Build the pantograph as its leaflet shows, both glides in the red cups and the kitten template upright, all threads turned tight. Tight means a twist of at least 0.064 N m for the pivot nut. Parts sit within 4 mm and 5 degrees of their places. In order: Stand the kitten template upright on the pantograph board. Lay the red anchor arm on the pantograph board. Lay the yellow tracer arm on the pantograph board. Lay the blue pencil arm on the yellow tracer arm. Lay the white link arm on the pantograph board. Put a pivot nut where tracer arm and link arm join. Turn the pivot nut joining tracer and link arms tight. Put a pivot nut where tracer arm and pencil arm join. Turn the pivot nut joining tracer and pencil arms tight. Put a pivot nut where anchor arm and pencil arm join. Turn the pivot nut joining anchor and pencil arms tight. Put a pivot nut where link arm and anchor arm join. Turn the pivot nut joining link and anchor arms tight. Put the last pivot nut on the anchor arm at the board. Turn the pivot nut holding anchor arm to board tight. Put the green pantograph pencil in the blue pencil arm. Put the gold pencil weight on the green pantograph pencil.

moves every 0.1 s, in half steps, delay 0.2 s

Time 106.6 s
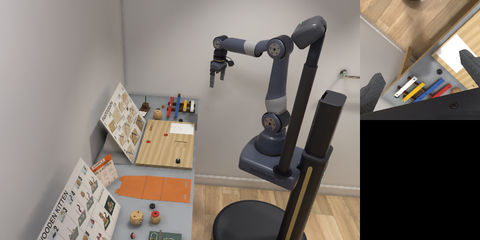C532 R561698673500600500446500416110e621623616

hold
B503499504
B511495515
B522490529
R499502504 B533485542
B542482554
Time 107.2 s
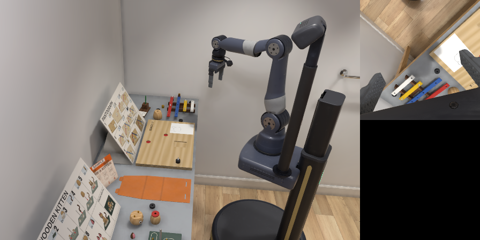C532 R557698673500600501448500414110e619623617

B549480562
B554479568
B557477574
B557477574
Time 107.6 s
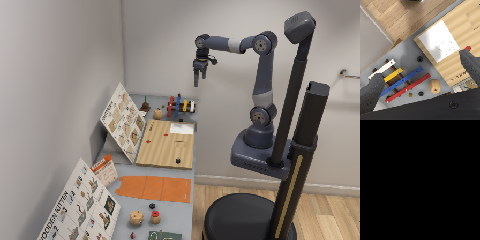C532 R538698674500600500461500408110e606623628

B555478570
B549481562
R502498498 B541483554
B533486544
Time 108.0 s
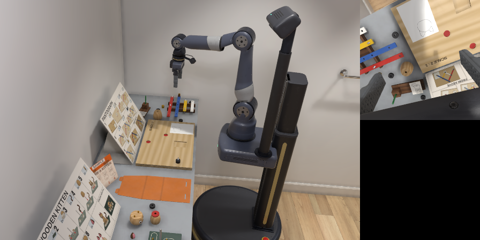C532 R507698670500600500482500402110e584623640

B523490530
B512495516
hold
hold
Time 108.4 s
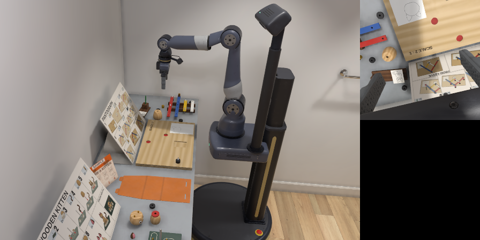C532 R488698664500600500496500400110e569623644

hold
hold
hold
hold
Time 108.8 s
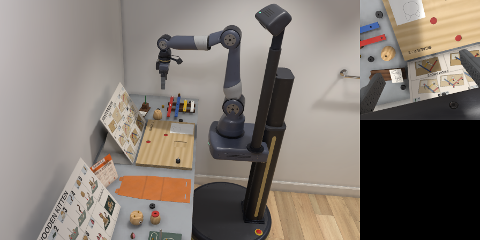C532 R488698663500600500496500400110e568623645

R488508516500502500460
R474520530500504500460
R460542545500506500460
R454560554500508500500
R450568558500508500500
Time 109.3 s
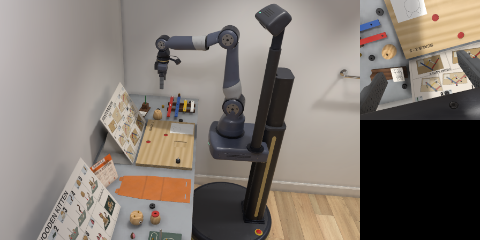C532 R485700667500600500494500400098e565623646

R452570556500506500500
R452572556500506502500
R452570556500508502500
R452568556500508500500
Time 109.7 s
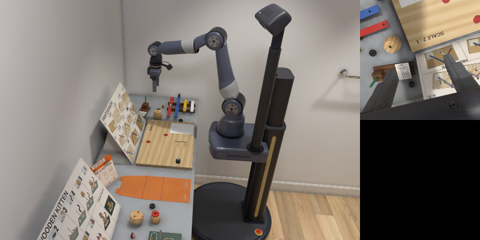C532 R474714678500600500489500401068e550629653

R450570556500508500500
R452572556502508502500
R454572554502508502500
R457574549500506502500
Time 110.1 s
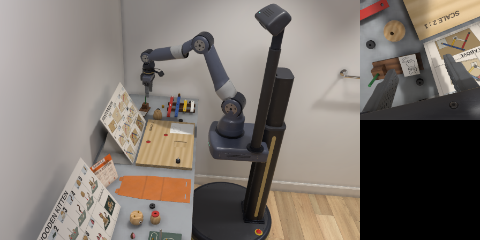C532 R463729690501600499483499401068e535638662

R462580544500506502500
R469588537
R476588528500504500500
R486574516
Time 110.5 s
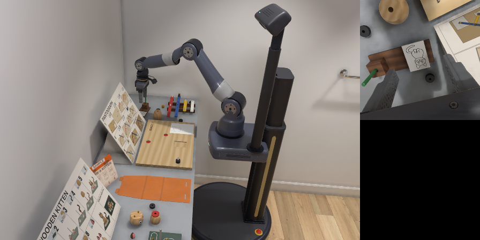C532 R453746701500600500478500402068e522651670

R495556507
R500526500
R502506500
hold
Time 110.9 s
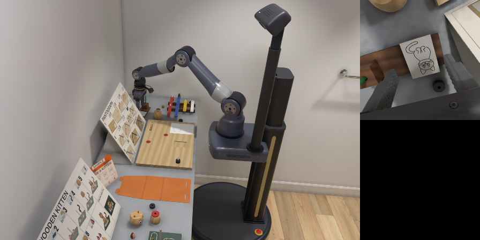C532 R450761705501600499476499403068e515662675

R502498500
hold
hold
R502496498
R504496497
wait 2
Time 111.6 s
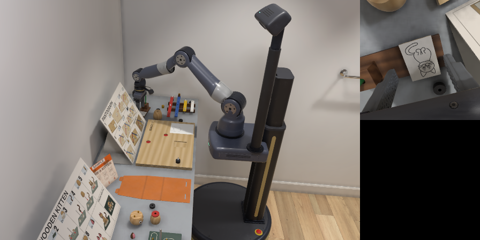C532 R450763705500600500477500403068e515662675

hold
R500518500
R498536500
R498536500
R500528500
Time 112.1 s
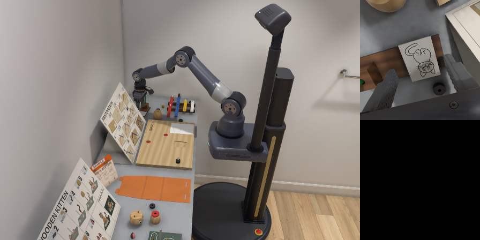C532 R450764705500600500477500403068e515663675

R502514500
hold
hold
R502498500500500500460
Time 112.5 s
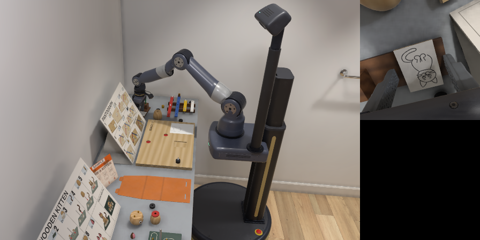C532 R449771705500600500477500403068e513666676

R502498500500500500460
R502498500500500500460
R502498500500500502460
R500498500500500502490
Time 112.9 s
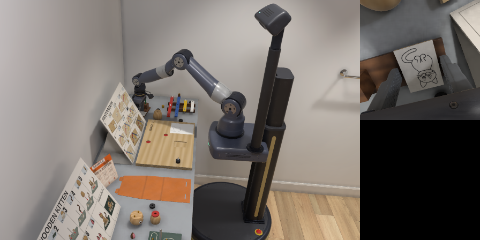C532 R449771705500600500477500403053e513666676

R502498500500500500490
R502496500500500500490
R502482500
R502468500
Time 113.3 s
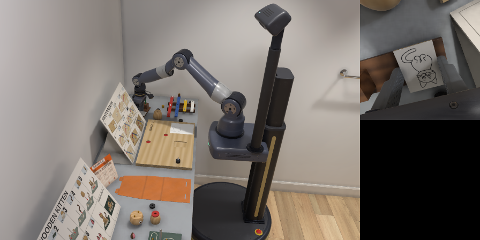C532 R449771705500600500477500403051e513666676

R502464500
R500468500
R502480500
hold
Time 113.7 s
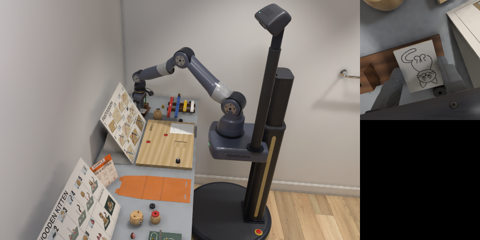C532 R449765705499600500477500403051e514663675

hold
hold
R502472498
R503444495
R519428477
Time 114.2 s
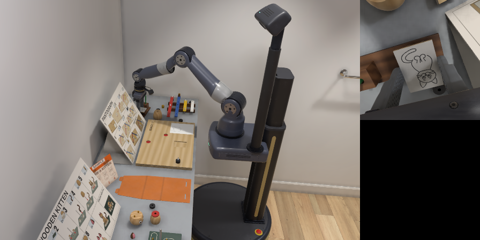C532 R449764705500600500477500403051e515662675

R536434456500498498500
R553456437500496498500
R565482423500494500500
R570494416500494500500
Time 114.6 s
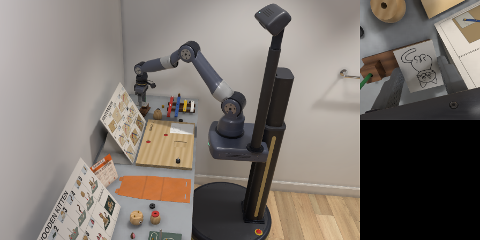C532 R454750699500600500478500403051e521653670

R570496418500496498500
R570498416500496498500
R568498417500494500500
R570498418498494500500
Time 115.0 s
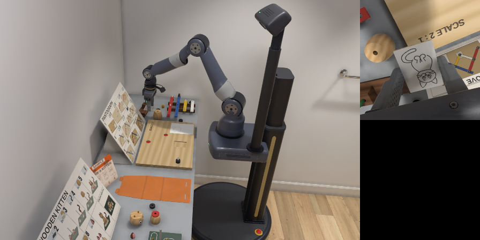C532 R469749681500600500481500402051e531640660

R569498420498494500500
R568498418500494500500
R566498419500494498500
R568500418
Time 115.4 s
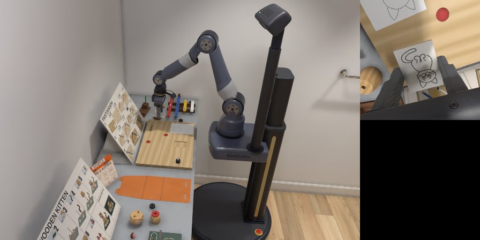C532 R484749663499600500486500401051e542632651

R568500417498496500500
R566498419498494500500
R568500418500494498500
R567510421500494498500
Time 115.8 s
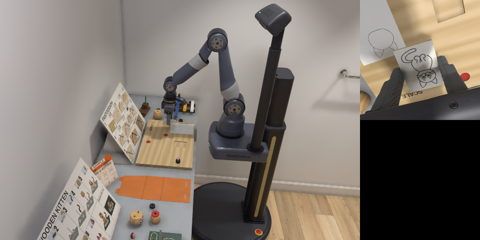C532 R499749645499600500490500401051e552627644

R562526428
R541558451498496500500
R521582477
R507582493
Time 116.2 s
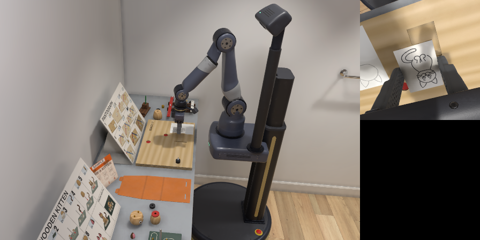C532 R511752631500600501493501400051e560625638

R502560500
R502532500
hold
hold
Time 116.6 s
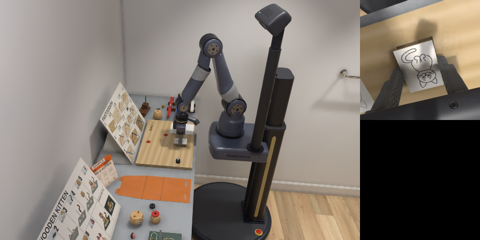C532 R514769627500600500494500400051e544631634

R500498502
hold
hold
R498500502
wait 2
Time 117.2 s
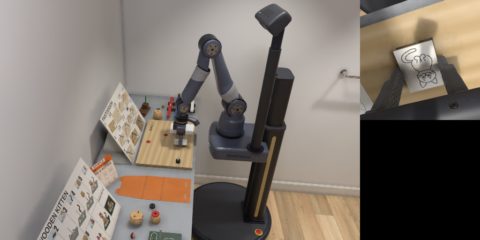C532 R514769627500600500494500400051e543631633

R500500502
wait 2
R500504500
R500510500
R500516500
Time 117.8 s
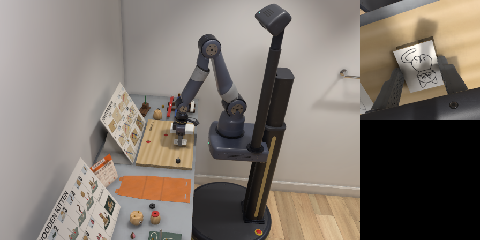C532 R513769628500600500494500400051e542632634

R502516500
R502510500
hold
hold
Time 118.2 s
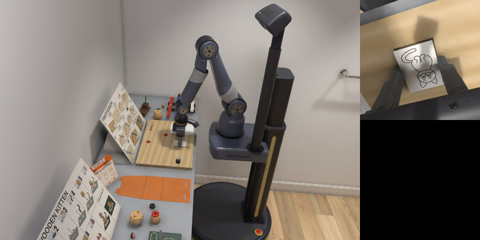C532 R513772627500600500494500400051e539633633

hold
R500500502500500500510
R500500502500500500508
hold
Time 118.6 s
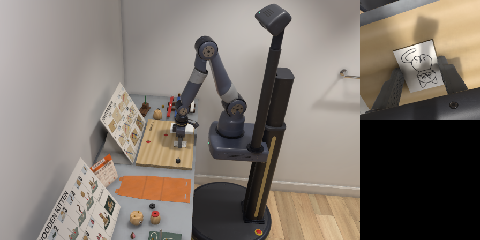C532 R513772627500600500494500400051e539634633

hold
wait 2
R497490519500492500500
R495478543500482500477
R491476570500472500500
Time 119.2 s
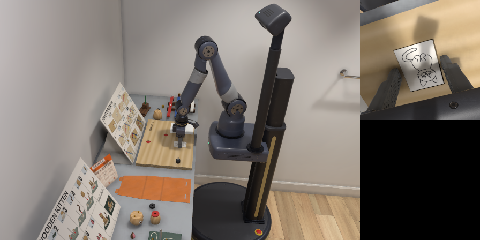C532 R513772627500600500494500400059e539634633

R488480589500464500500
R485484599500458500500
R486488603500456500500
R484488606502456500500
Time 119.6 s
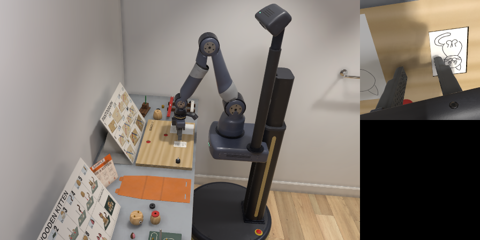C532 R511768641500600500514500401037e542631642

R486488603502456500500
R486488603502456500500
R484488604500456500500
R484488604500456500500
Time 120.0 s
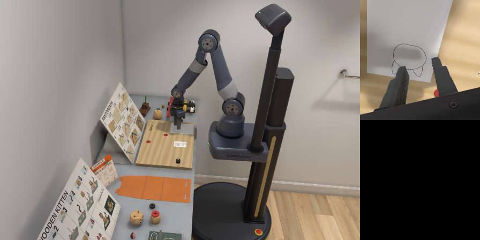C532 R508765663500600499545500411036e544631653

R484488604502456502500
R485488601502456502500
R484488604502456500500
R484490604502458500500
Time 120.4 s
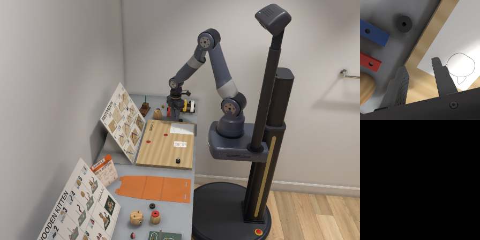C532 R504762686500600499572500430036e544633664

R485490601500458500500
R485488601500456500500
R485488601502456500500
R486492593502460502500
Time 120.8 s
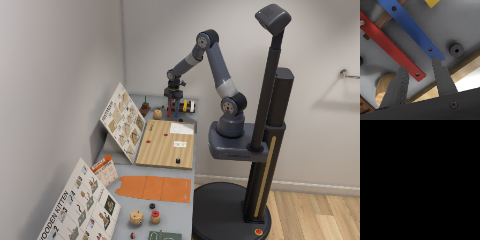C532 R500760708500600499590500456036e543638674

R488498581500466502500
R491504562500474500500
R495510543502482500500
R497508523502490500500
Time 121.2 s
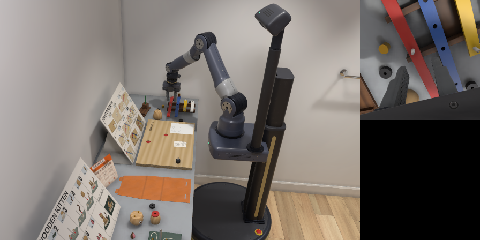C532 R497758729500600499599500485036e542644684

hold
hold
hold
hold
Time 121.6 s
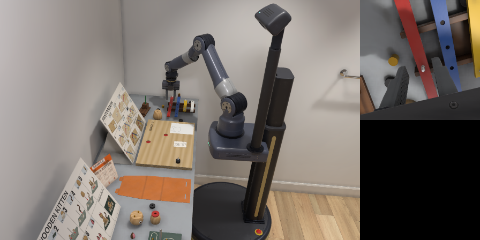C532 R496760735501600500600499494036e540647688

hold
R501498496
hold
hold
hold
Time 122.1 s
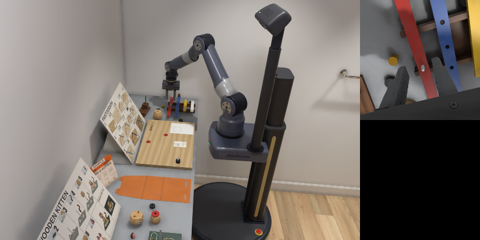C532 R496760734500600500600500494036e540647688

R500516500
R500532500
R502540500
R502536500
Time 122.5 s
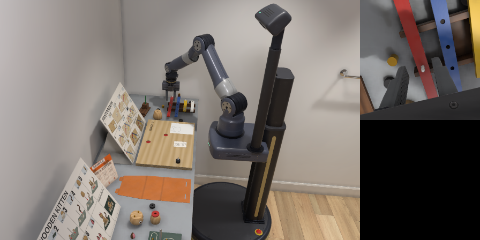C532 R496761734500600500600500494036e540648688

R502530500
R502522500
hold
R502502498
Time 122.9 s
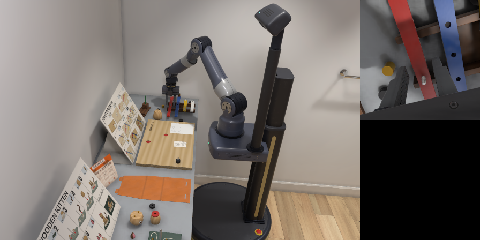C532 R496770734500600500600500494036e537652691

hold
R502500498500500500464
hold
hold
R500498500
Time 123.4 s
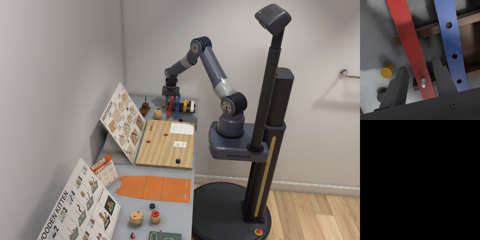C532 R496771734500600500600500494036e537652691

hold
hold
R502488500
R502468500
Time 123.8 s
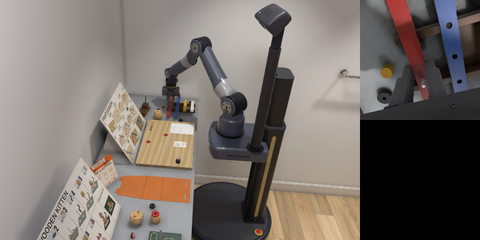C532 R496771734500600500600500494019e537652691

R502454500
R500452500
R500466498
R500484498
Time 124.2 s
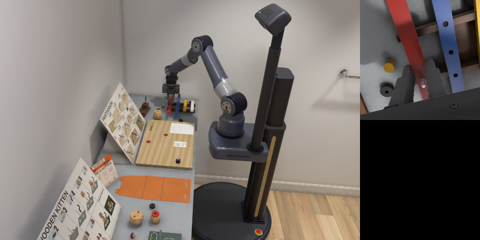C532 R496765734500600500600500494019e539649689

hold
hold
R500480484500498502500
R498462460500492502500
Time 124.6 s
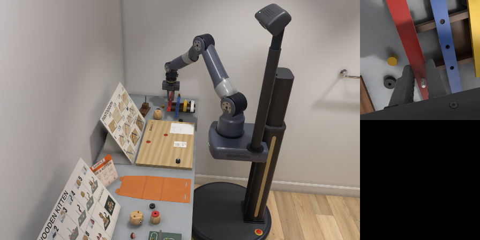C532 R496761734501600500600499494019e540647688

R495464428500486500500
R493476404500482500500
R491486392500480500500
R493490390500478500500
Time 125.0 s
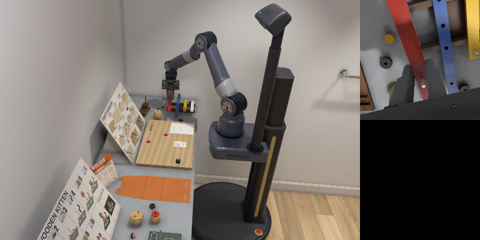C532 R495755723500600500600500501019e542642682

R493494388498478498500
R491496390498478500500
R491496392498478500500
R491494390500478500500
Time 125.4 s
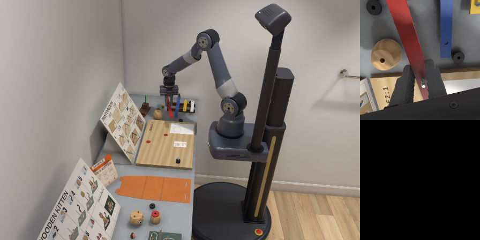C532 R494753699500600500599500517019e543635669

R491496392500478500500
R493496388498478500500
R491496392498480500500
R491494390498478500500
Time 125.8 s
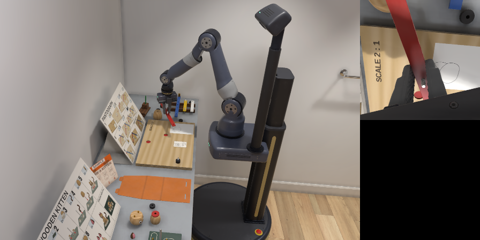C532 R492753675500600501594500534019e544632657

R491494390498478500500
R491496392498478500500
R492498394498478500500
R491496390500478500500
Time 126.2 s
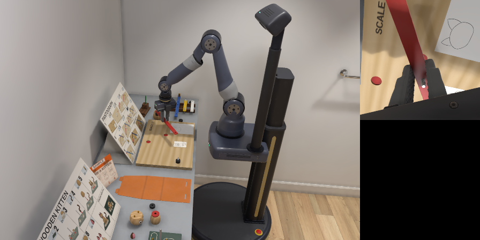C532 R490752651500600501588500548019e545630647

R491498390500478500500
R490506394498480500500
R490526398498480500500
R492544410498482500500
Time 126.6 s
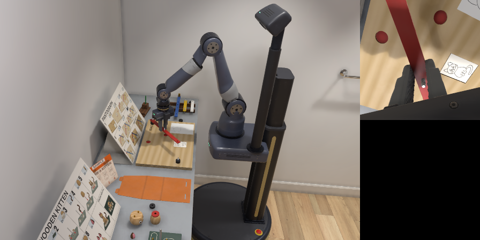C532 R488751628500600501578500562019e544630637

R495552444498488500500
R496550476
R499532494
R500510500
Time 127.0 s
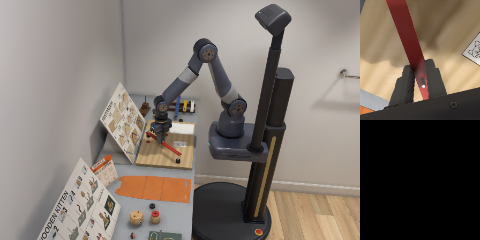C532 R487761612500600500571500570019e537635628

R500500502500500500500
hold
hold
R502504502
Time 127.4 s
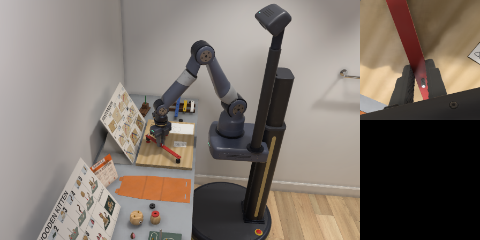C532 R487764611500600500571500570019e534637626

R502508502
R502512502
R502514502
R502514502
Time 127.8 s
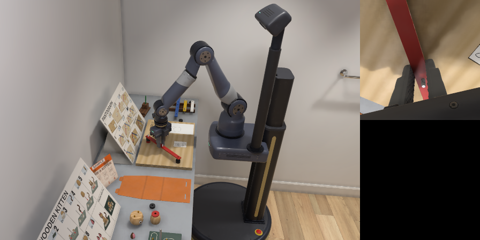C532 R487765611500600500571500570019e533638626

R502514502
hold
hold
R500500500
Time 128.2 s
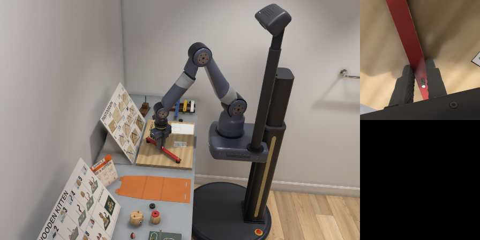C532 R487768611500600500571500570019e531639625

hold
R500500500500500500512
hold
hold
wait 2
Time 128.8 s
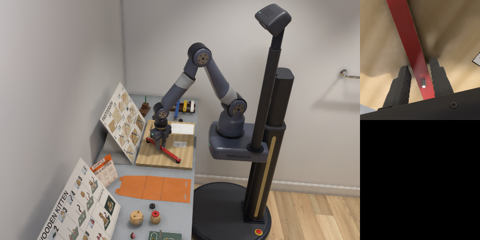C532 R487769611500600500571500570031e531640625

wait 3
R503498504
hold
hold
R500500502
hold
R503496504
R504474510
R507452521500504500505
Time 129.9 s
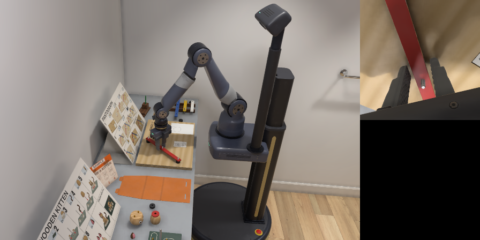C532 R487769612500600500571500570031e531640625

R516448550500510500500
R523458579500516500500
R527472595500518500500
R530486601500518500500
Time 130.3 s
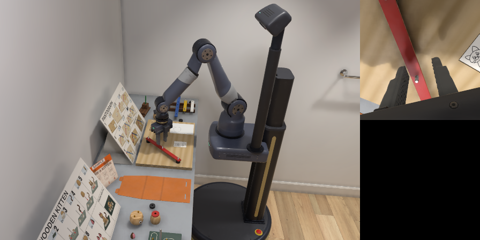C532 R489761617500600500574500568036e537635630

R531494605500520500500
R529498605500520500500
R531500607502520500500
R531500607502520500500
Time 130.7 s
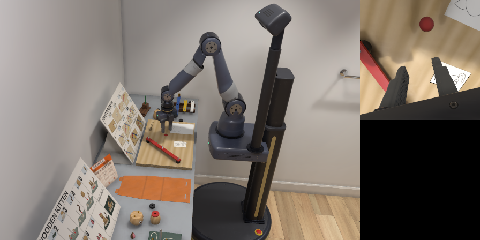C532 R494757636500600500581500558036e544630640

R529500605502520500500
R528500603502520500500
R529500605502520500500
R528500603500520500500
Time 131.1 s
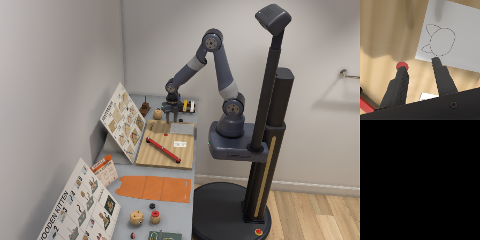C532 R500757661500600500590500543036e547629650

R529500607500520500500
R529500605502518500500
R531502607502520500500
R529502605502520500500
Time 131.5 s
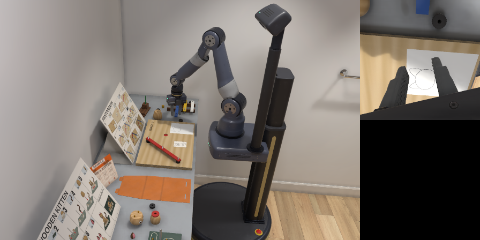C532 R506757684499600499596501529036e550630660

R529500607502520498500
R529500607502520498500
R529500605502520500500
R528502601502520500500
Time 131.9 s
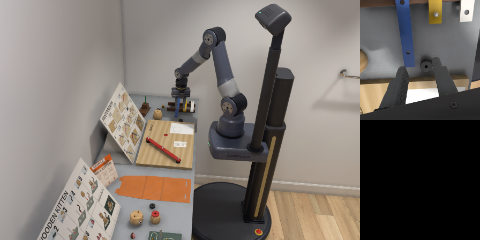C532 R512757703499600499599501517036e551633671

R527504595502518500500
R523508583502514500500
R518512562500512500500
R511516543500508500500
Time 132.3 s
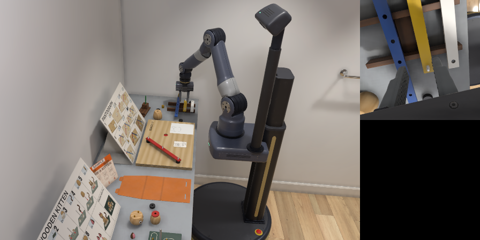C532 R518757729500600500600500500036e553637683

R505510521502504500500
hold
R500498500
hold
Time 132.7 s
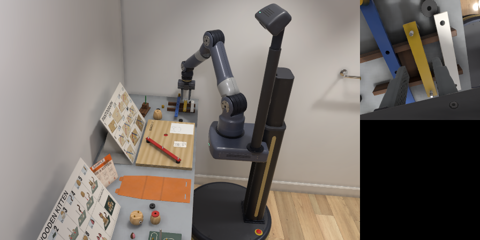C532 R521760739500600500600500494036e553641689

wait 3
R500500498
hold
hold
R500498498
hold
R502508498
R502524498
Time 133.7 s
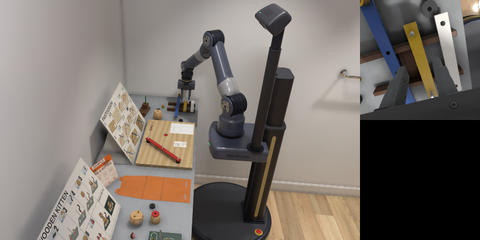C532 R521760738500600500600500494036e553641689

R502536498
R502538498
R500532500
R500526500
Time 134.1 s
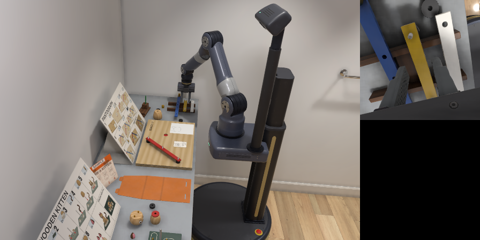C532 R521766738500600500600500494036e552643691

R502518498
R502508498
hold
hold
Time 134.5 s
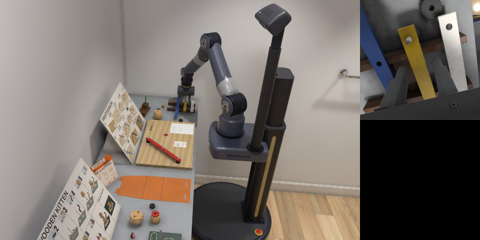C532 R521771738500600500600500494036e550646694

R500498500500500500464
hold
hold
R502500498
hold
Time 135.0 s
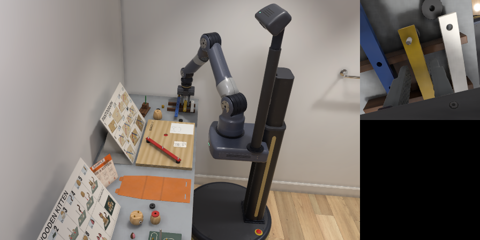C532 R521771738500600500600500494024e550647694

hold
R500488498
R500468500
R500456500
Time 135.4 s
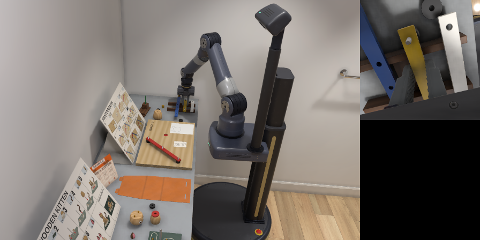C532 R521770738500600500600500494019e550646694

R502454500
R502464500
R500482500
hold
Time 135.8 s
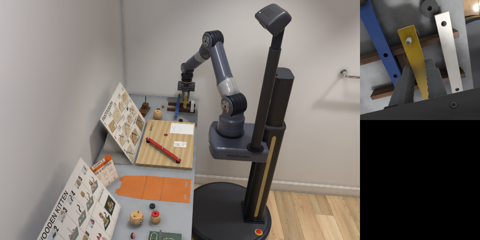C532 R521762738500600500600500494019e552642690

hold
hold
R496492476500494500500
R490484451500488500500
R484486422500482500500
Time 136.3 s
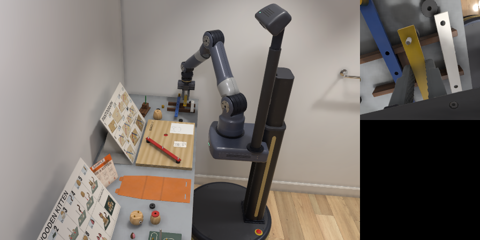C532 R521761738500600500600500494019e553642689

R479494402500476500500
R478500396500474500500
R477504392498474500500
R477506394498474500500
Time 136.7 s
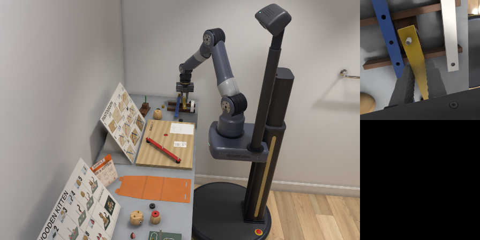C532 R518759726500600500600500504019e552636680

R477504392498474500500
R477504394500474500500
R478504396500474500500
R477504392498474500500
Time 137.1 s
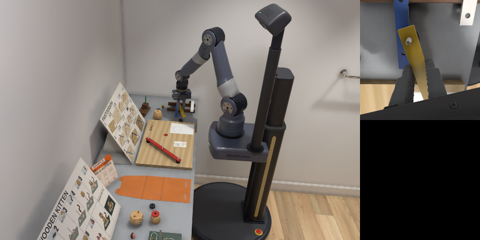C532 R513760700500600500596500526019e550632669

R477504394498474500500
R478506396498474500500
R475506395498474502500
R475506395498474500500
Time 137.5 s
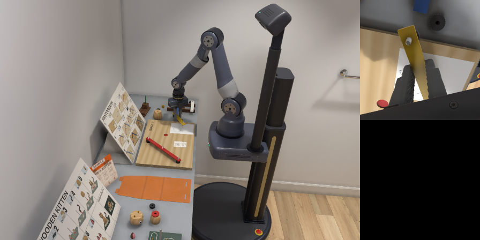C532 R508761677501600501590499545019e547631658

R476506398498474500500
R480508410498476500500
R482508426498482500500
R485514446498486500500
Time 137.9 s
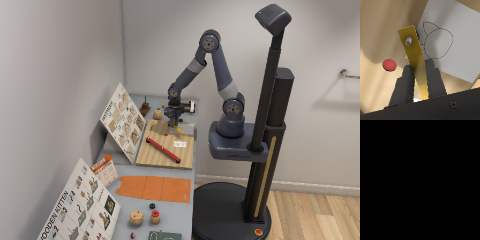C532 R503762654500600501579499561019e544631648

R490518461498490500500
R495512481
hold
hold
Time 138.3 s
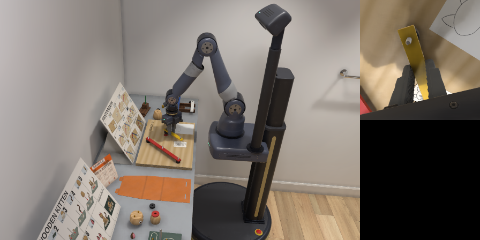C532 R500765642500600500572500570019e539633642

hold
hold
hold
R503498504
hold
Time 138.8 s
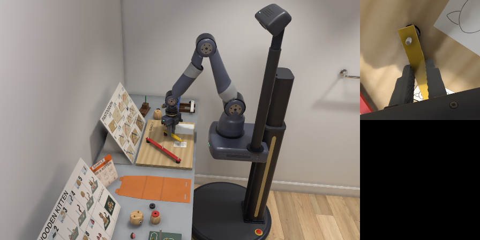C532 R500766641500600500571500570019e539633641

hold
hold
R500504500
R500508500
R500512500
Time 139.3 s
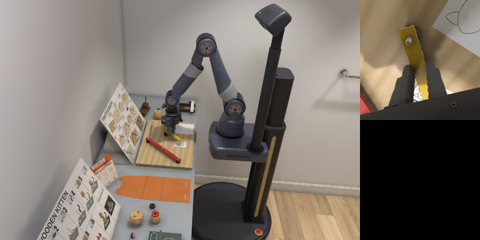C532 R500766641500600500571500570019e539633642

R502512500
hold
hold
hold
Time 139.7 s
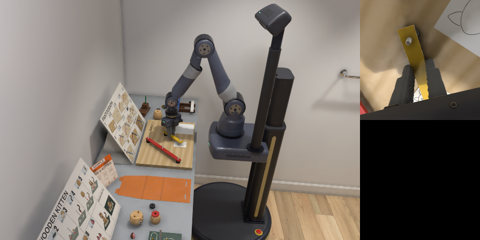C532 R500768641500600500571500570019e537634641

R500502502500500500512
hold
R500500502
hold
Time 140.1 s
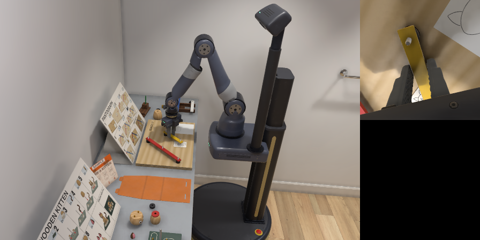C532 R500769641500600500571500570027e537634641

hold
hold
R502474510500502502500
R504448524500506502505
R508444553500514500500
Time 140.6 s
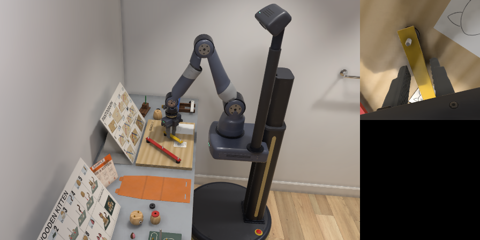C532 R500768641500600500571500570031e536634642

R509456586500524498500
R510474606500530500500
R513490611502530500500
R513498609502530500500
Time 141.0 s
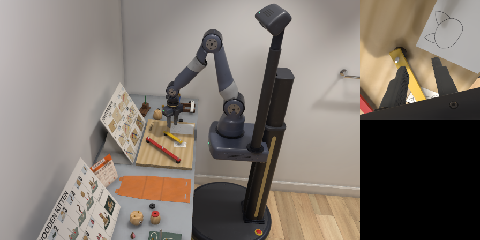C532 R501757655500600499580501560036e547629646

R511500610500530500500
R511500612500530500500
R511500612502530498500
R512502614502530498500
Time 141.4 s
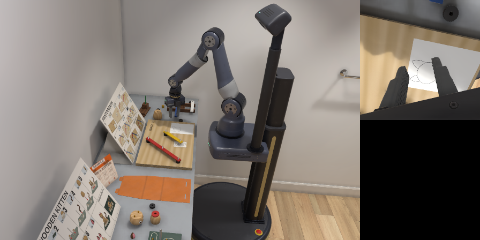C532 R503757676499600499590501543036e548630657

R512502614502532500500
R511502612502530500500
R511502612502530500500
R512504601502528500500
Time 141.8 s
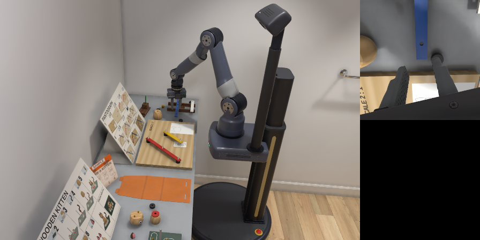C532 R506757703500600499598500518036e548633668

R510506592502526500500
R507512572502520500500
R505516548502514500500
R504512524
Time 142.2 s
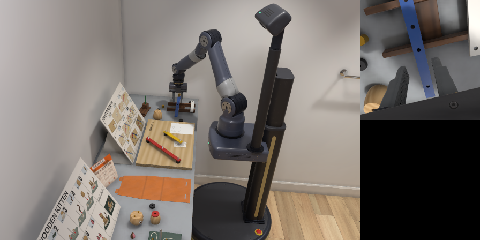C532 R508758725500600500600500498036e548638680

hold
hold
hold
hold
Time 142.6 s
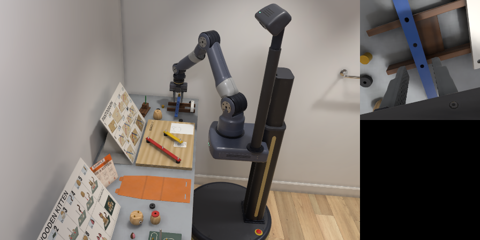C532 R508760729500600500600500494036e547641685

hold
R500498498
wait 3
R500524498
R500548498
R502550498
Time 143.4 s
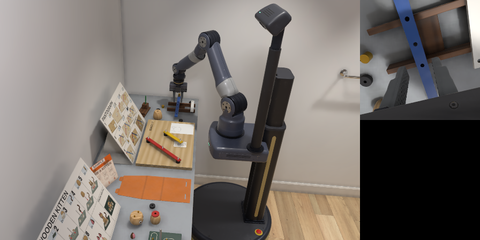C532 R508760729500600500600500494036e547641684

R502536500
R502520500
hold
hold
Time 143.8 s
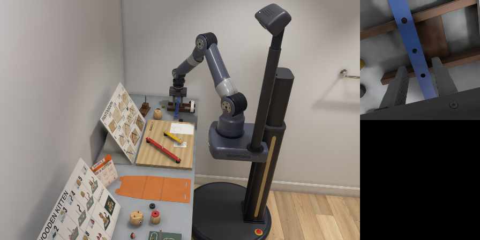C532 R508769729500600500600500494036e543646688

R502498498500502500464
hold
hold
R500500500
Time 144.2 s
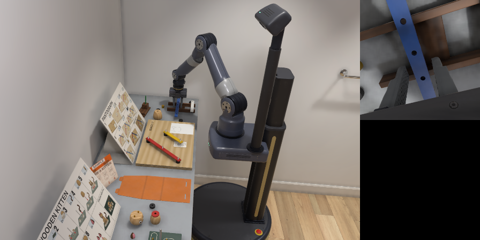C532 R508770729500600500600500493033e543646689

hold
hold
R500496500
R500484500
R500470500
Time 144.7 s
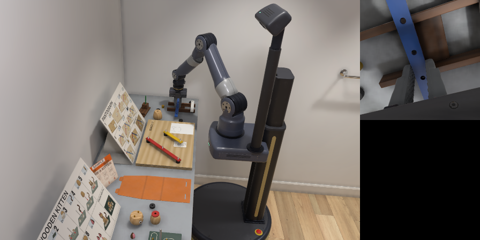C532 R508770729500600500600500493019e543646689

R502464498
R502468500
R502480500
R500492500
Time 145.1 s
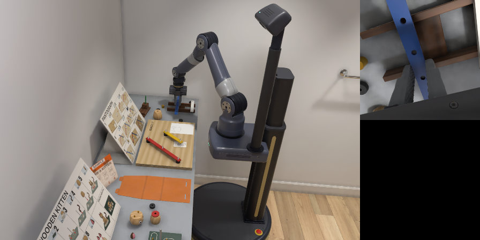C532 R508765729500600500600500493019e545644686

hold
hold
R495488479500504500500
R489478455500512500500
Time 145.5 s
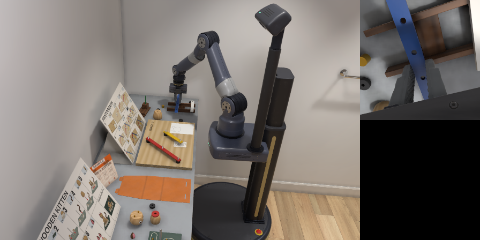C532 R508762729500600500600500493019e546642685

R483478428500520500500
R478486408500526500500
R474492399500528500500
R476496397498530500500
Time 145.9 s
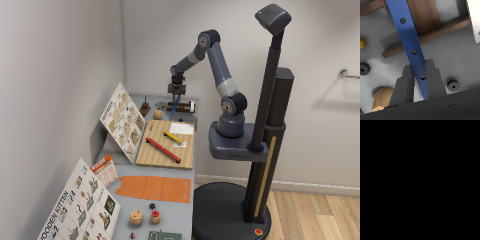C532 R505759717500600500598500482019e546639679

R476500397498530500500
R474500397500530500500
R474498397500530500500
R476498398498530500500
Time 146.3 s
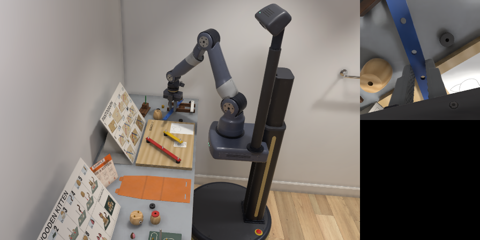C532 R500759694500600500592500460019e544635668

R476500397498530500500
R474500399500528500500
R474500397500530500500
R474500401498530502500
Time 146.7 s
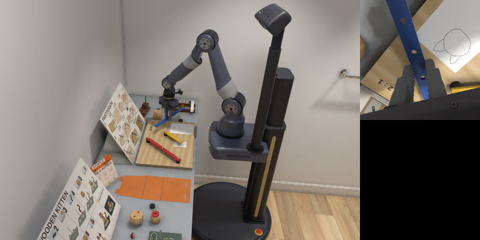C532 R494759672500600501580500441019e542633657

R476502413498526502500
R481506428498520500500
R485512446498516500500
R490514463500512500500
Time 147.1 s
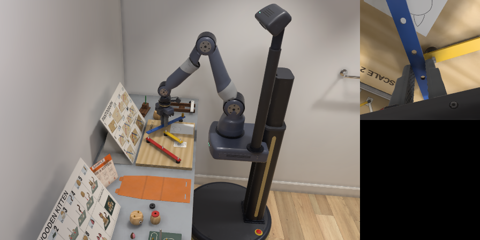C532 R489759651500600501567501426019e539633647

R497510480
hold
hold
R500498502
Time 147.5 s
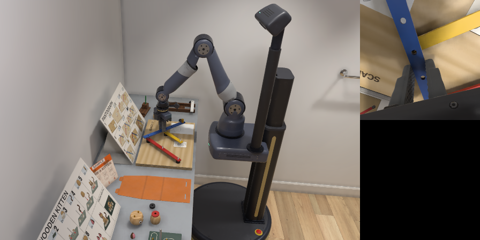C532 R487762644500600501561500421019e536635643

hold
hold
R500498502
R501498504
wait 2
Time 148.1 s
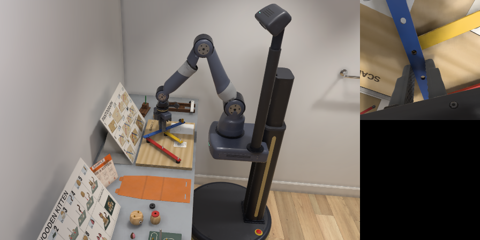C532 R487762644500600500561500421019e536635643

hold
R502504500
R502510502
R502514502
R502514502
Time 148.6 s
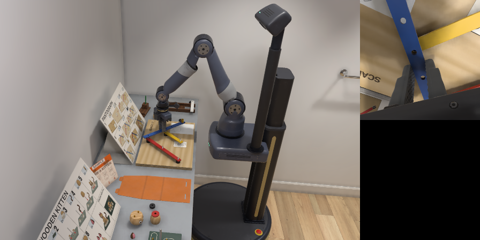C532 R487762645500600500561500421019e536635643

R502514500
R502514500
hold
hold
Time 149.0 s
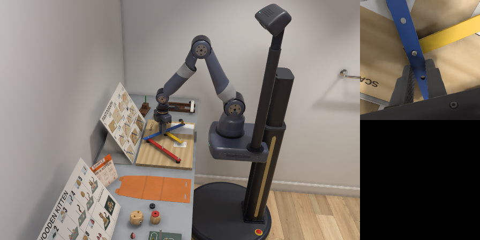C532 R487766645500600500561500421019e533636643

hold
R502500502500500500512
hold
hold
R500500500
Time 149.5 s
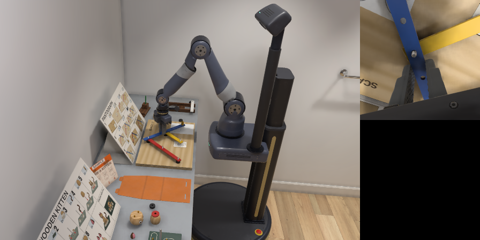C532 R487766645500600500561500421024e533637643

hold
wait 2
R505478509500498500500
R512458522500494500505
R526454549498488500500
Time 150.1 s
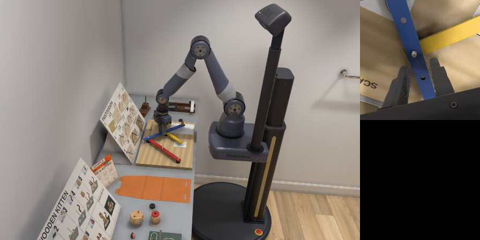C532 R487766645500600500561500421031e532637643

R538466573498482500500
R544480588500478500500
R549490592502476500500
R549496592500476500500
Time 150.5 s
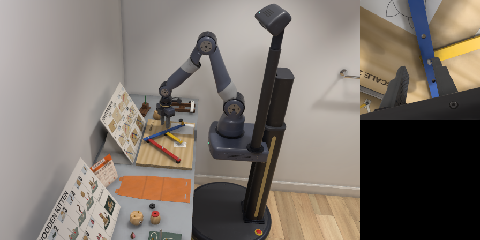C532 R492758654500600499568500427036e541632648

R547500592500476500500
R547500596502474500500
R547500592502474500500
R547500592502476500500
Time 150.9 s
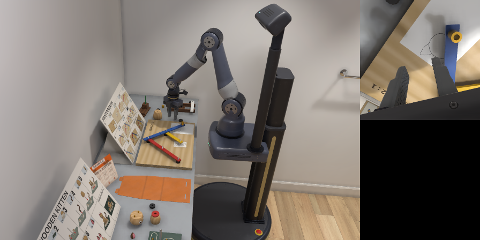C532 R502757675500600499580500440036e548630656

R547500592502476500500
R547500592500476500500
R547500592500476500500
R547500594502476500500
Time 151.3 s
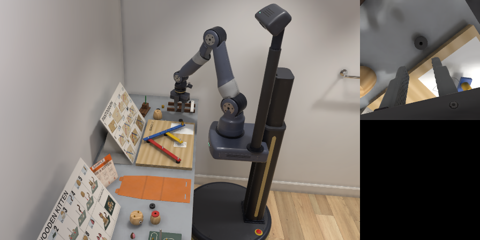C532 R512757695499600500590500456036e552630665

R544500590502476500500
R547502592502476500500
R547502592502476500500
R541504583502478498500
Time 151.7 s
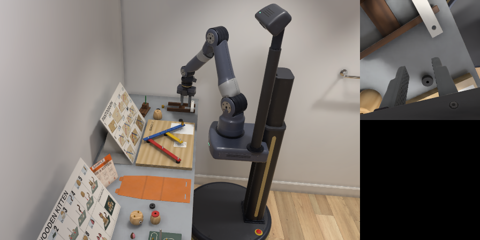C532 R520757712499600499596501471036e556633675

R536506573502480498500
R527512555502486500500
R520516537500490500500
R509510519
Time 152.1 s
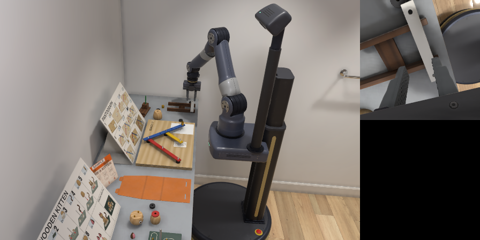C532 R531758733500600500599500489036e559636685

hold
hold
hold
hold
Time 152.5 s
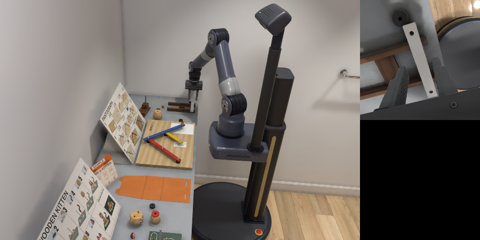C532 R533760738500600499600500494036e559639689

hold
R499500496
hold
hold
hold
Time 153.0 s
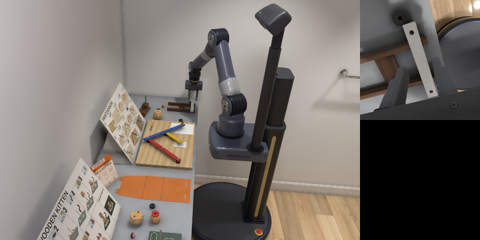C532 R533760738500600500600500494036e559639688

R502516500
R502534500
R500540498
R500534498
R500528498
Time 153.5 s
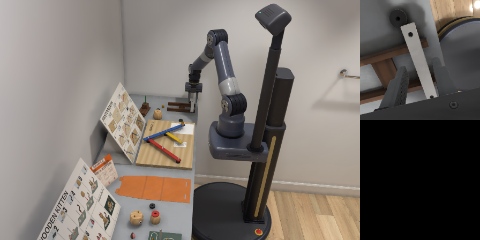C532 R533765738500600500600500494036e558640691

R502524500
R500512500
hold
hold
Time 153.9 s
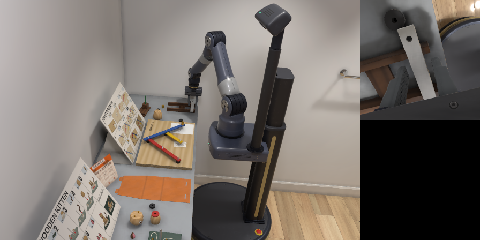C532 R533771738500600500600500494036e556644694

R502498498500500500464
hold
hold
R500500500
hold
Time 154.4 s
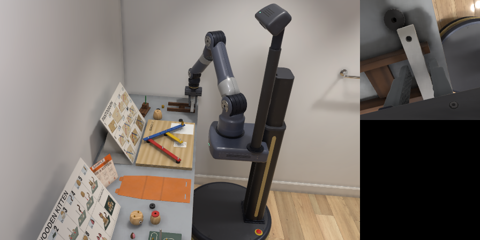C532 R533771737500600500600500494023e556644694

hold
R500498500
R500484500
R500470500
R500464498
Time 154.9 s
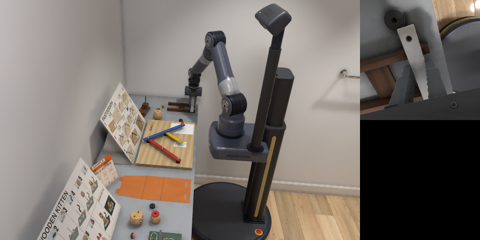C532 R533771738500600500600500494019e556644694

R500468498
R502480500
R502494500
hold
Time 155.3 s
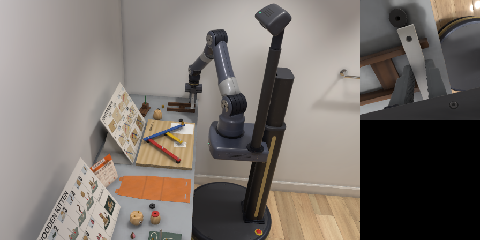C532 R533764737500600500600500494019e558640691

hold
R496478485500502500500
R490460465500506500500
R483462432502514500500
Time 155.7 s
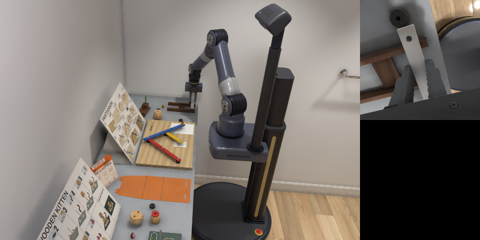C532 R533763738500600500600500494019e558640690

R477476406500520500500
R473486395500522500500
R473494393500522500500
R473498391498522500500
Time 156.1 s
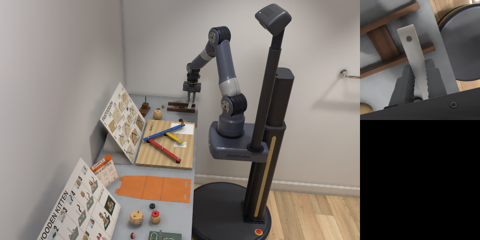C532 R529756722500600500598500482019e559633679

R475500393498522500500
R475500395498522500500
R473500393500522500500
R473498393500522500500
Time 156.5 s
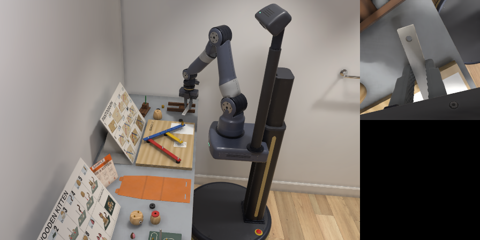C532 R523756698500600500594500466019e558629667

R473498393498522502500
R473500395498522502500
R473500393498522500500
R473500393498522500500
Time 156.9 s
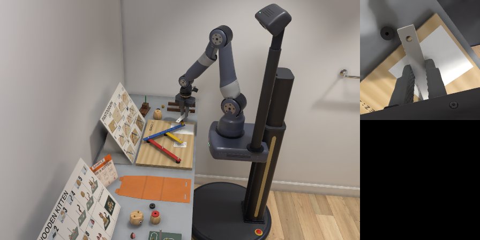C532 R518756675500600501587500451019e558626655

R473500393498522500500
R471500393498522500500
R471500393498522500500
R471502393498522500500
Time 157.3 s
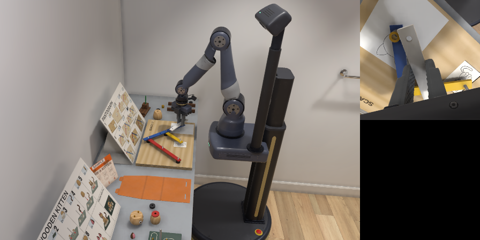C532 R512756651500600501578501437019e556626646

R472506401498520500500
R477510417498518500500
R482516434498514500500
R489524455498510500500
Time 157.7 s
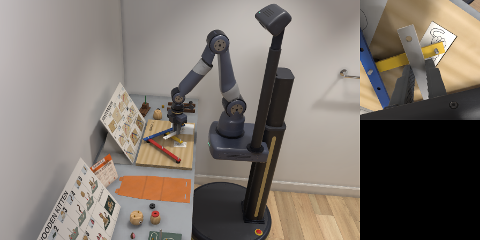C532 R507757629500600501567501426019e552627637

R492528473
R496520486
R499506496500502500500
hold
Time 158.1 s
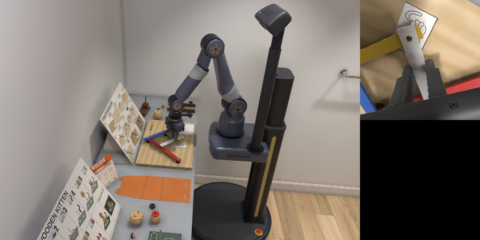C532 R505762620500600500562500422019e546630632

R500498502
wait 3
R501500504
hold
hold
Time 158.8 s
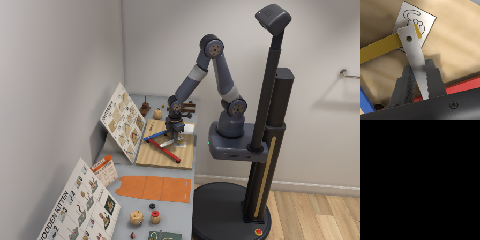C532 R505762620500600500561500421019e545631631

hold
R502504502
R502508500
R500512500
R500514502
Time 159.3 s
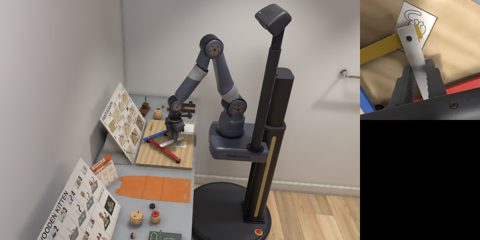C532 R504762620500600500561500421019e544631631

R502516502
R502514500
R500508500
R500502502
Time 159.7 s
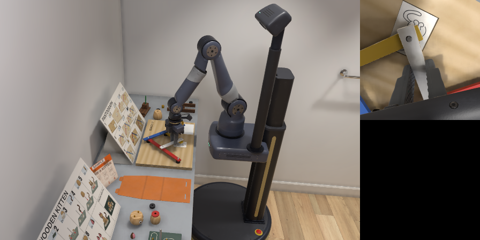C532 R505766620500600500561500421019e541632630

hold
R502500502500500500500
hold
R502500502500500500512
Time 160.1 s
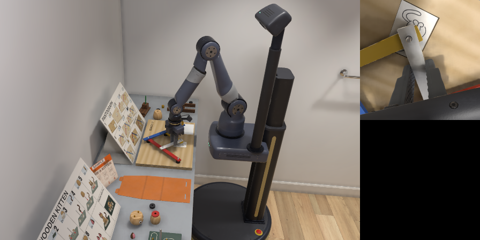C532 R504767620500600500562500421019e540633630

hold
hold
hold
hold
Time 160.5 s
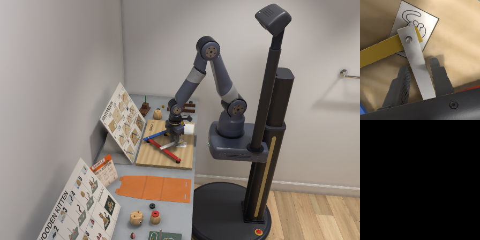C532 R505767620500600500562500421031e540633630

hold
R502476510500498500500
R503456522500496500509
R508450551500494500500
R510458577500490500500
R513470593500488500500
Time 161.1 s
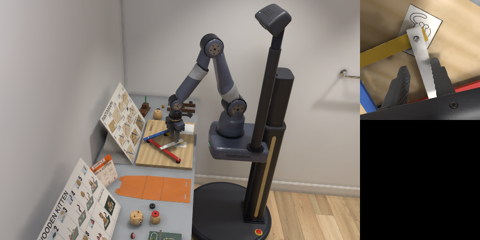C532 R505761624500600500563500423037e545630632

R514482601500488500500
R516490603500488500500
R514492603502488500500
R514492605502486500500
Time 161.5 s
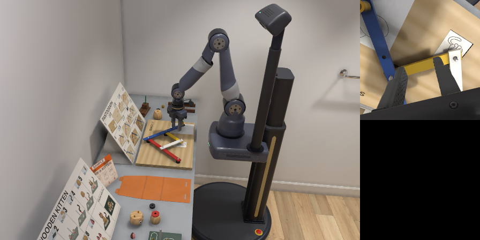C532 R507755644500600499569500428040e553627642

R514494601502486500500
R514494603502488500500
R514496601502488500500
R514504603502488500500
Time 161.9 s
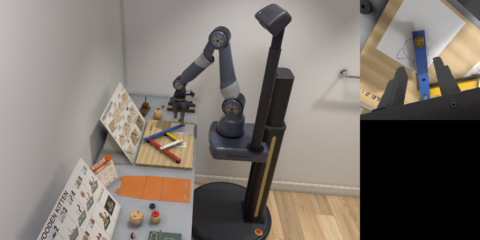C532 R510754666500600499576500435040e556626650

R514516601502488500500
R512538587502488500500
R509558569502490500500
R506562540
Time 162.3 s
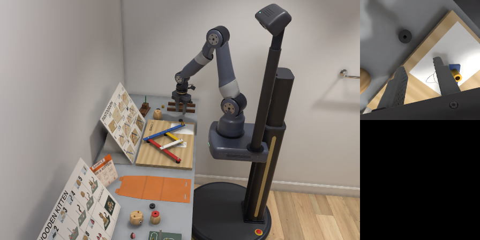C532 R513756687500600500582500442040e555628659

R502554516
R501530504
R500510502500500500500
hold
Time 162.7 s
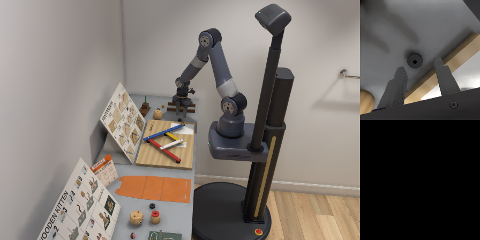C532 R514768695500600500583500445040e546635670

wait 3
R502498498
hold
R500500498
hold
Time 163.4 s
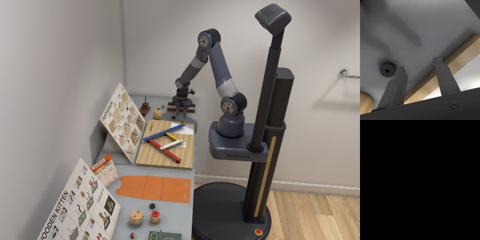C532 R514768695500600500583500445040e545635671

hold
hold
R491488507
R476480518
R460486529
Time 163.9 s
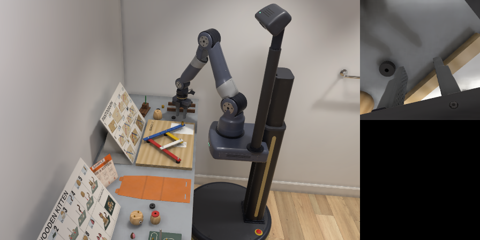C532 R514768695500600500583500445040e545635671

R449498536
R456510531
R474518518
R489512508
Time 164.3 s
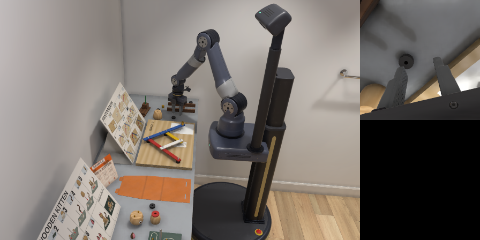C532 R506766700500600500583500445040e543637672

hold
hold
hold
hold
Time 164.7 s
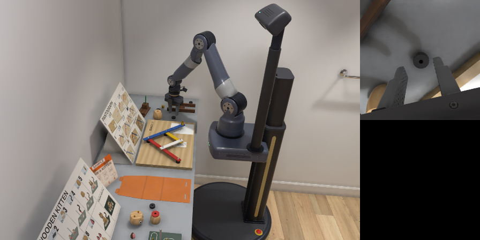C532 R502768703500600500583500445040e540640675

R502516498
R502532498
R502536498
R502528500
R502516500
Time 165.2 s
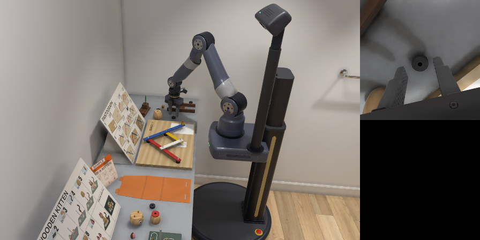C532 R502772702500600500583500445040e538642676

hold
hold
R502500500500500500495
hold
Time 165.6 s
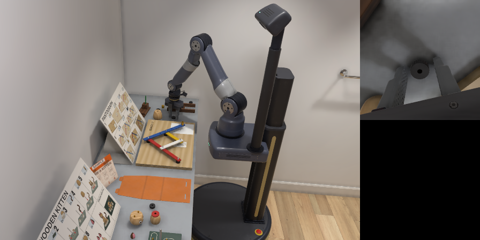C532 R502776702500600500583500445040e536644678

R500500500500500500495
hold
R500498500500500500495
R502498500
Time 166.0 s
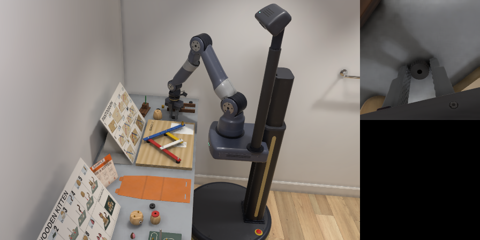C532 R502776702500600500583500445031e536644678

R502498500500500500495
hold
R500498500
R500484500
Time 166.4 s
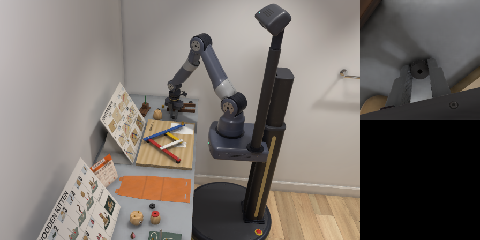C532 R502776703500600500583500445025e536644678

R500470500
R502464498
R502468498
R502480500
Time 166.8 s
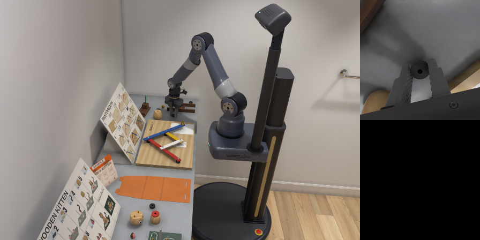C532 R502772703500600500583500445025e537642676

hold
hold
hold
R501474496500496500500
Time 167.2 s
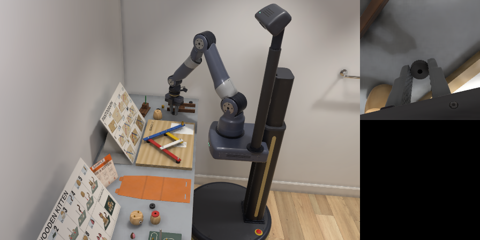C532 R502768702500600500583500445025e540640675

R502450488500490500500
R506442461500468502500
R510450432500446500500
R513468413500430500500
R515486401500420500500
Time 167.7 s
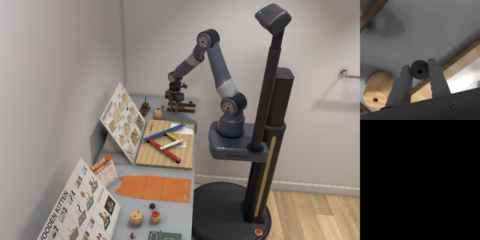C532 R503760699500600500589500455025e545635669

R515500399498420500500
R514502397498418500500
R515504401498418500500
R515504401498418500500
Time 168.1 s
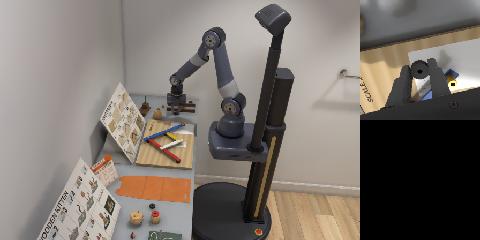C532 R506756678500600501599500510025e550629657

R515504401498420500500
R515504399498418500500
R513504401498420500500
R513506403498422500500
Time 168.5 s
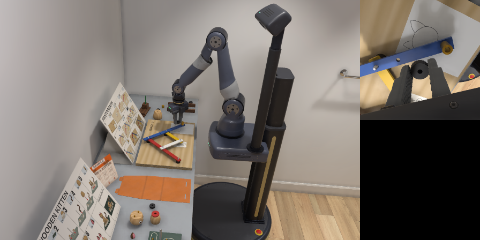C532 R509757656500600501575500566025e553627647

R513508415498430500500
R509508430498444500500
R506514448498458498500
R505518467498472498500
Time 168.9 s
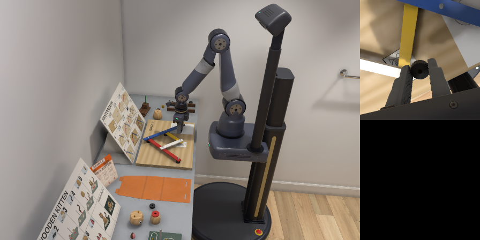C532 R512758637500600501532499595025e554626639

R501512484500486500500
hold
hold
hold
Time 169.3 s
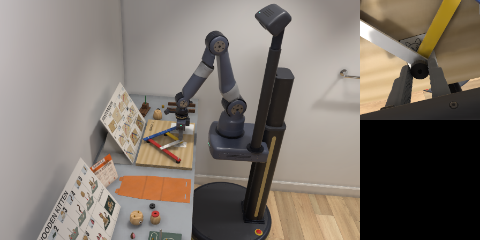C532 R513761627500600500504500600025e551628635

hold
hold
R501500504
hold
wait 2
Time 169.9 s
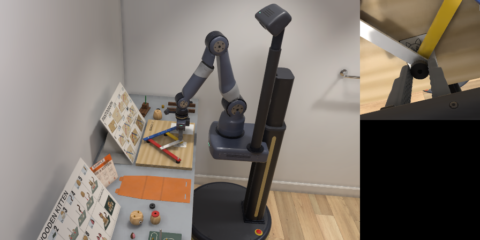C532 R513761627500600500504500600025e551628635

R502502500
R502506500
R500510500
R500510500
R500506500
hold
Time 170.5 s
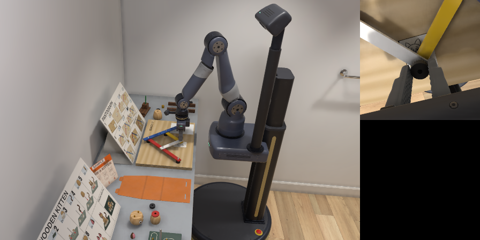C532 R513763627500600501504499600025e549628634

hold
R500500502500550500500
R500500502500600500500
R500500502500618500500
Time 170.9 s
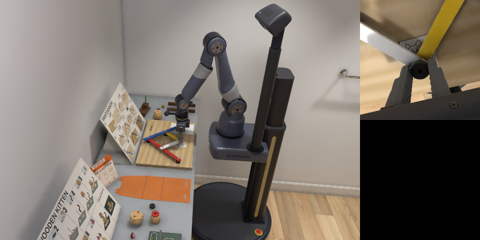C532 R513764627500600501504499600025e548629634

R502500502500618500500
R502500502500618500500
R500498500500620500500
R500498500500620500500
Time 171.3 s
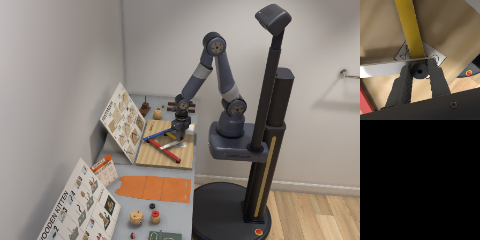C532 R513764627500600500575500567025e548629634

R500500502502620500500
R502500502502618500500
R500498500500620500500
R500498500500618502500
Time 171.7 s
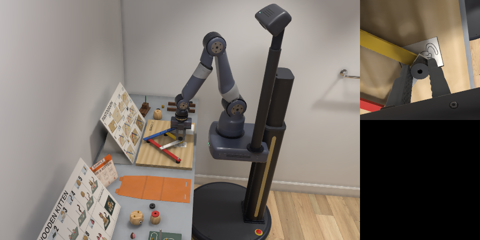C532 R513764627500600500600500494025e548629634

R500498502502620502500
R502500502502620500500
R500500502500620500500
R500498502500620500500
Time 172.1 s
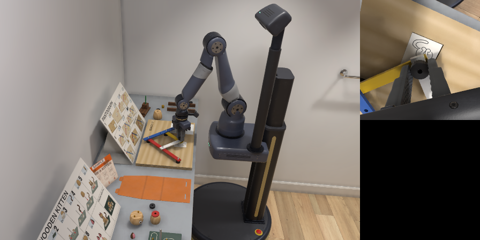C532 R513764627500600500558500419025e548629634

R500498500500620502500
R502500500500620502500
R502500502500618500500
R500498502500620500500
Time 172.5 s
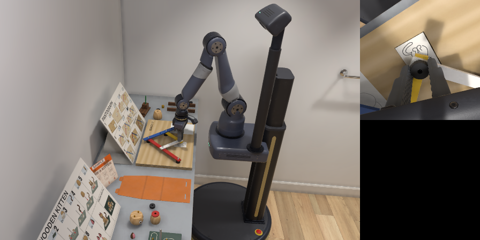C532 R513764627500600500461500408025e548629634

R500498500500618500500
R500500500500620500500
R502500502500618500500
R502500502500620500500
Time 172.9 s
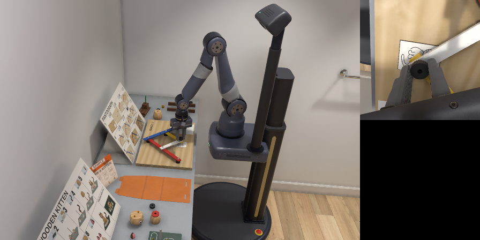C532 R513764627500600500404500473025e548629634

R500500502500618500500
R500500500500620500500
R500500500500610500500
R502500502500572500500
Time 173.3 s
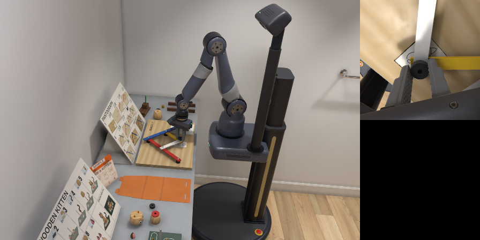C532 R513764627500600500418500558025e548629634

hold
R500498500500504498500
R500498500
hold
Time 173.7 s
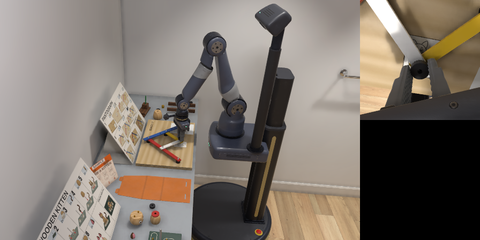C532 R513764627499600500459500591025e548629634

R502500502500500500510
R500500502500500500507
hold
hold
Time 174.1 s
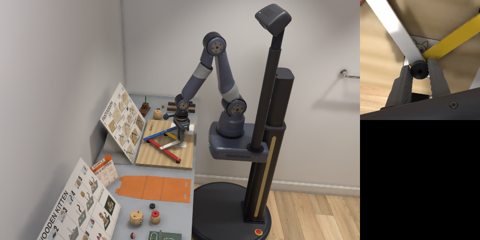C532 R513764627500600500459500591026e548629634

R502500500500492500500
R502500500500452500500
R502498502498406500500
R500498502498384500500
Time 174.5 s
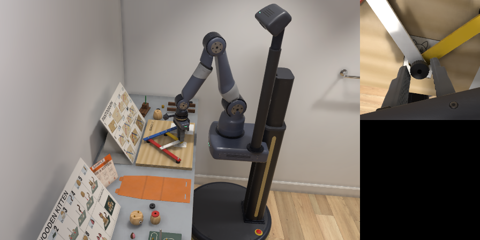C532 R513764627500600500457500590032e548629634

R500500502500380500500
R500500500500382500500
R500500500498382500500
R500498500498380500500
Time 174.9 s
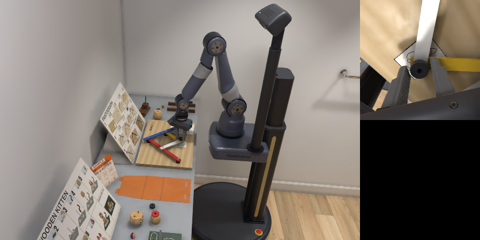C532 R513764627500600500406500534032e548629634

R502498502500382500500
R502500502500380500500
R500500502500380500500
R500500500500380500500
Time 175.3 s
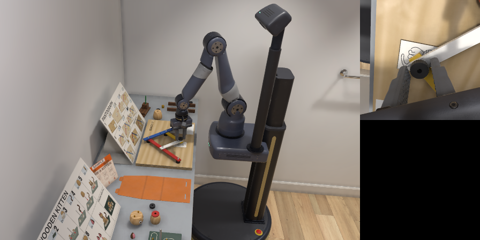C532 R513764627500600500414500448032e548629634

R500498500500382500500
R500500502500380498500
R500500502500380498500
R502500502498380500500
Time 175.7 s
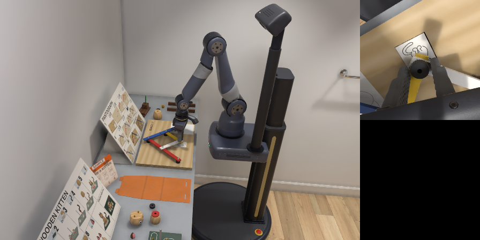C532 R513764627500600500487500401032e548629634

R502498500498382500500
R500498500500382500500
R500500502500380500500
R500500502500382500500
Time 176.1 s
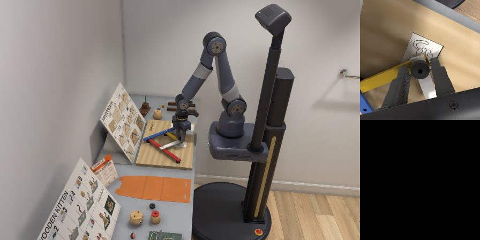C532 R513764627500600500569500428032e548629634

R500500502500388500495
R500500500500432500500
R502500500500474500500
R502498502500496500495
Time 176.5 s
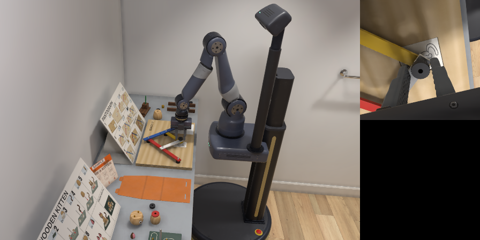C532 R513764627500600500600500506032e548629634

R500498502
hold
R500500500500508500500
R502500502500550500495
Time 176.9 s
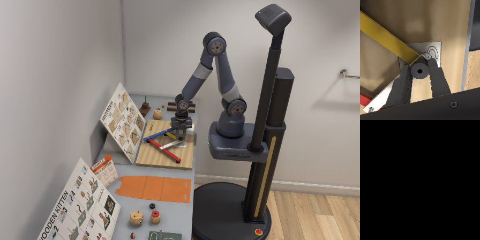C532 R513764627500600500598500517025e548629634

R502500502500594500500
R500498502500614500500
R500498500500620500500
R500498500500622500500
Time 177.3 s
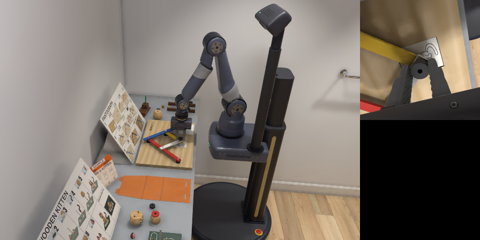C532 R513764627500600500598500482025e548629634

R502500502500620500500
R502500502502620500500
R500500502502618500500
R500498500500618502500
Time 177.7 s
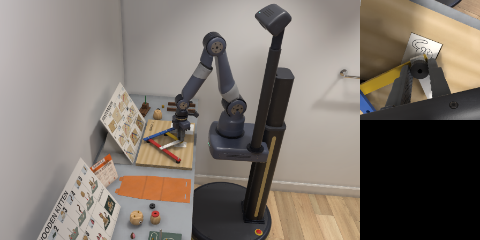C532 R513764627500600500546500411025e548629634

R500498500500620502500
R502498500500620500500
R500500502500618500500
R500500502500620500500
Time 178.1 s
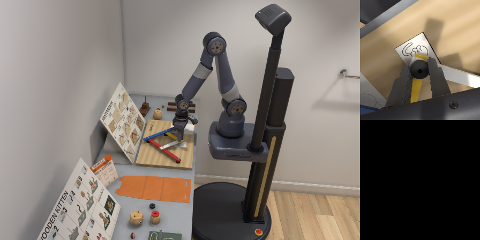C532 R513764627500600500460500408025e548629634

R500498502502620500500
R502498502502622500500
R502500500500622500500
R500500500500618502500
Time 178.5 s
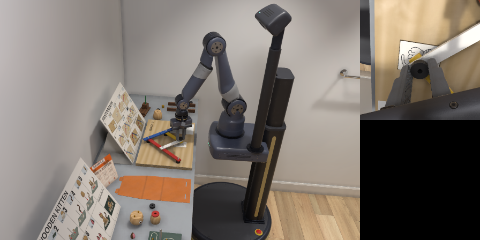C532 R513764627500600500404500472025e548629634

R500500500500620500500
R500498502500618500500
R502498502500610500500
R502500502500568500500
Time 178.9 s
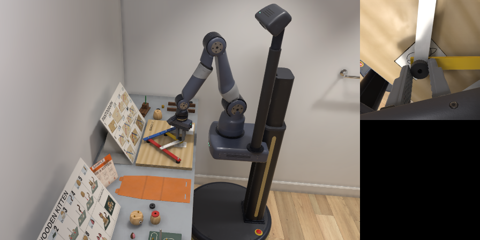C532 R513764627500600500419500559025e548629634

R500500502502524500500
hold
R500498500500500500500
R500498500500500500510
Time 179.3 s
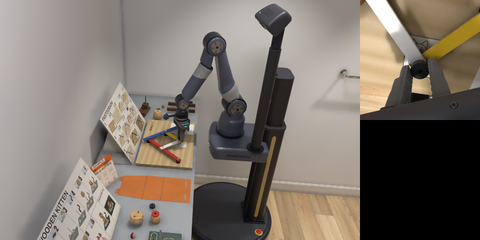C532 R513764627500600500460500592025e548629634

R502500500500500500507
R502500502
hold
R500498502500492500500
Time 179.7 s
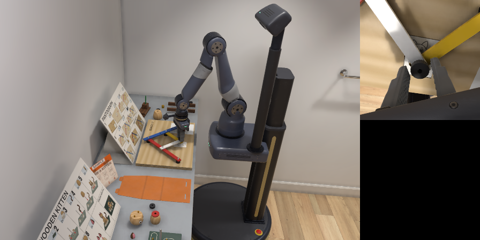C532 R513764627500600500460500592034e548629634

R500500500500450500500
R500500500498406500500
R500500502498386500500
R500498502498380500500
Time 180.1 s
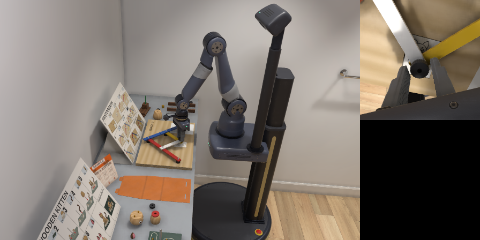C532 R513764627500600500446500584032e548629634

R502498500500382500500
R500500500500380500500
R500500502500382500500
R500500502498382500500
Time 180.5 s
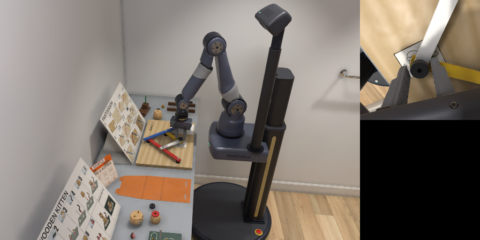C532 R513764627500600500401500513032e548629634

R502498502498382500500
R502500502500382500500
R500500500500378500500
R500500500500380500500
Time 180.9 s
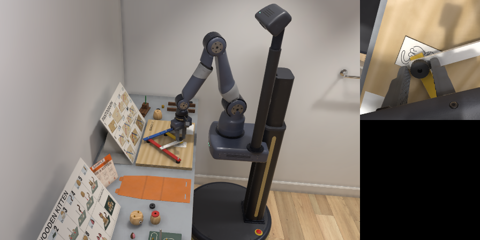C532 R513764627500600500427500432032e548629634

R500498502500382500500
R502498502500380500500
R500500500500382500500
R500500500500380498500
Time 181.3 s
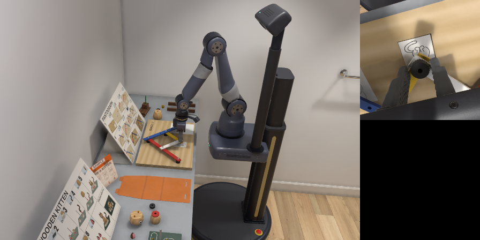C532 R513764627500600500509500400032e548629634

R500500502500382498500
R500500502500382500500
R502498502498382500500
R502498500498388500495
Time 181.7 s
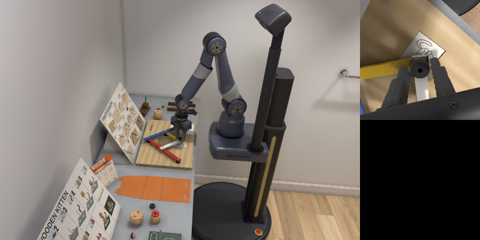C532 R513764627500600500577500436032e548629634

R500500502500430500500
R500500502500476500495
hold
R502500500500500500495
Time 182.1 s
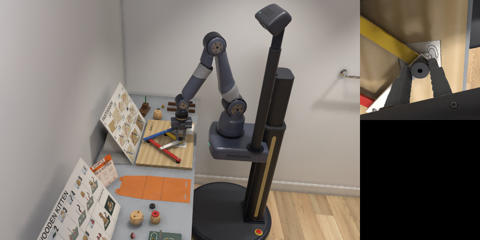C532 R513764627500600500599500515027e548629634

hold
R500500502500508500500
R500498502500550500500
R500498502500594500500
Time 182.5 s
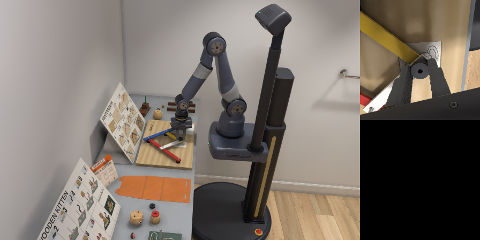C532 R513764627500600500598500517025e548629634

R500500500500616500500
R500500500502618500500
R500500502502618500500
R502498502500622500500
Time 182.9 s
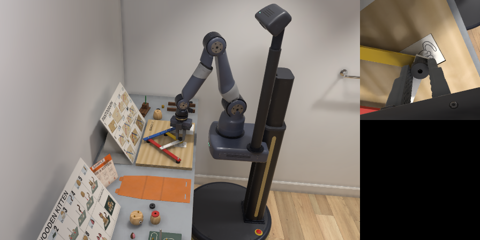C532 R513764627500600500591500460025e548629634

R502498502500620502500
R500500500502618500500
R500500500500618500500
R500498502500622500500
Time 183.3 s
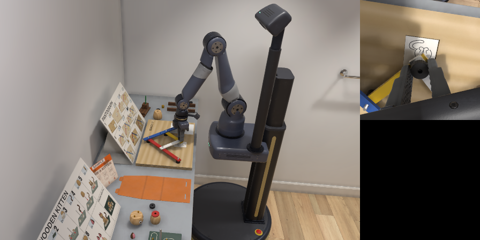C532 R513764627500600500536500407025e548629634

R500498502500618500500
R500500500502618500500
R500500502502618502500
R502500502500620502500
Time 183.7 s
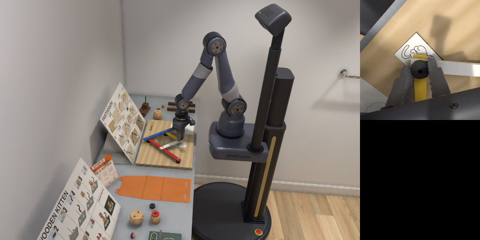C532 R513764627500600500441500419025e548629634

R502500502500620500500
R500498502500622500500
R500498500500620500500
R500500500500618500500
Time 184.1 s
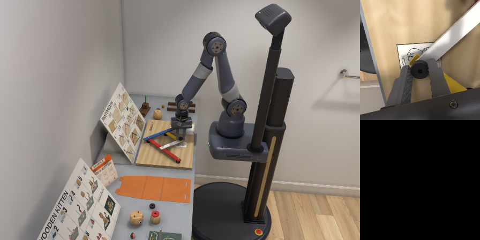C532 R513764627500600500400500495025e548629634

R502500500500618500500
R502500502500612500500
R502500502500570500500
hold
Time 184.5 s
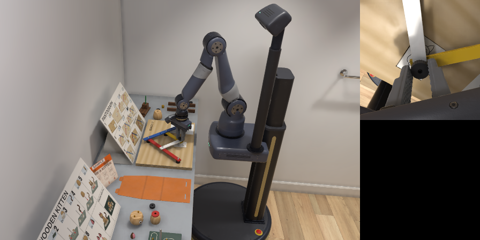C532 R513764627500600500426500567025e548629634

R500498500500504500500
hold
hold
R500500502
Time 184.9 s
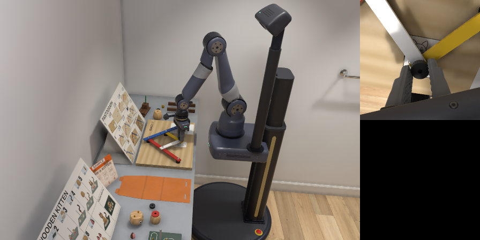C532 R513764627500600500460500592025e548629634

R500500502500500500510
R500500502500500500507
hold
hold
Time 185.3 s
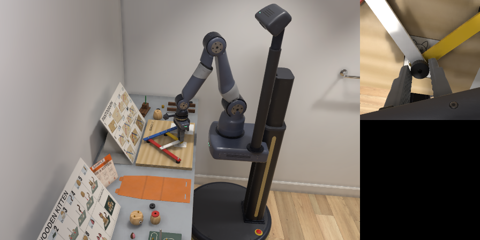C532 R513764627500600500460500592032e548629634

R502498500500476500500
R502498500500430500500
R500500502500396500500
R500500502500382500500
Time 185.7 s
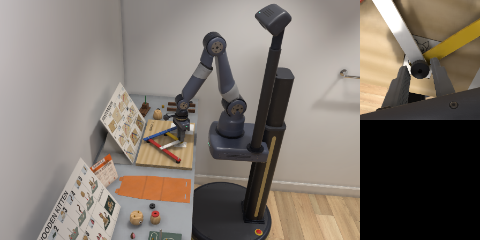C532 R513764627500600500454500589032e548629634

R500500500500380500500
R502500500498382500500
R502500502498382498500
R500498502500382500500
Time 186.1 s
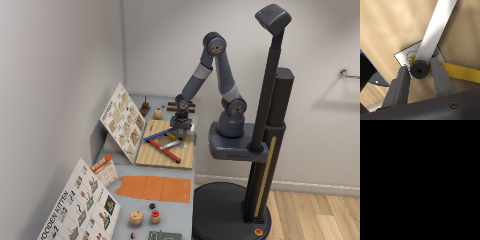C532 R513764627500600500401499514032e548629634

R500498502500380500500
R500500500500382500500
R500500500500382500500
R500500502500382500500
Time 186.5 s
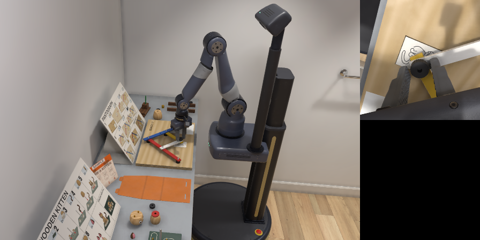C532 R513764627500600500427500432032e548629634

R502498502500382498500
R502498502500380498500
R500500500498382500500
R500500500498382500500
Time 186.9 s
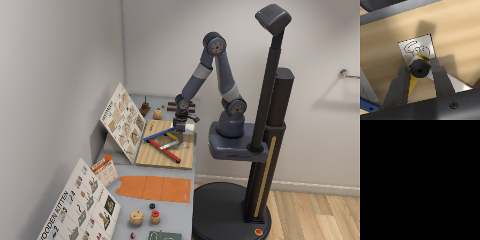C532 R513764627500600500507500400032e548629634

R500500502500382500500
R500498502500380500500
R500500502500380500500
R500500502500382500500
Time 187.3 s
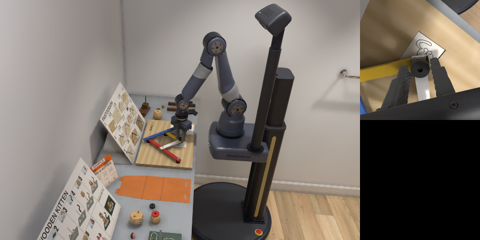C532 R513764627500600500575500433032e548629634

R502500500500404500495
R502498500500450500500
hold
R500500502500500500495
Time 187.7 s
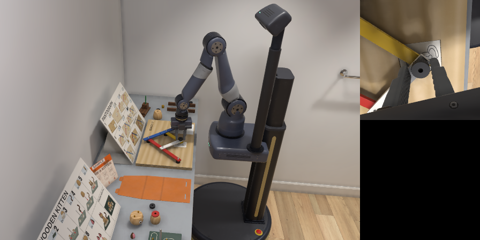C532 R513764627500600500599500510030e548629634

hold
hold
R500500502500522500500
R500500502500568500495
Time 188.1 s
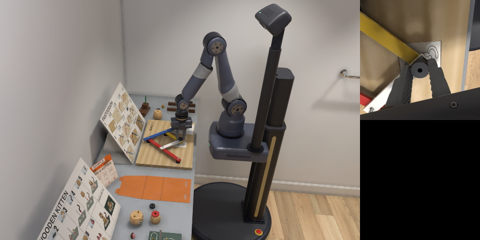C532 R513764627500600500599500517025e548629634

R500500502500604500500
R500500500500618500500
R500500500500618500500
R500500502500618500500
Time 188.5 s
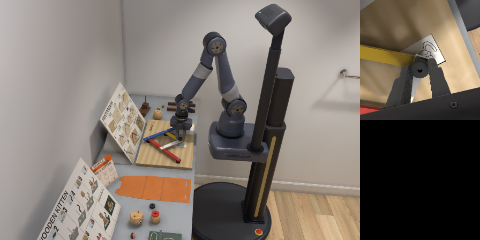C532 R513764627500600500592500462025e548629634

R502500502500620500500
R502500502502622500500
R502500500502618500500
R500500500500618500500
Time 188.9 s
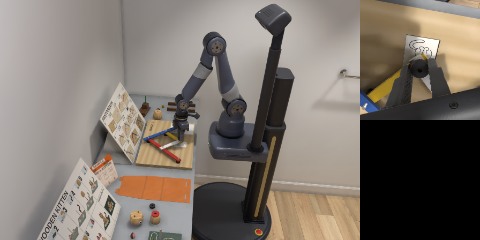C532 R513764627500600500528500404025e548629634

R500500502500620502500
R500500502500620502500
R500500500500620500500
R500500500500620500500
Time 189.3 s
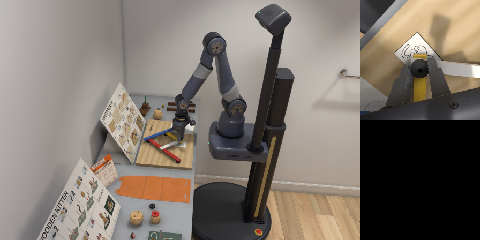C532 R513764627500600500443500418025e548629634

R502500500500620500500
R502498502500616500500
R502498502500620500500
R500500500500620500500
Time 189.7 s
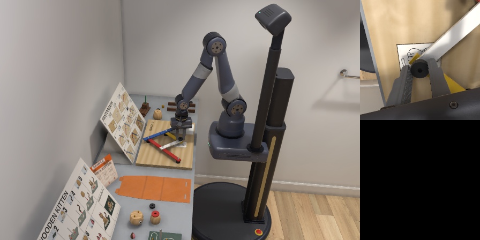C532 R513764627500600500400500493025e548629634

R500500500500618500500
R502500502500618500500
R502500502500600500500
R500500502500554500500
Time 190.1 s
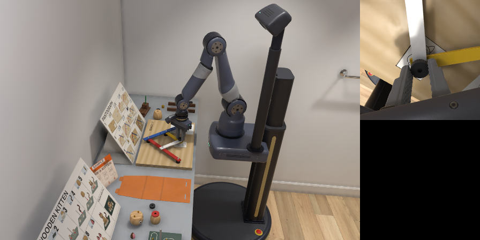C532 R513764627500600500431500573025e548629634

hold
R500498502
hold
R500500500500500500512
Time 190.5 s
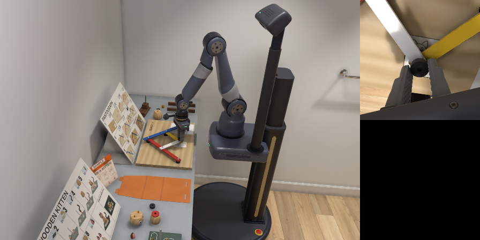C532 R513764627500600500460500592025e548629634

hold
hold
hold
hold
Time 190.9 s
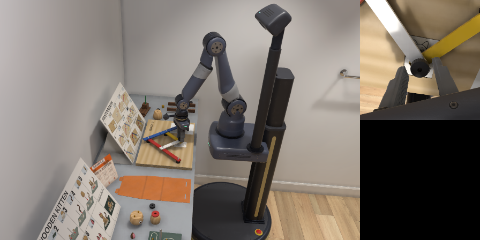C532 R513764627500600500460500592037e548629634

hold
R502480516500490500500
R505464534500476500503
R510466563500454500500
R514478587500434500500
R516488601500424500500
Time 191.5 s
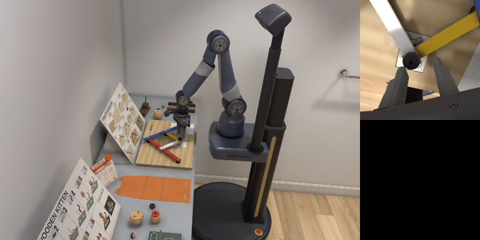C532 R514759632500600500449500586040e552627637

R517492607500418500500
R517496607500418500500
R517498609502418500500
R517498607502420500500
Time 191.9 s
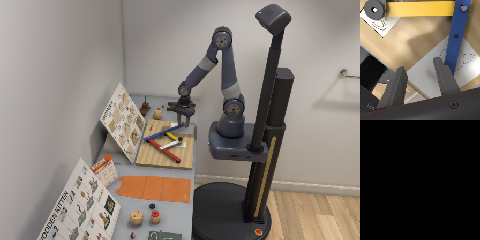C532 R517757651500600499414500551040e558625645

R515496609500416500500
R515496611500416500500
R515498609502418502500
R515498609502418502500
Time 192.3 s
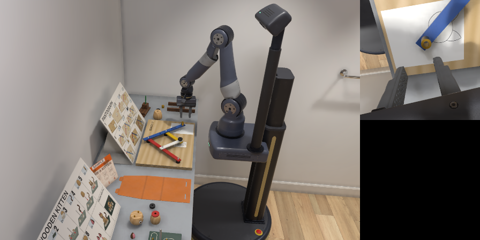C532 R520756674500600499400500492040e559626654

R515498609502418500500
R517498609502418500500
R517498609502418500500
R515498609502416500500
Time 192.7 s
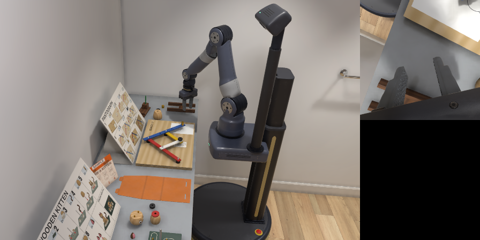C532 R523755700500600499428499431040e559628665

R515498611502416500500
R515498611502418500500
R514498605502420500500
R515502607500418500500
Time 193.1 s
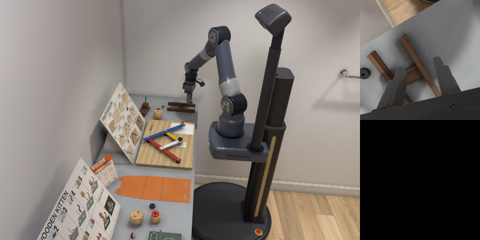C532 R527755724500600500481500402040e558632677

R514510605500420500500
R514532591502430502500
R512554575502440502500
R507562545502462500500
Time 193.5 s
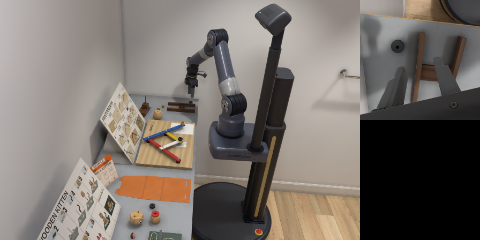C532 R530756747500600499539499408040e558640690

R503554518502484500500
R500530502
R500508500
R500500498
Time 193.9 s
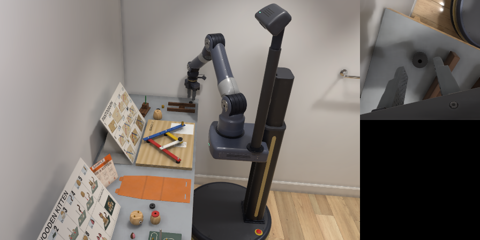C532 R531768755500600500560500420040e556649701

hold
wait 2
R499498496
hold
hold
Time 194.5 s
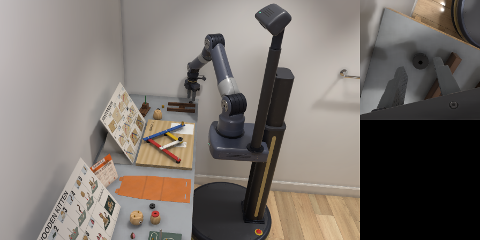C532 R531768755500600500560500420040e556650702

hold
R500516498
R500530498
R500534500
R500526500
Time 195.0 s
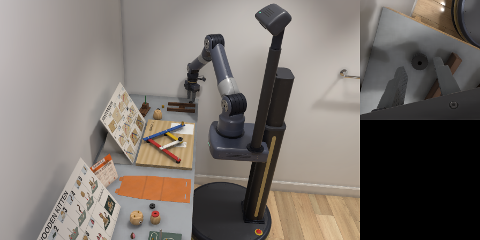C532 R531771755500600500560500420040e556650702

R502516498
hold
hold
R500498500500500500495
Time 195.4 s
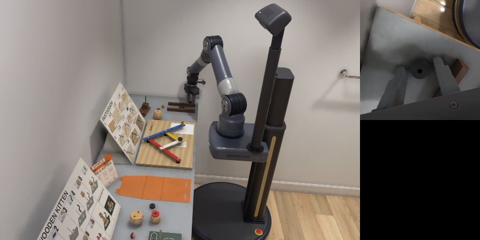C532 R531776755500600500560500420040e555654705

hold
hold
R500500498500500500495
hold
R500498498500500500495
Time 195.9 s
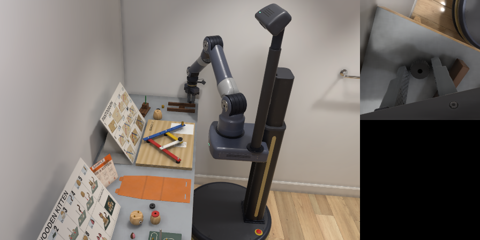C532 R531776755500600500560500420035e555654705

hold
R502498500500500500495
hold
hold
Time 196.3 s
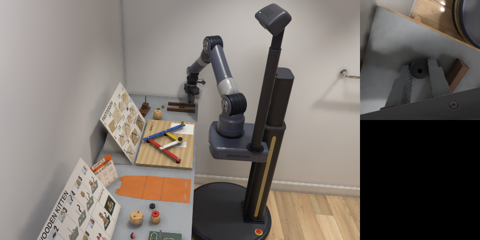C532 R531775755500600500560500420025e554654705

R500498498
R500484498
R500468498
R500464500
R500470500
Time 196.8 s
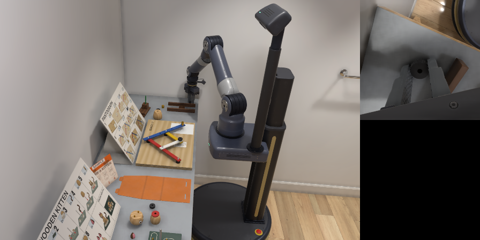C532 R531774755500600500560500420025e555653704

R500480500
hold
hold
R495490479500488500500
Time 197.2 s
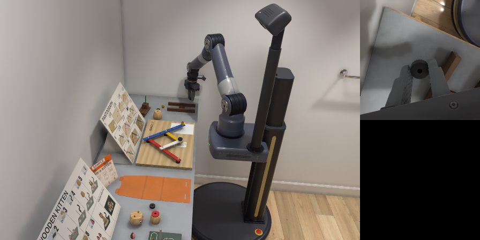C532 R531768755500600500560500420025e556650701

R485478456500474500500
R475478429500460500500
R468484410500448500500
R464488398500442500500
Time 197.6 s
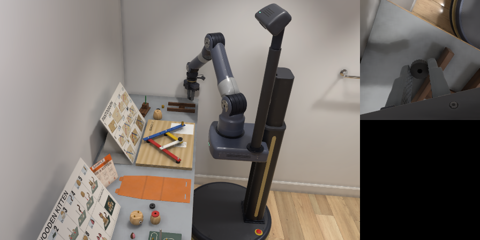C532 R529766750500600500567500426025e556647698

R462490397500440500500
R462492399498440500500
R464492396498438500500
R464492396498438502500
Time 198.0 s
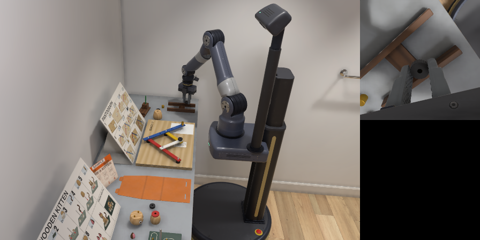C532 R522763730500600501591500459025e552640686

R464492396498440502500
R462492399498440500500
R462492399500440500500
R464492398498440500500
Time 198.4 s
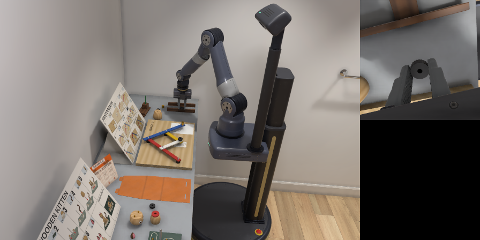C532 R514762707500600500600500505025e549635674

R464492396498440500500
R462492399498440500500
R460492397498438502500
R462492397498438500500
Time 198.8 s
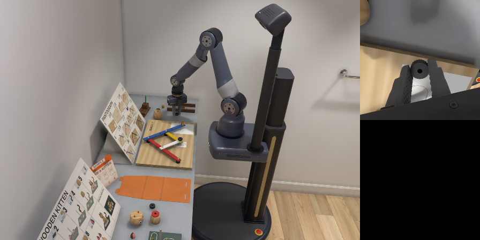C532 R506760685501600500588499548025e546632662

R464494400498442500500
R466498410498448500500
R470502424498454500500
R477508445498466500500
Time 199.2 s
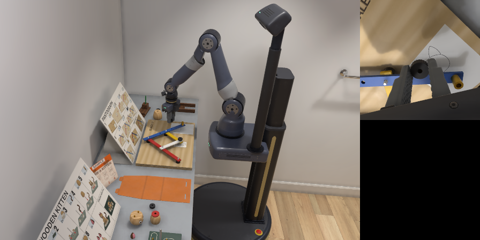C532 R498759663500600501557499582025e544631651

R484512462498478500500
R493508483498490502500
R499502494
R502500500500500500500
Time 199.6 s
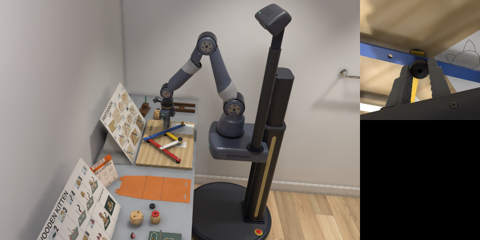C532 R493760649500600500533500594025e540632645

hold
hold
R500504502
R500508502
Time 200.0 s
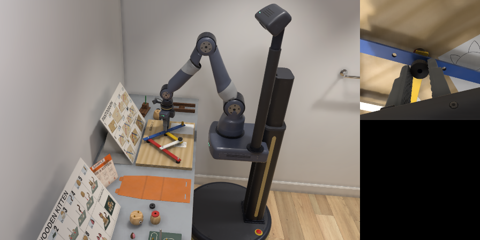C532 R493761649500600500532500595025e539633645

R500510502
R502510500
R502508500
hold
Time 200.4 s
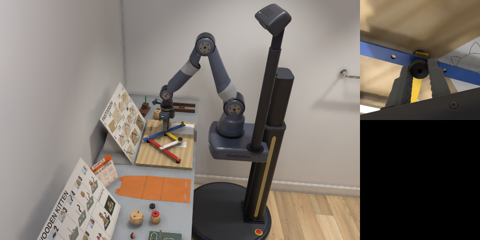C532 R492763649500600500532500595025e538633645

hold
hold
hold
R502500502500550500500
R502500502500600500500
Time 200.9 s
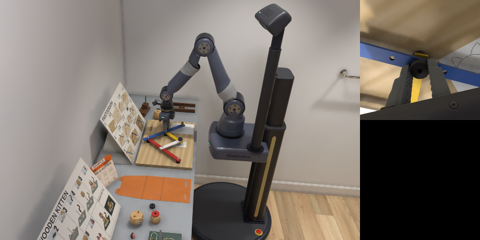C532 R492764649500600500532500595025e537634645

R500500502500618500500
R500500502500618500500
R500500502502620500500
R502500500502620500500
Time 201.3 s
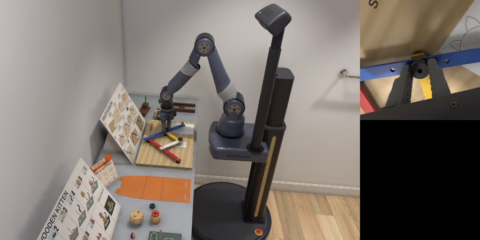C532 R493764649500600500579500562025e537634645

R502500500500620500500
R502500500500620500500
R502500502500620500500
R502500502500618500500
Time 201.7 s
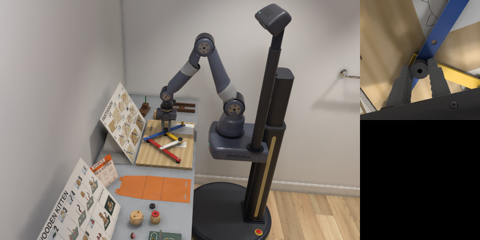C532 R492764649500600500597500477025e537634645

R502500502500620500500
R502500500500620498500
R502500500500620498500
R502500500502620500500
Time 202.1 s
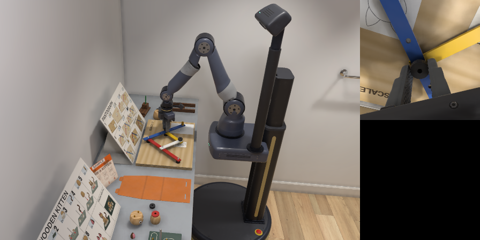C532 R492764649499600500552500415025e537634645

R504498499502620500500
R504498499500618500500
R504500499500620500500
R502500500500618498500
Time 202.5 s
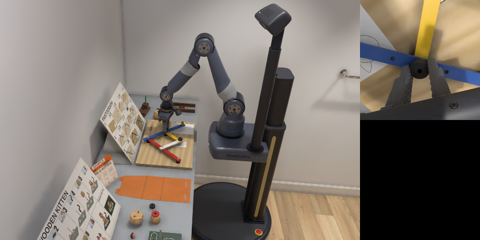C532 R492764649500600500456500410025e537634645

R502500500500618498500
R502500500500620500500
R502498500500620500500
R502498500500622500500
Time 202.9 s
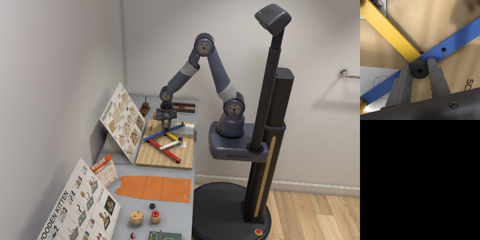C532 R492764649500600500405500468025e537634645

R502498502500622500500
R502498502500620500500
R502498500500620500500
R502500500500612500500
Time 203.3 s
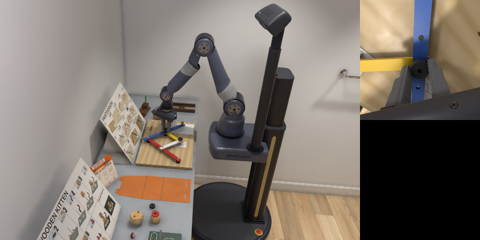C532 R492764649500600500422500562025e537634645

R502500500500570500500
hold
hold
hold
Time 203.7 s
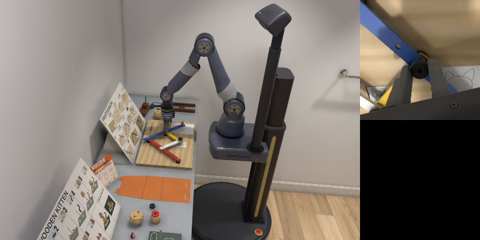C532 R493764649499600500483500599025e537634645

hold
hold
R503498504
hold
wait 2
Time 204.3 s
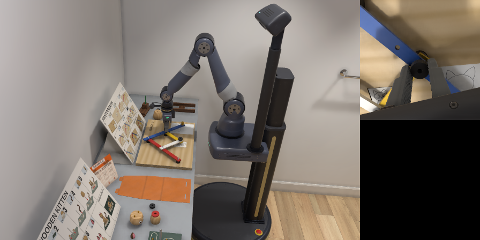C532 R493764649499600500487500599025e537634645

R502498500500500498510
R502498500500500498507
hold
hold
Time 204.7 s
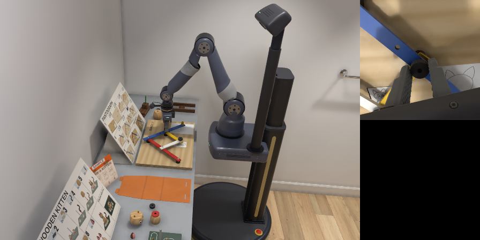C532 R493764649500600500487500599026e537634645

R500500502500474500500
R502500502500426500500
R502500500500394502500
R500500500498384502500
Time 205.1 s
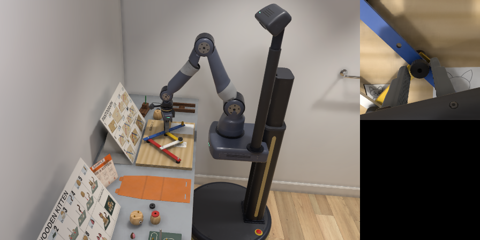C532 R493764649500600500472500596032e537634645

R500498500498380500500
R500498502500382500500
R502500502500378500500
R502500500500382500500
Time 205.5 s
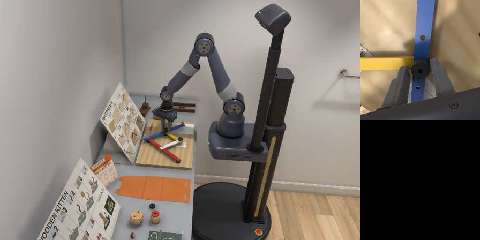C532 R493764649500600500408500540032e537634646

R502500500500382500500
R502498500500380500500
R500498502498382500500
R500500502498382500500
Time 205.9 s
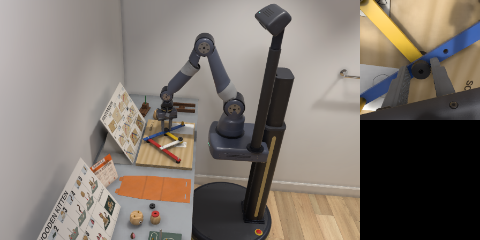C532 R493764649500600500412500453032e537634645

R500500502500380500500
R502500500500380500500
R502498500500382500500
R502498500500380500500
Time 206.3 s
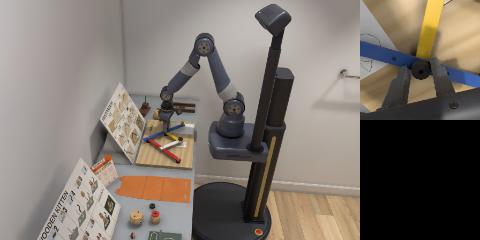C532 R493764649500600500470500405032e537634646

R500498500500380500500
R500500502500380500500
R502500502500382500500
R502500500498380500500
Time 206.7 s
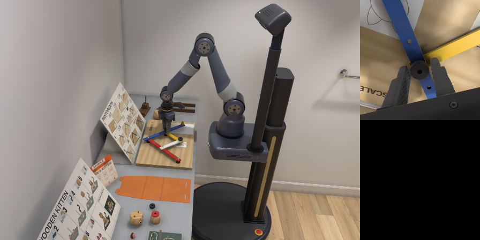C532 R493764649500600500564500423032e538634645

R500498500498406500495
R500500502500456500500
R502500502500488500495
hold
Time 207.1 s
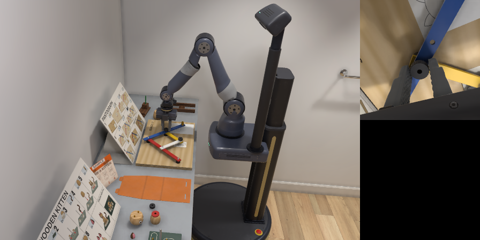C532 R493764649500600500599500483027e537634646

hold
hold
R502500500500528500495
R502500500500574500500
R502500500500608500500
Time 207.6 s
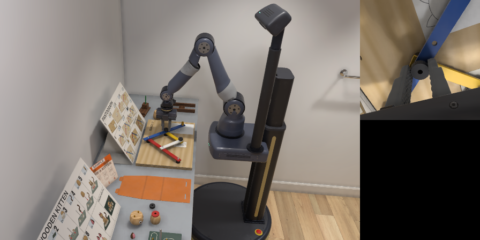C532 R493764649500600500599500489025e537634646

R502500500502618500500
R502498500502618500500
R502498500500618500500
R502500502500620500500
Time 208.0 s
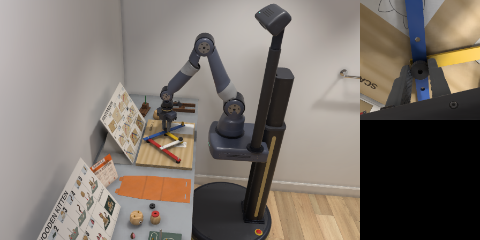C532 R493764649500600500569500427025e537634645

R500500502500620500500
R500500502500620500500
R502500502500620500500
R502498502502618500500
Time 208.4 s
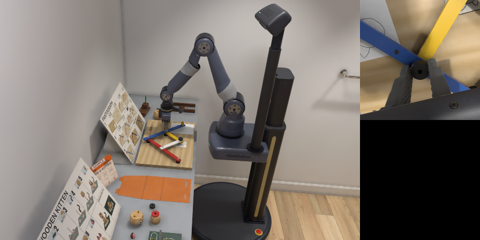C532 R493764649500600500487500401025e537634645

R502498502502618500500
R502498502502620500500
R502498502502620500500
R502498502500618500500
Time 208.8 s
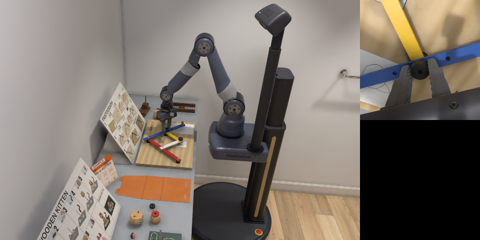C532 R493764649500600500415500448025e537634645

R502498502500620500500
R502498502500620498500
R502498502502620498500
R504498501502620498500
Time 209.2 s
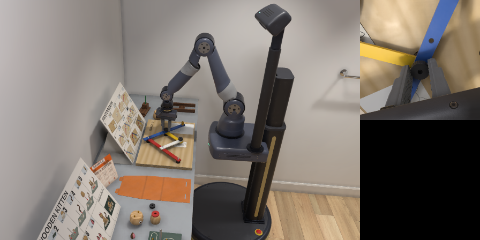C532 R492764649499600500403499523025e538634645

R502498502500620500500
R502500502500592500500
R502500500502544500500
R502500500502512500500
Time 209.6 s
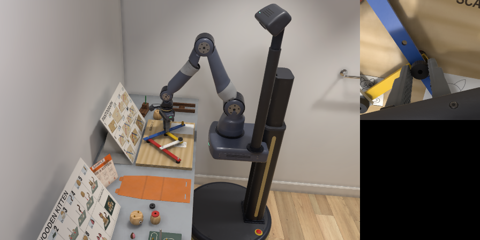C532 R493764649500600499468500595025e537634646

hold
hold
R504500501500498500510
R504500501500498500507
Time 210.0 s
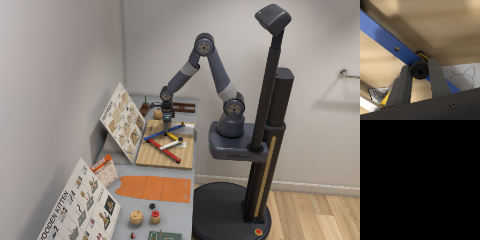C532 R492764649500600500488500599025e537634645

hold
R500498500
R500498500500476500500
R500498500500432500500
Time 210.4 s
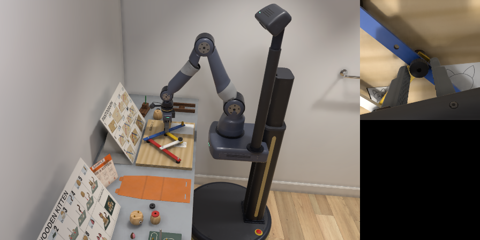C532 R493764649500600500487500599032e537634646

R500500500500402500500
R500500500500392500500
R500500502498390500500
R502498502498390500500
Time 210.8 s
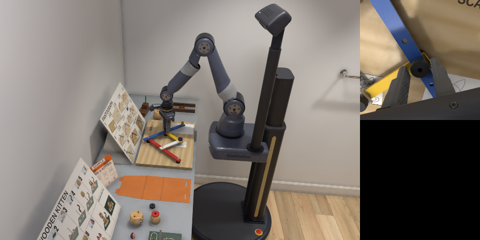C532 R493764649500600500447500585032e537634645

R502498502500392500500
R502500500500392500500
R500500500498392500500
R500500500498392500500
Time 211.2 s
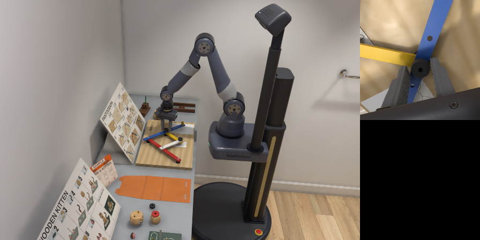C532 R493764649500600500402500519032e538634645

R502498502500392500500
R502498502500392500500
R500500500500392500500
R500500500500390500500
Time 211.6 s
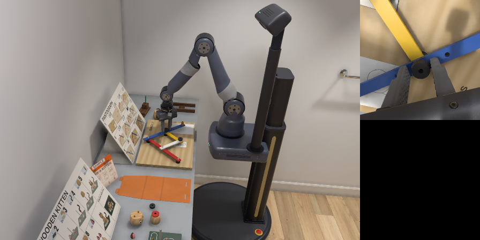C532 R493764649500600500413500450032e537634645

R502498500498392500500
R502498502498390500500
R500500502500392500500
R500500500500390500500
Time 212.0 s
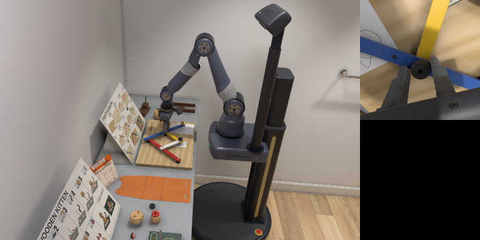C532 R493764649500600500487500401032e538634645

R502500500500392500500
R502498502500392500500
R502498502500390500500
R500500500498392500500
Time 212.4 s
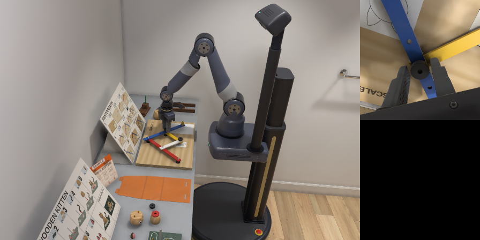C532 R493764649500600500563500422032e537634645

R500500500498414500500
R500500502500460500500
R502498502
hold
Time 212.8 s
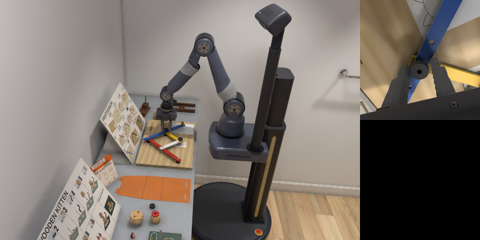C532 R493764649500600500598500481032e537634646

R502500500500500500495
R500500500
hold
R502498500500500500495
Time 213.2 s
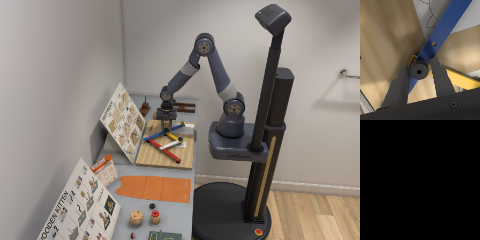C532 R493764649500600500600500491032e537634645

hold
hold
R502500502500526500495
R502500502500568500500
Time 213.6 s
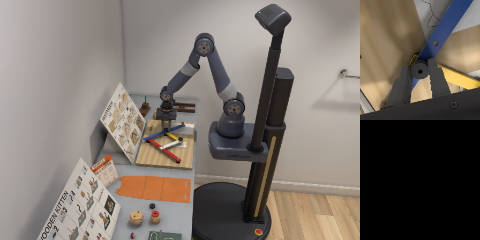C532 R493764649500600500600500491025e537634645

R502500500500598500500
R502500500500606500500
R502500500500608500500
R502500502502610500500
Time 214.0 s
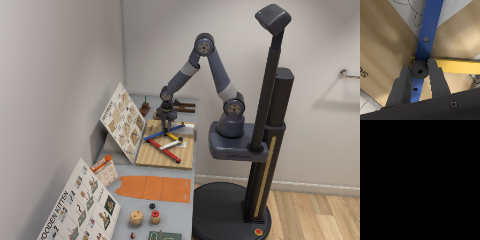C532 R493764649500600500586500450025e537634645

R502498502502610500500
R500498502502610500500
R500500502502610500500
R502500500500608500500
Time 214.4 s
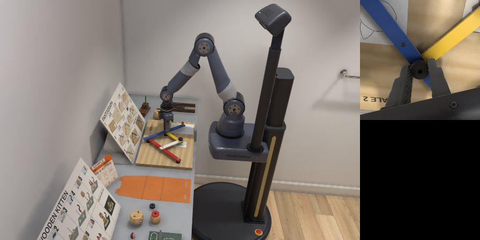C532 R493764649500600500523500403025e537634645

R502500502500610502500
R502500502502610500500
R502500502502608500500
R502498502502608500500
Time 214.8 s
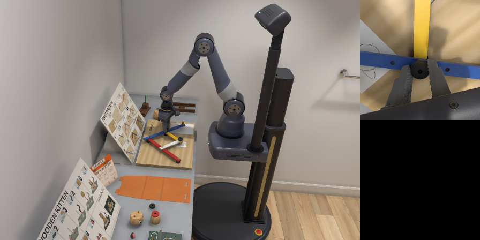C532 R493764649500600500445499417025e538634646

R502498502500610500500
R502498502500608500500
R502498502500608498500
R502498502502608498500
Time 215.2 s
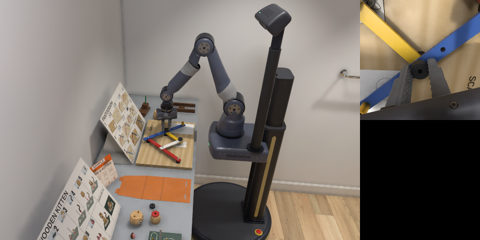C532 R492764649499600500401499484025e537634645

R504498501502608498500
R504498501502610500500
R504498501500610500500
R502500502500610500500
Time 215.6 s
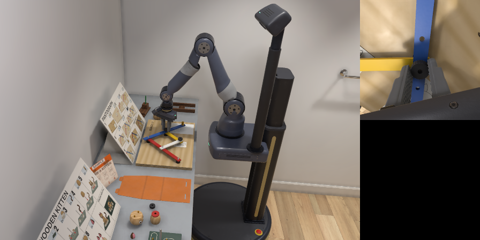C532 R492764649500600500420500560025e537634645

R502500502500584500500
R502500500502542500500
hold
hold
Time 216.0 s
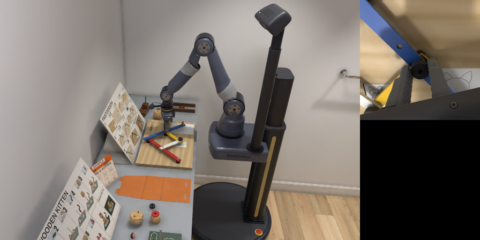C532 R493764649500600499483500598025e538634646

hold
hold
R502500502500498500510
R502500502500498500507
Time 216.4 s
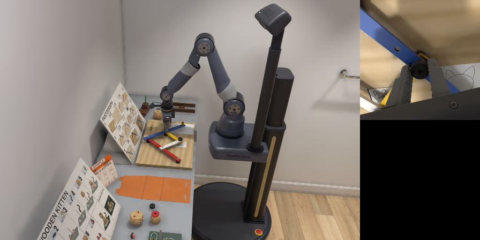C532 R492764649500600500488500599025e537634645

R502498500500500500500
hold
R500498500500492500500
R500500502500450500500
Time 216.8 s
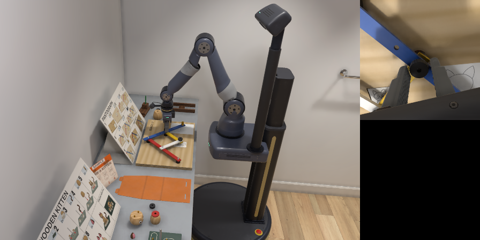C532 R493764649500600500488500599032e537634645

R500500502500404500500
R502500500498384500500
R502498500498382500500
R502498502500380500500
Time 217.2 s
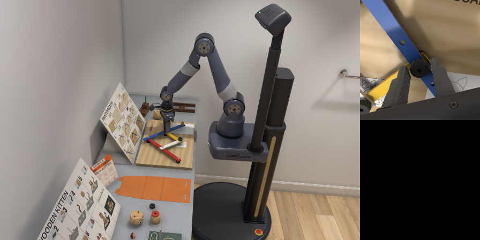C532 R493764649500600500463500593032e537634645

R500500502500380500500
R500500500500378500500
R500500500498382500500
R502498500498382500500
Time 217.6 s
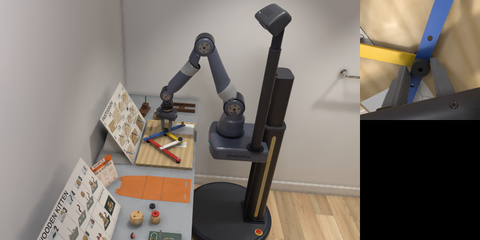C532 R493764649500600500402500518032e537634645

R502498502500380500500
R502500502500380500500
R500500500500378500500
R500500500500378500500
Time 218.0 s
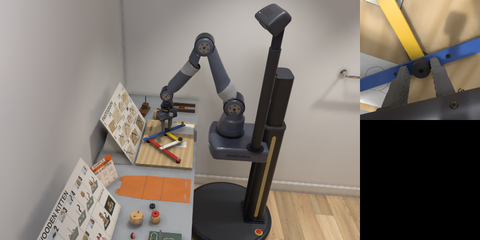C532 R493764649500600500424500436032e538634645

R500498500498380500500
R502498502498382500500
R502500502500380500500
R502500500500378500500
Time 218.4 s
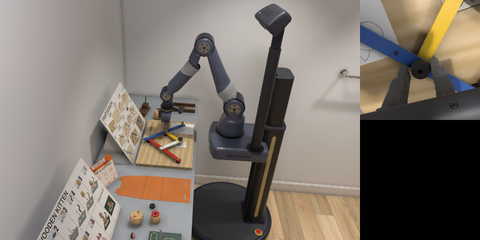C532 R493764649500600500503500400032e537634645

R500500500500378500500
R500498502500378500500
R502498502500390500495
R502500500500430500500
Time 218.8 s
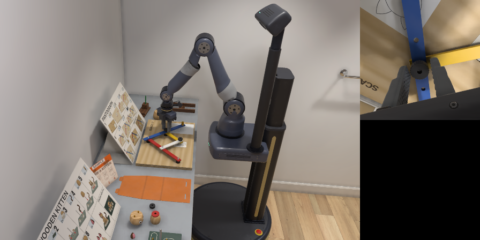C532 R493764649500600500581500441032e537634645

R500500500500476500500
R502500500500496500495
hold
hold
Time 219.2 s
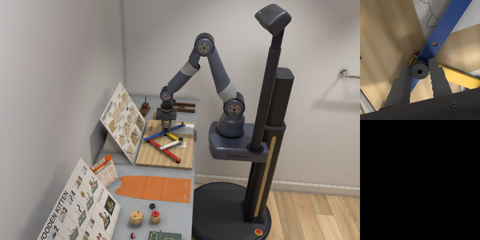C532 R493764649500600500599500490027e537634645

R502500500500510500495
R502500500500550500500
R502500500500594500500
R502500502500616500500
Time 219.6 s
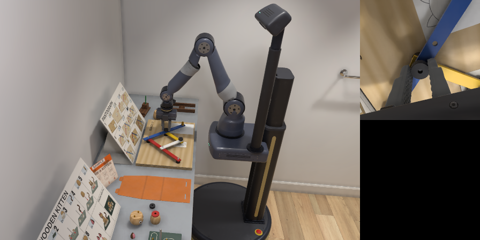C532 R493764649500600500599500489025e537634645

R502500502500620500500
R502500502500620500500
R502500502502622500500
R500498502502620500500
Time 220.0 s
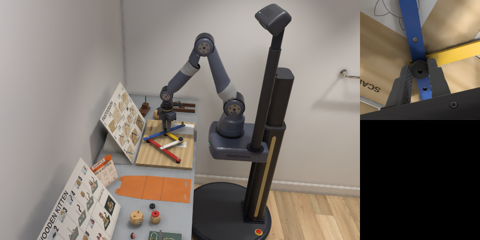C532 R493764649500600500570500429025e537634645

R500498500502618500500
R502500500500620500500
R502500502500620500500
R502498502502620500500
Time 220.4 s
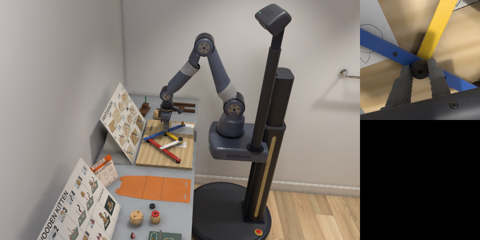C532 R493764649500600500488500401025e537634645

R502498502502620500500
R502498502502618500500
R502498502502620500500
R502498502502620500500
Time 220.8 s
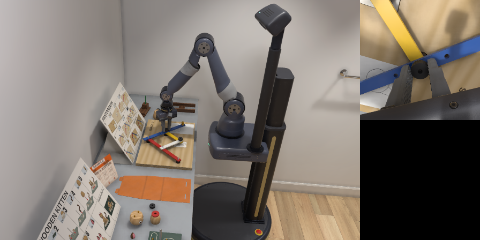C532 R493764649500600500410500457025e537634645

R502498502500618500500
R502498502500618498500
R504498501500622498500
R504498501502618500500
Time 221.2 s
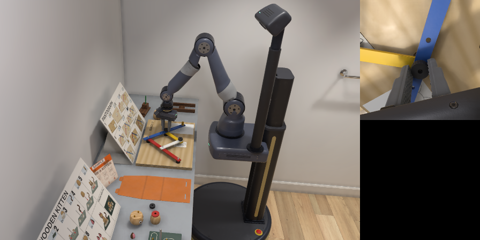C532 R492764649499600500410499543025e537634645

R504500501502612500500
R502500500500570500500
R502500500500528500500
R500498500500506500500
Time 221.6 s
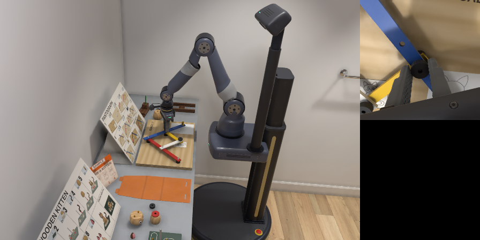C532 R493764649500600500475500597026e538634645

hold
R500498500500500500512
hold
hold
hold
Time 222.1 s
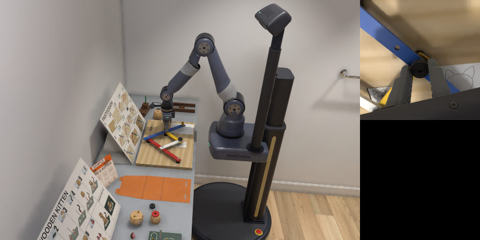C532 R493764649500600500487500599025e537634645

hold
R502500502
hold
hold
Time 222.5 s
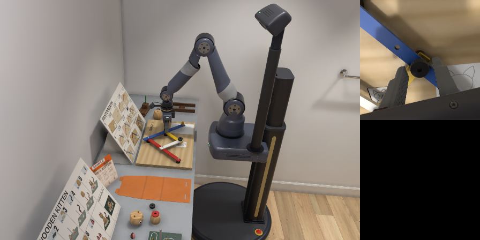C532 R493764649500600500487500599037e537634645

hold
R500478510500490500503
R496460525500476500500
R489466556498450500500
R483484586498422500500
R481496600500408500500
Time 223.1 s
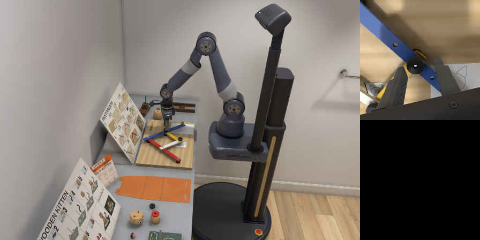C532 R492761650500600500482500598040e541632646

R480498604500402500500
R478500607500400500500
R479500609500400500500
R478500607500400502500
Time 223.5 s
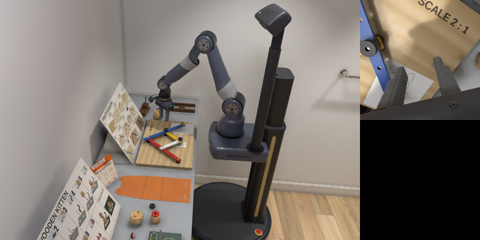C532 R488757671500600500425500566040e539634656

R479500609500398502500
R479500609500398502500
R478500607502400500500
R480500604502402500500
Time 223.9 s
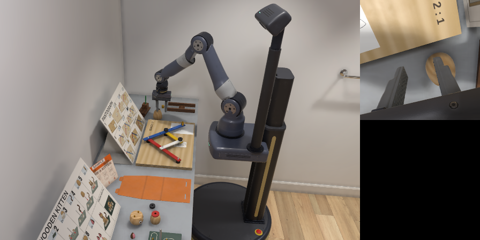C532 R483757695500600499400500498040e535639667

R482504594500410502500
R486522577500428502500
R490538552500450500500
R496546525502474500500
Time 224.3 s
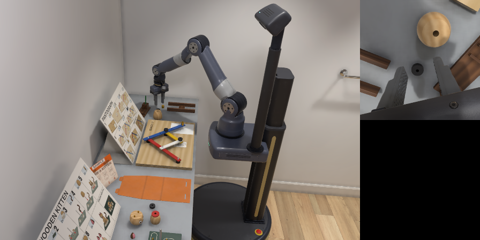C532 R478758717500600499426500432040e532647679

R500544510502488502500
R502528500
R502508498500500500500
hold
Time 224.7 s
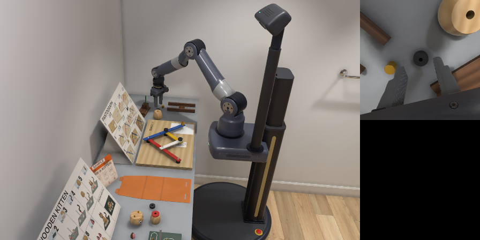C532 R476767725500600500445500416040e528655685

hold
hold
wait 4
R500516498
R500530498
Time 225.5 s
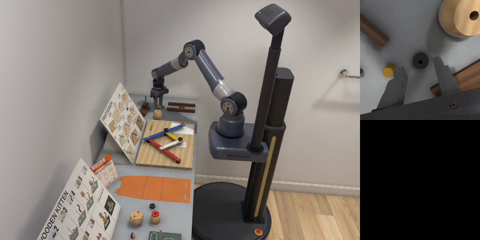C532 R476768724500600500445500416040e528655685

R502534498
R502528500
R502514500
R502504500
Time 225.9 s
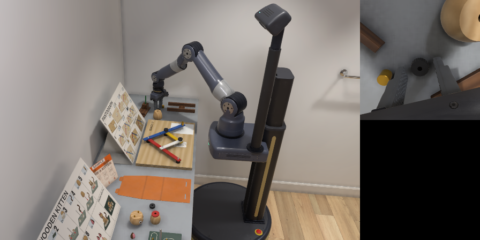C532 R476774724500600500445500416040e526658686

hold
R502498500500500500495
hold
R500498498500500500495
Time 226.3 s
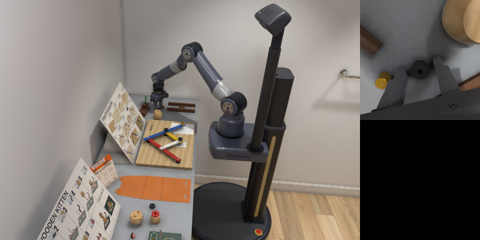C532 R476775724500600500445500416040e525659687

R500498498500500500495
R502500500500500500495
R502500500500500500495
R502498500500500500495
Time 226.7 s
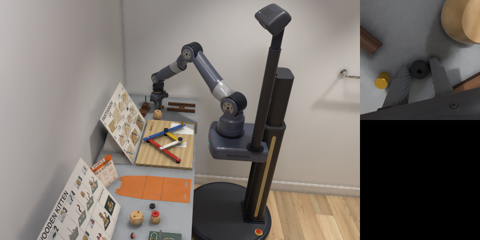C532 R476775724500600500445500416028e525659687

R502498500500500500495
hold
R502498500500500502495
R500496498
R500484498
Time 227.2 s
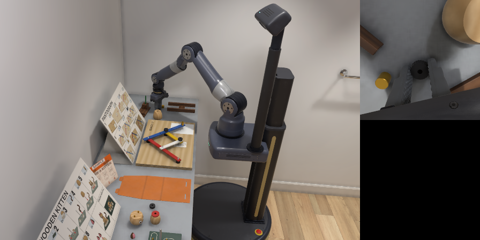C532 R476775724500600500445500416025e525660687

R502470500
R502464500
R502468500
R500480500
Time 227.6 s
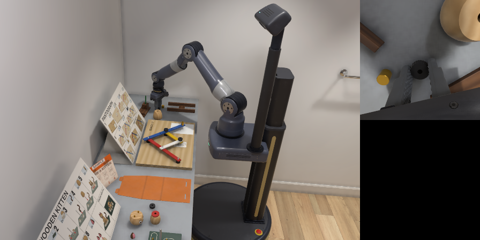C532 R476772724500600500445500416025e526657686

hold
hold
hold
R501472494500496500500
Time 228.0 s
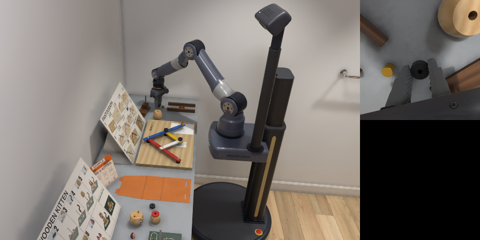C532 R476768724500600500445500416025e528655685

R500446486500486500500
R497438458500456500500
R495450430500424500500
R494468412500406500500
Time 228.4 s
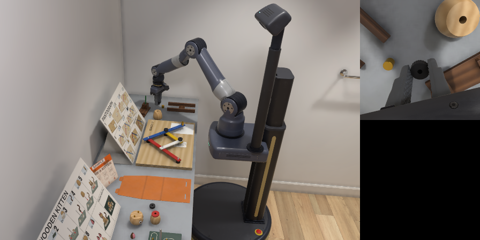C532 R476761722499600500453500412025e529652683

R494490408500400500500
R493500404500396500500
R493502404498396500500
R493500406498396500500
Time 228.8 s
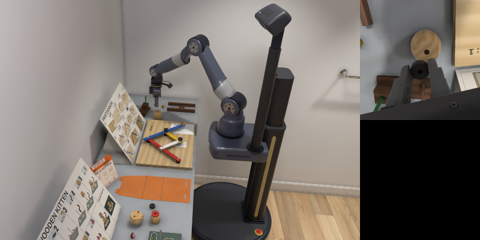C532 R474756703500600500522501402025e532644672

R493502404500394500500
R493502406500396500500
R491502406498396500500
R493502406498396500500
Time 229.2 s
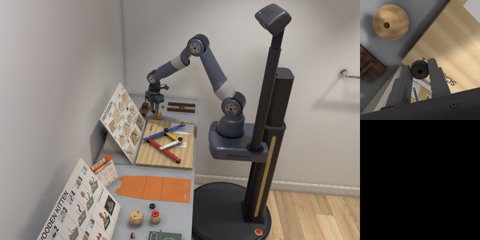C532 R473756682500600501584500446025e531641662

R493502404498394500500
R493500404498394500500
R493502406500396500500
R492502408500398500500
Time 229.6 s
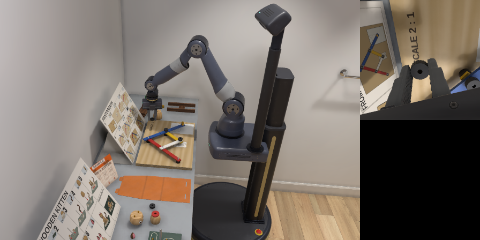C532 R471757664500600500599500512025e530639652

R492504408498398500500
R495506414498404500500
R494508424498414500500
R495512444498436500500
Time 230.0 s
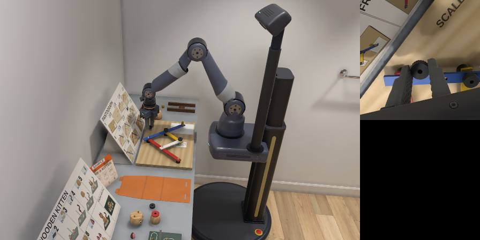C532 R469758641500600501554499584025e529639643

R498516462498458500500
R501512482498480500500
hold
R502498502500500500500
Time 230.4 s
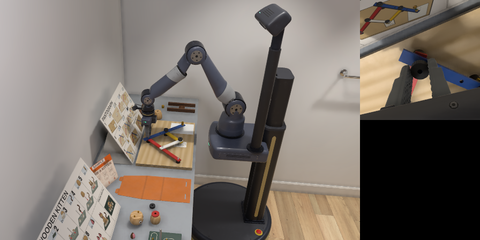C532 R469761630500600500515500599025e527641636

hold
hold
R500502502
R501506504
R502510502
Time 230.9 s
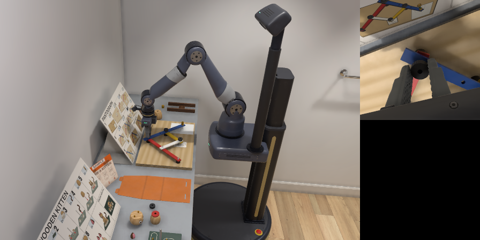C532 R469761630500600500514500599025e526642636

R502512502
hold
hold
hold
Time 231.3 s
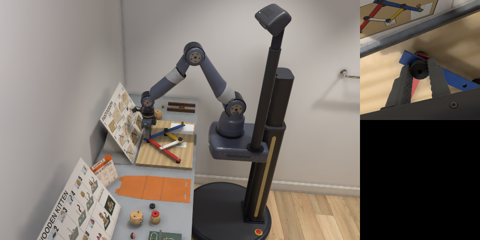C532 R469763630500600500514500599025e525643636

R502500500500548500500
R502500500500598500500
R502500502500618500500
R502500502500620500500
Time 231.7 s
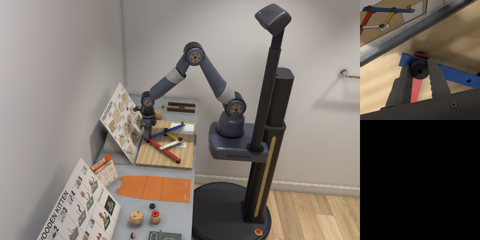C532 R469763630500600500538500593025e525643636

R500500500500620500500
R500500500502618500500
R500500500500620500500
R502500502500622500500
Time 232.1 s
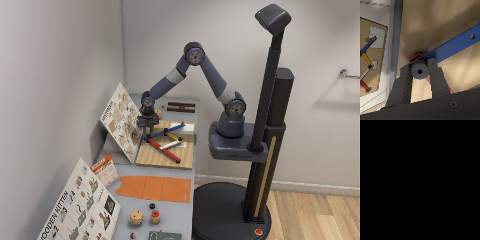C532 R469763630500600500596500529025e525643636

R502500502500620500500
R502498502500620500500
R502498500500618500500
R500498500500620500500
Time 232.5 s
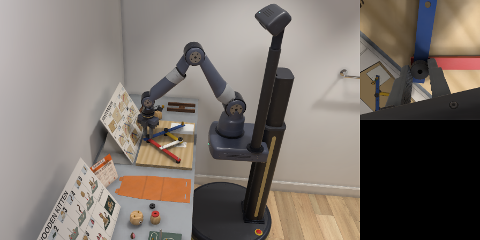C532 R469763630500600500582500443025e525643636

R500500500500620500500
R502500502500618500500
R502498502500618500500
R502498502500622500500
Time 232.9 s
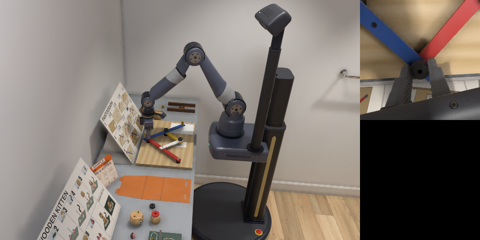C532 R469763630500600500507500400025e525643636

R500498500500618500500
R500498500500618500500
R502498502500618500500
R502498502500620500500
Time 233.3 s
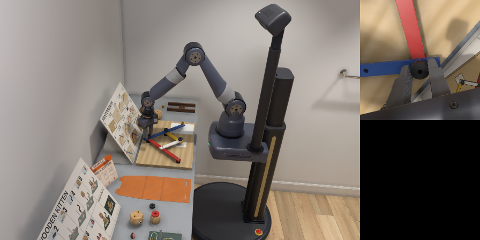C532 R468763630500600500426500433025e525643636

R502498502500622500500
R502500500500618500500
R502500500500618500500
R502498500500622500500
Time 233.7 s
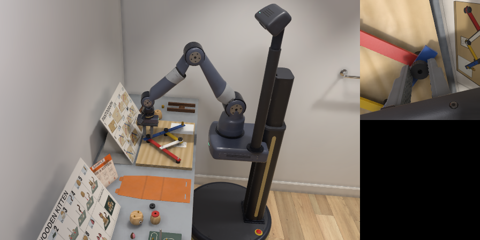C532 R469763630500600500401500515025e525643636

R502498502500618500500
R500498502502612500500
R500498502502570500500
R502498500500524500500
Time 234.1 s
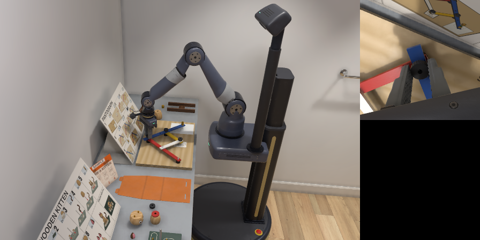C532 R469763630500600500450500587025e525643636

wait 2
R502498502500500500500
hold
R502498500500500500510
R500500500500500500507
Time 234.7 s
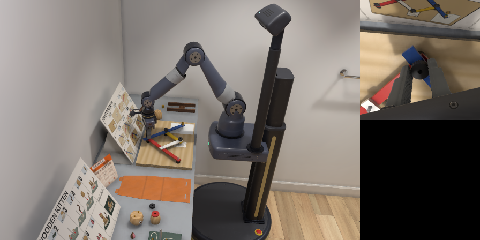C532 R469763630500600500469500595025e525643636

hold
hold
R502498502500474500500
R502498502498426500500
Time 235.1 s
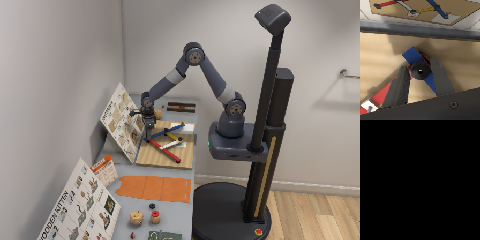C532 R468764630500600500469500595032e525643636

R502498502498394500500
R502498502500382500500
R502498500500380500500
R502498500498380500500
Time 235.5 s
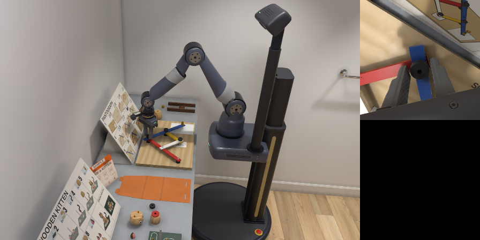C532 R469763630500600500422500563032e525643636

R500500502498382500500
R500500502500378500500
R502498500500380500500
R502498500498380500500
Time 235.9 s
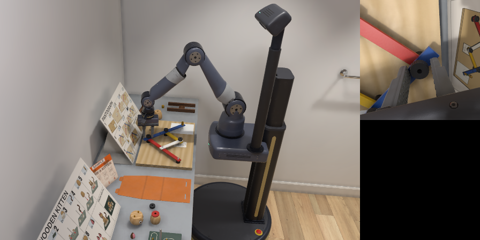C532 R469763630500600500402500479032e525643636

R502500502498382500500
R502500502500382500500
R502498502500380500500
R502498500500380500500
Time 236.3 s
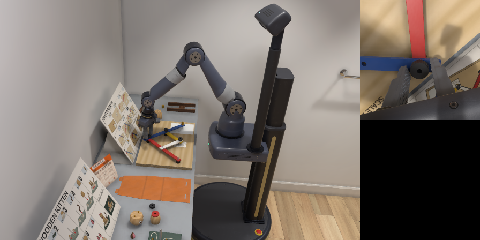C532 R469764630500600500455500411032e525643636

R500498502500380500500
R500498502500382500500
R502500502498380500500
R502500500498382500500
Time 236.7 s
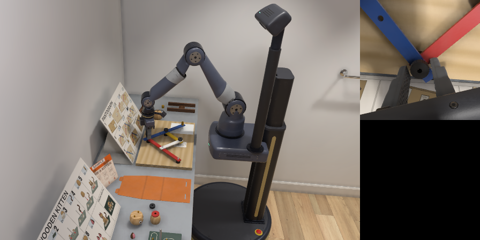C532 R468763630500600500542500409032e525643636

R502498500500380500500
R502498502500380500500
R500498502500408500495
R500498502500456500500
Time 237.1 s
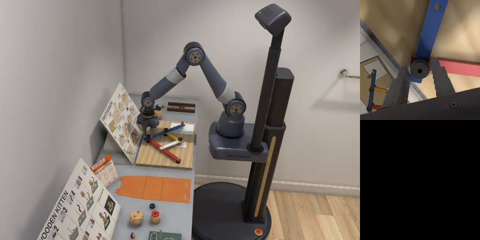C532 R469763630500600500594500465032e525643636

hold
R502500500500500500495
hold
hold
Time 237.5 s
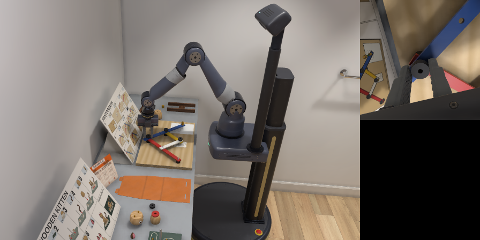C532 R469763630500600500600500507025e525643636

R502500502500526500500
R502500502500574500495
R502500500500606500500
R502500500500618500500
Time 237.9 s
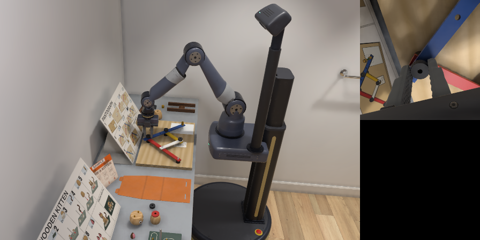C532 R469763630500600500600500499025e525643636

R502500500500618500500
R502500502500618500500
R502500502500618500500
R500500502500620500500
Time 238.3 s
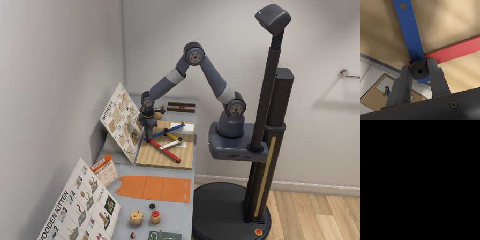C532 R469763630500600500566500424025e525643636

R500500502502620500500
R500498502502620500500
R502498500500620500500
R502500500500618500500
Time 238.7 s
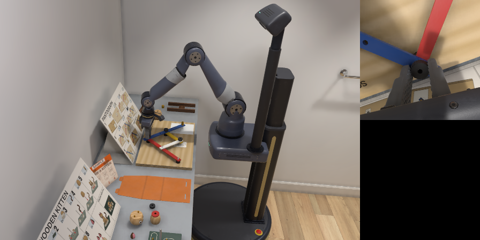C532 R469763630500600500483500401025e525643636

R502498502500620500500
R502498502500618500500
R500498502500618500500
R500500500500622500500
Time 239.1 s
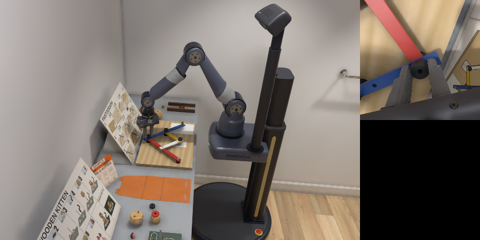C532 R469763630500600500412500452025e525643636

R502500500500620500500
R502498500500618500500
R502498500500620500500
R502498502502620500500
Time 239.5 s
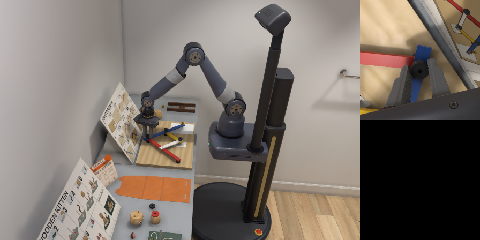C532 R469763630500600500412500548025e525643636

R502498502502592500500
R502498500500548500500
hold
hold
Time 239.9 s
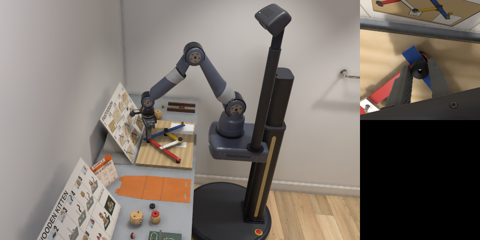C532 R469763630500600500468500595025e525643636

hold
hold
R501500504
hold
R502498502
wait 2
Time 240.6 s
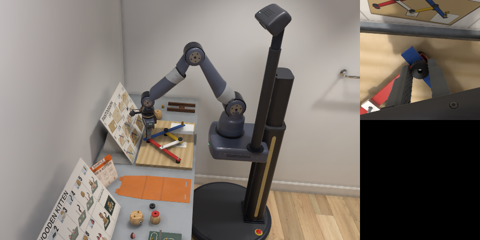C532 R469763630500600500470500595025e525643636

hold
R502498502500500500510
R502498502500500500507
hold
hold
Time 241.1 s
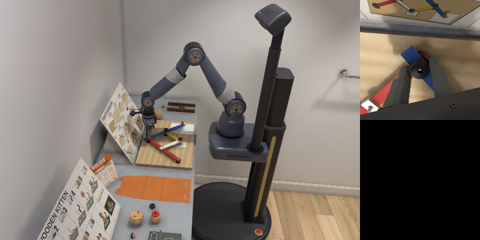C532 R469763630500600500470500595033e525643636

R500500500500474500500
R500500500500426500500
R502498502498392500500
R502498502498382500500
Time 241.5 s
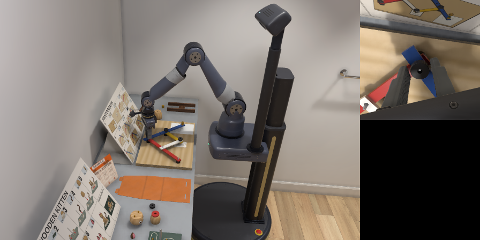C532 R469763630500600500456500590032e525643636

R502498502498380500500
R502500500500382500500
R502500502500380500500
R502500502498380500500
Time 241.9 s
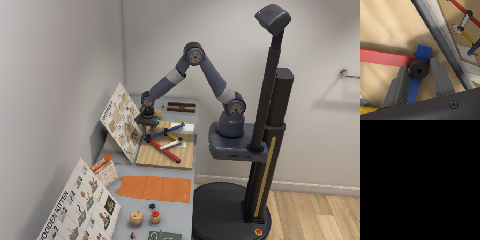C532 R469763630500600500403500524032e525643636

R500498502498382500500
R500498500500380500500
R502498500500380500500
R502498502498380500500
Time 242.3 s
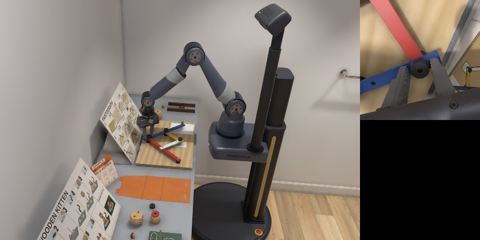C532 R469763630500600500421500439032e525643636

R502498502498382500500
R502500502500380500500
R502500500500382500500
R500498500500382500500
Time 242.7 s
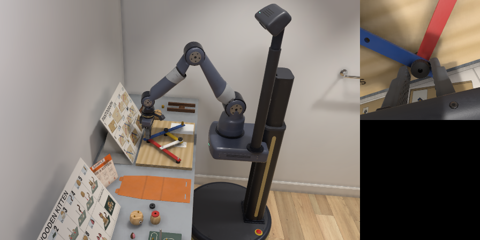C532 R469763630500600500498500400032e525643636

R500498502500382500500
R502498502498380500500
R502500502498380500500
R502498500500378500500
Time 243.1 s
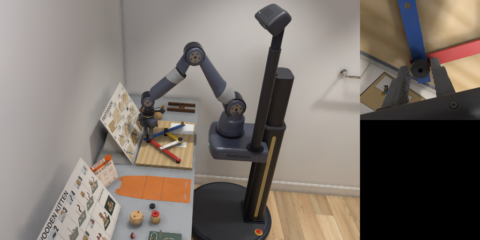C532 R469763630500600500576500435032e525643636

R502498500500406500495
R500498502500456500500
R500500502500488500495
hold
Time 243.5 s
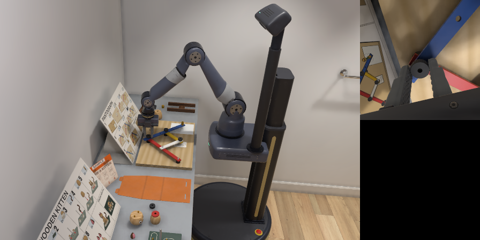C532 R469763630500600500600500505027e525643636

hold
hold
R502500500500528500495
R502500500500576502500
R502500502500608502500
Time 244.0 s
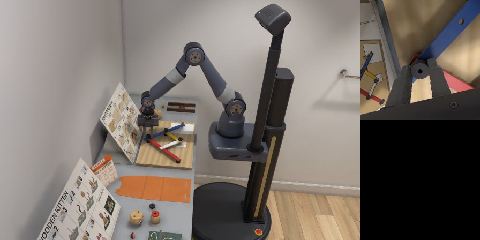C532 R469763630500600500600500507025e525643636

R502500502500616500500
R502500502500620500500
R500500502500618500500
R500500502500620500500
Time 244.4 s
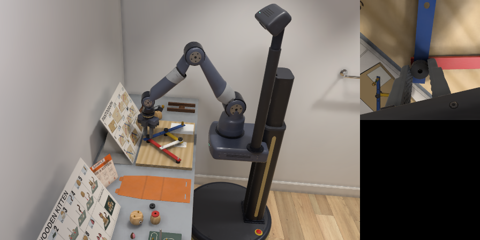C532 R469763630500600500581500441025e525643636

R500500502500618500500
R502500500502618500500
R502498502502618500500
R502500502500618500500
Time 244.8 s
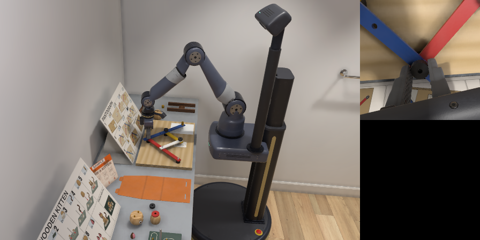C532 R469763630500600500515500401025e525643636

R500500502500618502500
R500498502502618500500
R502498502502618500500
R502498502500618500500
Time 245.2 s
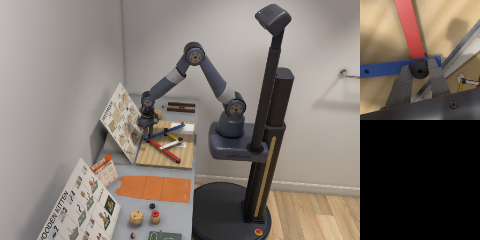C532 R469763630500600500425500434025e525643636

R502498502500618500500
R500498502500620500500
R502498502502620500500
R502498502502618500500
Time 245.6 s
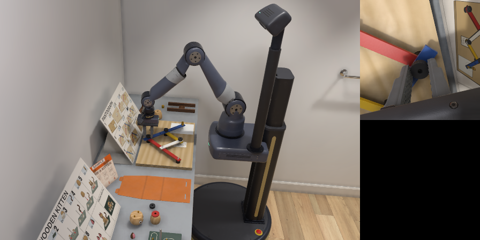C532 R469763630500600500401500517025e525643636

R502498502502620500500
R502500502500592500500
R502500502500546500500
hold
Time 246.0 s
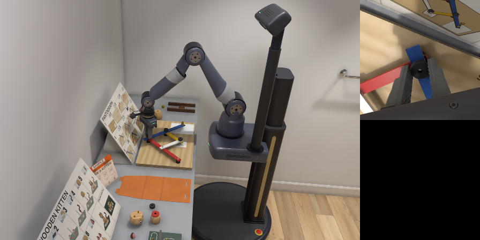C532 R469763630500600500452500587025e525643636

hold
hold
R502498500500500500510
R502498500500500500507
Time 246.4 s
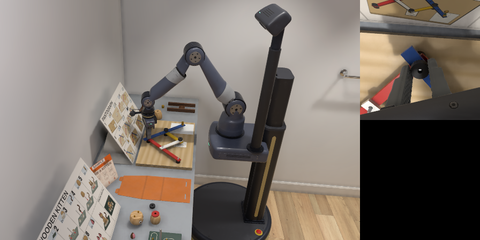C532 R469764630500600500470500595025e525643636

hold
R500498502
R500498502500472500500
R502500502500426500500
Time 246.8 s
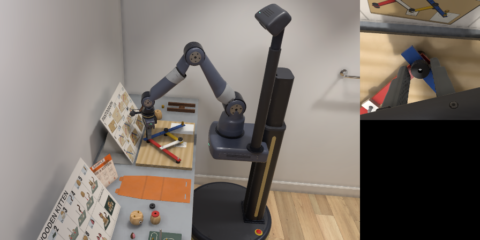C532 R469763630500600500470500595032e525643636

R502500500498394500500
R502498500498380500500
R500498502500380500500
R500498502500382500500
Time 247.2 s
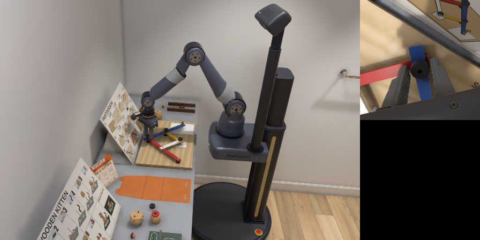C532 R469764630500600500422500563032e525643636

R502500502498382500500
R502500502498380500500
R502498502500382500500
R500498500500380500500
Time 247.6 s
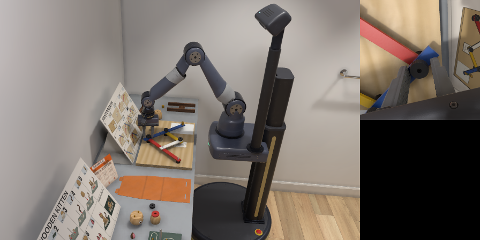C532 R469764630500600500402500479032e525643636

R502498500498382500500
R502500500498380500500
R502498502500380500500
R500498502500382500500
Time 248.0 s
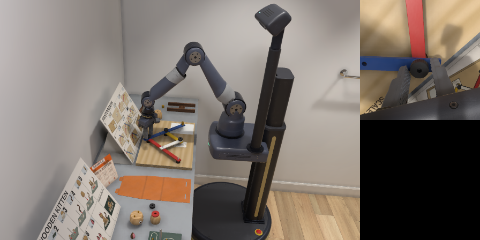C532 R469763630500600500445500417032e525643636

R500498502500380500500
R502500502500380500500
R502500500500382500500
R502498500498380500500
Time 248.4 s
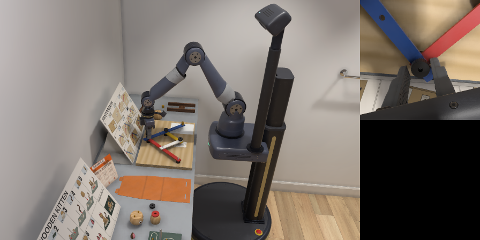C532 R469763630500600500542500409032e525643636

R502498502498382500500
R502498502500382500500
R500500500500408500495
R500500500500454500500
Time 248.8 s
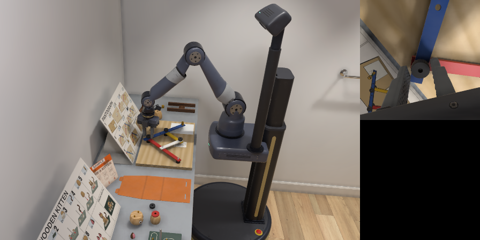C532 R469763630500600500594500465032e525643636

R502498502500490500495
R502498502
R502498502500500500495
hold
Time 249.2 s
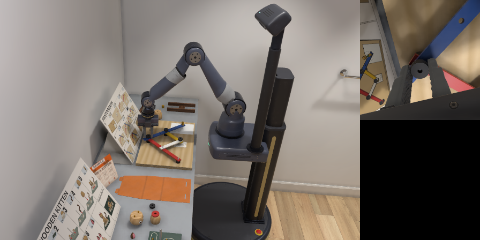C532 R469763630500600500600500506025e525643636

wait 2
R502498502500528500500
R502498502500574500500
R502498502500606500500
R500498502502618500500
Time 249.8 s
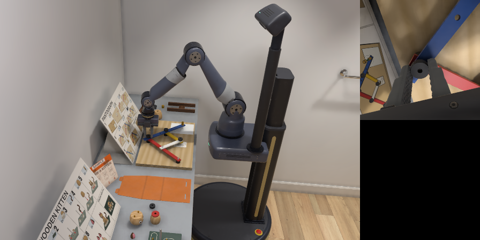C532 R469763630500600500600500491025e525643636

R500498502502618500500
R500500500500620500500
R502500502500620500500
R502498502500620500500
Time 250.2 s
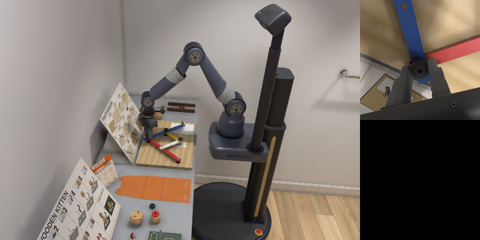C532 R469763630500600500557500418025e525643636

R502498502502620500500
R502498502502618500500
R502498502502620500500
R502498502500620500500
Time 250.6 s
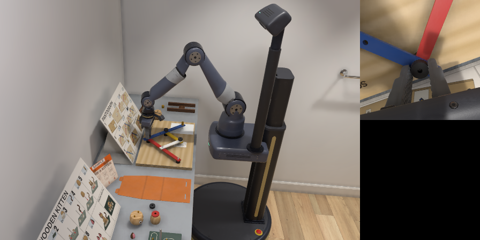C532 R469764630500600500471500404025e525643636

R502498502500620500500
R502498502502620500500
R502498502502618500500
R502498502500618500500
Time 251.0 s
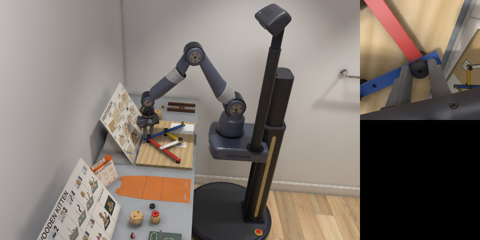C532 R469763630500600500412500453025e525643636

R502498502500620500500
R502498500502620500500
R500498500502620500500
R500498502500620500500
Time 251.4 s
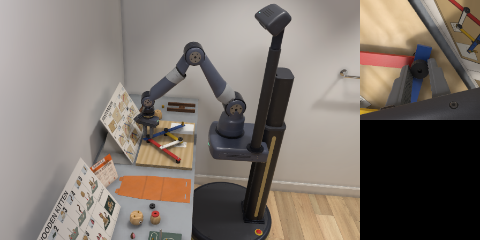C532 R469763630500600500408500538025e525643636

R502498502500592500500
R502498500500544500500
hold
hold
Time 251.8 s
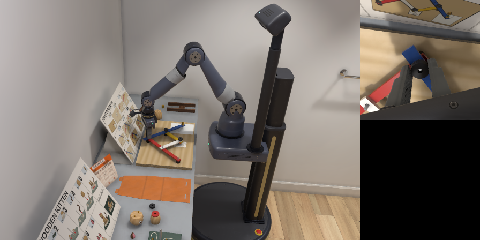C532 R469763630500600500468500595025e525643636

R502500502500502502512
hold
hold
hold
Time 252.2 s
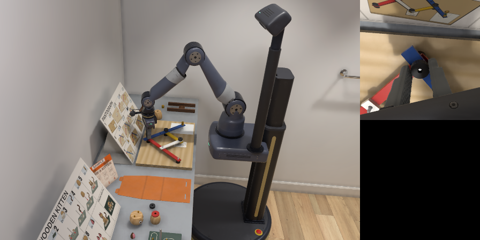C532 R469764630500600500470500595031e525643636

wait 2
R495476509500488500500
R489454522500472500500
R480444544500442500503
R471448561500416500500
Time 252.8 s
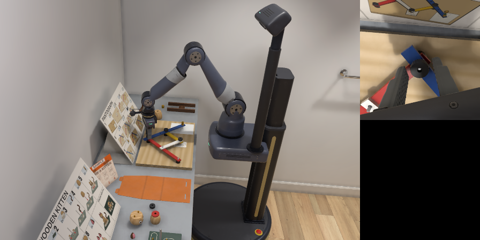C532 R469763630500600500469500595037e526642636

R466452570500404498500
R465456574500398498500
R463458577498394500500
R463460577498396500500
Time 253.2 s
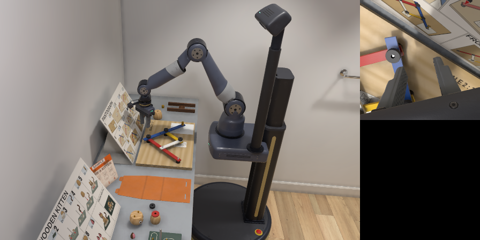C532 R462751642500600500422500563040e528640642

R463458577500394500500
R465460574500396502500
R463458575500396502500
R463460577500394500500
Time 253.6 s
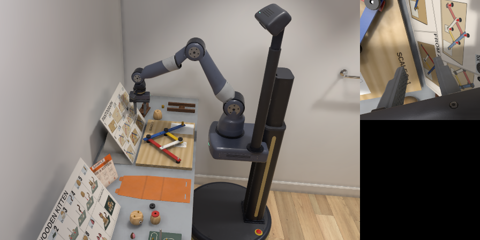C532 R454741659500600500401500489040e526642649

R463460577500396500500
R463460577500394500500
R465458574500394500500
R463460575500394502500
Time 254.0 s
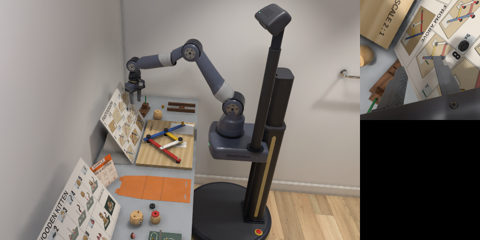C532 R446733675500600500437500422040e523646657

R463460577500396502500
R465468576500396500500
R467498572500400500500
R469534563500410500500
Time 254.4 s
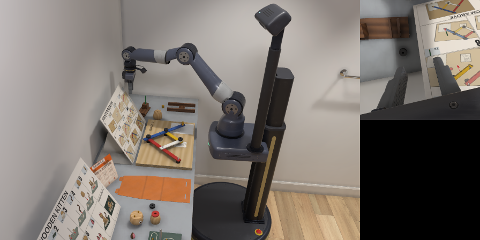C532 R437724692500600500511500401040e516655665

R478570542500438502500
R489596522500466502500
R499604508
R502608502500496500500
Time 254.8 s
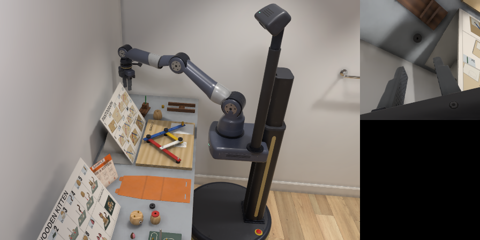C532 R430730705500600500568500427040e508671673

R504610499
R502604498
R502584500
R502560500
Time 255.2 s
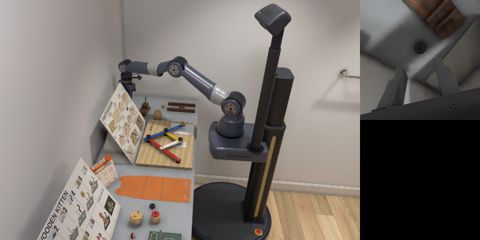C532 R430754706501600499573499432040e506678675

R502532500
hold
hold
hold
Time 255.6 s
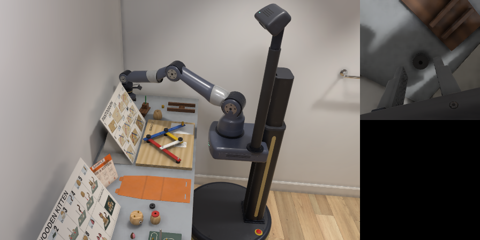C532 R430768706500600499573499432040e504684676

hold
R502498498
hold
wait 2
R502514500
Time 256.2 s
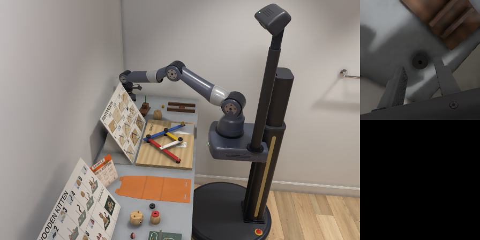C532 R430768706500600500573499432040e504683675

R502530498
R502534498
R502526500
R502514500
hold
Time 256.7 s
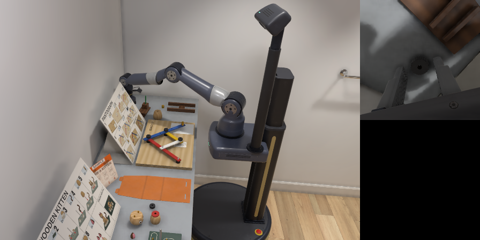C532 R430772706500600500573499432040e503686676

hold
R502498500500500502495
hold
hold
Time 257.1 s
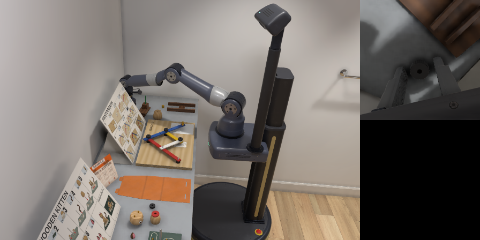C532 R430775706500600500573499432040e503687676

R502498500500500500495
hold
R502498500500500500495
hold
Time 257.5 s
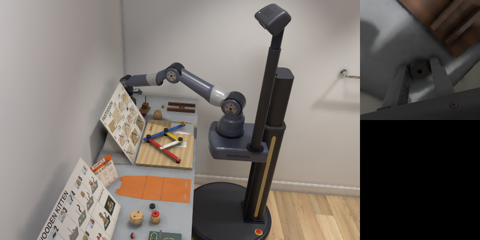C532 R430775706500600500573500432030e503686676

R502498500500500500495
hold
hold
R502496500
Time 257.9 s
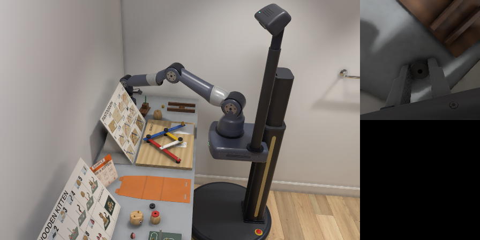C532 R430775706500600500573500432026e503686676

R502482500
R500468500
R500464500
R502468500
R502480500
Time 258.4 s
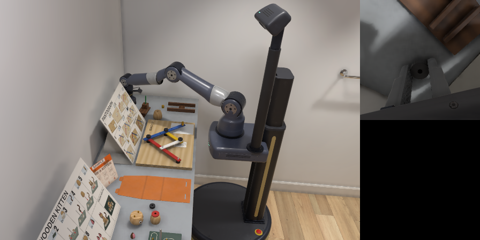C532 R430772706500600500573500432025e503685676

hold
hold
hold
hold
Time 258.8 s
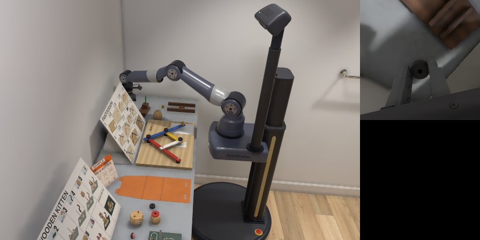C532 R430768706500600500573500432025e504683675

R502470500
R502440500
R502412500
R502402500
R502392498
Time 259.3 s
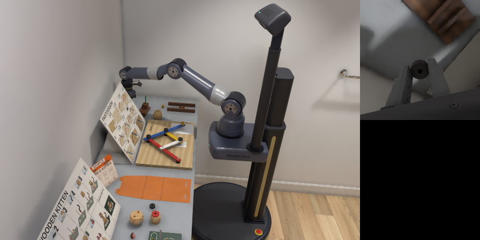C532 R430759706499600500573500432025e505680675

R503392495500498498500
R510396484500490498500
R520404471500478500500
R534424446500462500500
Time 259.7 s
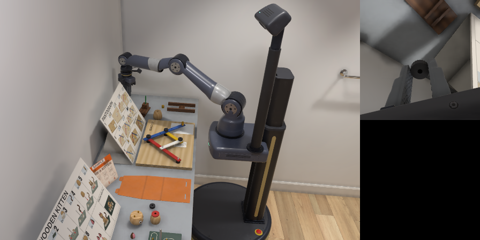C532 R430737705500600500574500433025e508673673

R545446426500448500500
R553474415500440500500
R556494408500436500500
R558506408500434500500
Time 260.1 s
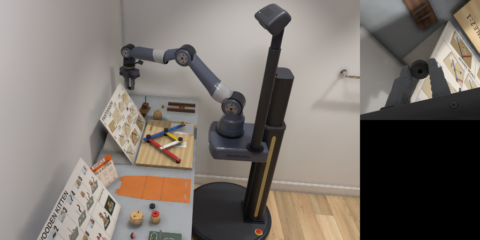C532 R438722692500600500591500459025e516657666

R558508408500434500500
R558508408498434498500
R557508410498436498500
R558508408500436500500
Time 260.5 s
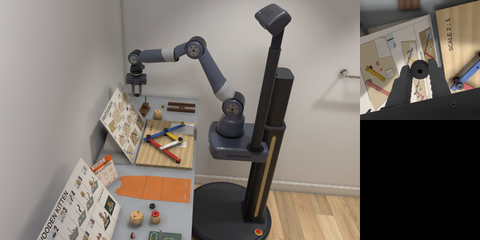C532 R450724672499600501600501507025e528642655

R558506408500434500500
R557506410498436500500
R557508410498436498500
R556508408500434498500
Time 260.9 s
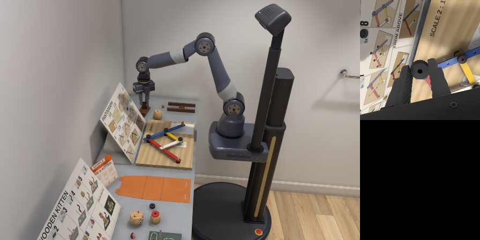C532 R463726653500600501584500554025e538634646

R555508410500436500500
R557508410498436500500
R557512412498436500500
R555522412498436500500
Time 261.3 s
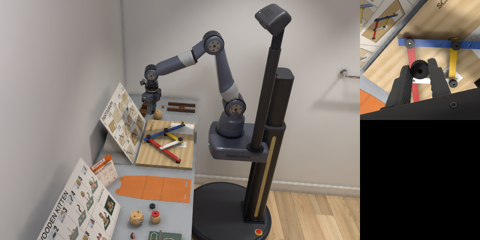C532 R475728633500600501549499587025e547629639

R552536419500440498500
R542560433500452498500
R532580448498464500500
R520594471498478500500
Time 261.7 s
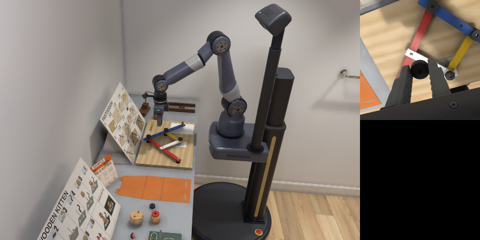C532 R485733616500600501510499600025e553627633

R512598486498488500500
R506582497
R502560500
R500530502
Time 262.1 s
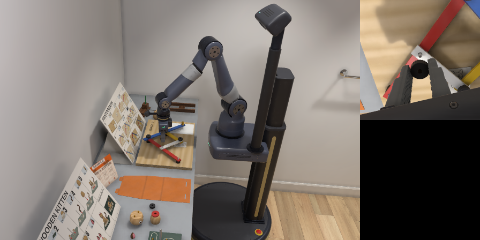C532 R490753609500600500490500600025e543632627

hold
hold
hold
hold
hold
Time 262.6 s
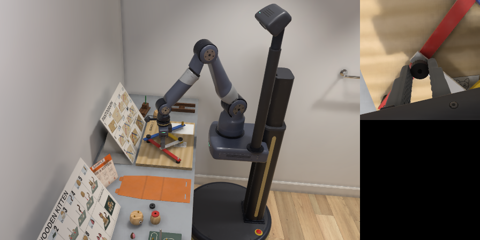C532 R490761608500600500490500599025e538635626

hold
R500500502
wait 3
R502502502
R503506504
R501510504
R500510502
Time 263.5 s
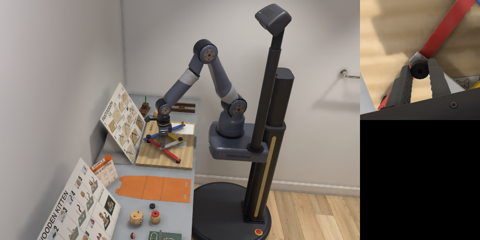C532 R490761608500600500490500599025e537635626

R502506500
hold
hold
hold
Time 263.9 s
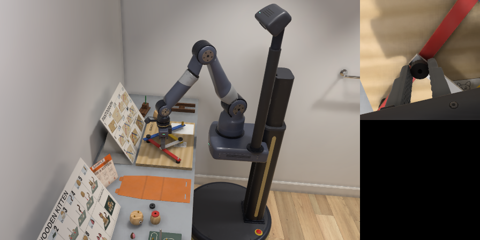C532 R490763609500600500490500599025e536636625

R500498502500550500500
R500498502500600500500
R500500502500618500500
R500500502502618500500
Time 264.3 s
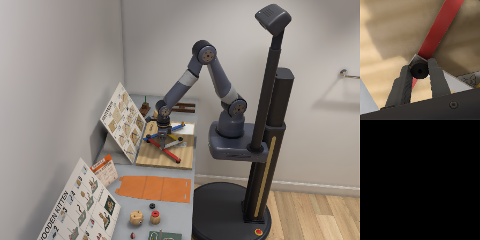C532 R490763609500600500515500599025e536636625

R500498502502620500500
R502498502500620500500
R502498502500622502500
R500498502502620500500
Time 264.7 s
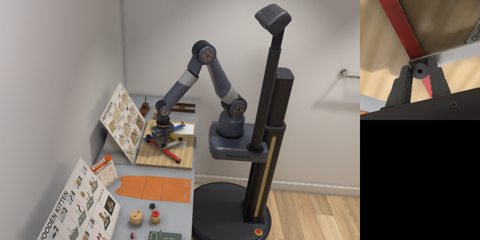C532 R490763609500600500580500560025e536636625

R500498500502620500500
R500500502500622500500
R502500502500622502500
R502498502500618500500
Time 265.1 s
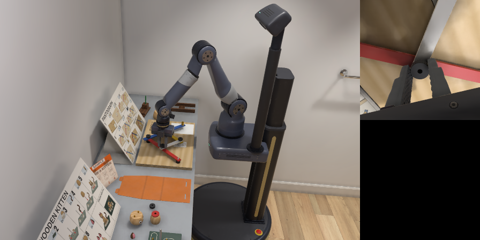C532 R490763609500600500593500464025e536636625

R502498502500618500500
R500498502500620500500
R500498500502620500500
R500498500502620500500
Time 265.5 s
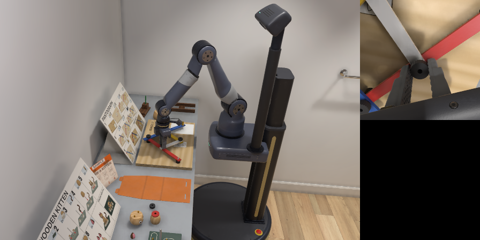C532 R490763609500600500541500409025e536636625

R502500502500620502500
R502500502500620502500
R502498502500620500500
R500498502500618500500
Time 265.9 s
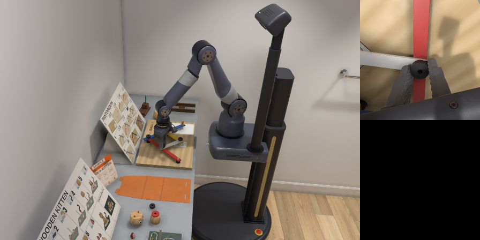C532 R490764609500600500444500417025e536636625

R500498502500622500500
R500498502502618502500
R500498502502620502500
R502498500500618500500
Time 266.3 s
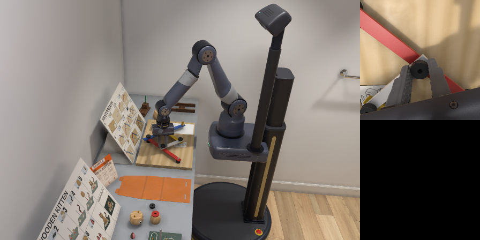C532 R490763609500600500400500492025e536636625

R502498502500622500500
R500500502500610502500
R500500502500572502500
hold
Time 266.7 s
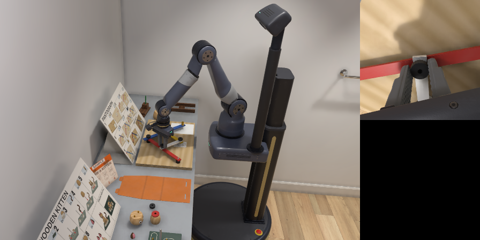C532 R490763609500600500431500572025e536636625

R502498502500504500500
hold
R502498500500500500510
R500498500500500500507
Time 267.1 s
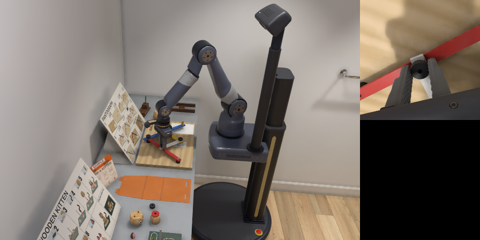C532 R490763609500600500447500585025e536636625

hold
hold
R502500502500492500500
R502500502500450500500
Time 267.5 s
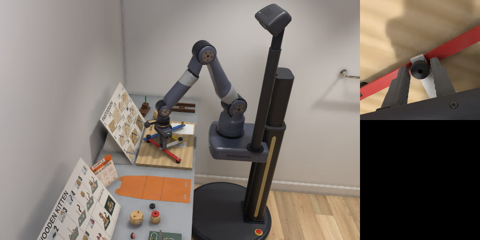C532 R490763609500600500447500585032e536636625

R502498502500406500500
R500498502500386500500
R500498502500382498500
R500500502498382498500
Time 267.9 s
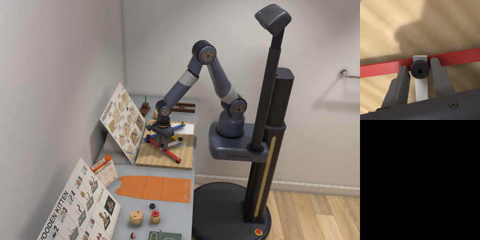C532 R490763609500600500414499552032e536636625

R502500502498382500500
R502498502500380500500
R502498500500378500500
R500500500498380500500
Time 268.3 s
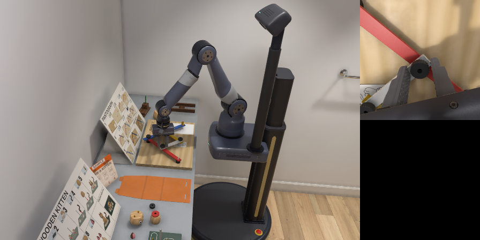C532 R490763609500600500406500467032e536636625

R500500502498384500500
R500498502500380500500
R502498502500382500500
R502498500500382500500
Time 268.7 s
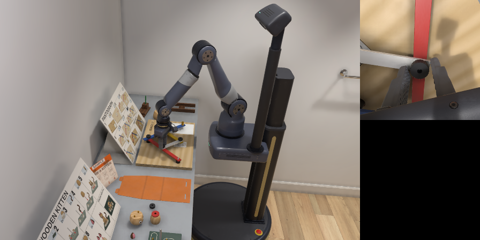C532 R490763609500600500468500405032e536636625

R500498502500380500500
R500500502500380500500
R500500502500382500500
R502500502500380500500
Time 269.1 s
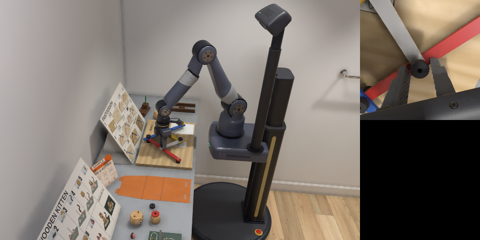C532 R490763609500600500553500415032e536636625

R502498500500382498500
R502498500500380498500
R500498502500388500495
R500500502500428500500
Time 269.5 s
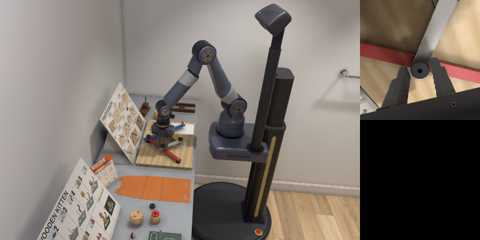C532 R490763609500600500599500487032e536636625

R502500502498474500495
hold
R500498502500500500495
hold
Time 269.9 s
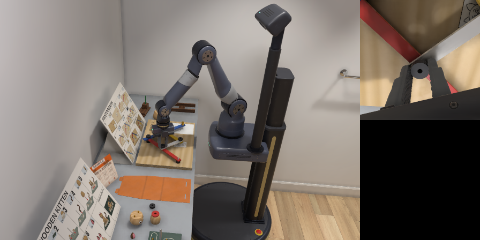C532 R490763609500600500595500530025e536636625

R500498502500510500500
R502498502500550500500
R502498502500594502500
R502500500500614502500
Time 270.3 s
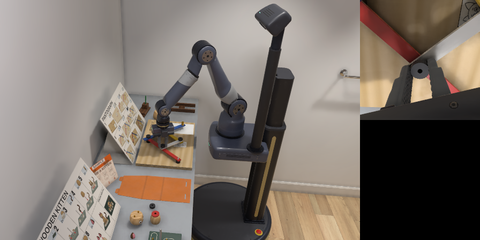C532 R490763609500600500597500523025e536636625

R500498500500620500500
R500498502500618500500
R500498502502620500500
R502500502500618500500
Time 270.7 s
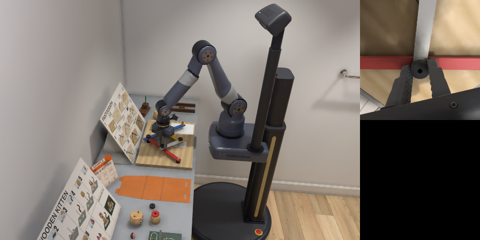C532 R490763609500600500582500442025e536636625

R502500502500620500500
R502498502500620500500
R500498502500618500500
R500498502500620500500
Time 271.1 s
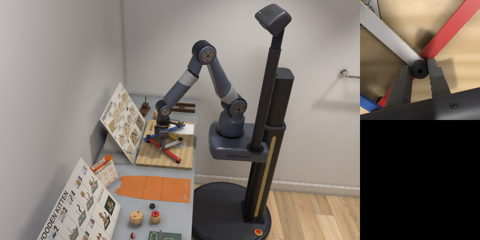C532 R490763609500600500506500400025e536636625

R500498502502620500500
R500498500502620500500
R502500500500620502500
R502500502500618502500
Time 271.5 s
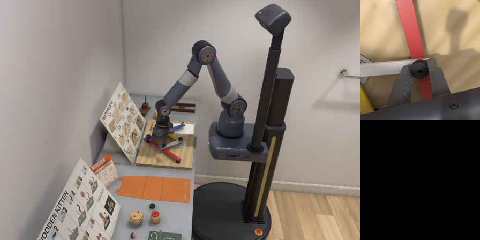C532 R490763609500600500434500425025e536636625

R502498502500620500500
R500498502500618500500
R500498502500622500500
R500498502500618500500
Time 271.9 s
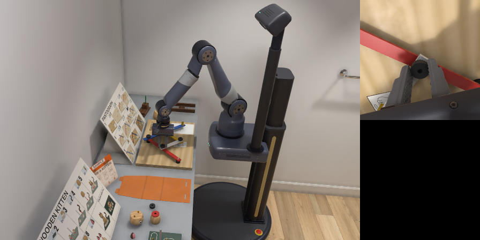C532 R490763609500600500401500516025e536636625

R502498502502612500500
R502500502502568500500
R500500500500524500500
hold
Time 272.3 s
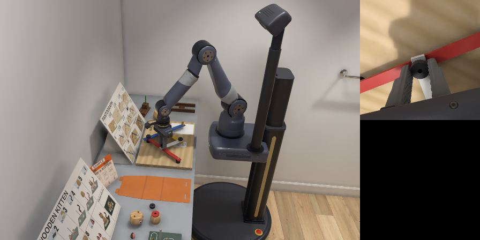C532 R490763609500600500444500583025e536636625

hold
R502498502500500500510
R502498502500500500507
hold
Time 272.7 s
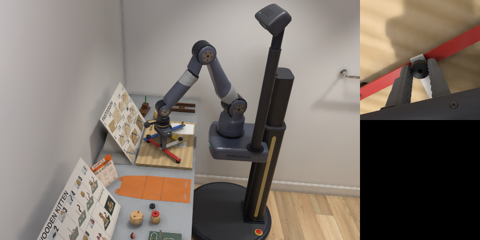C532 R490763609500600500448500585026e536636625

hold
R500500502500492500500
R500500502500450500500
R502498502498406500500
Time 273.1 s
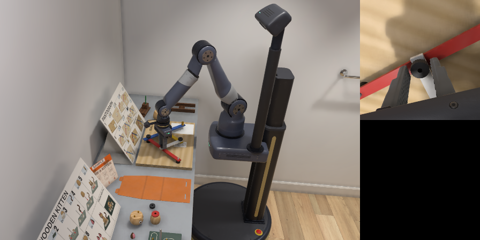C532 R490763609500600500447500585032e536636625

R502498502498386500500
R500498502498380500500
R500500500500380500500
R500500500500380500500
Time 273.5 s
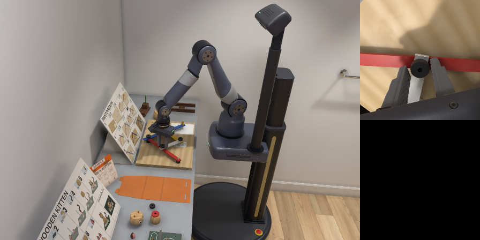C532 R490763609500600500406500533032e536636625

R502500502500382500500
R502498502498382500500
R502498502498380500500
R500498502500380500500
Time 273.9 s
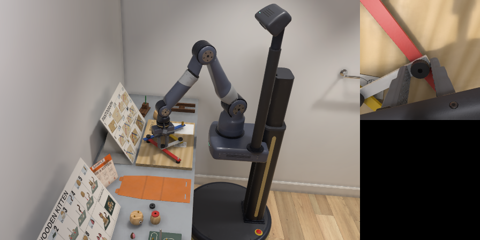C532 R490764609500600500415500447032e536636625

R500500502500380500500
R500500500500378498500
R502498502500382498500
R502498502500380500500
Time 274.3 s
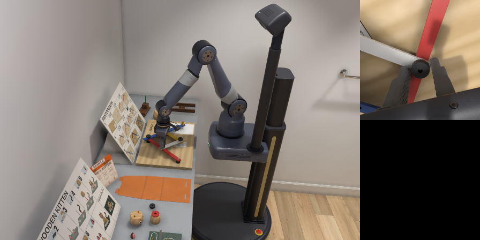C532 R490763609500600500489500401032e536636625

R502498502498380500500
R500500500498382500500
R500500502500382500500
R500498502500378500500
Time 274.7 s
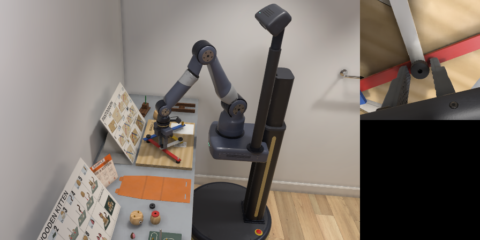C532 R490763609500600500563500422032e536636625

R500498500500382500500
R502498502500390500495
R502500502500432500500
R502500502500474500500
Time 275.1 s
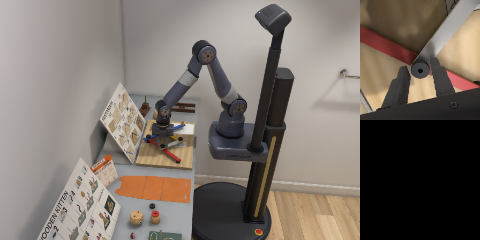C532 R490763609500600500600500509032e536636625

R500500502500496500495
hold
hold
R500498500498508500500
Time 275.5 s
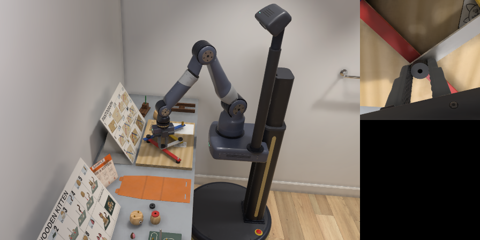C532 R490763609500600500595500530025e536636625

R502498500500550500495
R502498502500596500500
R500498502500616500500
R500498502500620500500
R500500502502620500500
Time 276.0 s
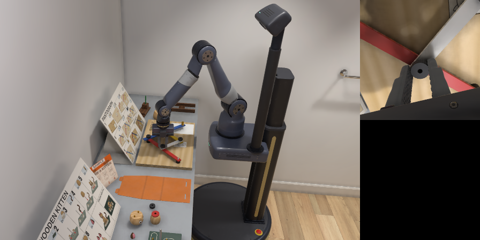C532 R490763609500600500600500495025e536636625

R502500502502620502500
R502498500500618502500
R502498500500620500500
R500498502500620500500
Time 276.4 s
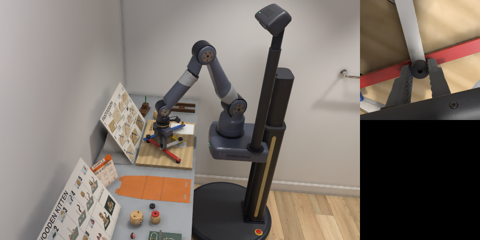C532 R490763609500600500559500419025e536636625

R500498502500622500500
R502498502500620502500
R502498502502618502500
R500498502500620500500
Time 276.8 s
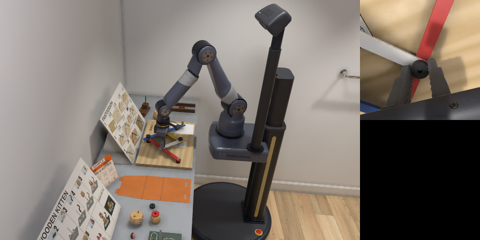C532 R490763609500600500473500404025e536636625

R500500502500622500500
R500500502500620500500
R502498502502618500500
R502498502500620500500
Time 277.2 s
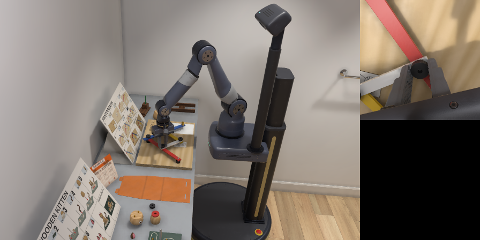C532 R490763609500600500413500451025e536636625

R502498502500620502500
R500498502502618500500
R500498502502612500500
R500500502500572500500
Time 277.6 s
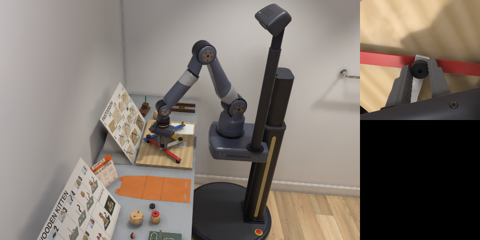C532 R490763609500600500411500546025e536636625

hold
hold
hold
R502498500500500500510
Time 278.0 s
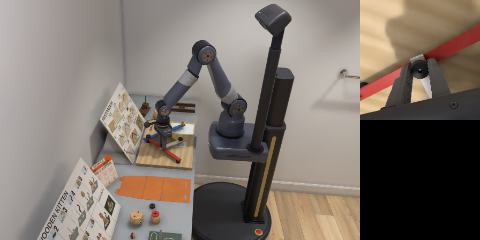C532 R490763609500600500448500585025e536636625

R502498500500500500507
hold
hold
R500498502500474500500
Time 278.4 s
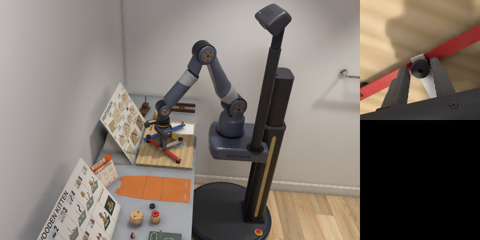C532 R490763609500600500448500586032e536636625

R500498502500426500500
R502500502500392500500
R502500502498382500500
R502500502498380500500
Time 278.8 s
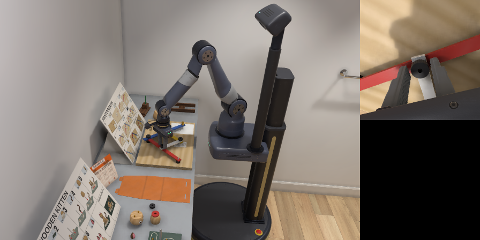C532 R490763609500600500429500570032e536636625

R500498502500382500500
R500498500500382500500
R500498500498380500500
R500500502498380500500
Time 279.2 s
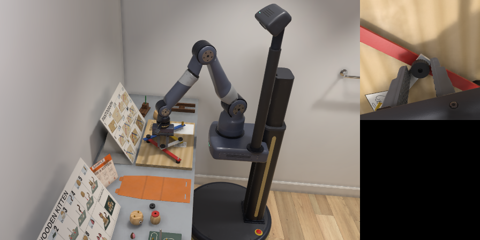C532 R490763609500600500401500489032e536636625

R502500502500382500500
R502498502500380500500
R502498502500380500500
R500500502500382500500
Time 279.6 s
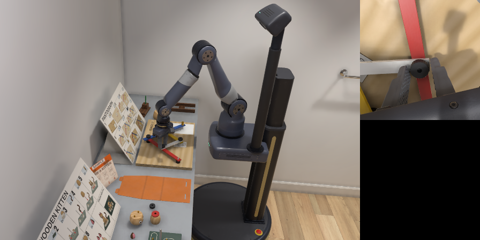C532 R490763609500600500437500422032e536636625

R500500502500380498500
R500498502500382498500
R502498502500382500500
R502498500498382500500
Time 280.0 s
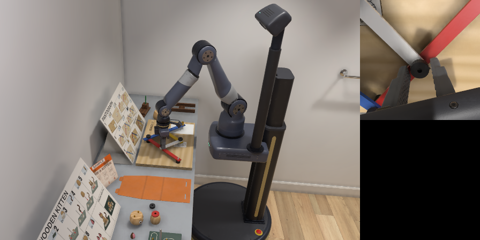C532 R490763609500600500522500402032e536636625

R500500500498382500500
R500500502500382500500
R502498502500382500500
R502498502500406500495
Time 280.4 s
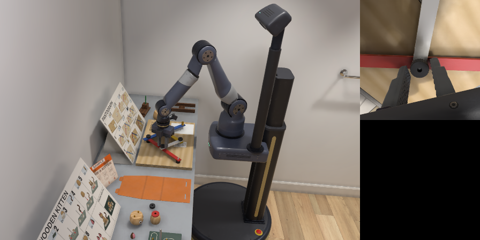C532 R490763609500600500594500466032e536636625

R500498502500456500500
R500500502500488500495
hold
R502500502500502500495
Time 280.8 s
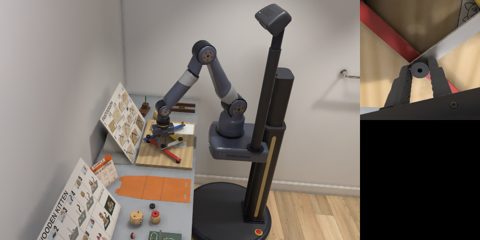C532 R490763609500600500596500529027e536636625

hold
R502500502500526500500
R502500502500574500500
R502500502500608500500
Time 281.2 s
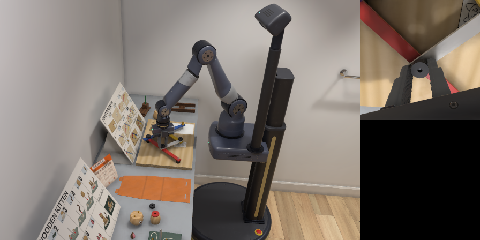C532 R490763609500600500596500529025e536636625

R500500500500618500500
R500500500500620500500
R502500500500618500500
R502500502500620500500
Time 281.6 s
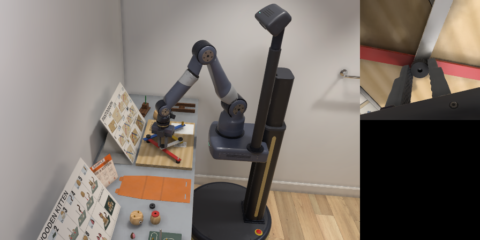C532 R490763609500600500592500461025e536636625

R502500502500620500500
R500500502502620500500
R500500502502618500500
R500500502500620500500
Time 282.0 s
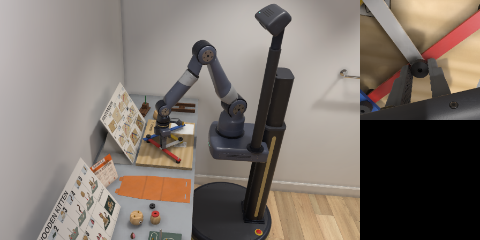C532 R490763609500600500527500404025e536636625

R500500502500620502500
R500500502502620502500
R500498502502620500500
R502498502500620500500
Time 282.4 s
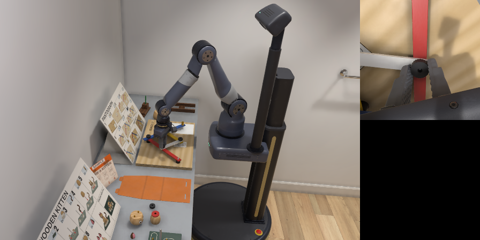C532 R490763609500600500443500418025e536636625

R502500502500620502500
R502500500500622502500
R500498500500620500500
R500498502500618500500
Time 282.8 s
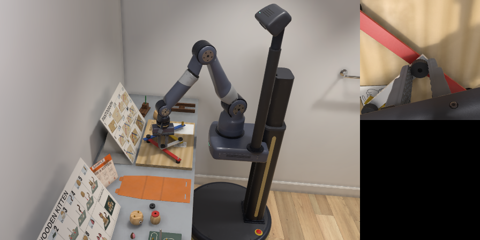C532 R490763609500600500400500493025e536636625

R500500502500622500500
R502500502500594500500
R500498502500546500500
hold
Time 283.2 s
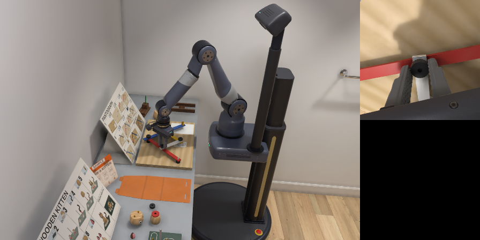C532 R490763609500600500433500574025e536636625

hold
hold
R500498502500500500512
hold
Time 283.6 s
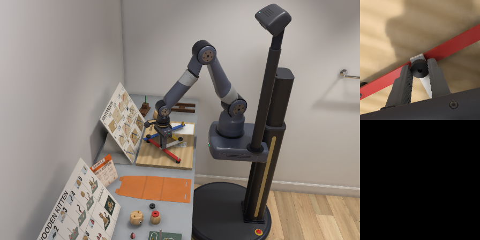C532 R490763609500600500448500586025e536636625

hold
R502500500
hold
hold
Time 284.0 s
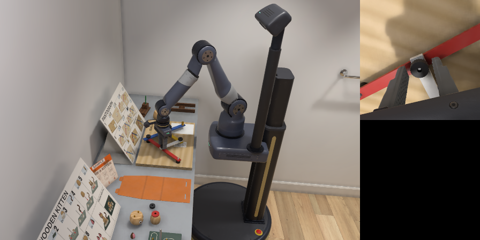C532 R490763609500600500449500586037e536636625

hold
R500482488500490500500
R499468470500476500503
R497472440500454502500
R495488416500434500500
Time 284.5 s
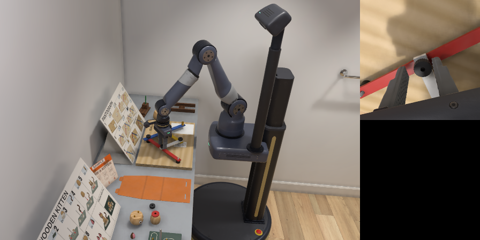C532 R490761606500600500444500583037e536636625

R492500400500422500500
R492506398498422500500
R494508396498420498500
R494508398498420498500
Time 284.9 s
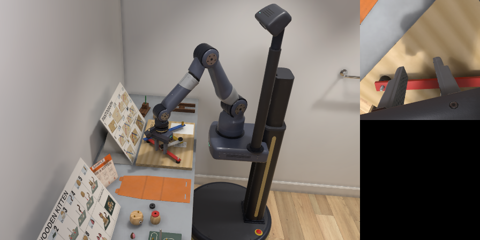C532 R488759588500600501411499546040e538637617

R494510396498420500500
R494508394498418500500
R492508396498420500500
R492508398498420500500
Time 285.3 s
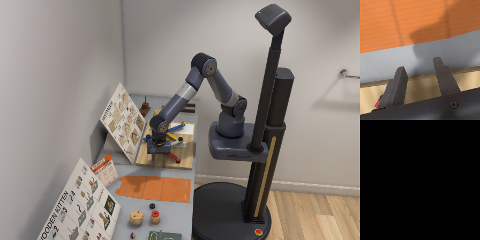C532 R487761564500600500401500487040e535644605

R492508396498420500500
R494508398498420500500
R494510396500418500500
R492510398500420500500
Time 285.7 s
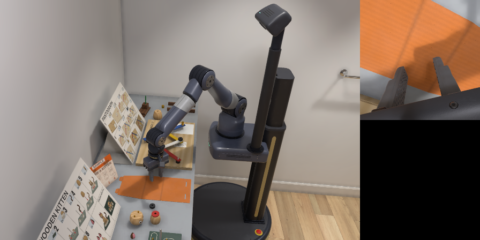C532 R485763542500600500426500433040e533654592

R493510406498428500500
R496512420498438500500
R497516442498454500500
R498520462498468500500
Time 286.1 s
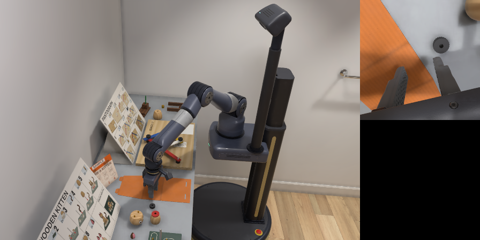C532 R484765520500600501474500403040e532668580

R499512482498484500500
hold
hold
hold
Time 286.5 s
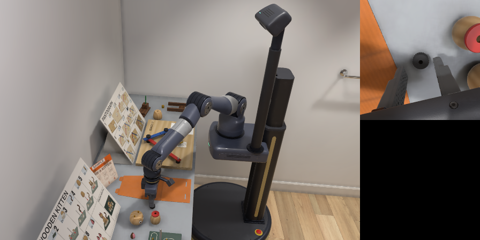C532 R484769512500600500495500400040e531678575

R502512500
R502526500
R502532502
R502526502500500500500
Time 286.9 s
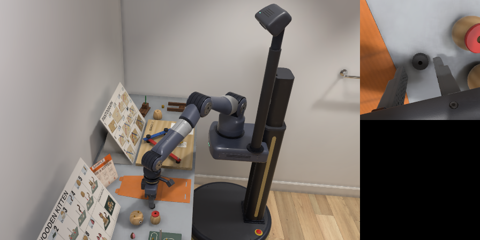C532 R484770512500600500494500400040e531678575

R502514502
hold
hold
R500498502500500500495
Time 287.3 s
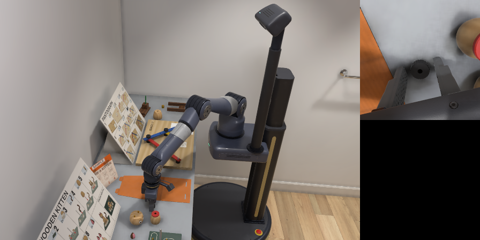C532 R484775512500600500494500400040e530681574

hold
hold
R502498502500500500495
hold
R502498502500500500495
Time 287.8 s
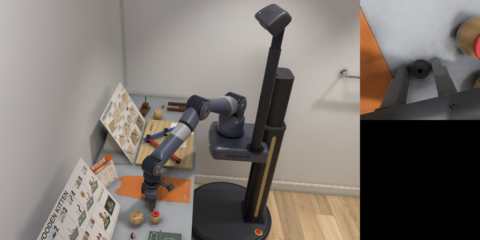C532 R484775512500600500494500400035e530682574

hold
R500498502500500500495
hold
hold
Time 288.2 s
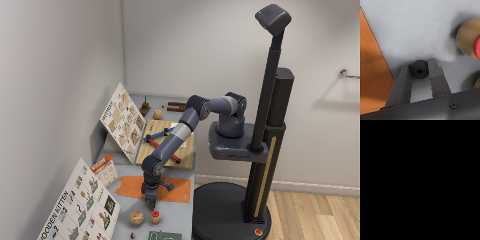C532 R484775512500600500494500400025e530682573

R502496502
R502482500
R500468500
R500462502
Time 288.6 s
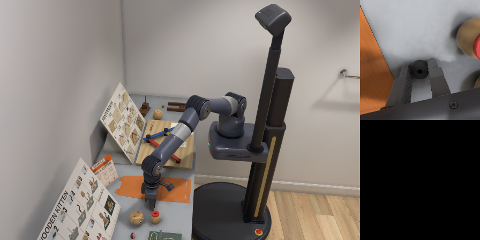C532 R484775512500600500494500400025e530682574

R500466502
R502480502
hold
hold
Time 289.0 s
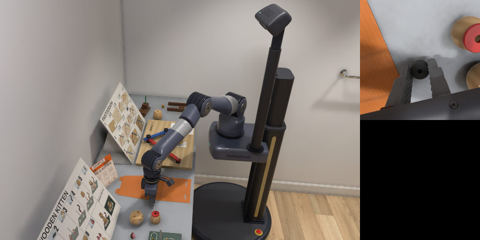C532 R484768512500600500494500400025e531678575

hold
R504476510500490500500
R507456521500474500500
R517456542498444500500
R524472561500418500500
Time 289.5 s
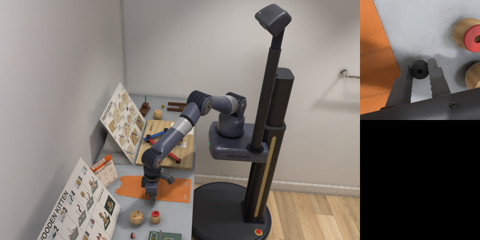C532 R484765513500600500500500400025e531676575

R528482573500404500500
R528492573500402498500
R528496575500398498500
R528496575500400500500
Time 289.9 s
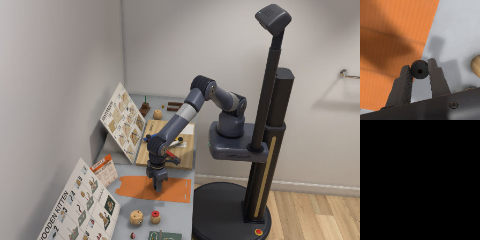C532 R489760526500600500558500418025e535662583

R530498576500398500500
R530498574502398500500
R528498575502396500500
R528498575500396500500
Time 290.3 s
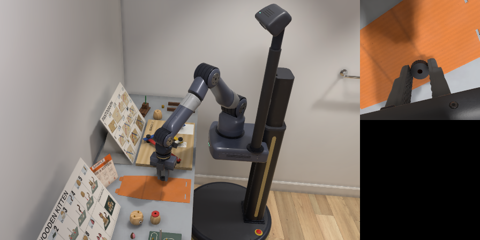C532 R494760540500600499595500470025e538651591

R528498575500398500500
R528496575500400500500
R528498575500398500500
R528498573500400500500
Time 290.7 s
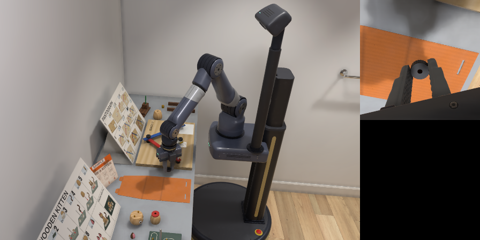C532 R500760558500600500584500554025e542643600

R528498575500396500500
R528498575500398500500
R527502571500404500500
R526504565500412500500
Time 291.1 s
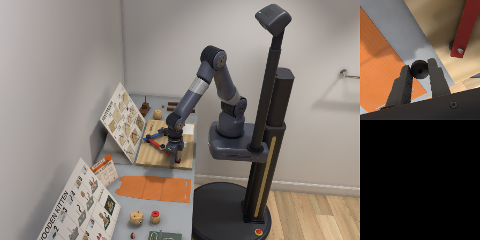C532 R506760574500600500524500597025e546636608

R520510550502432500500
R511514533502454500500
R507512517500478498500
hold
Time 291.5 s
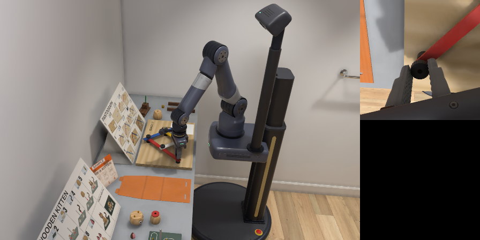C532 R510761585499600500470500596025e548633615

R500500502500500500500
R500498500
hold
hold
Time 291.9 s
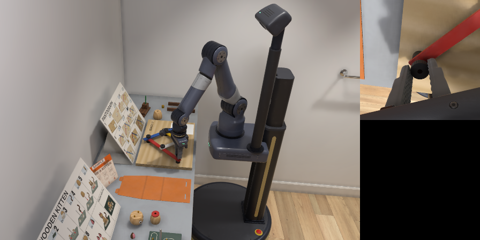C532 R511763587500600500461500592025e547633615

R502502502
R502508500
R502512500
R500512500
R500508502
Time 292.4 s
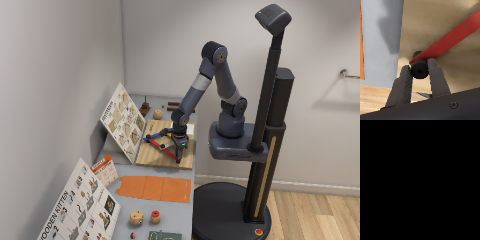C532 R511763587500600500461500592025e547634614

hold
hold
R502500502500548500500
R502500502500598500500
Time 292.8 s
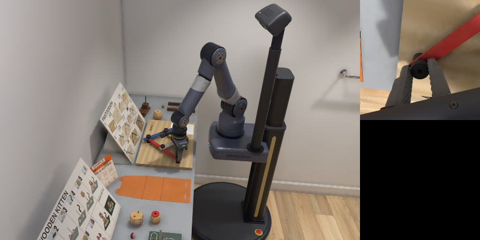C532 R511765587500600500461500592025e545634613

R502500502500618500500
R502500502500620500500
R502500502502622500500
R502500502502620500500
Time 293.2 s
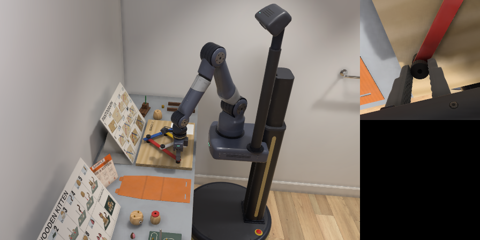C532 R511765587500600500506500600025e545634613

R502500502500618500500
R502500502500618500500
R502500502502620500500
R502500502500620500500
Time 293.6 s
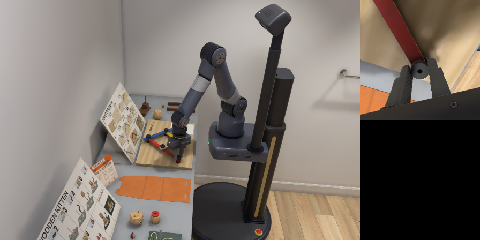C532 R511765587500600500588500547025e546634613

R502500502500620500500
R502500502500620500500
R502500502500620500500
R502500502500618500500
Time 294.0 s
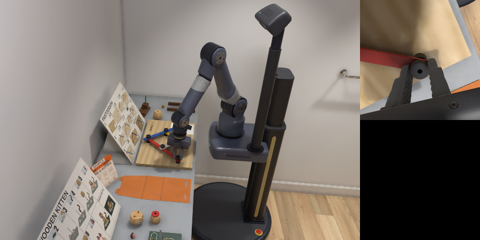C532 R511765587500600500596500471025e546634613

R502500502500620500500
R502500502500620500500
R502500502500620500500
R502500502500620500500
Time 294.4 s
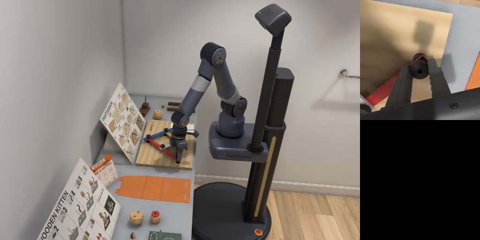C532 R511765587500600500526500403025e545634613

R502500502500622500500
R502500502500620500500
R502500502500620500500
R502500502500618500500
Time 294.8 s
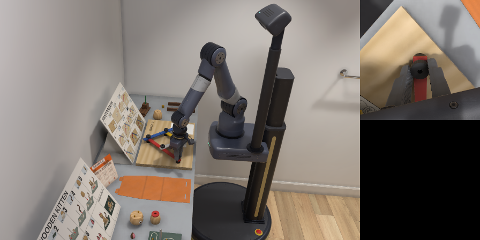C532 R511765587500600500451500413025e545634613

R502500502500620500500
R502500500500622500500
R502500500500618498500
R502500500500612498500
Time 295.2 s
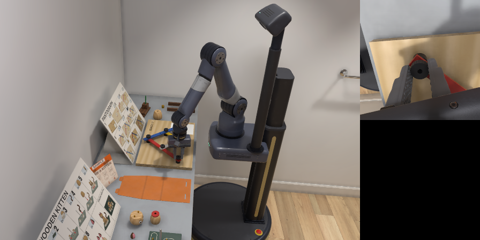C532 R511765587499600500400499496025e546634613

R502500502500572500500
hold
R502498502500504500500
hold
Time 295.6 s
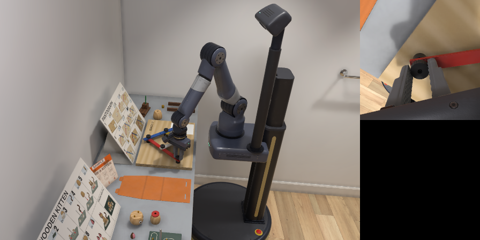C532 R511765587500600500424500564025e545634613

hold
R502498502500500500510
R502498502500500500507
R500498500
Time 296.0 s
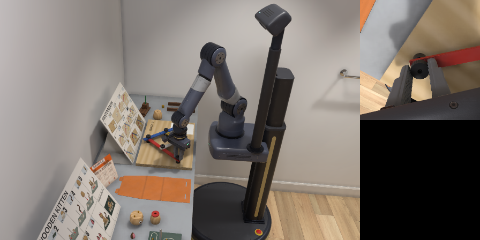C532 R511765587500600500425500566025e546634613

hold
R500500502500490500500
R500500502500450500500
R500500502500406498500
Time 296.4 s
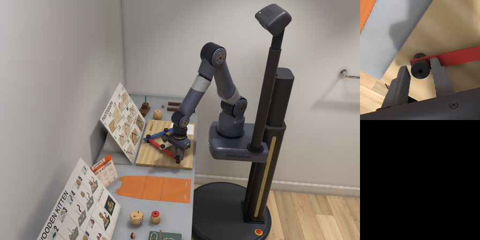C532 R511765587500600500425500566032e546634613

R500498502500384498500
R500498502498380500500
R502498502498380500500
R502500502500382500500
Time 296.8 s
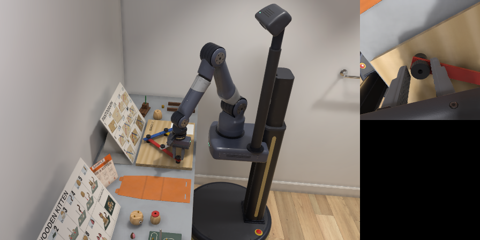C532 R511765587500600500401500514032e545635613

R500500502500382500500
R500500500500380500500
R500498502500382500500
R500498502500382498500
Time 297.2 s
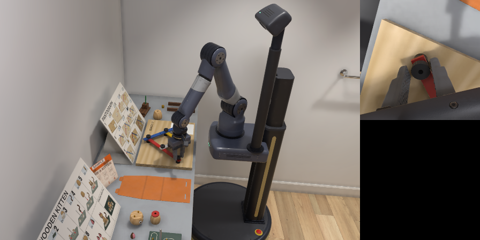C532 R511765587500600500428500431032e545634613

R500498502500380498500
R500500502498380500500
R502500502498378500500
R502498502500380500500
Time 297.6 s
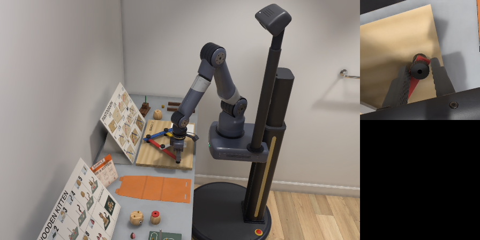C532 R511765587500600500507500400032e545634613

R500498502500380500500
R500498502500378500500
R500500502500382500500
R500500502500380500500
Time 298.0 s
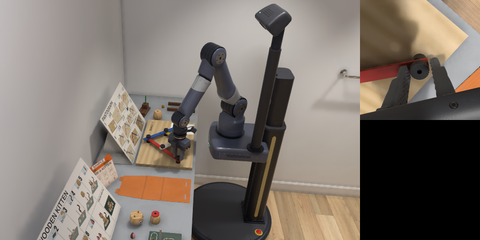C532 R511765587500600500583500444032e546634613

R500500502500380498500
R500498502500390498495
R502498502500432500500
R502498502498474502500
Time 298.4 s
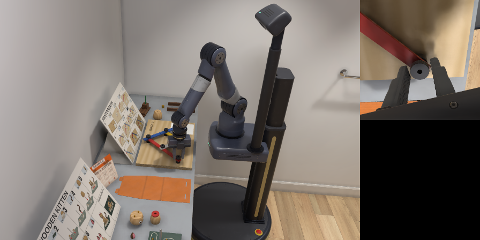C532 R511765587500600500598500519032e545635613

R500500500498496500495
R500500502500500500500
hold
R500500502500508500500
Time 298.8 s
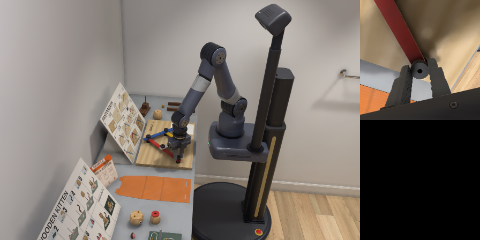C532 R511765587500600500582500558025e545634613

R502500502500550500495
R502500502500594500500
R502500502500614500500
R502500502500620500500
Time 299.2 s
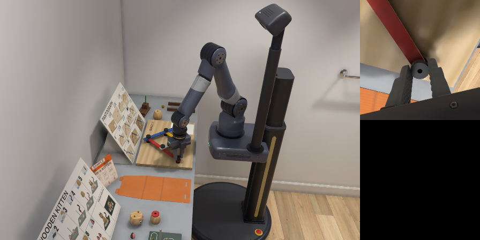C532 R511765587500600500590500544025e545634613

R502500502500622500500
R502500502500618500500
R502500502500620500500
R502498502502618500500
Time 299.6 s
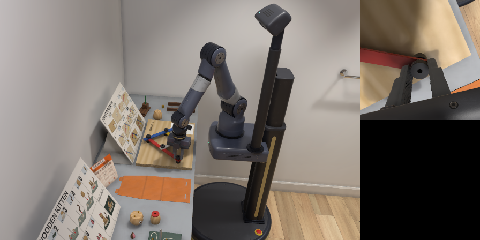C532 R511765587500600500592500460025e545634613

R502498502502620500500
R502498502500618500500
R502498502500620500500
R502498502500620500500
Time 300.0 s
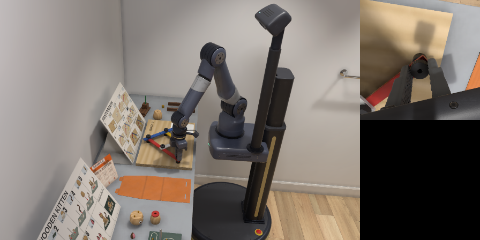C532 R511765587500600500526500404025e545634613

R502498502500620500500
R502498502500620500500
R502498500500618500500
R502498500502620500500
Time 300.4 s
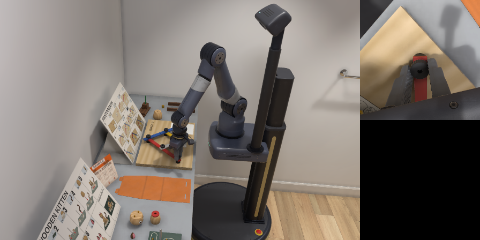C532 R511765587500600500441500420025e545634613

R502498500502618500500
R502498500500618500500
R502498500500618500500
R502498500500614502500
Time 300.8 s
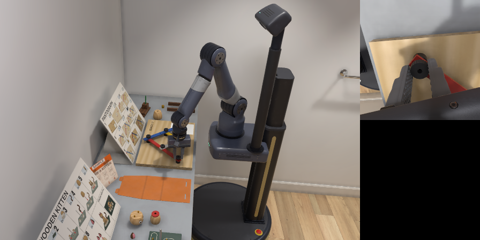C532 R511765587500600500401500485025e545635613

R502498500500572502500
R502498500500526500500
hold
hold
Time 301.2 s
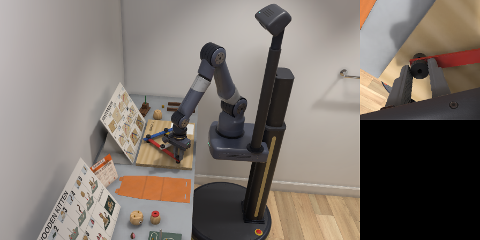C532 R511765587500600500424500564025e545634613

R502498500498500500510
R502498500498500500507
R500498502500498500500
hold
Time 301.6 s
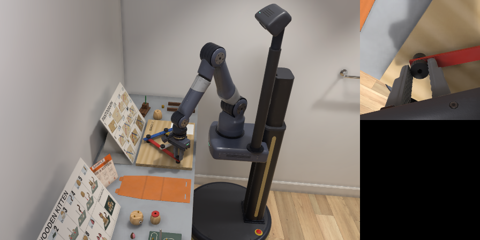C532 R511765587500600500425500566028e545634613

R500498502500472500500
R500498502500426500500
R500500500500394500500
R500500500498382500500
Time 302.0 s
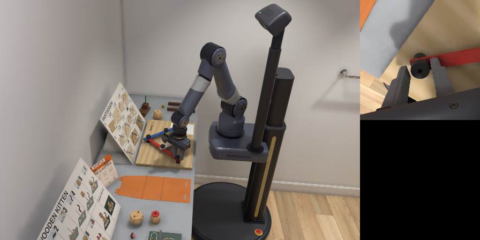C532 R511765587500600500420500559032e545634613

R502500502498380500500
R503498504500380500500
R500498502500382500500
R500498500500382498500
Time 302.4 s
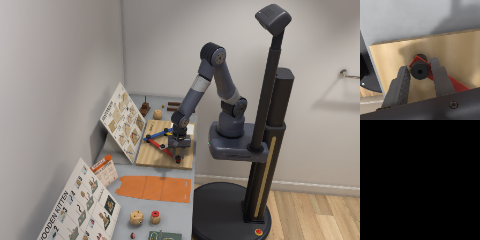C532 R511765587500600500400500491032e545634613

R500500502500380498500
R500500502498382500500
R500498502498382500500
R502498502500380500500
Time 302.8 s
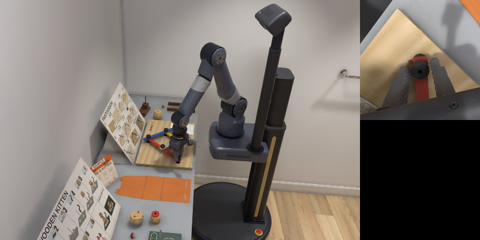C532 R511765587500600500445500417032e545635613

R500500502500382500500
R500500502500382500500
R500498502500382500500
R502498502500382500500
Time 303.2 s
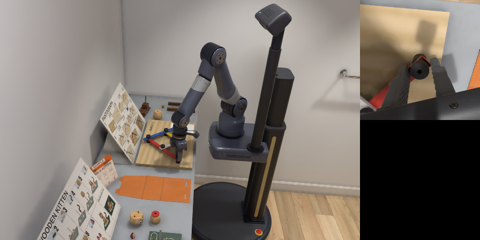C532 R511765587500600500541500409032e545634613

R502498502500382498500
R500500502500380498500
R500500502500382500500
R500498502498382500500
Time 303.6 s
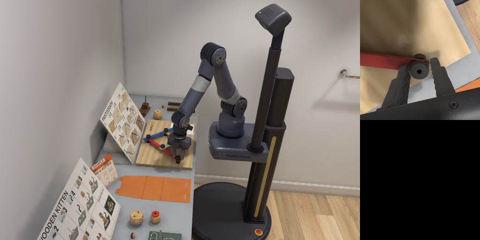C532 R511765587500600500597500475032e545634613

R500498502498406500495
R500500502500456500500
R502500502500490500495
hold
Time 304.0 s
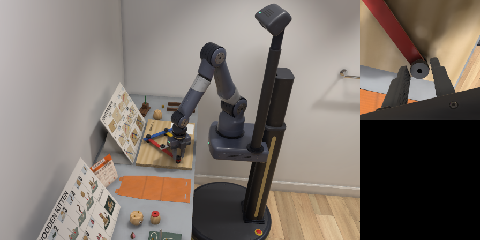C532 R511765587500600500584500554029e545634613

R502498502500500500495
hold
R502498502500528500500
R502498502500574500500
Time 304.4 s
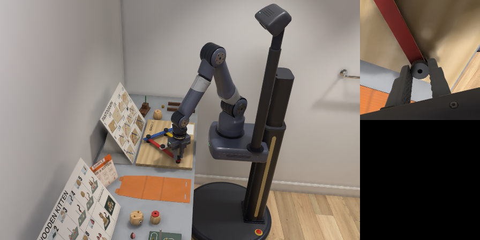C532 R511765587500600500582500558025e545634613

R502498502500608500500
R502498502500620500500
R502498502500620500500
R502498502500622500500
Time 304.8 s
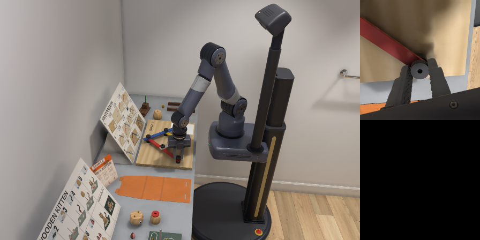C532 R511765587500600500600500504025e545634613

R502498502500622500500
R502498502502618500500
R502498502502618500500
R502498502500618500500
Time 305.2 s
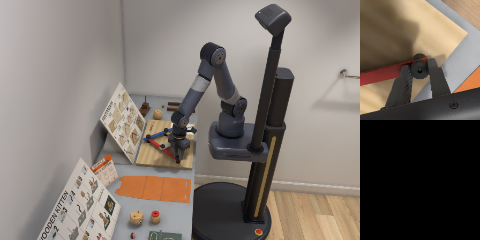C532 R511765587500600500565500424025e545634613

R502498502500618502500
R502498502500622502500
R502498502500620500500
R502498502500620500500
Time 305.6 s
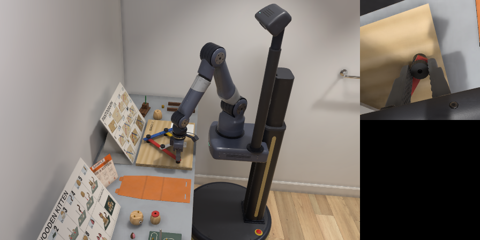C532 R511765587500600500482500402025e545634613

R502498502500618500500
R502498502500620500500
R502498502500620500500
R502498502500620500500
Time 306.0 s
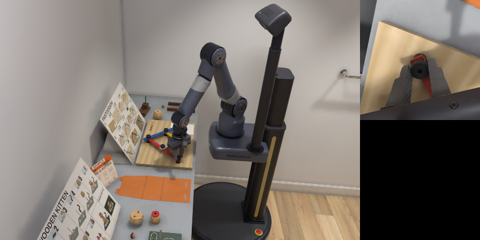C532 R511765587500600500412500452025e545634613

R502498502500620500500
R502498502500620500500
R502498502500592500500
R502498502500544500500
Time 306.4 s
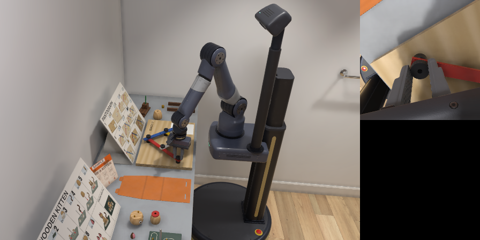C532 R511766587500600500408500540025e545634613

hold
hold
R502498502500500500510
R502498502500498500507
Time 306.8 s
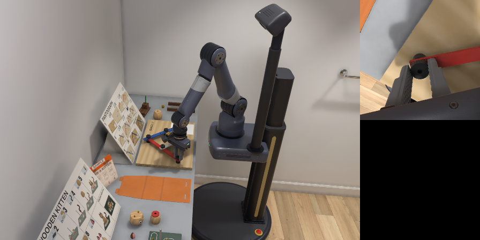C532 R511766587500600500425500566025e545634613

hold
R500498500
R500498500500492500500
R500498502500452500500
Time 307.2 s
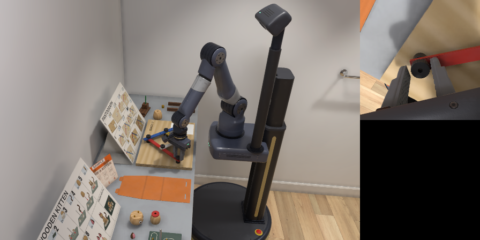C532 R511765587500600500424500565032e545634613

R500498502500406500500
R500500502500384498500
R500500502500380498500
R500498502498382500500
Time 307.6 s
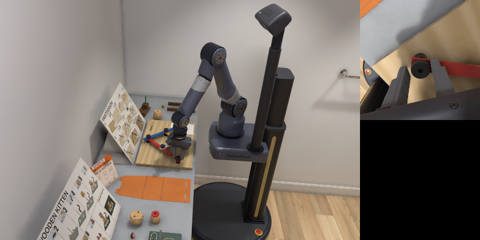C532 R511765587500600500403500524032e546634613

R502498502498380500500
R502500502500382500500
R500500502500378500500
R500498502500382500500
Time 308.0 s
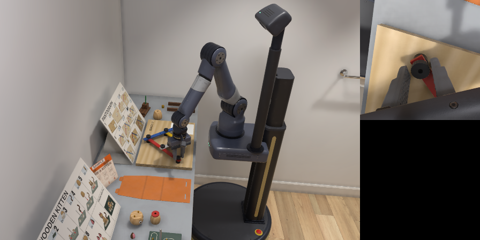C532 R511765587500600500414500450032e546634613

R500498502500380500500
R500498502500380498500
R500500502500382498500
R500500502500382500500
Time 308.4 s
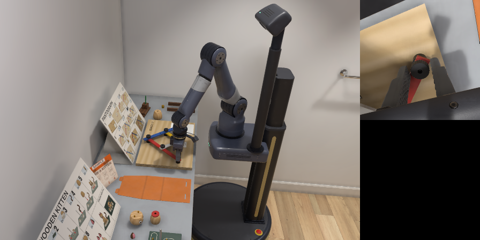C532 R511765587500600500498500400032e546634613

R502498502498380500500
R502498502498378500500
R500500502500380500500
R500500502500382500500
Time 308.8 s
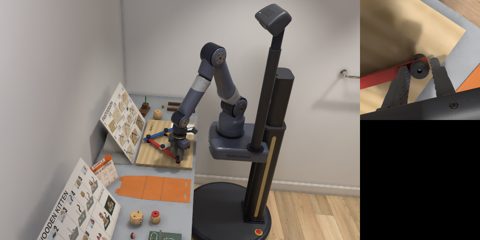C532 R511765587500600500576500435032e545634613

R500498502500380500500
R500498502500382500500
R500498500500388500495
R500500502500430500500
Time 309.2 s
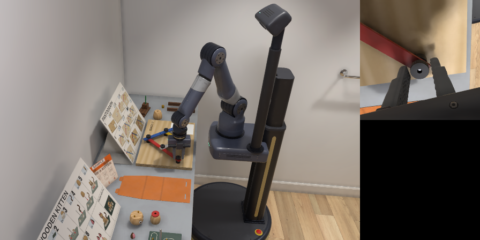C532 R511765587500600500600500508032e545634613

R502500502500476500500
R502500502500496500495
hold
hold
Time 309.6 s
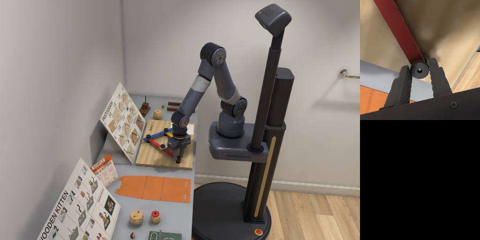C532 R511765587500600500582500558025e545634613

R500498502500508500500
R500498502500550500495
R500498502500596500500
R500498502500616500500
R502498502500618500500
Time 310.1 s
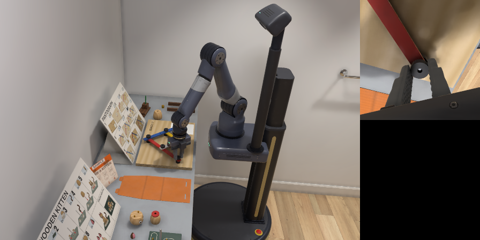C532 R511765587500600500589500545025e545635613

R502498502500620500500
R502498502500618500500
R502498502500618500500
R502498502500618500500
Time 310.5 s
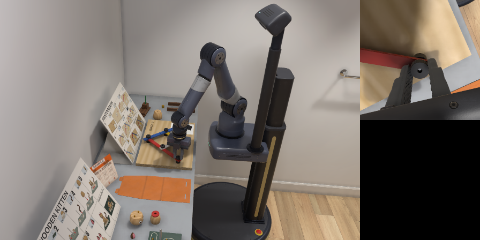C532 R511765587500600500591500459025e545635613

R502498502502620500500
R502498502502618500500
R502498502500620500500
R502498502500620500500
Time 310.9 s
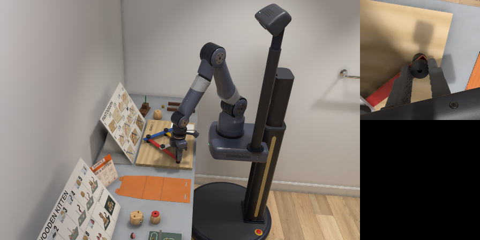C532 R511765587500600500526500403025e545635613

R502498502500620500500
R502498502500618500500
R502498500500620500500
R502498500502622500500
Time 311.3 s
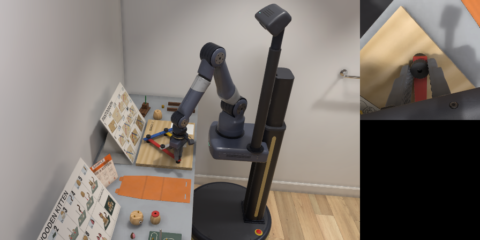C532 R511765587500600500441500419025e545634613

R502498500502622500500
R502498500500618500500
R502498500500618500500
R502498500500612502500
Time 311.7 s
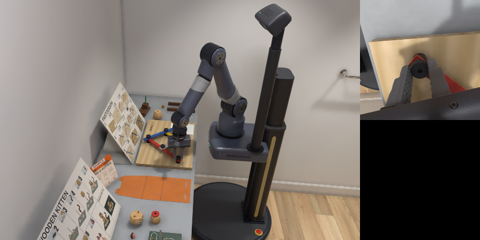C532 R511766587500600501400500496025e545635613

R502498500500570502500
R502498502500528500500
hold
hold
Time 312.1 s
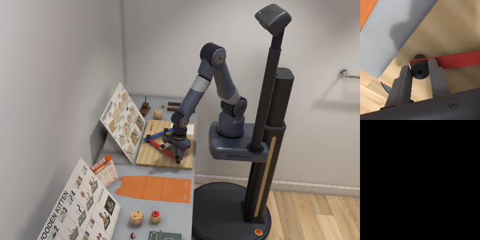C532 R511765587499600500423499564026e545635613

R502498502500500500512
hold
hold
hold
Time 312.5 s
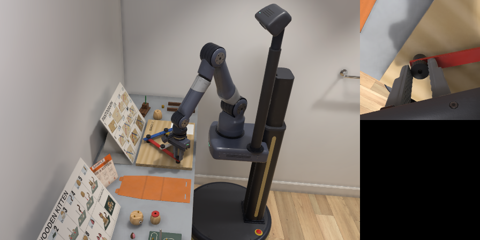C532 R511765587500600500424499565028e545635613

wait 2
R498476510
R492452526498500500495
R482448553
R472460577
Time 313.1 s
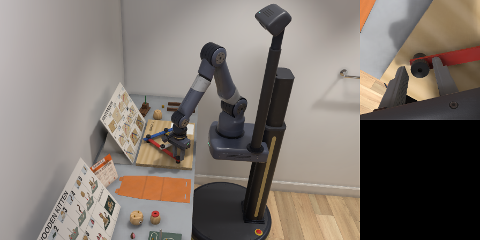C532 R511764587500600501424499565037e547634614

R466472592502502498497
R463482601
R463490601500500500500
R465494599
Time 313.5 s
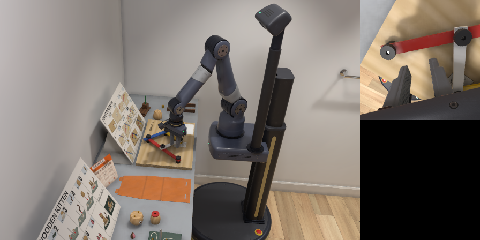C532 R505755602500600500425500566029e550629625

R463494601
R463494599502502502500
R461494601
R463494599
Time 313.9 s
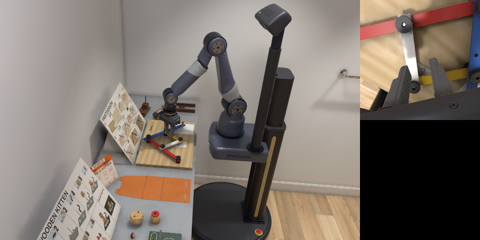C532 R498753621500600499425501566029e548629635

R461494601
R461494601
R463494601
R463494599500502500500
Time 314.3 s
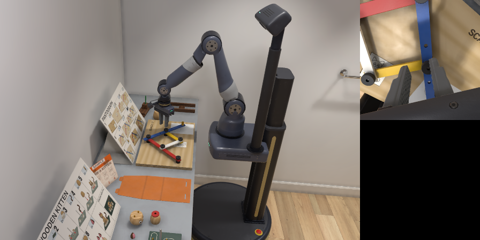C532 R488751645500600500426500567029e545630643

R461494601
R463494599
R461494601
R463494599
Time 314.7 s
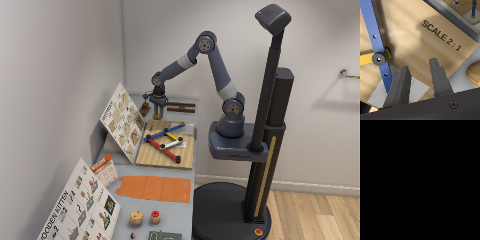C532 R480750666500600499426501567029e539634653

R465494597
R465494599
R463494599502502502500
R463492599
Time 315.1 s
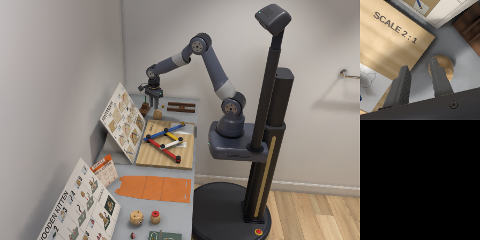C532 R472749686500600499426501567029e533640663

R463494599
R465494597500500500500
R466498590
R470502580
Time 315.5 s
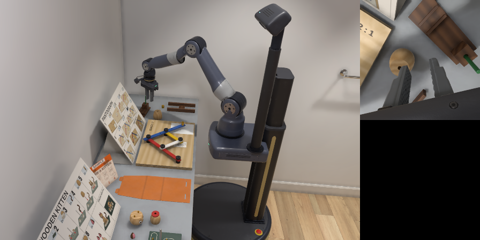C532 R463747710500600500427500568029e527648674

R479508560
R486512541
R493508519
R499502506
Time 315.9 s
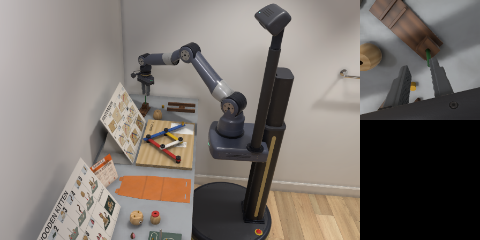C532 R456748727500600499427501568029e522660683

hold
R502498498500502500500
R502498498
hold
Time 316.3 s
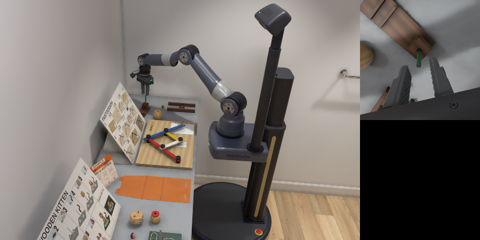C532 R455749730500600500427500568029e521663685

hold
hold
hold
R502498498
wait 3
R504514497
R506532497
R504540497
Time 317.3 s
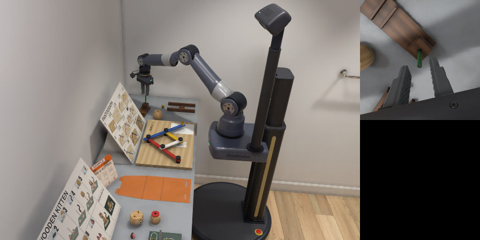C532 R455749729500600500427501569029e521663685

R502536500
R502522500
hold
hold
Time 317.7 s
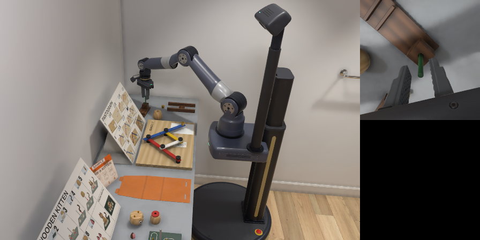C532 R455757729501600499427501569029e519665686

R502498500500500502495
hold
R502498500500500500495
hold
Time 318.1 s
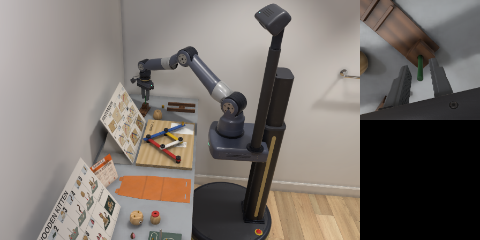C532 R455758729500600500427500569024e519666686

R502498498500500500495
hold
R502498500500500500496
R502498500
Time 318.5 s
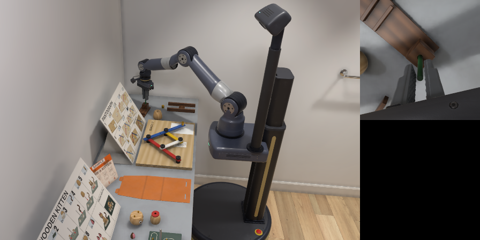C532 R455758729500600500427500569014e519666686

R502498500500500500497
hold
R502498500500500500497
hold
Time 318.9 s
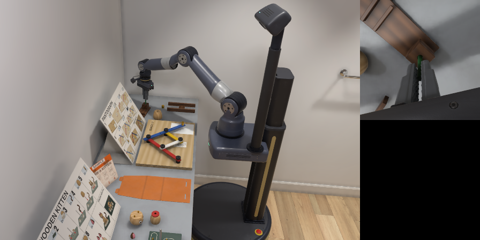C532 R455758729500600500427500569007e519666686

R502494498
R502474498
R502450500
R502440500
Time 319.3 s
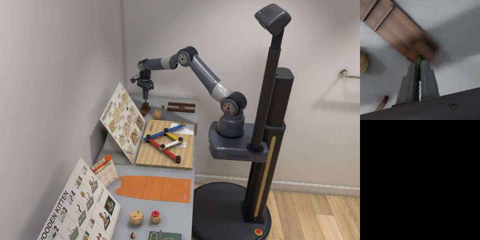C532 R455757729500600499427500569006e519666686

R502444500
R500466500
R502488500
hold
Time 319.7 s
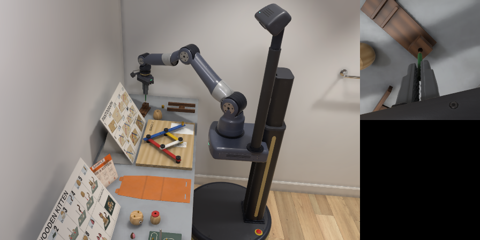C532 R455746729500600500427500569006e521661684

hold
R514482486
R530466469
R551464448502500500500
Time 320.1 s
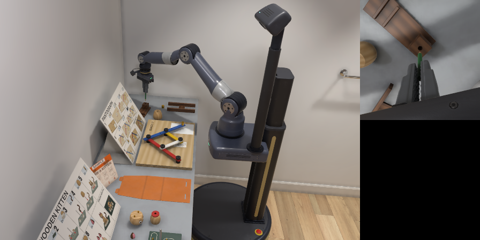C532 R456745729500600499427501569006e522661684

R566478431
R573488424
R577494421502500498500
R578498419
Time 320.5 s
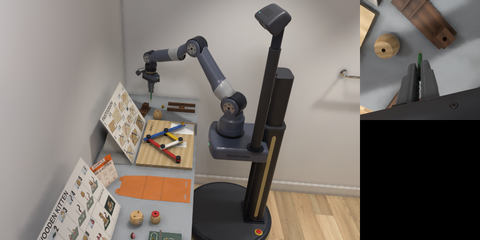C532 R467739717500600500427500569006e530648677

R577498421
R577498421
R575498422500500498500
R575498422502500498500
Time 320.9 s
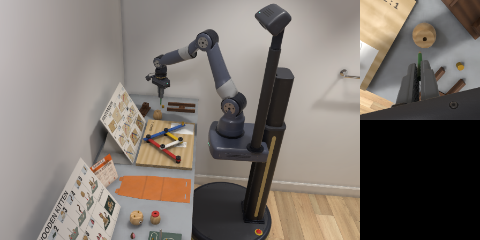C532 R484739700501600502427500569006e542635666

R575498423
R577498421
R573500424500500498500
R564502433
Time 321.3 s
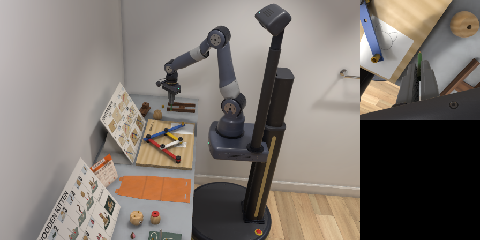C532 R500739683501600503427499569006e555627655

R556504445500500498500
R541510461
R528516471
R514510484
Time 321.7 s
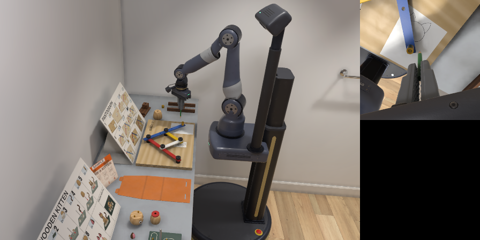C532 R514740669502600503427499569006e568623647

hold
hold
R500500502
hold
hold
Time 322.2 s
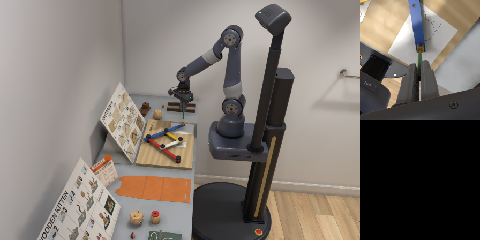C532 R516742666503600503427500569006e570623646

R500502502
R498502502
hold
hold
hold
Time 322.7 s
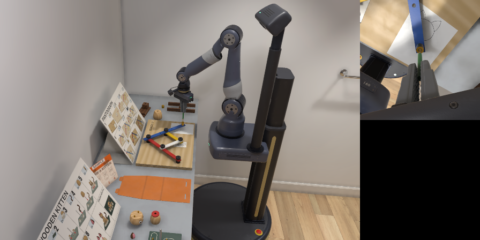C532 R516742667503600503427500569006e569623646

R502508500502500500500
R502516500
R500524500
R500530502
R500532502
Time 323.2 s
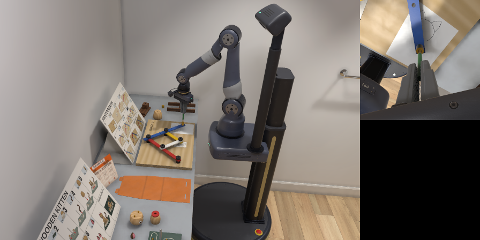C532 R516745667503600504427499569006e568623646

R498530502
R498528502
R500524502
R500520500
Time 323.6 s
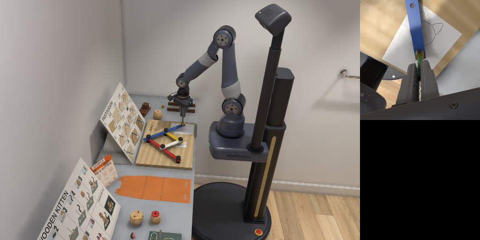C532 R516752667503600504427500569006e561624649

R500516500
R500508500
hold
hold
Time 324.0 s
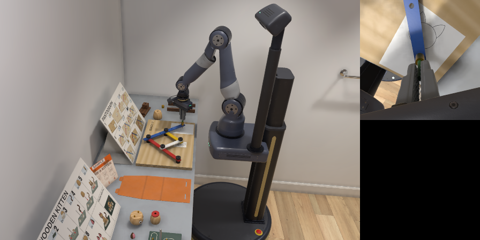C532 R516756667503600504427500569006e557626650

R500500500500500500517
hold
hold
hold
hold
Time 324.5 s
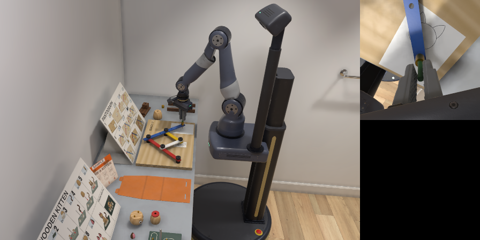C532 R516756667503600504427500569012e556626651

hold
R500470502
R497446509500500500509
R484454539
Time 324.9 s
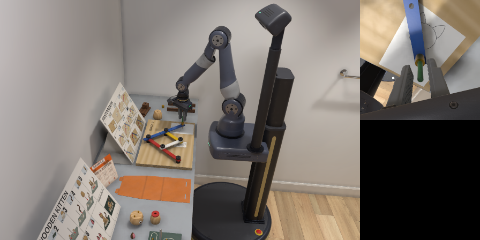C532 R516755667503600504427500569023e556626651

R469478574498500500500
R458494596
R455504600498500502500
R453510602
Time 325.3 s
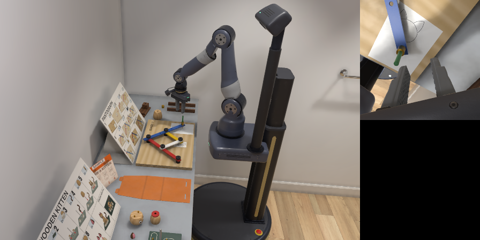C532 R512747675503600503427500569032e561625651

R453510602
R455510600500500502500
R455510602498500502500
R455510602
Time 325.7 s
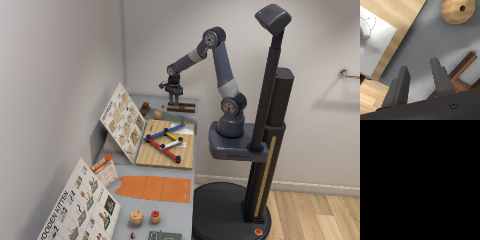C532 R500749700502600502427500569032e550630663

R455510600
R455510600500500502500
R458514594
R467538574500500502500
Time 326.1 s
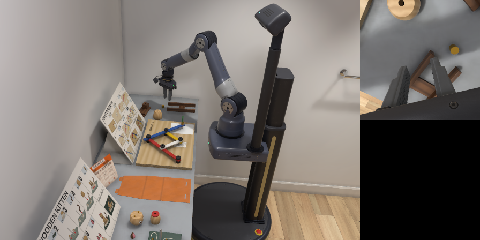C532 R490751722501600500427500569032e542640677

R479564546
R489572522
R497558505
R502532498
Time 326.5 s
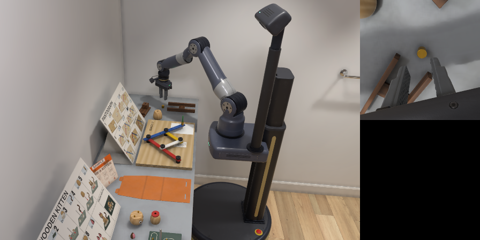C532 R484761736500600500427501569032e534652688

hold
hold
hold
hold
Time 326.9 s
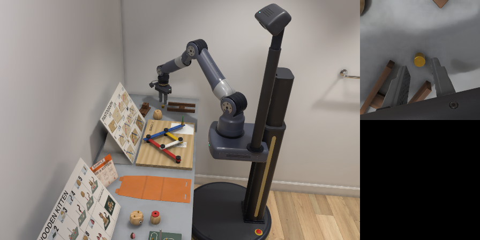C532 R484767736500600500427500569032e532656691

hold
R502498498
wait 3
R500514498
R500530498
R502536498
R502528500
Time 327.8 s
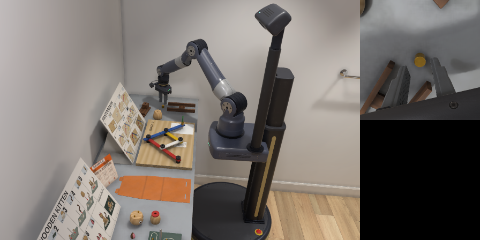C532 R484768736500600500427500569032e531657691

R502516500
hold
hold
R502498500500500500495
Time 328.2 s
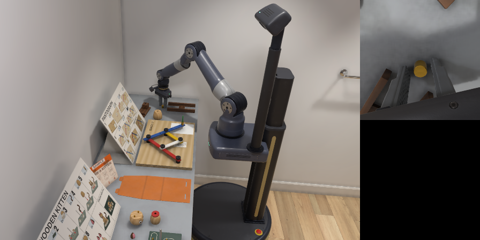C532 R484774736500600500427500569032e530660693

hold
R502498498500500500495
R500498498500500500495
R500498500500500500495
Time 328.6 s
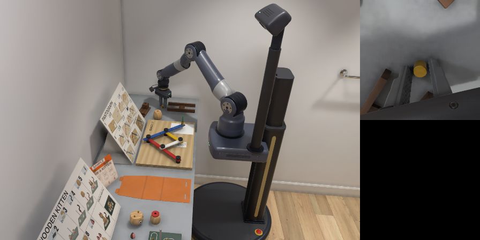C532 R484774736500600500427500569027e530660693

R502498500500500500495
R502498500500500500495
R502498498500500500495
hold
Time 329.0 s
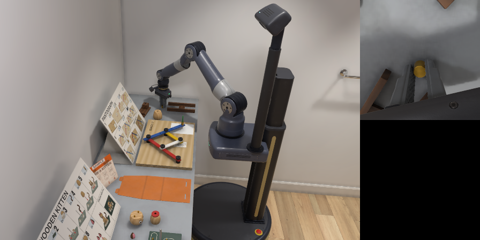C532 R484774736500600500427500569018e530660693

hold
R500496500
R500484500
R502470500
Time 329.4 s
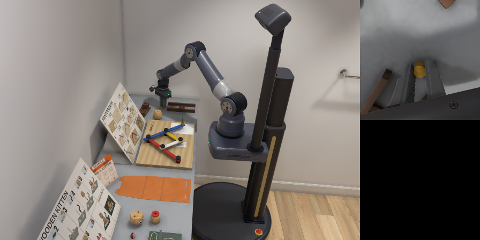C532 R484774736500600500427500569017e530660693

R502464500
R502468500
R500480500
hold
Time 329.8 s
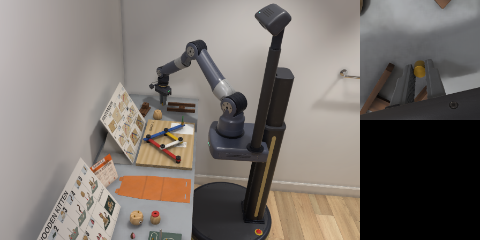C532 R484768736500600500427500569017e531657691

hold
hold
R511484478
R521468456
R532460432
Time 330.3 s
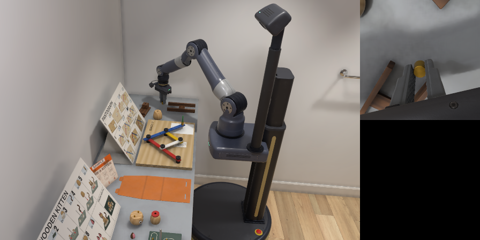C532 R483767736500600500427500569017e532656691

R543462412
R546466404
R546470406
R545470402
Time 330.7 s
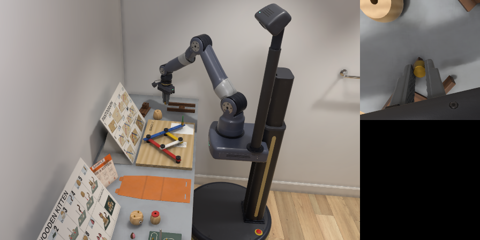C532 R490760722500600500427500569017e537645681

R547468402
R547468402
R544470406
R546470404
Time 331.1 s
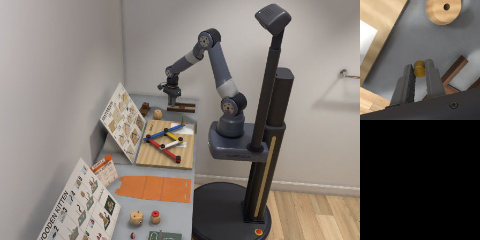C532 R500754701500600501427500569017e547633668

R544472406
R541478415
R533484428
R526494445
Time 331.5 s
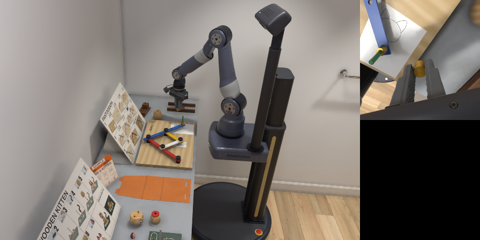C532 R510747681500600501427499569017e559626654

R520504460
R509506480
hold
hold
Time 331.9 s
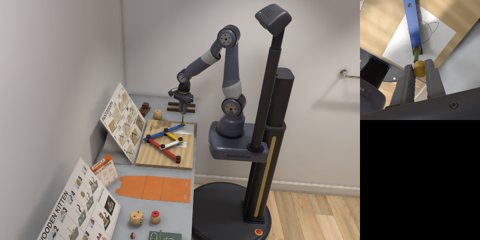C532 R516746668500600500427500569017e566623648

hold
hold
hold
R500500502
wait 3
R502504500
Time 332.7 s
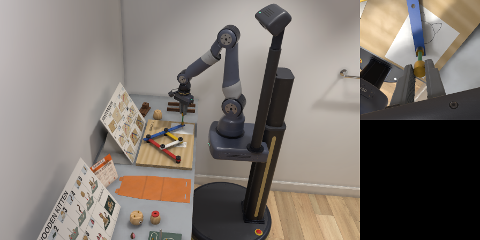C532 R516747667500600500427500569017e566623648

R502510500
R500514500
R500516500
R500516500
R500514500
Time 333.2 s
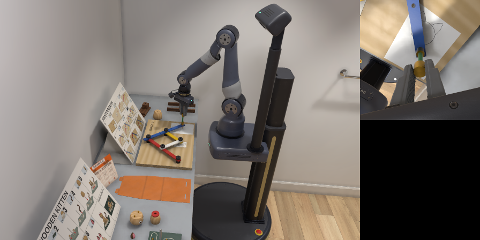C532 R516748667500600500427500569017e564624649

hold
R500502500
hold
hold
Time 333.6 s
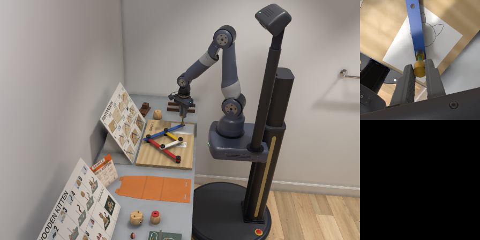C532 R516751667500600500427500569017e562624650

R500502502500500500512
hold
hold
R500498500
hold
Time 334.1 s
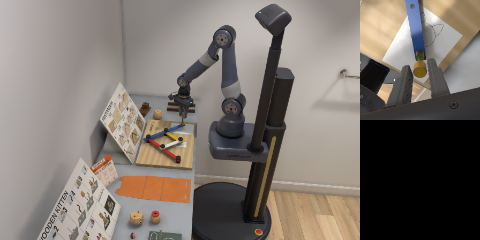C532 R516752667500600500427500569028e561625650

hold
hold
hold
R500480500
R500458500
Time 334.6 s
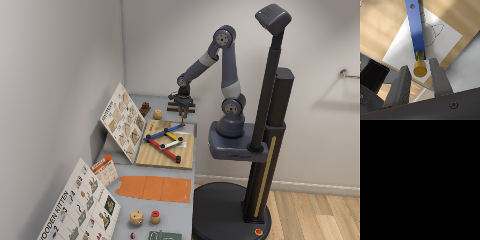C532 R516751667500600500427500569029e562625650

R500436500
R502424502
R500418502
R500422500
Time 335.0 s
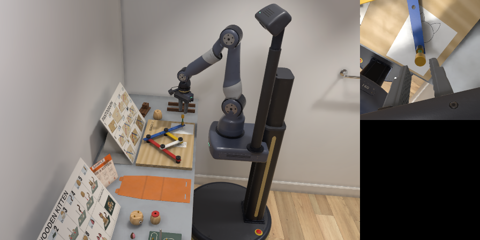C532 R516741667500600500427500569029e569623647

R500436500
R500456500
R500476502
hold
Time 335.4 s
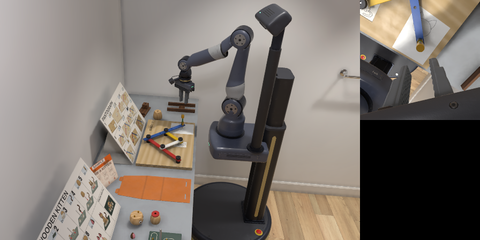C532 R516727667500600500427500569029e581622642

hold
hold
hold
R500500500
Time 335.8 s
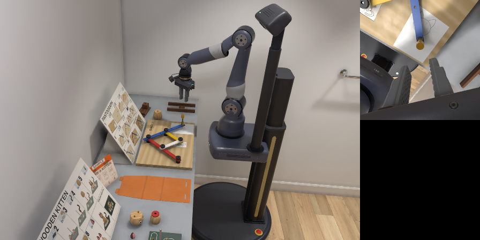C532 R516724667500600500427500569029e583621641

hold
hold
hold
hold
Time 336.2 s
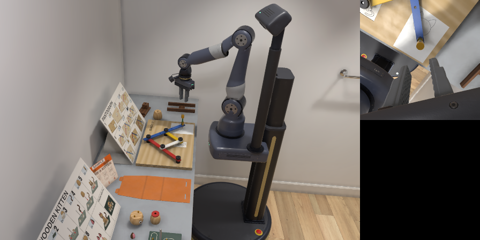C532 R516724667500600500427500569029e583621641

hold
hold
hold
hold
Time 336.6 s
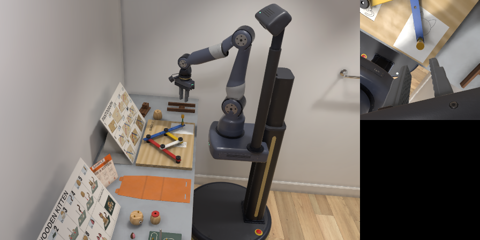C532 R516724667500600500427500569029e583621641

done
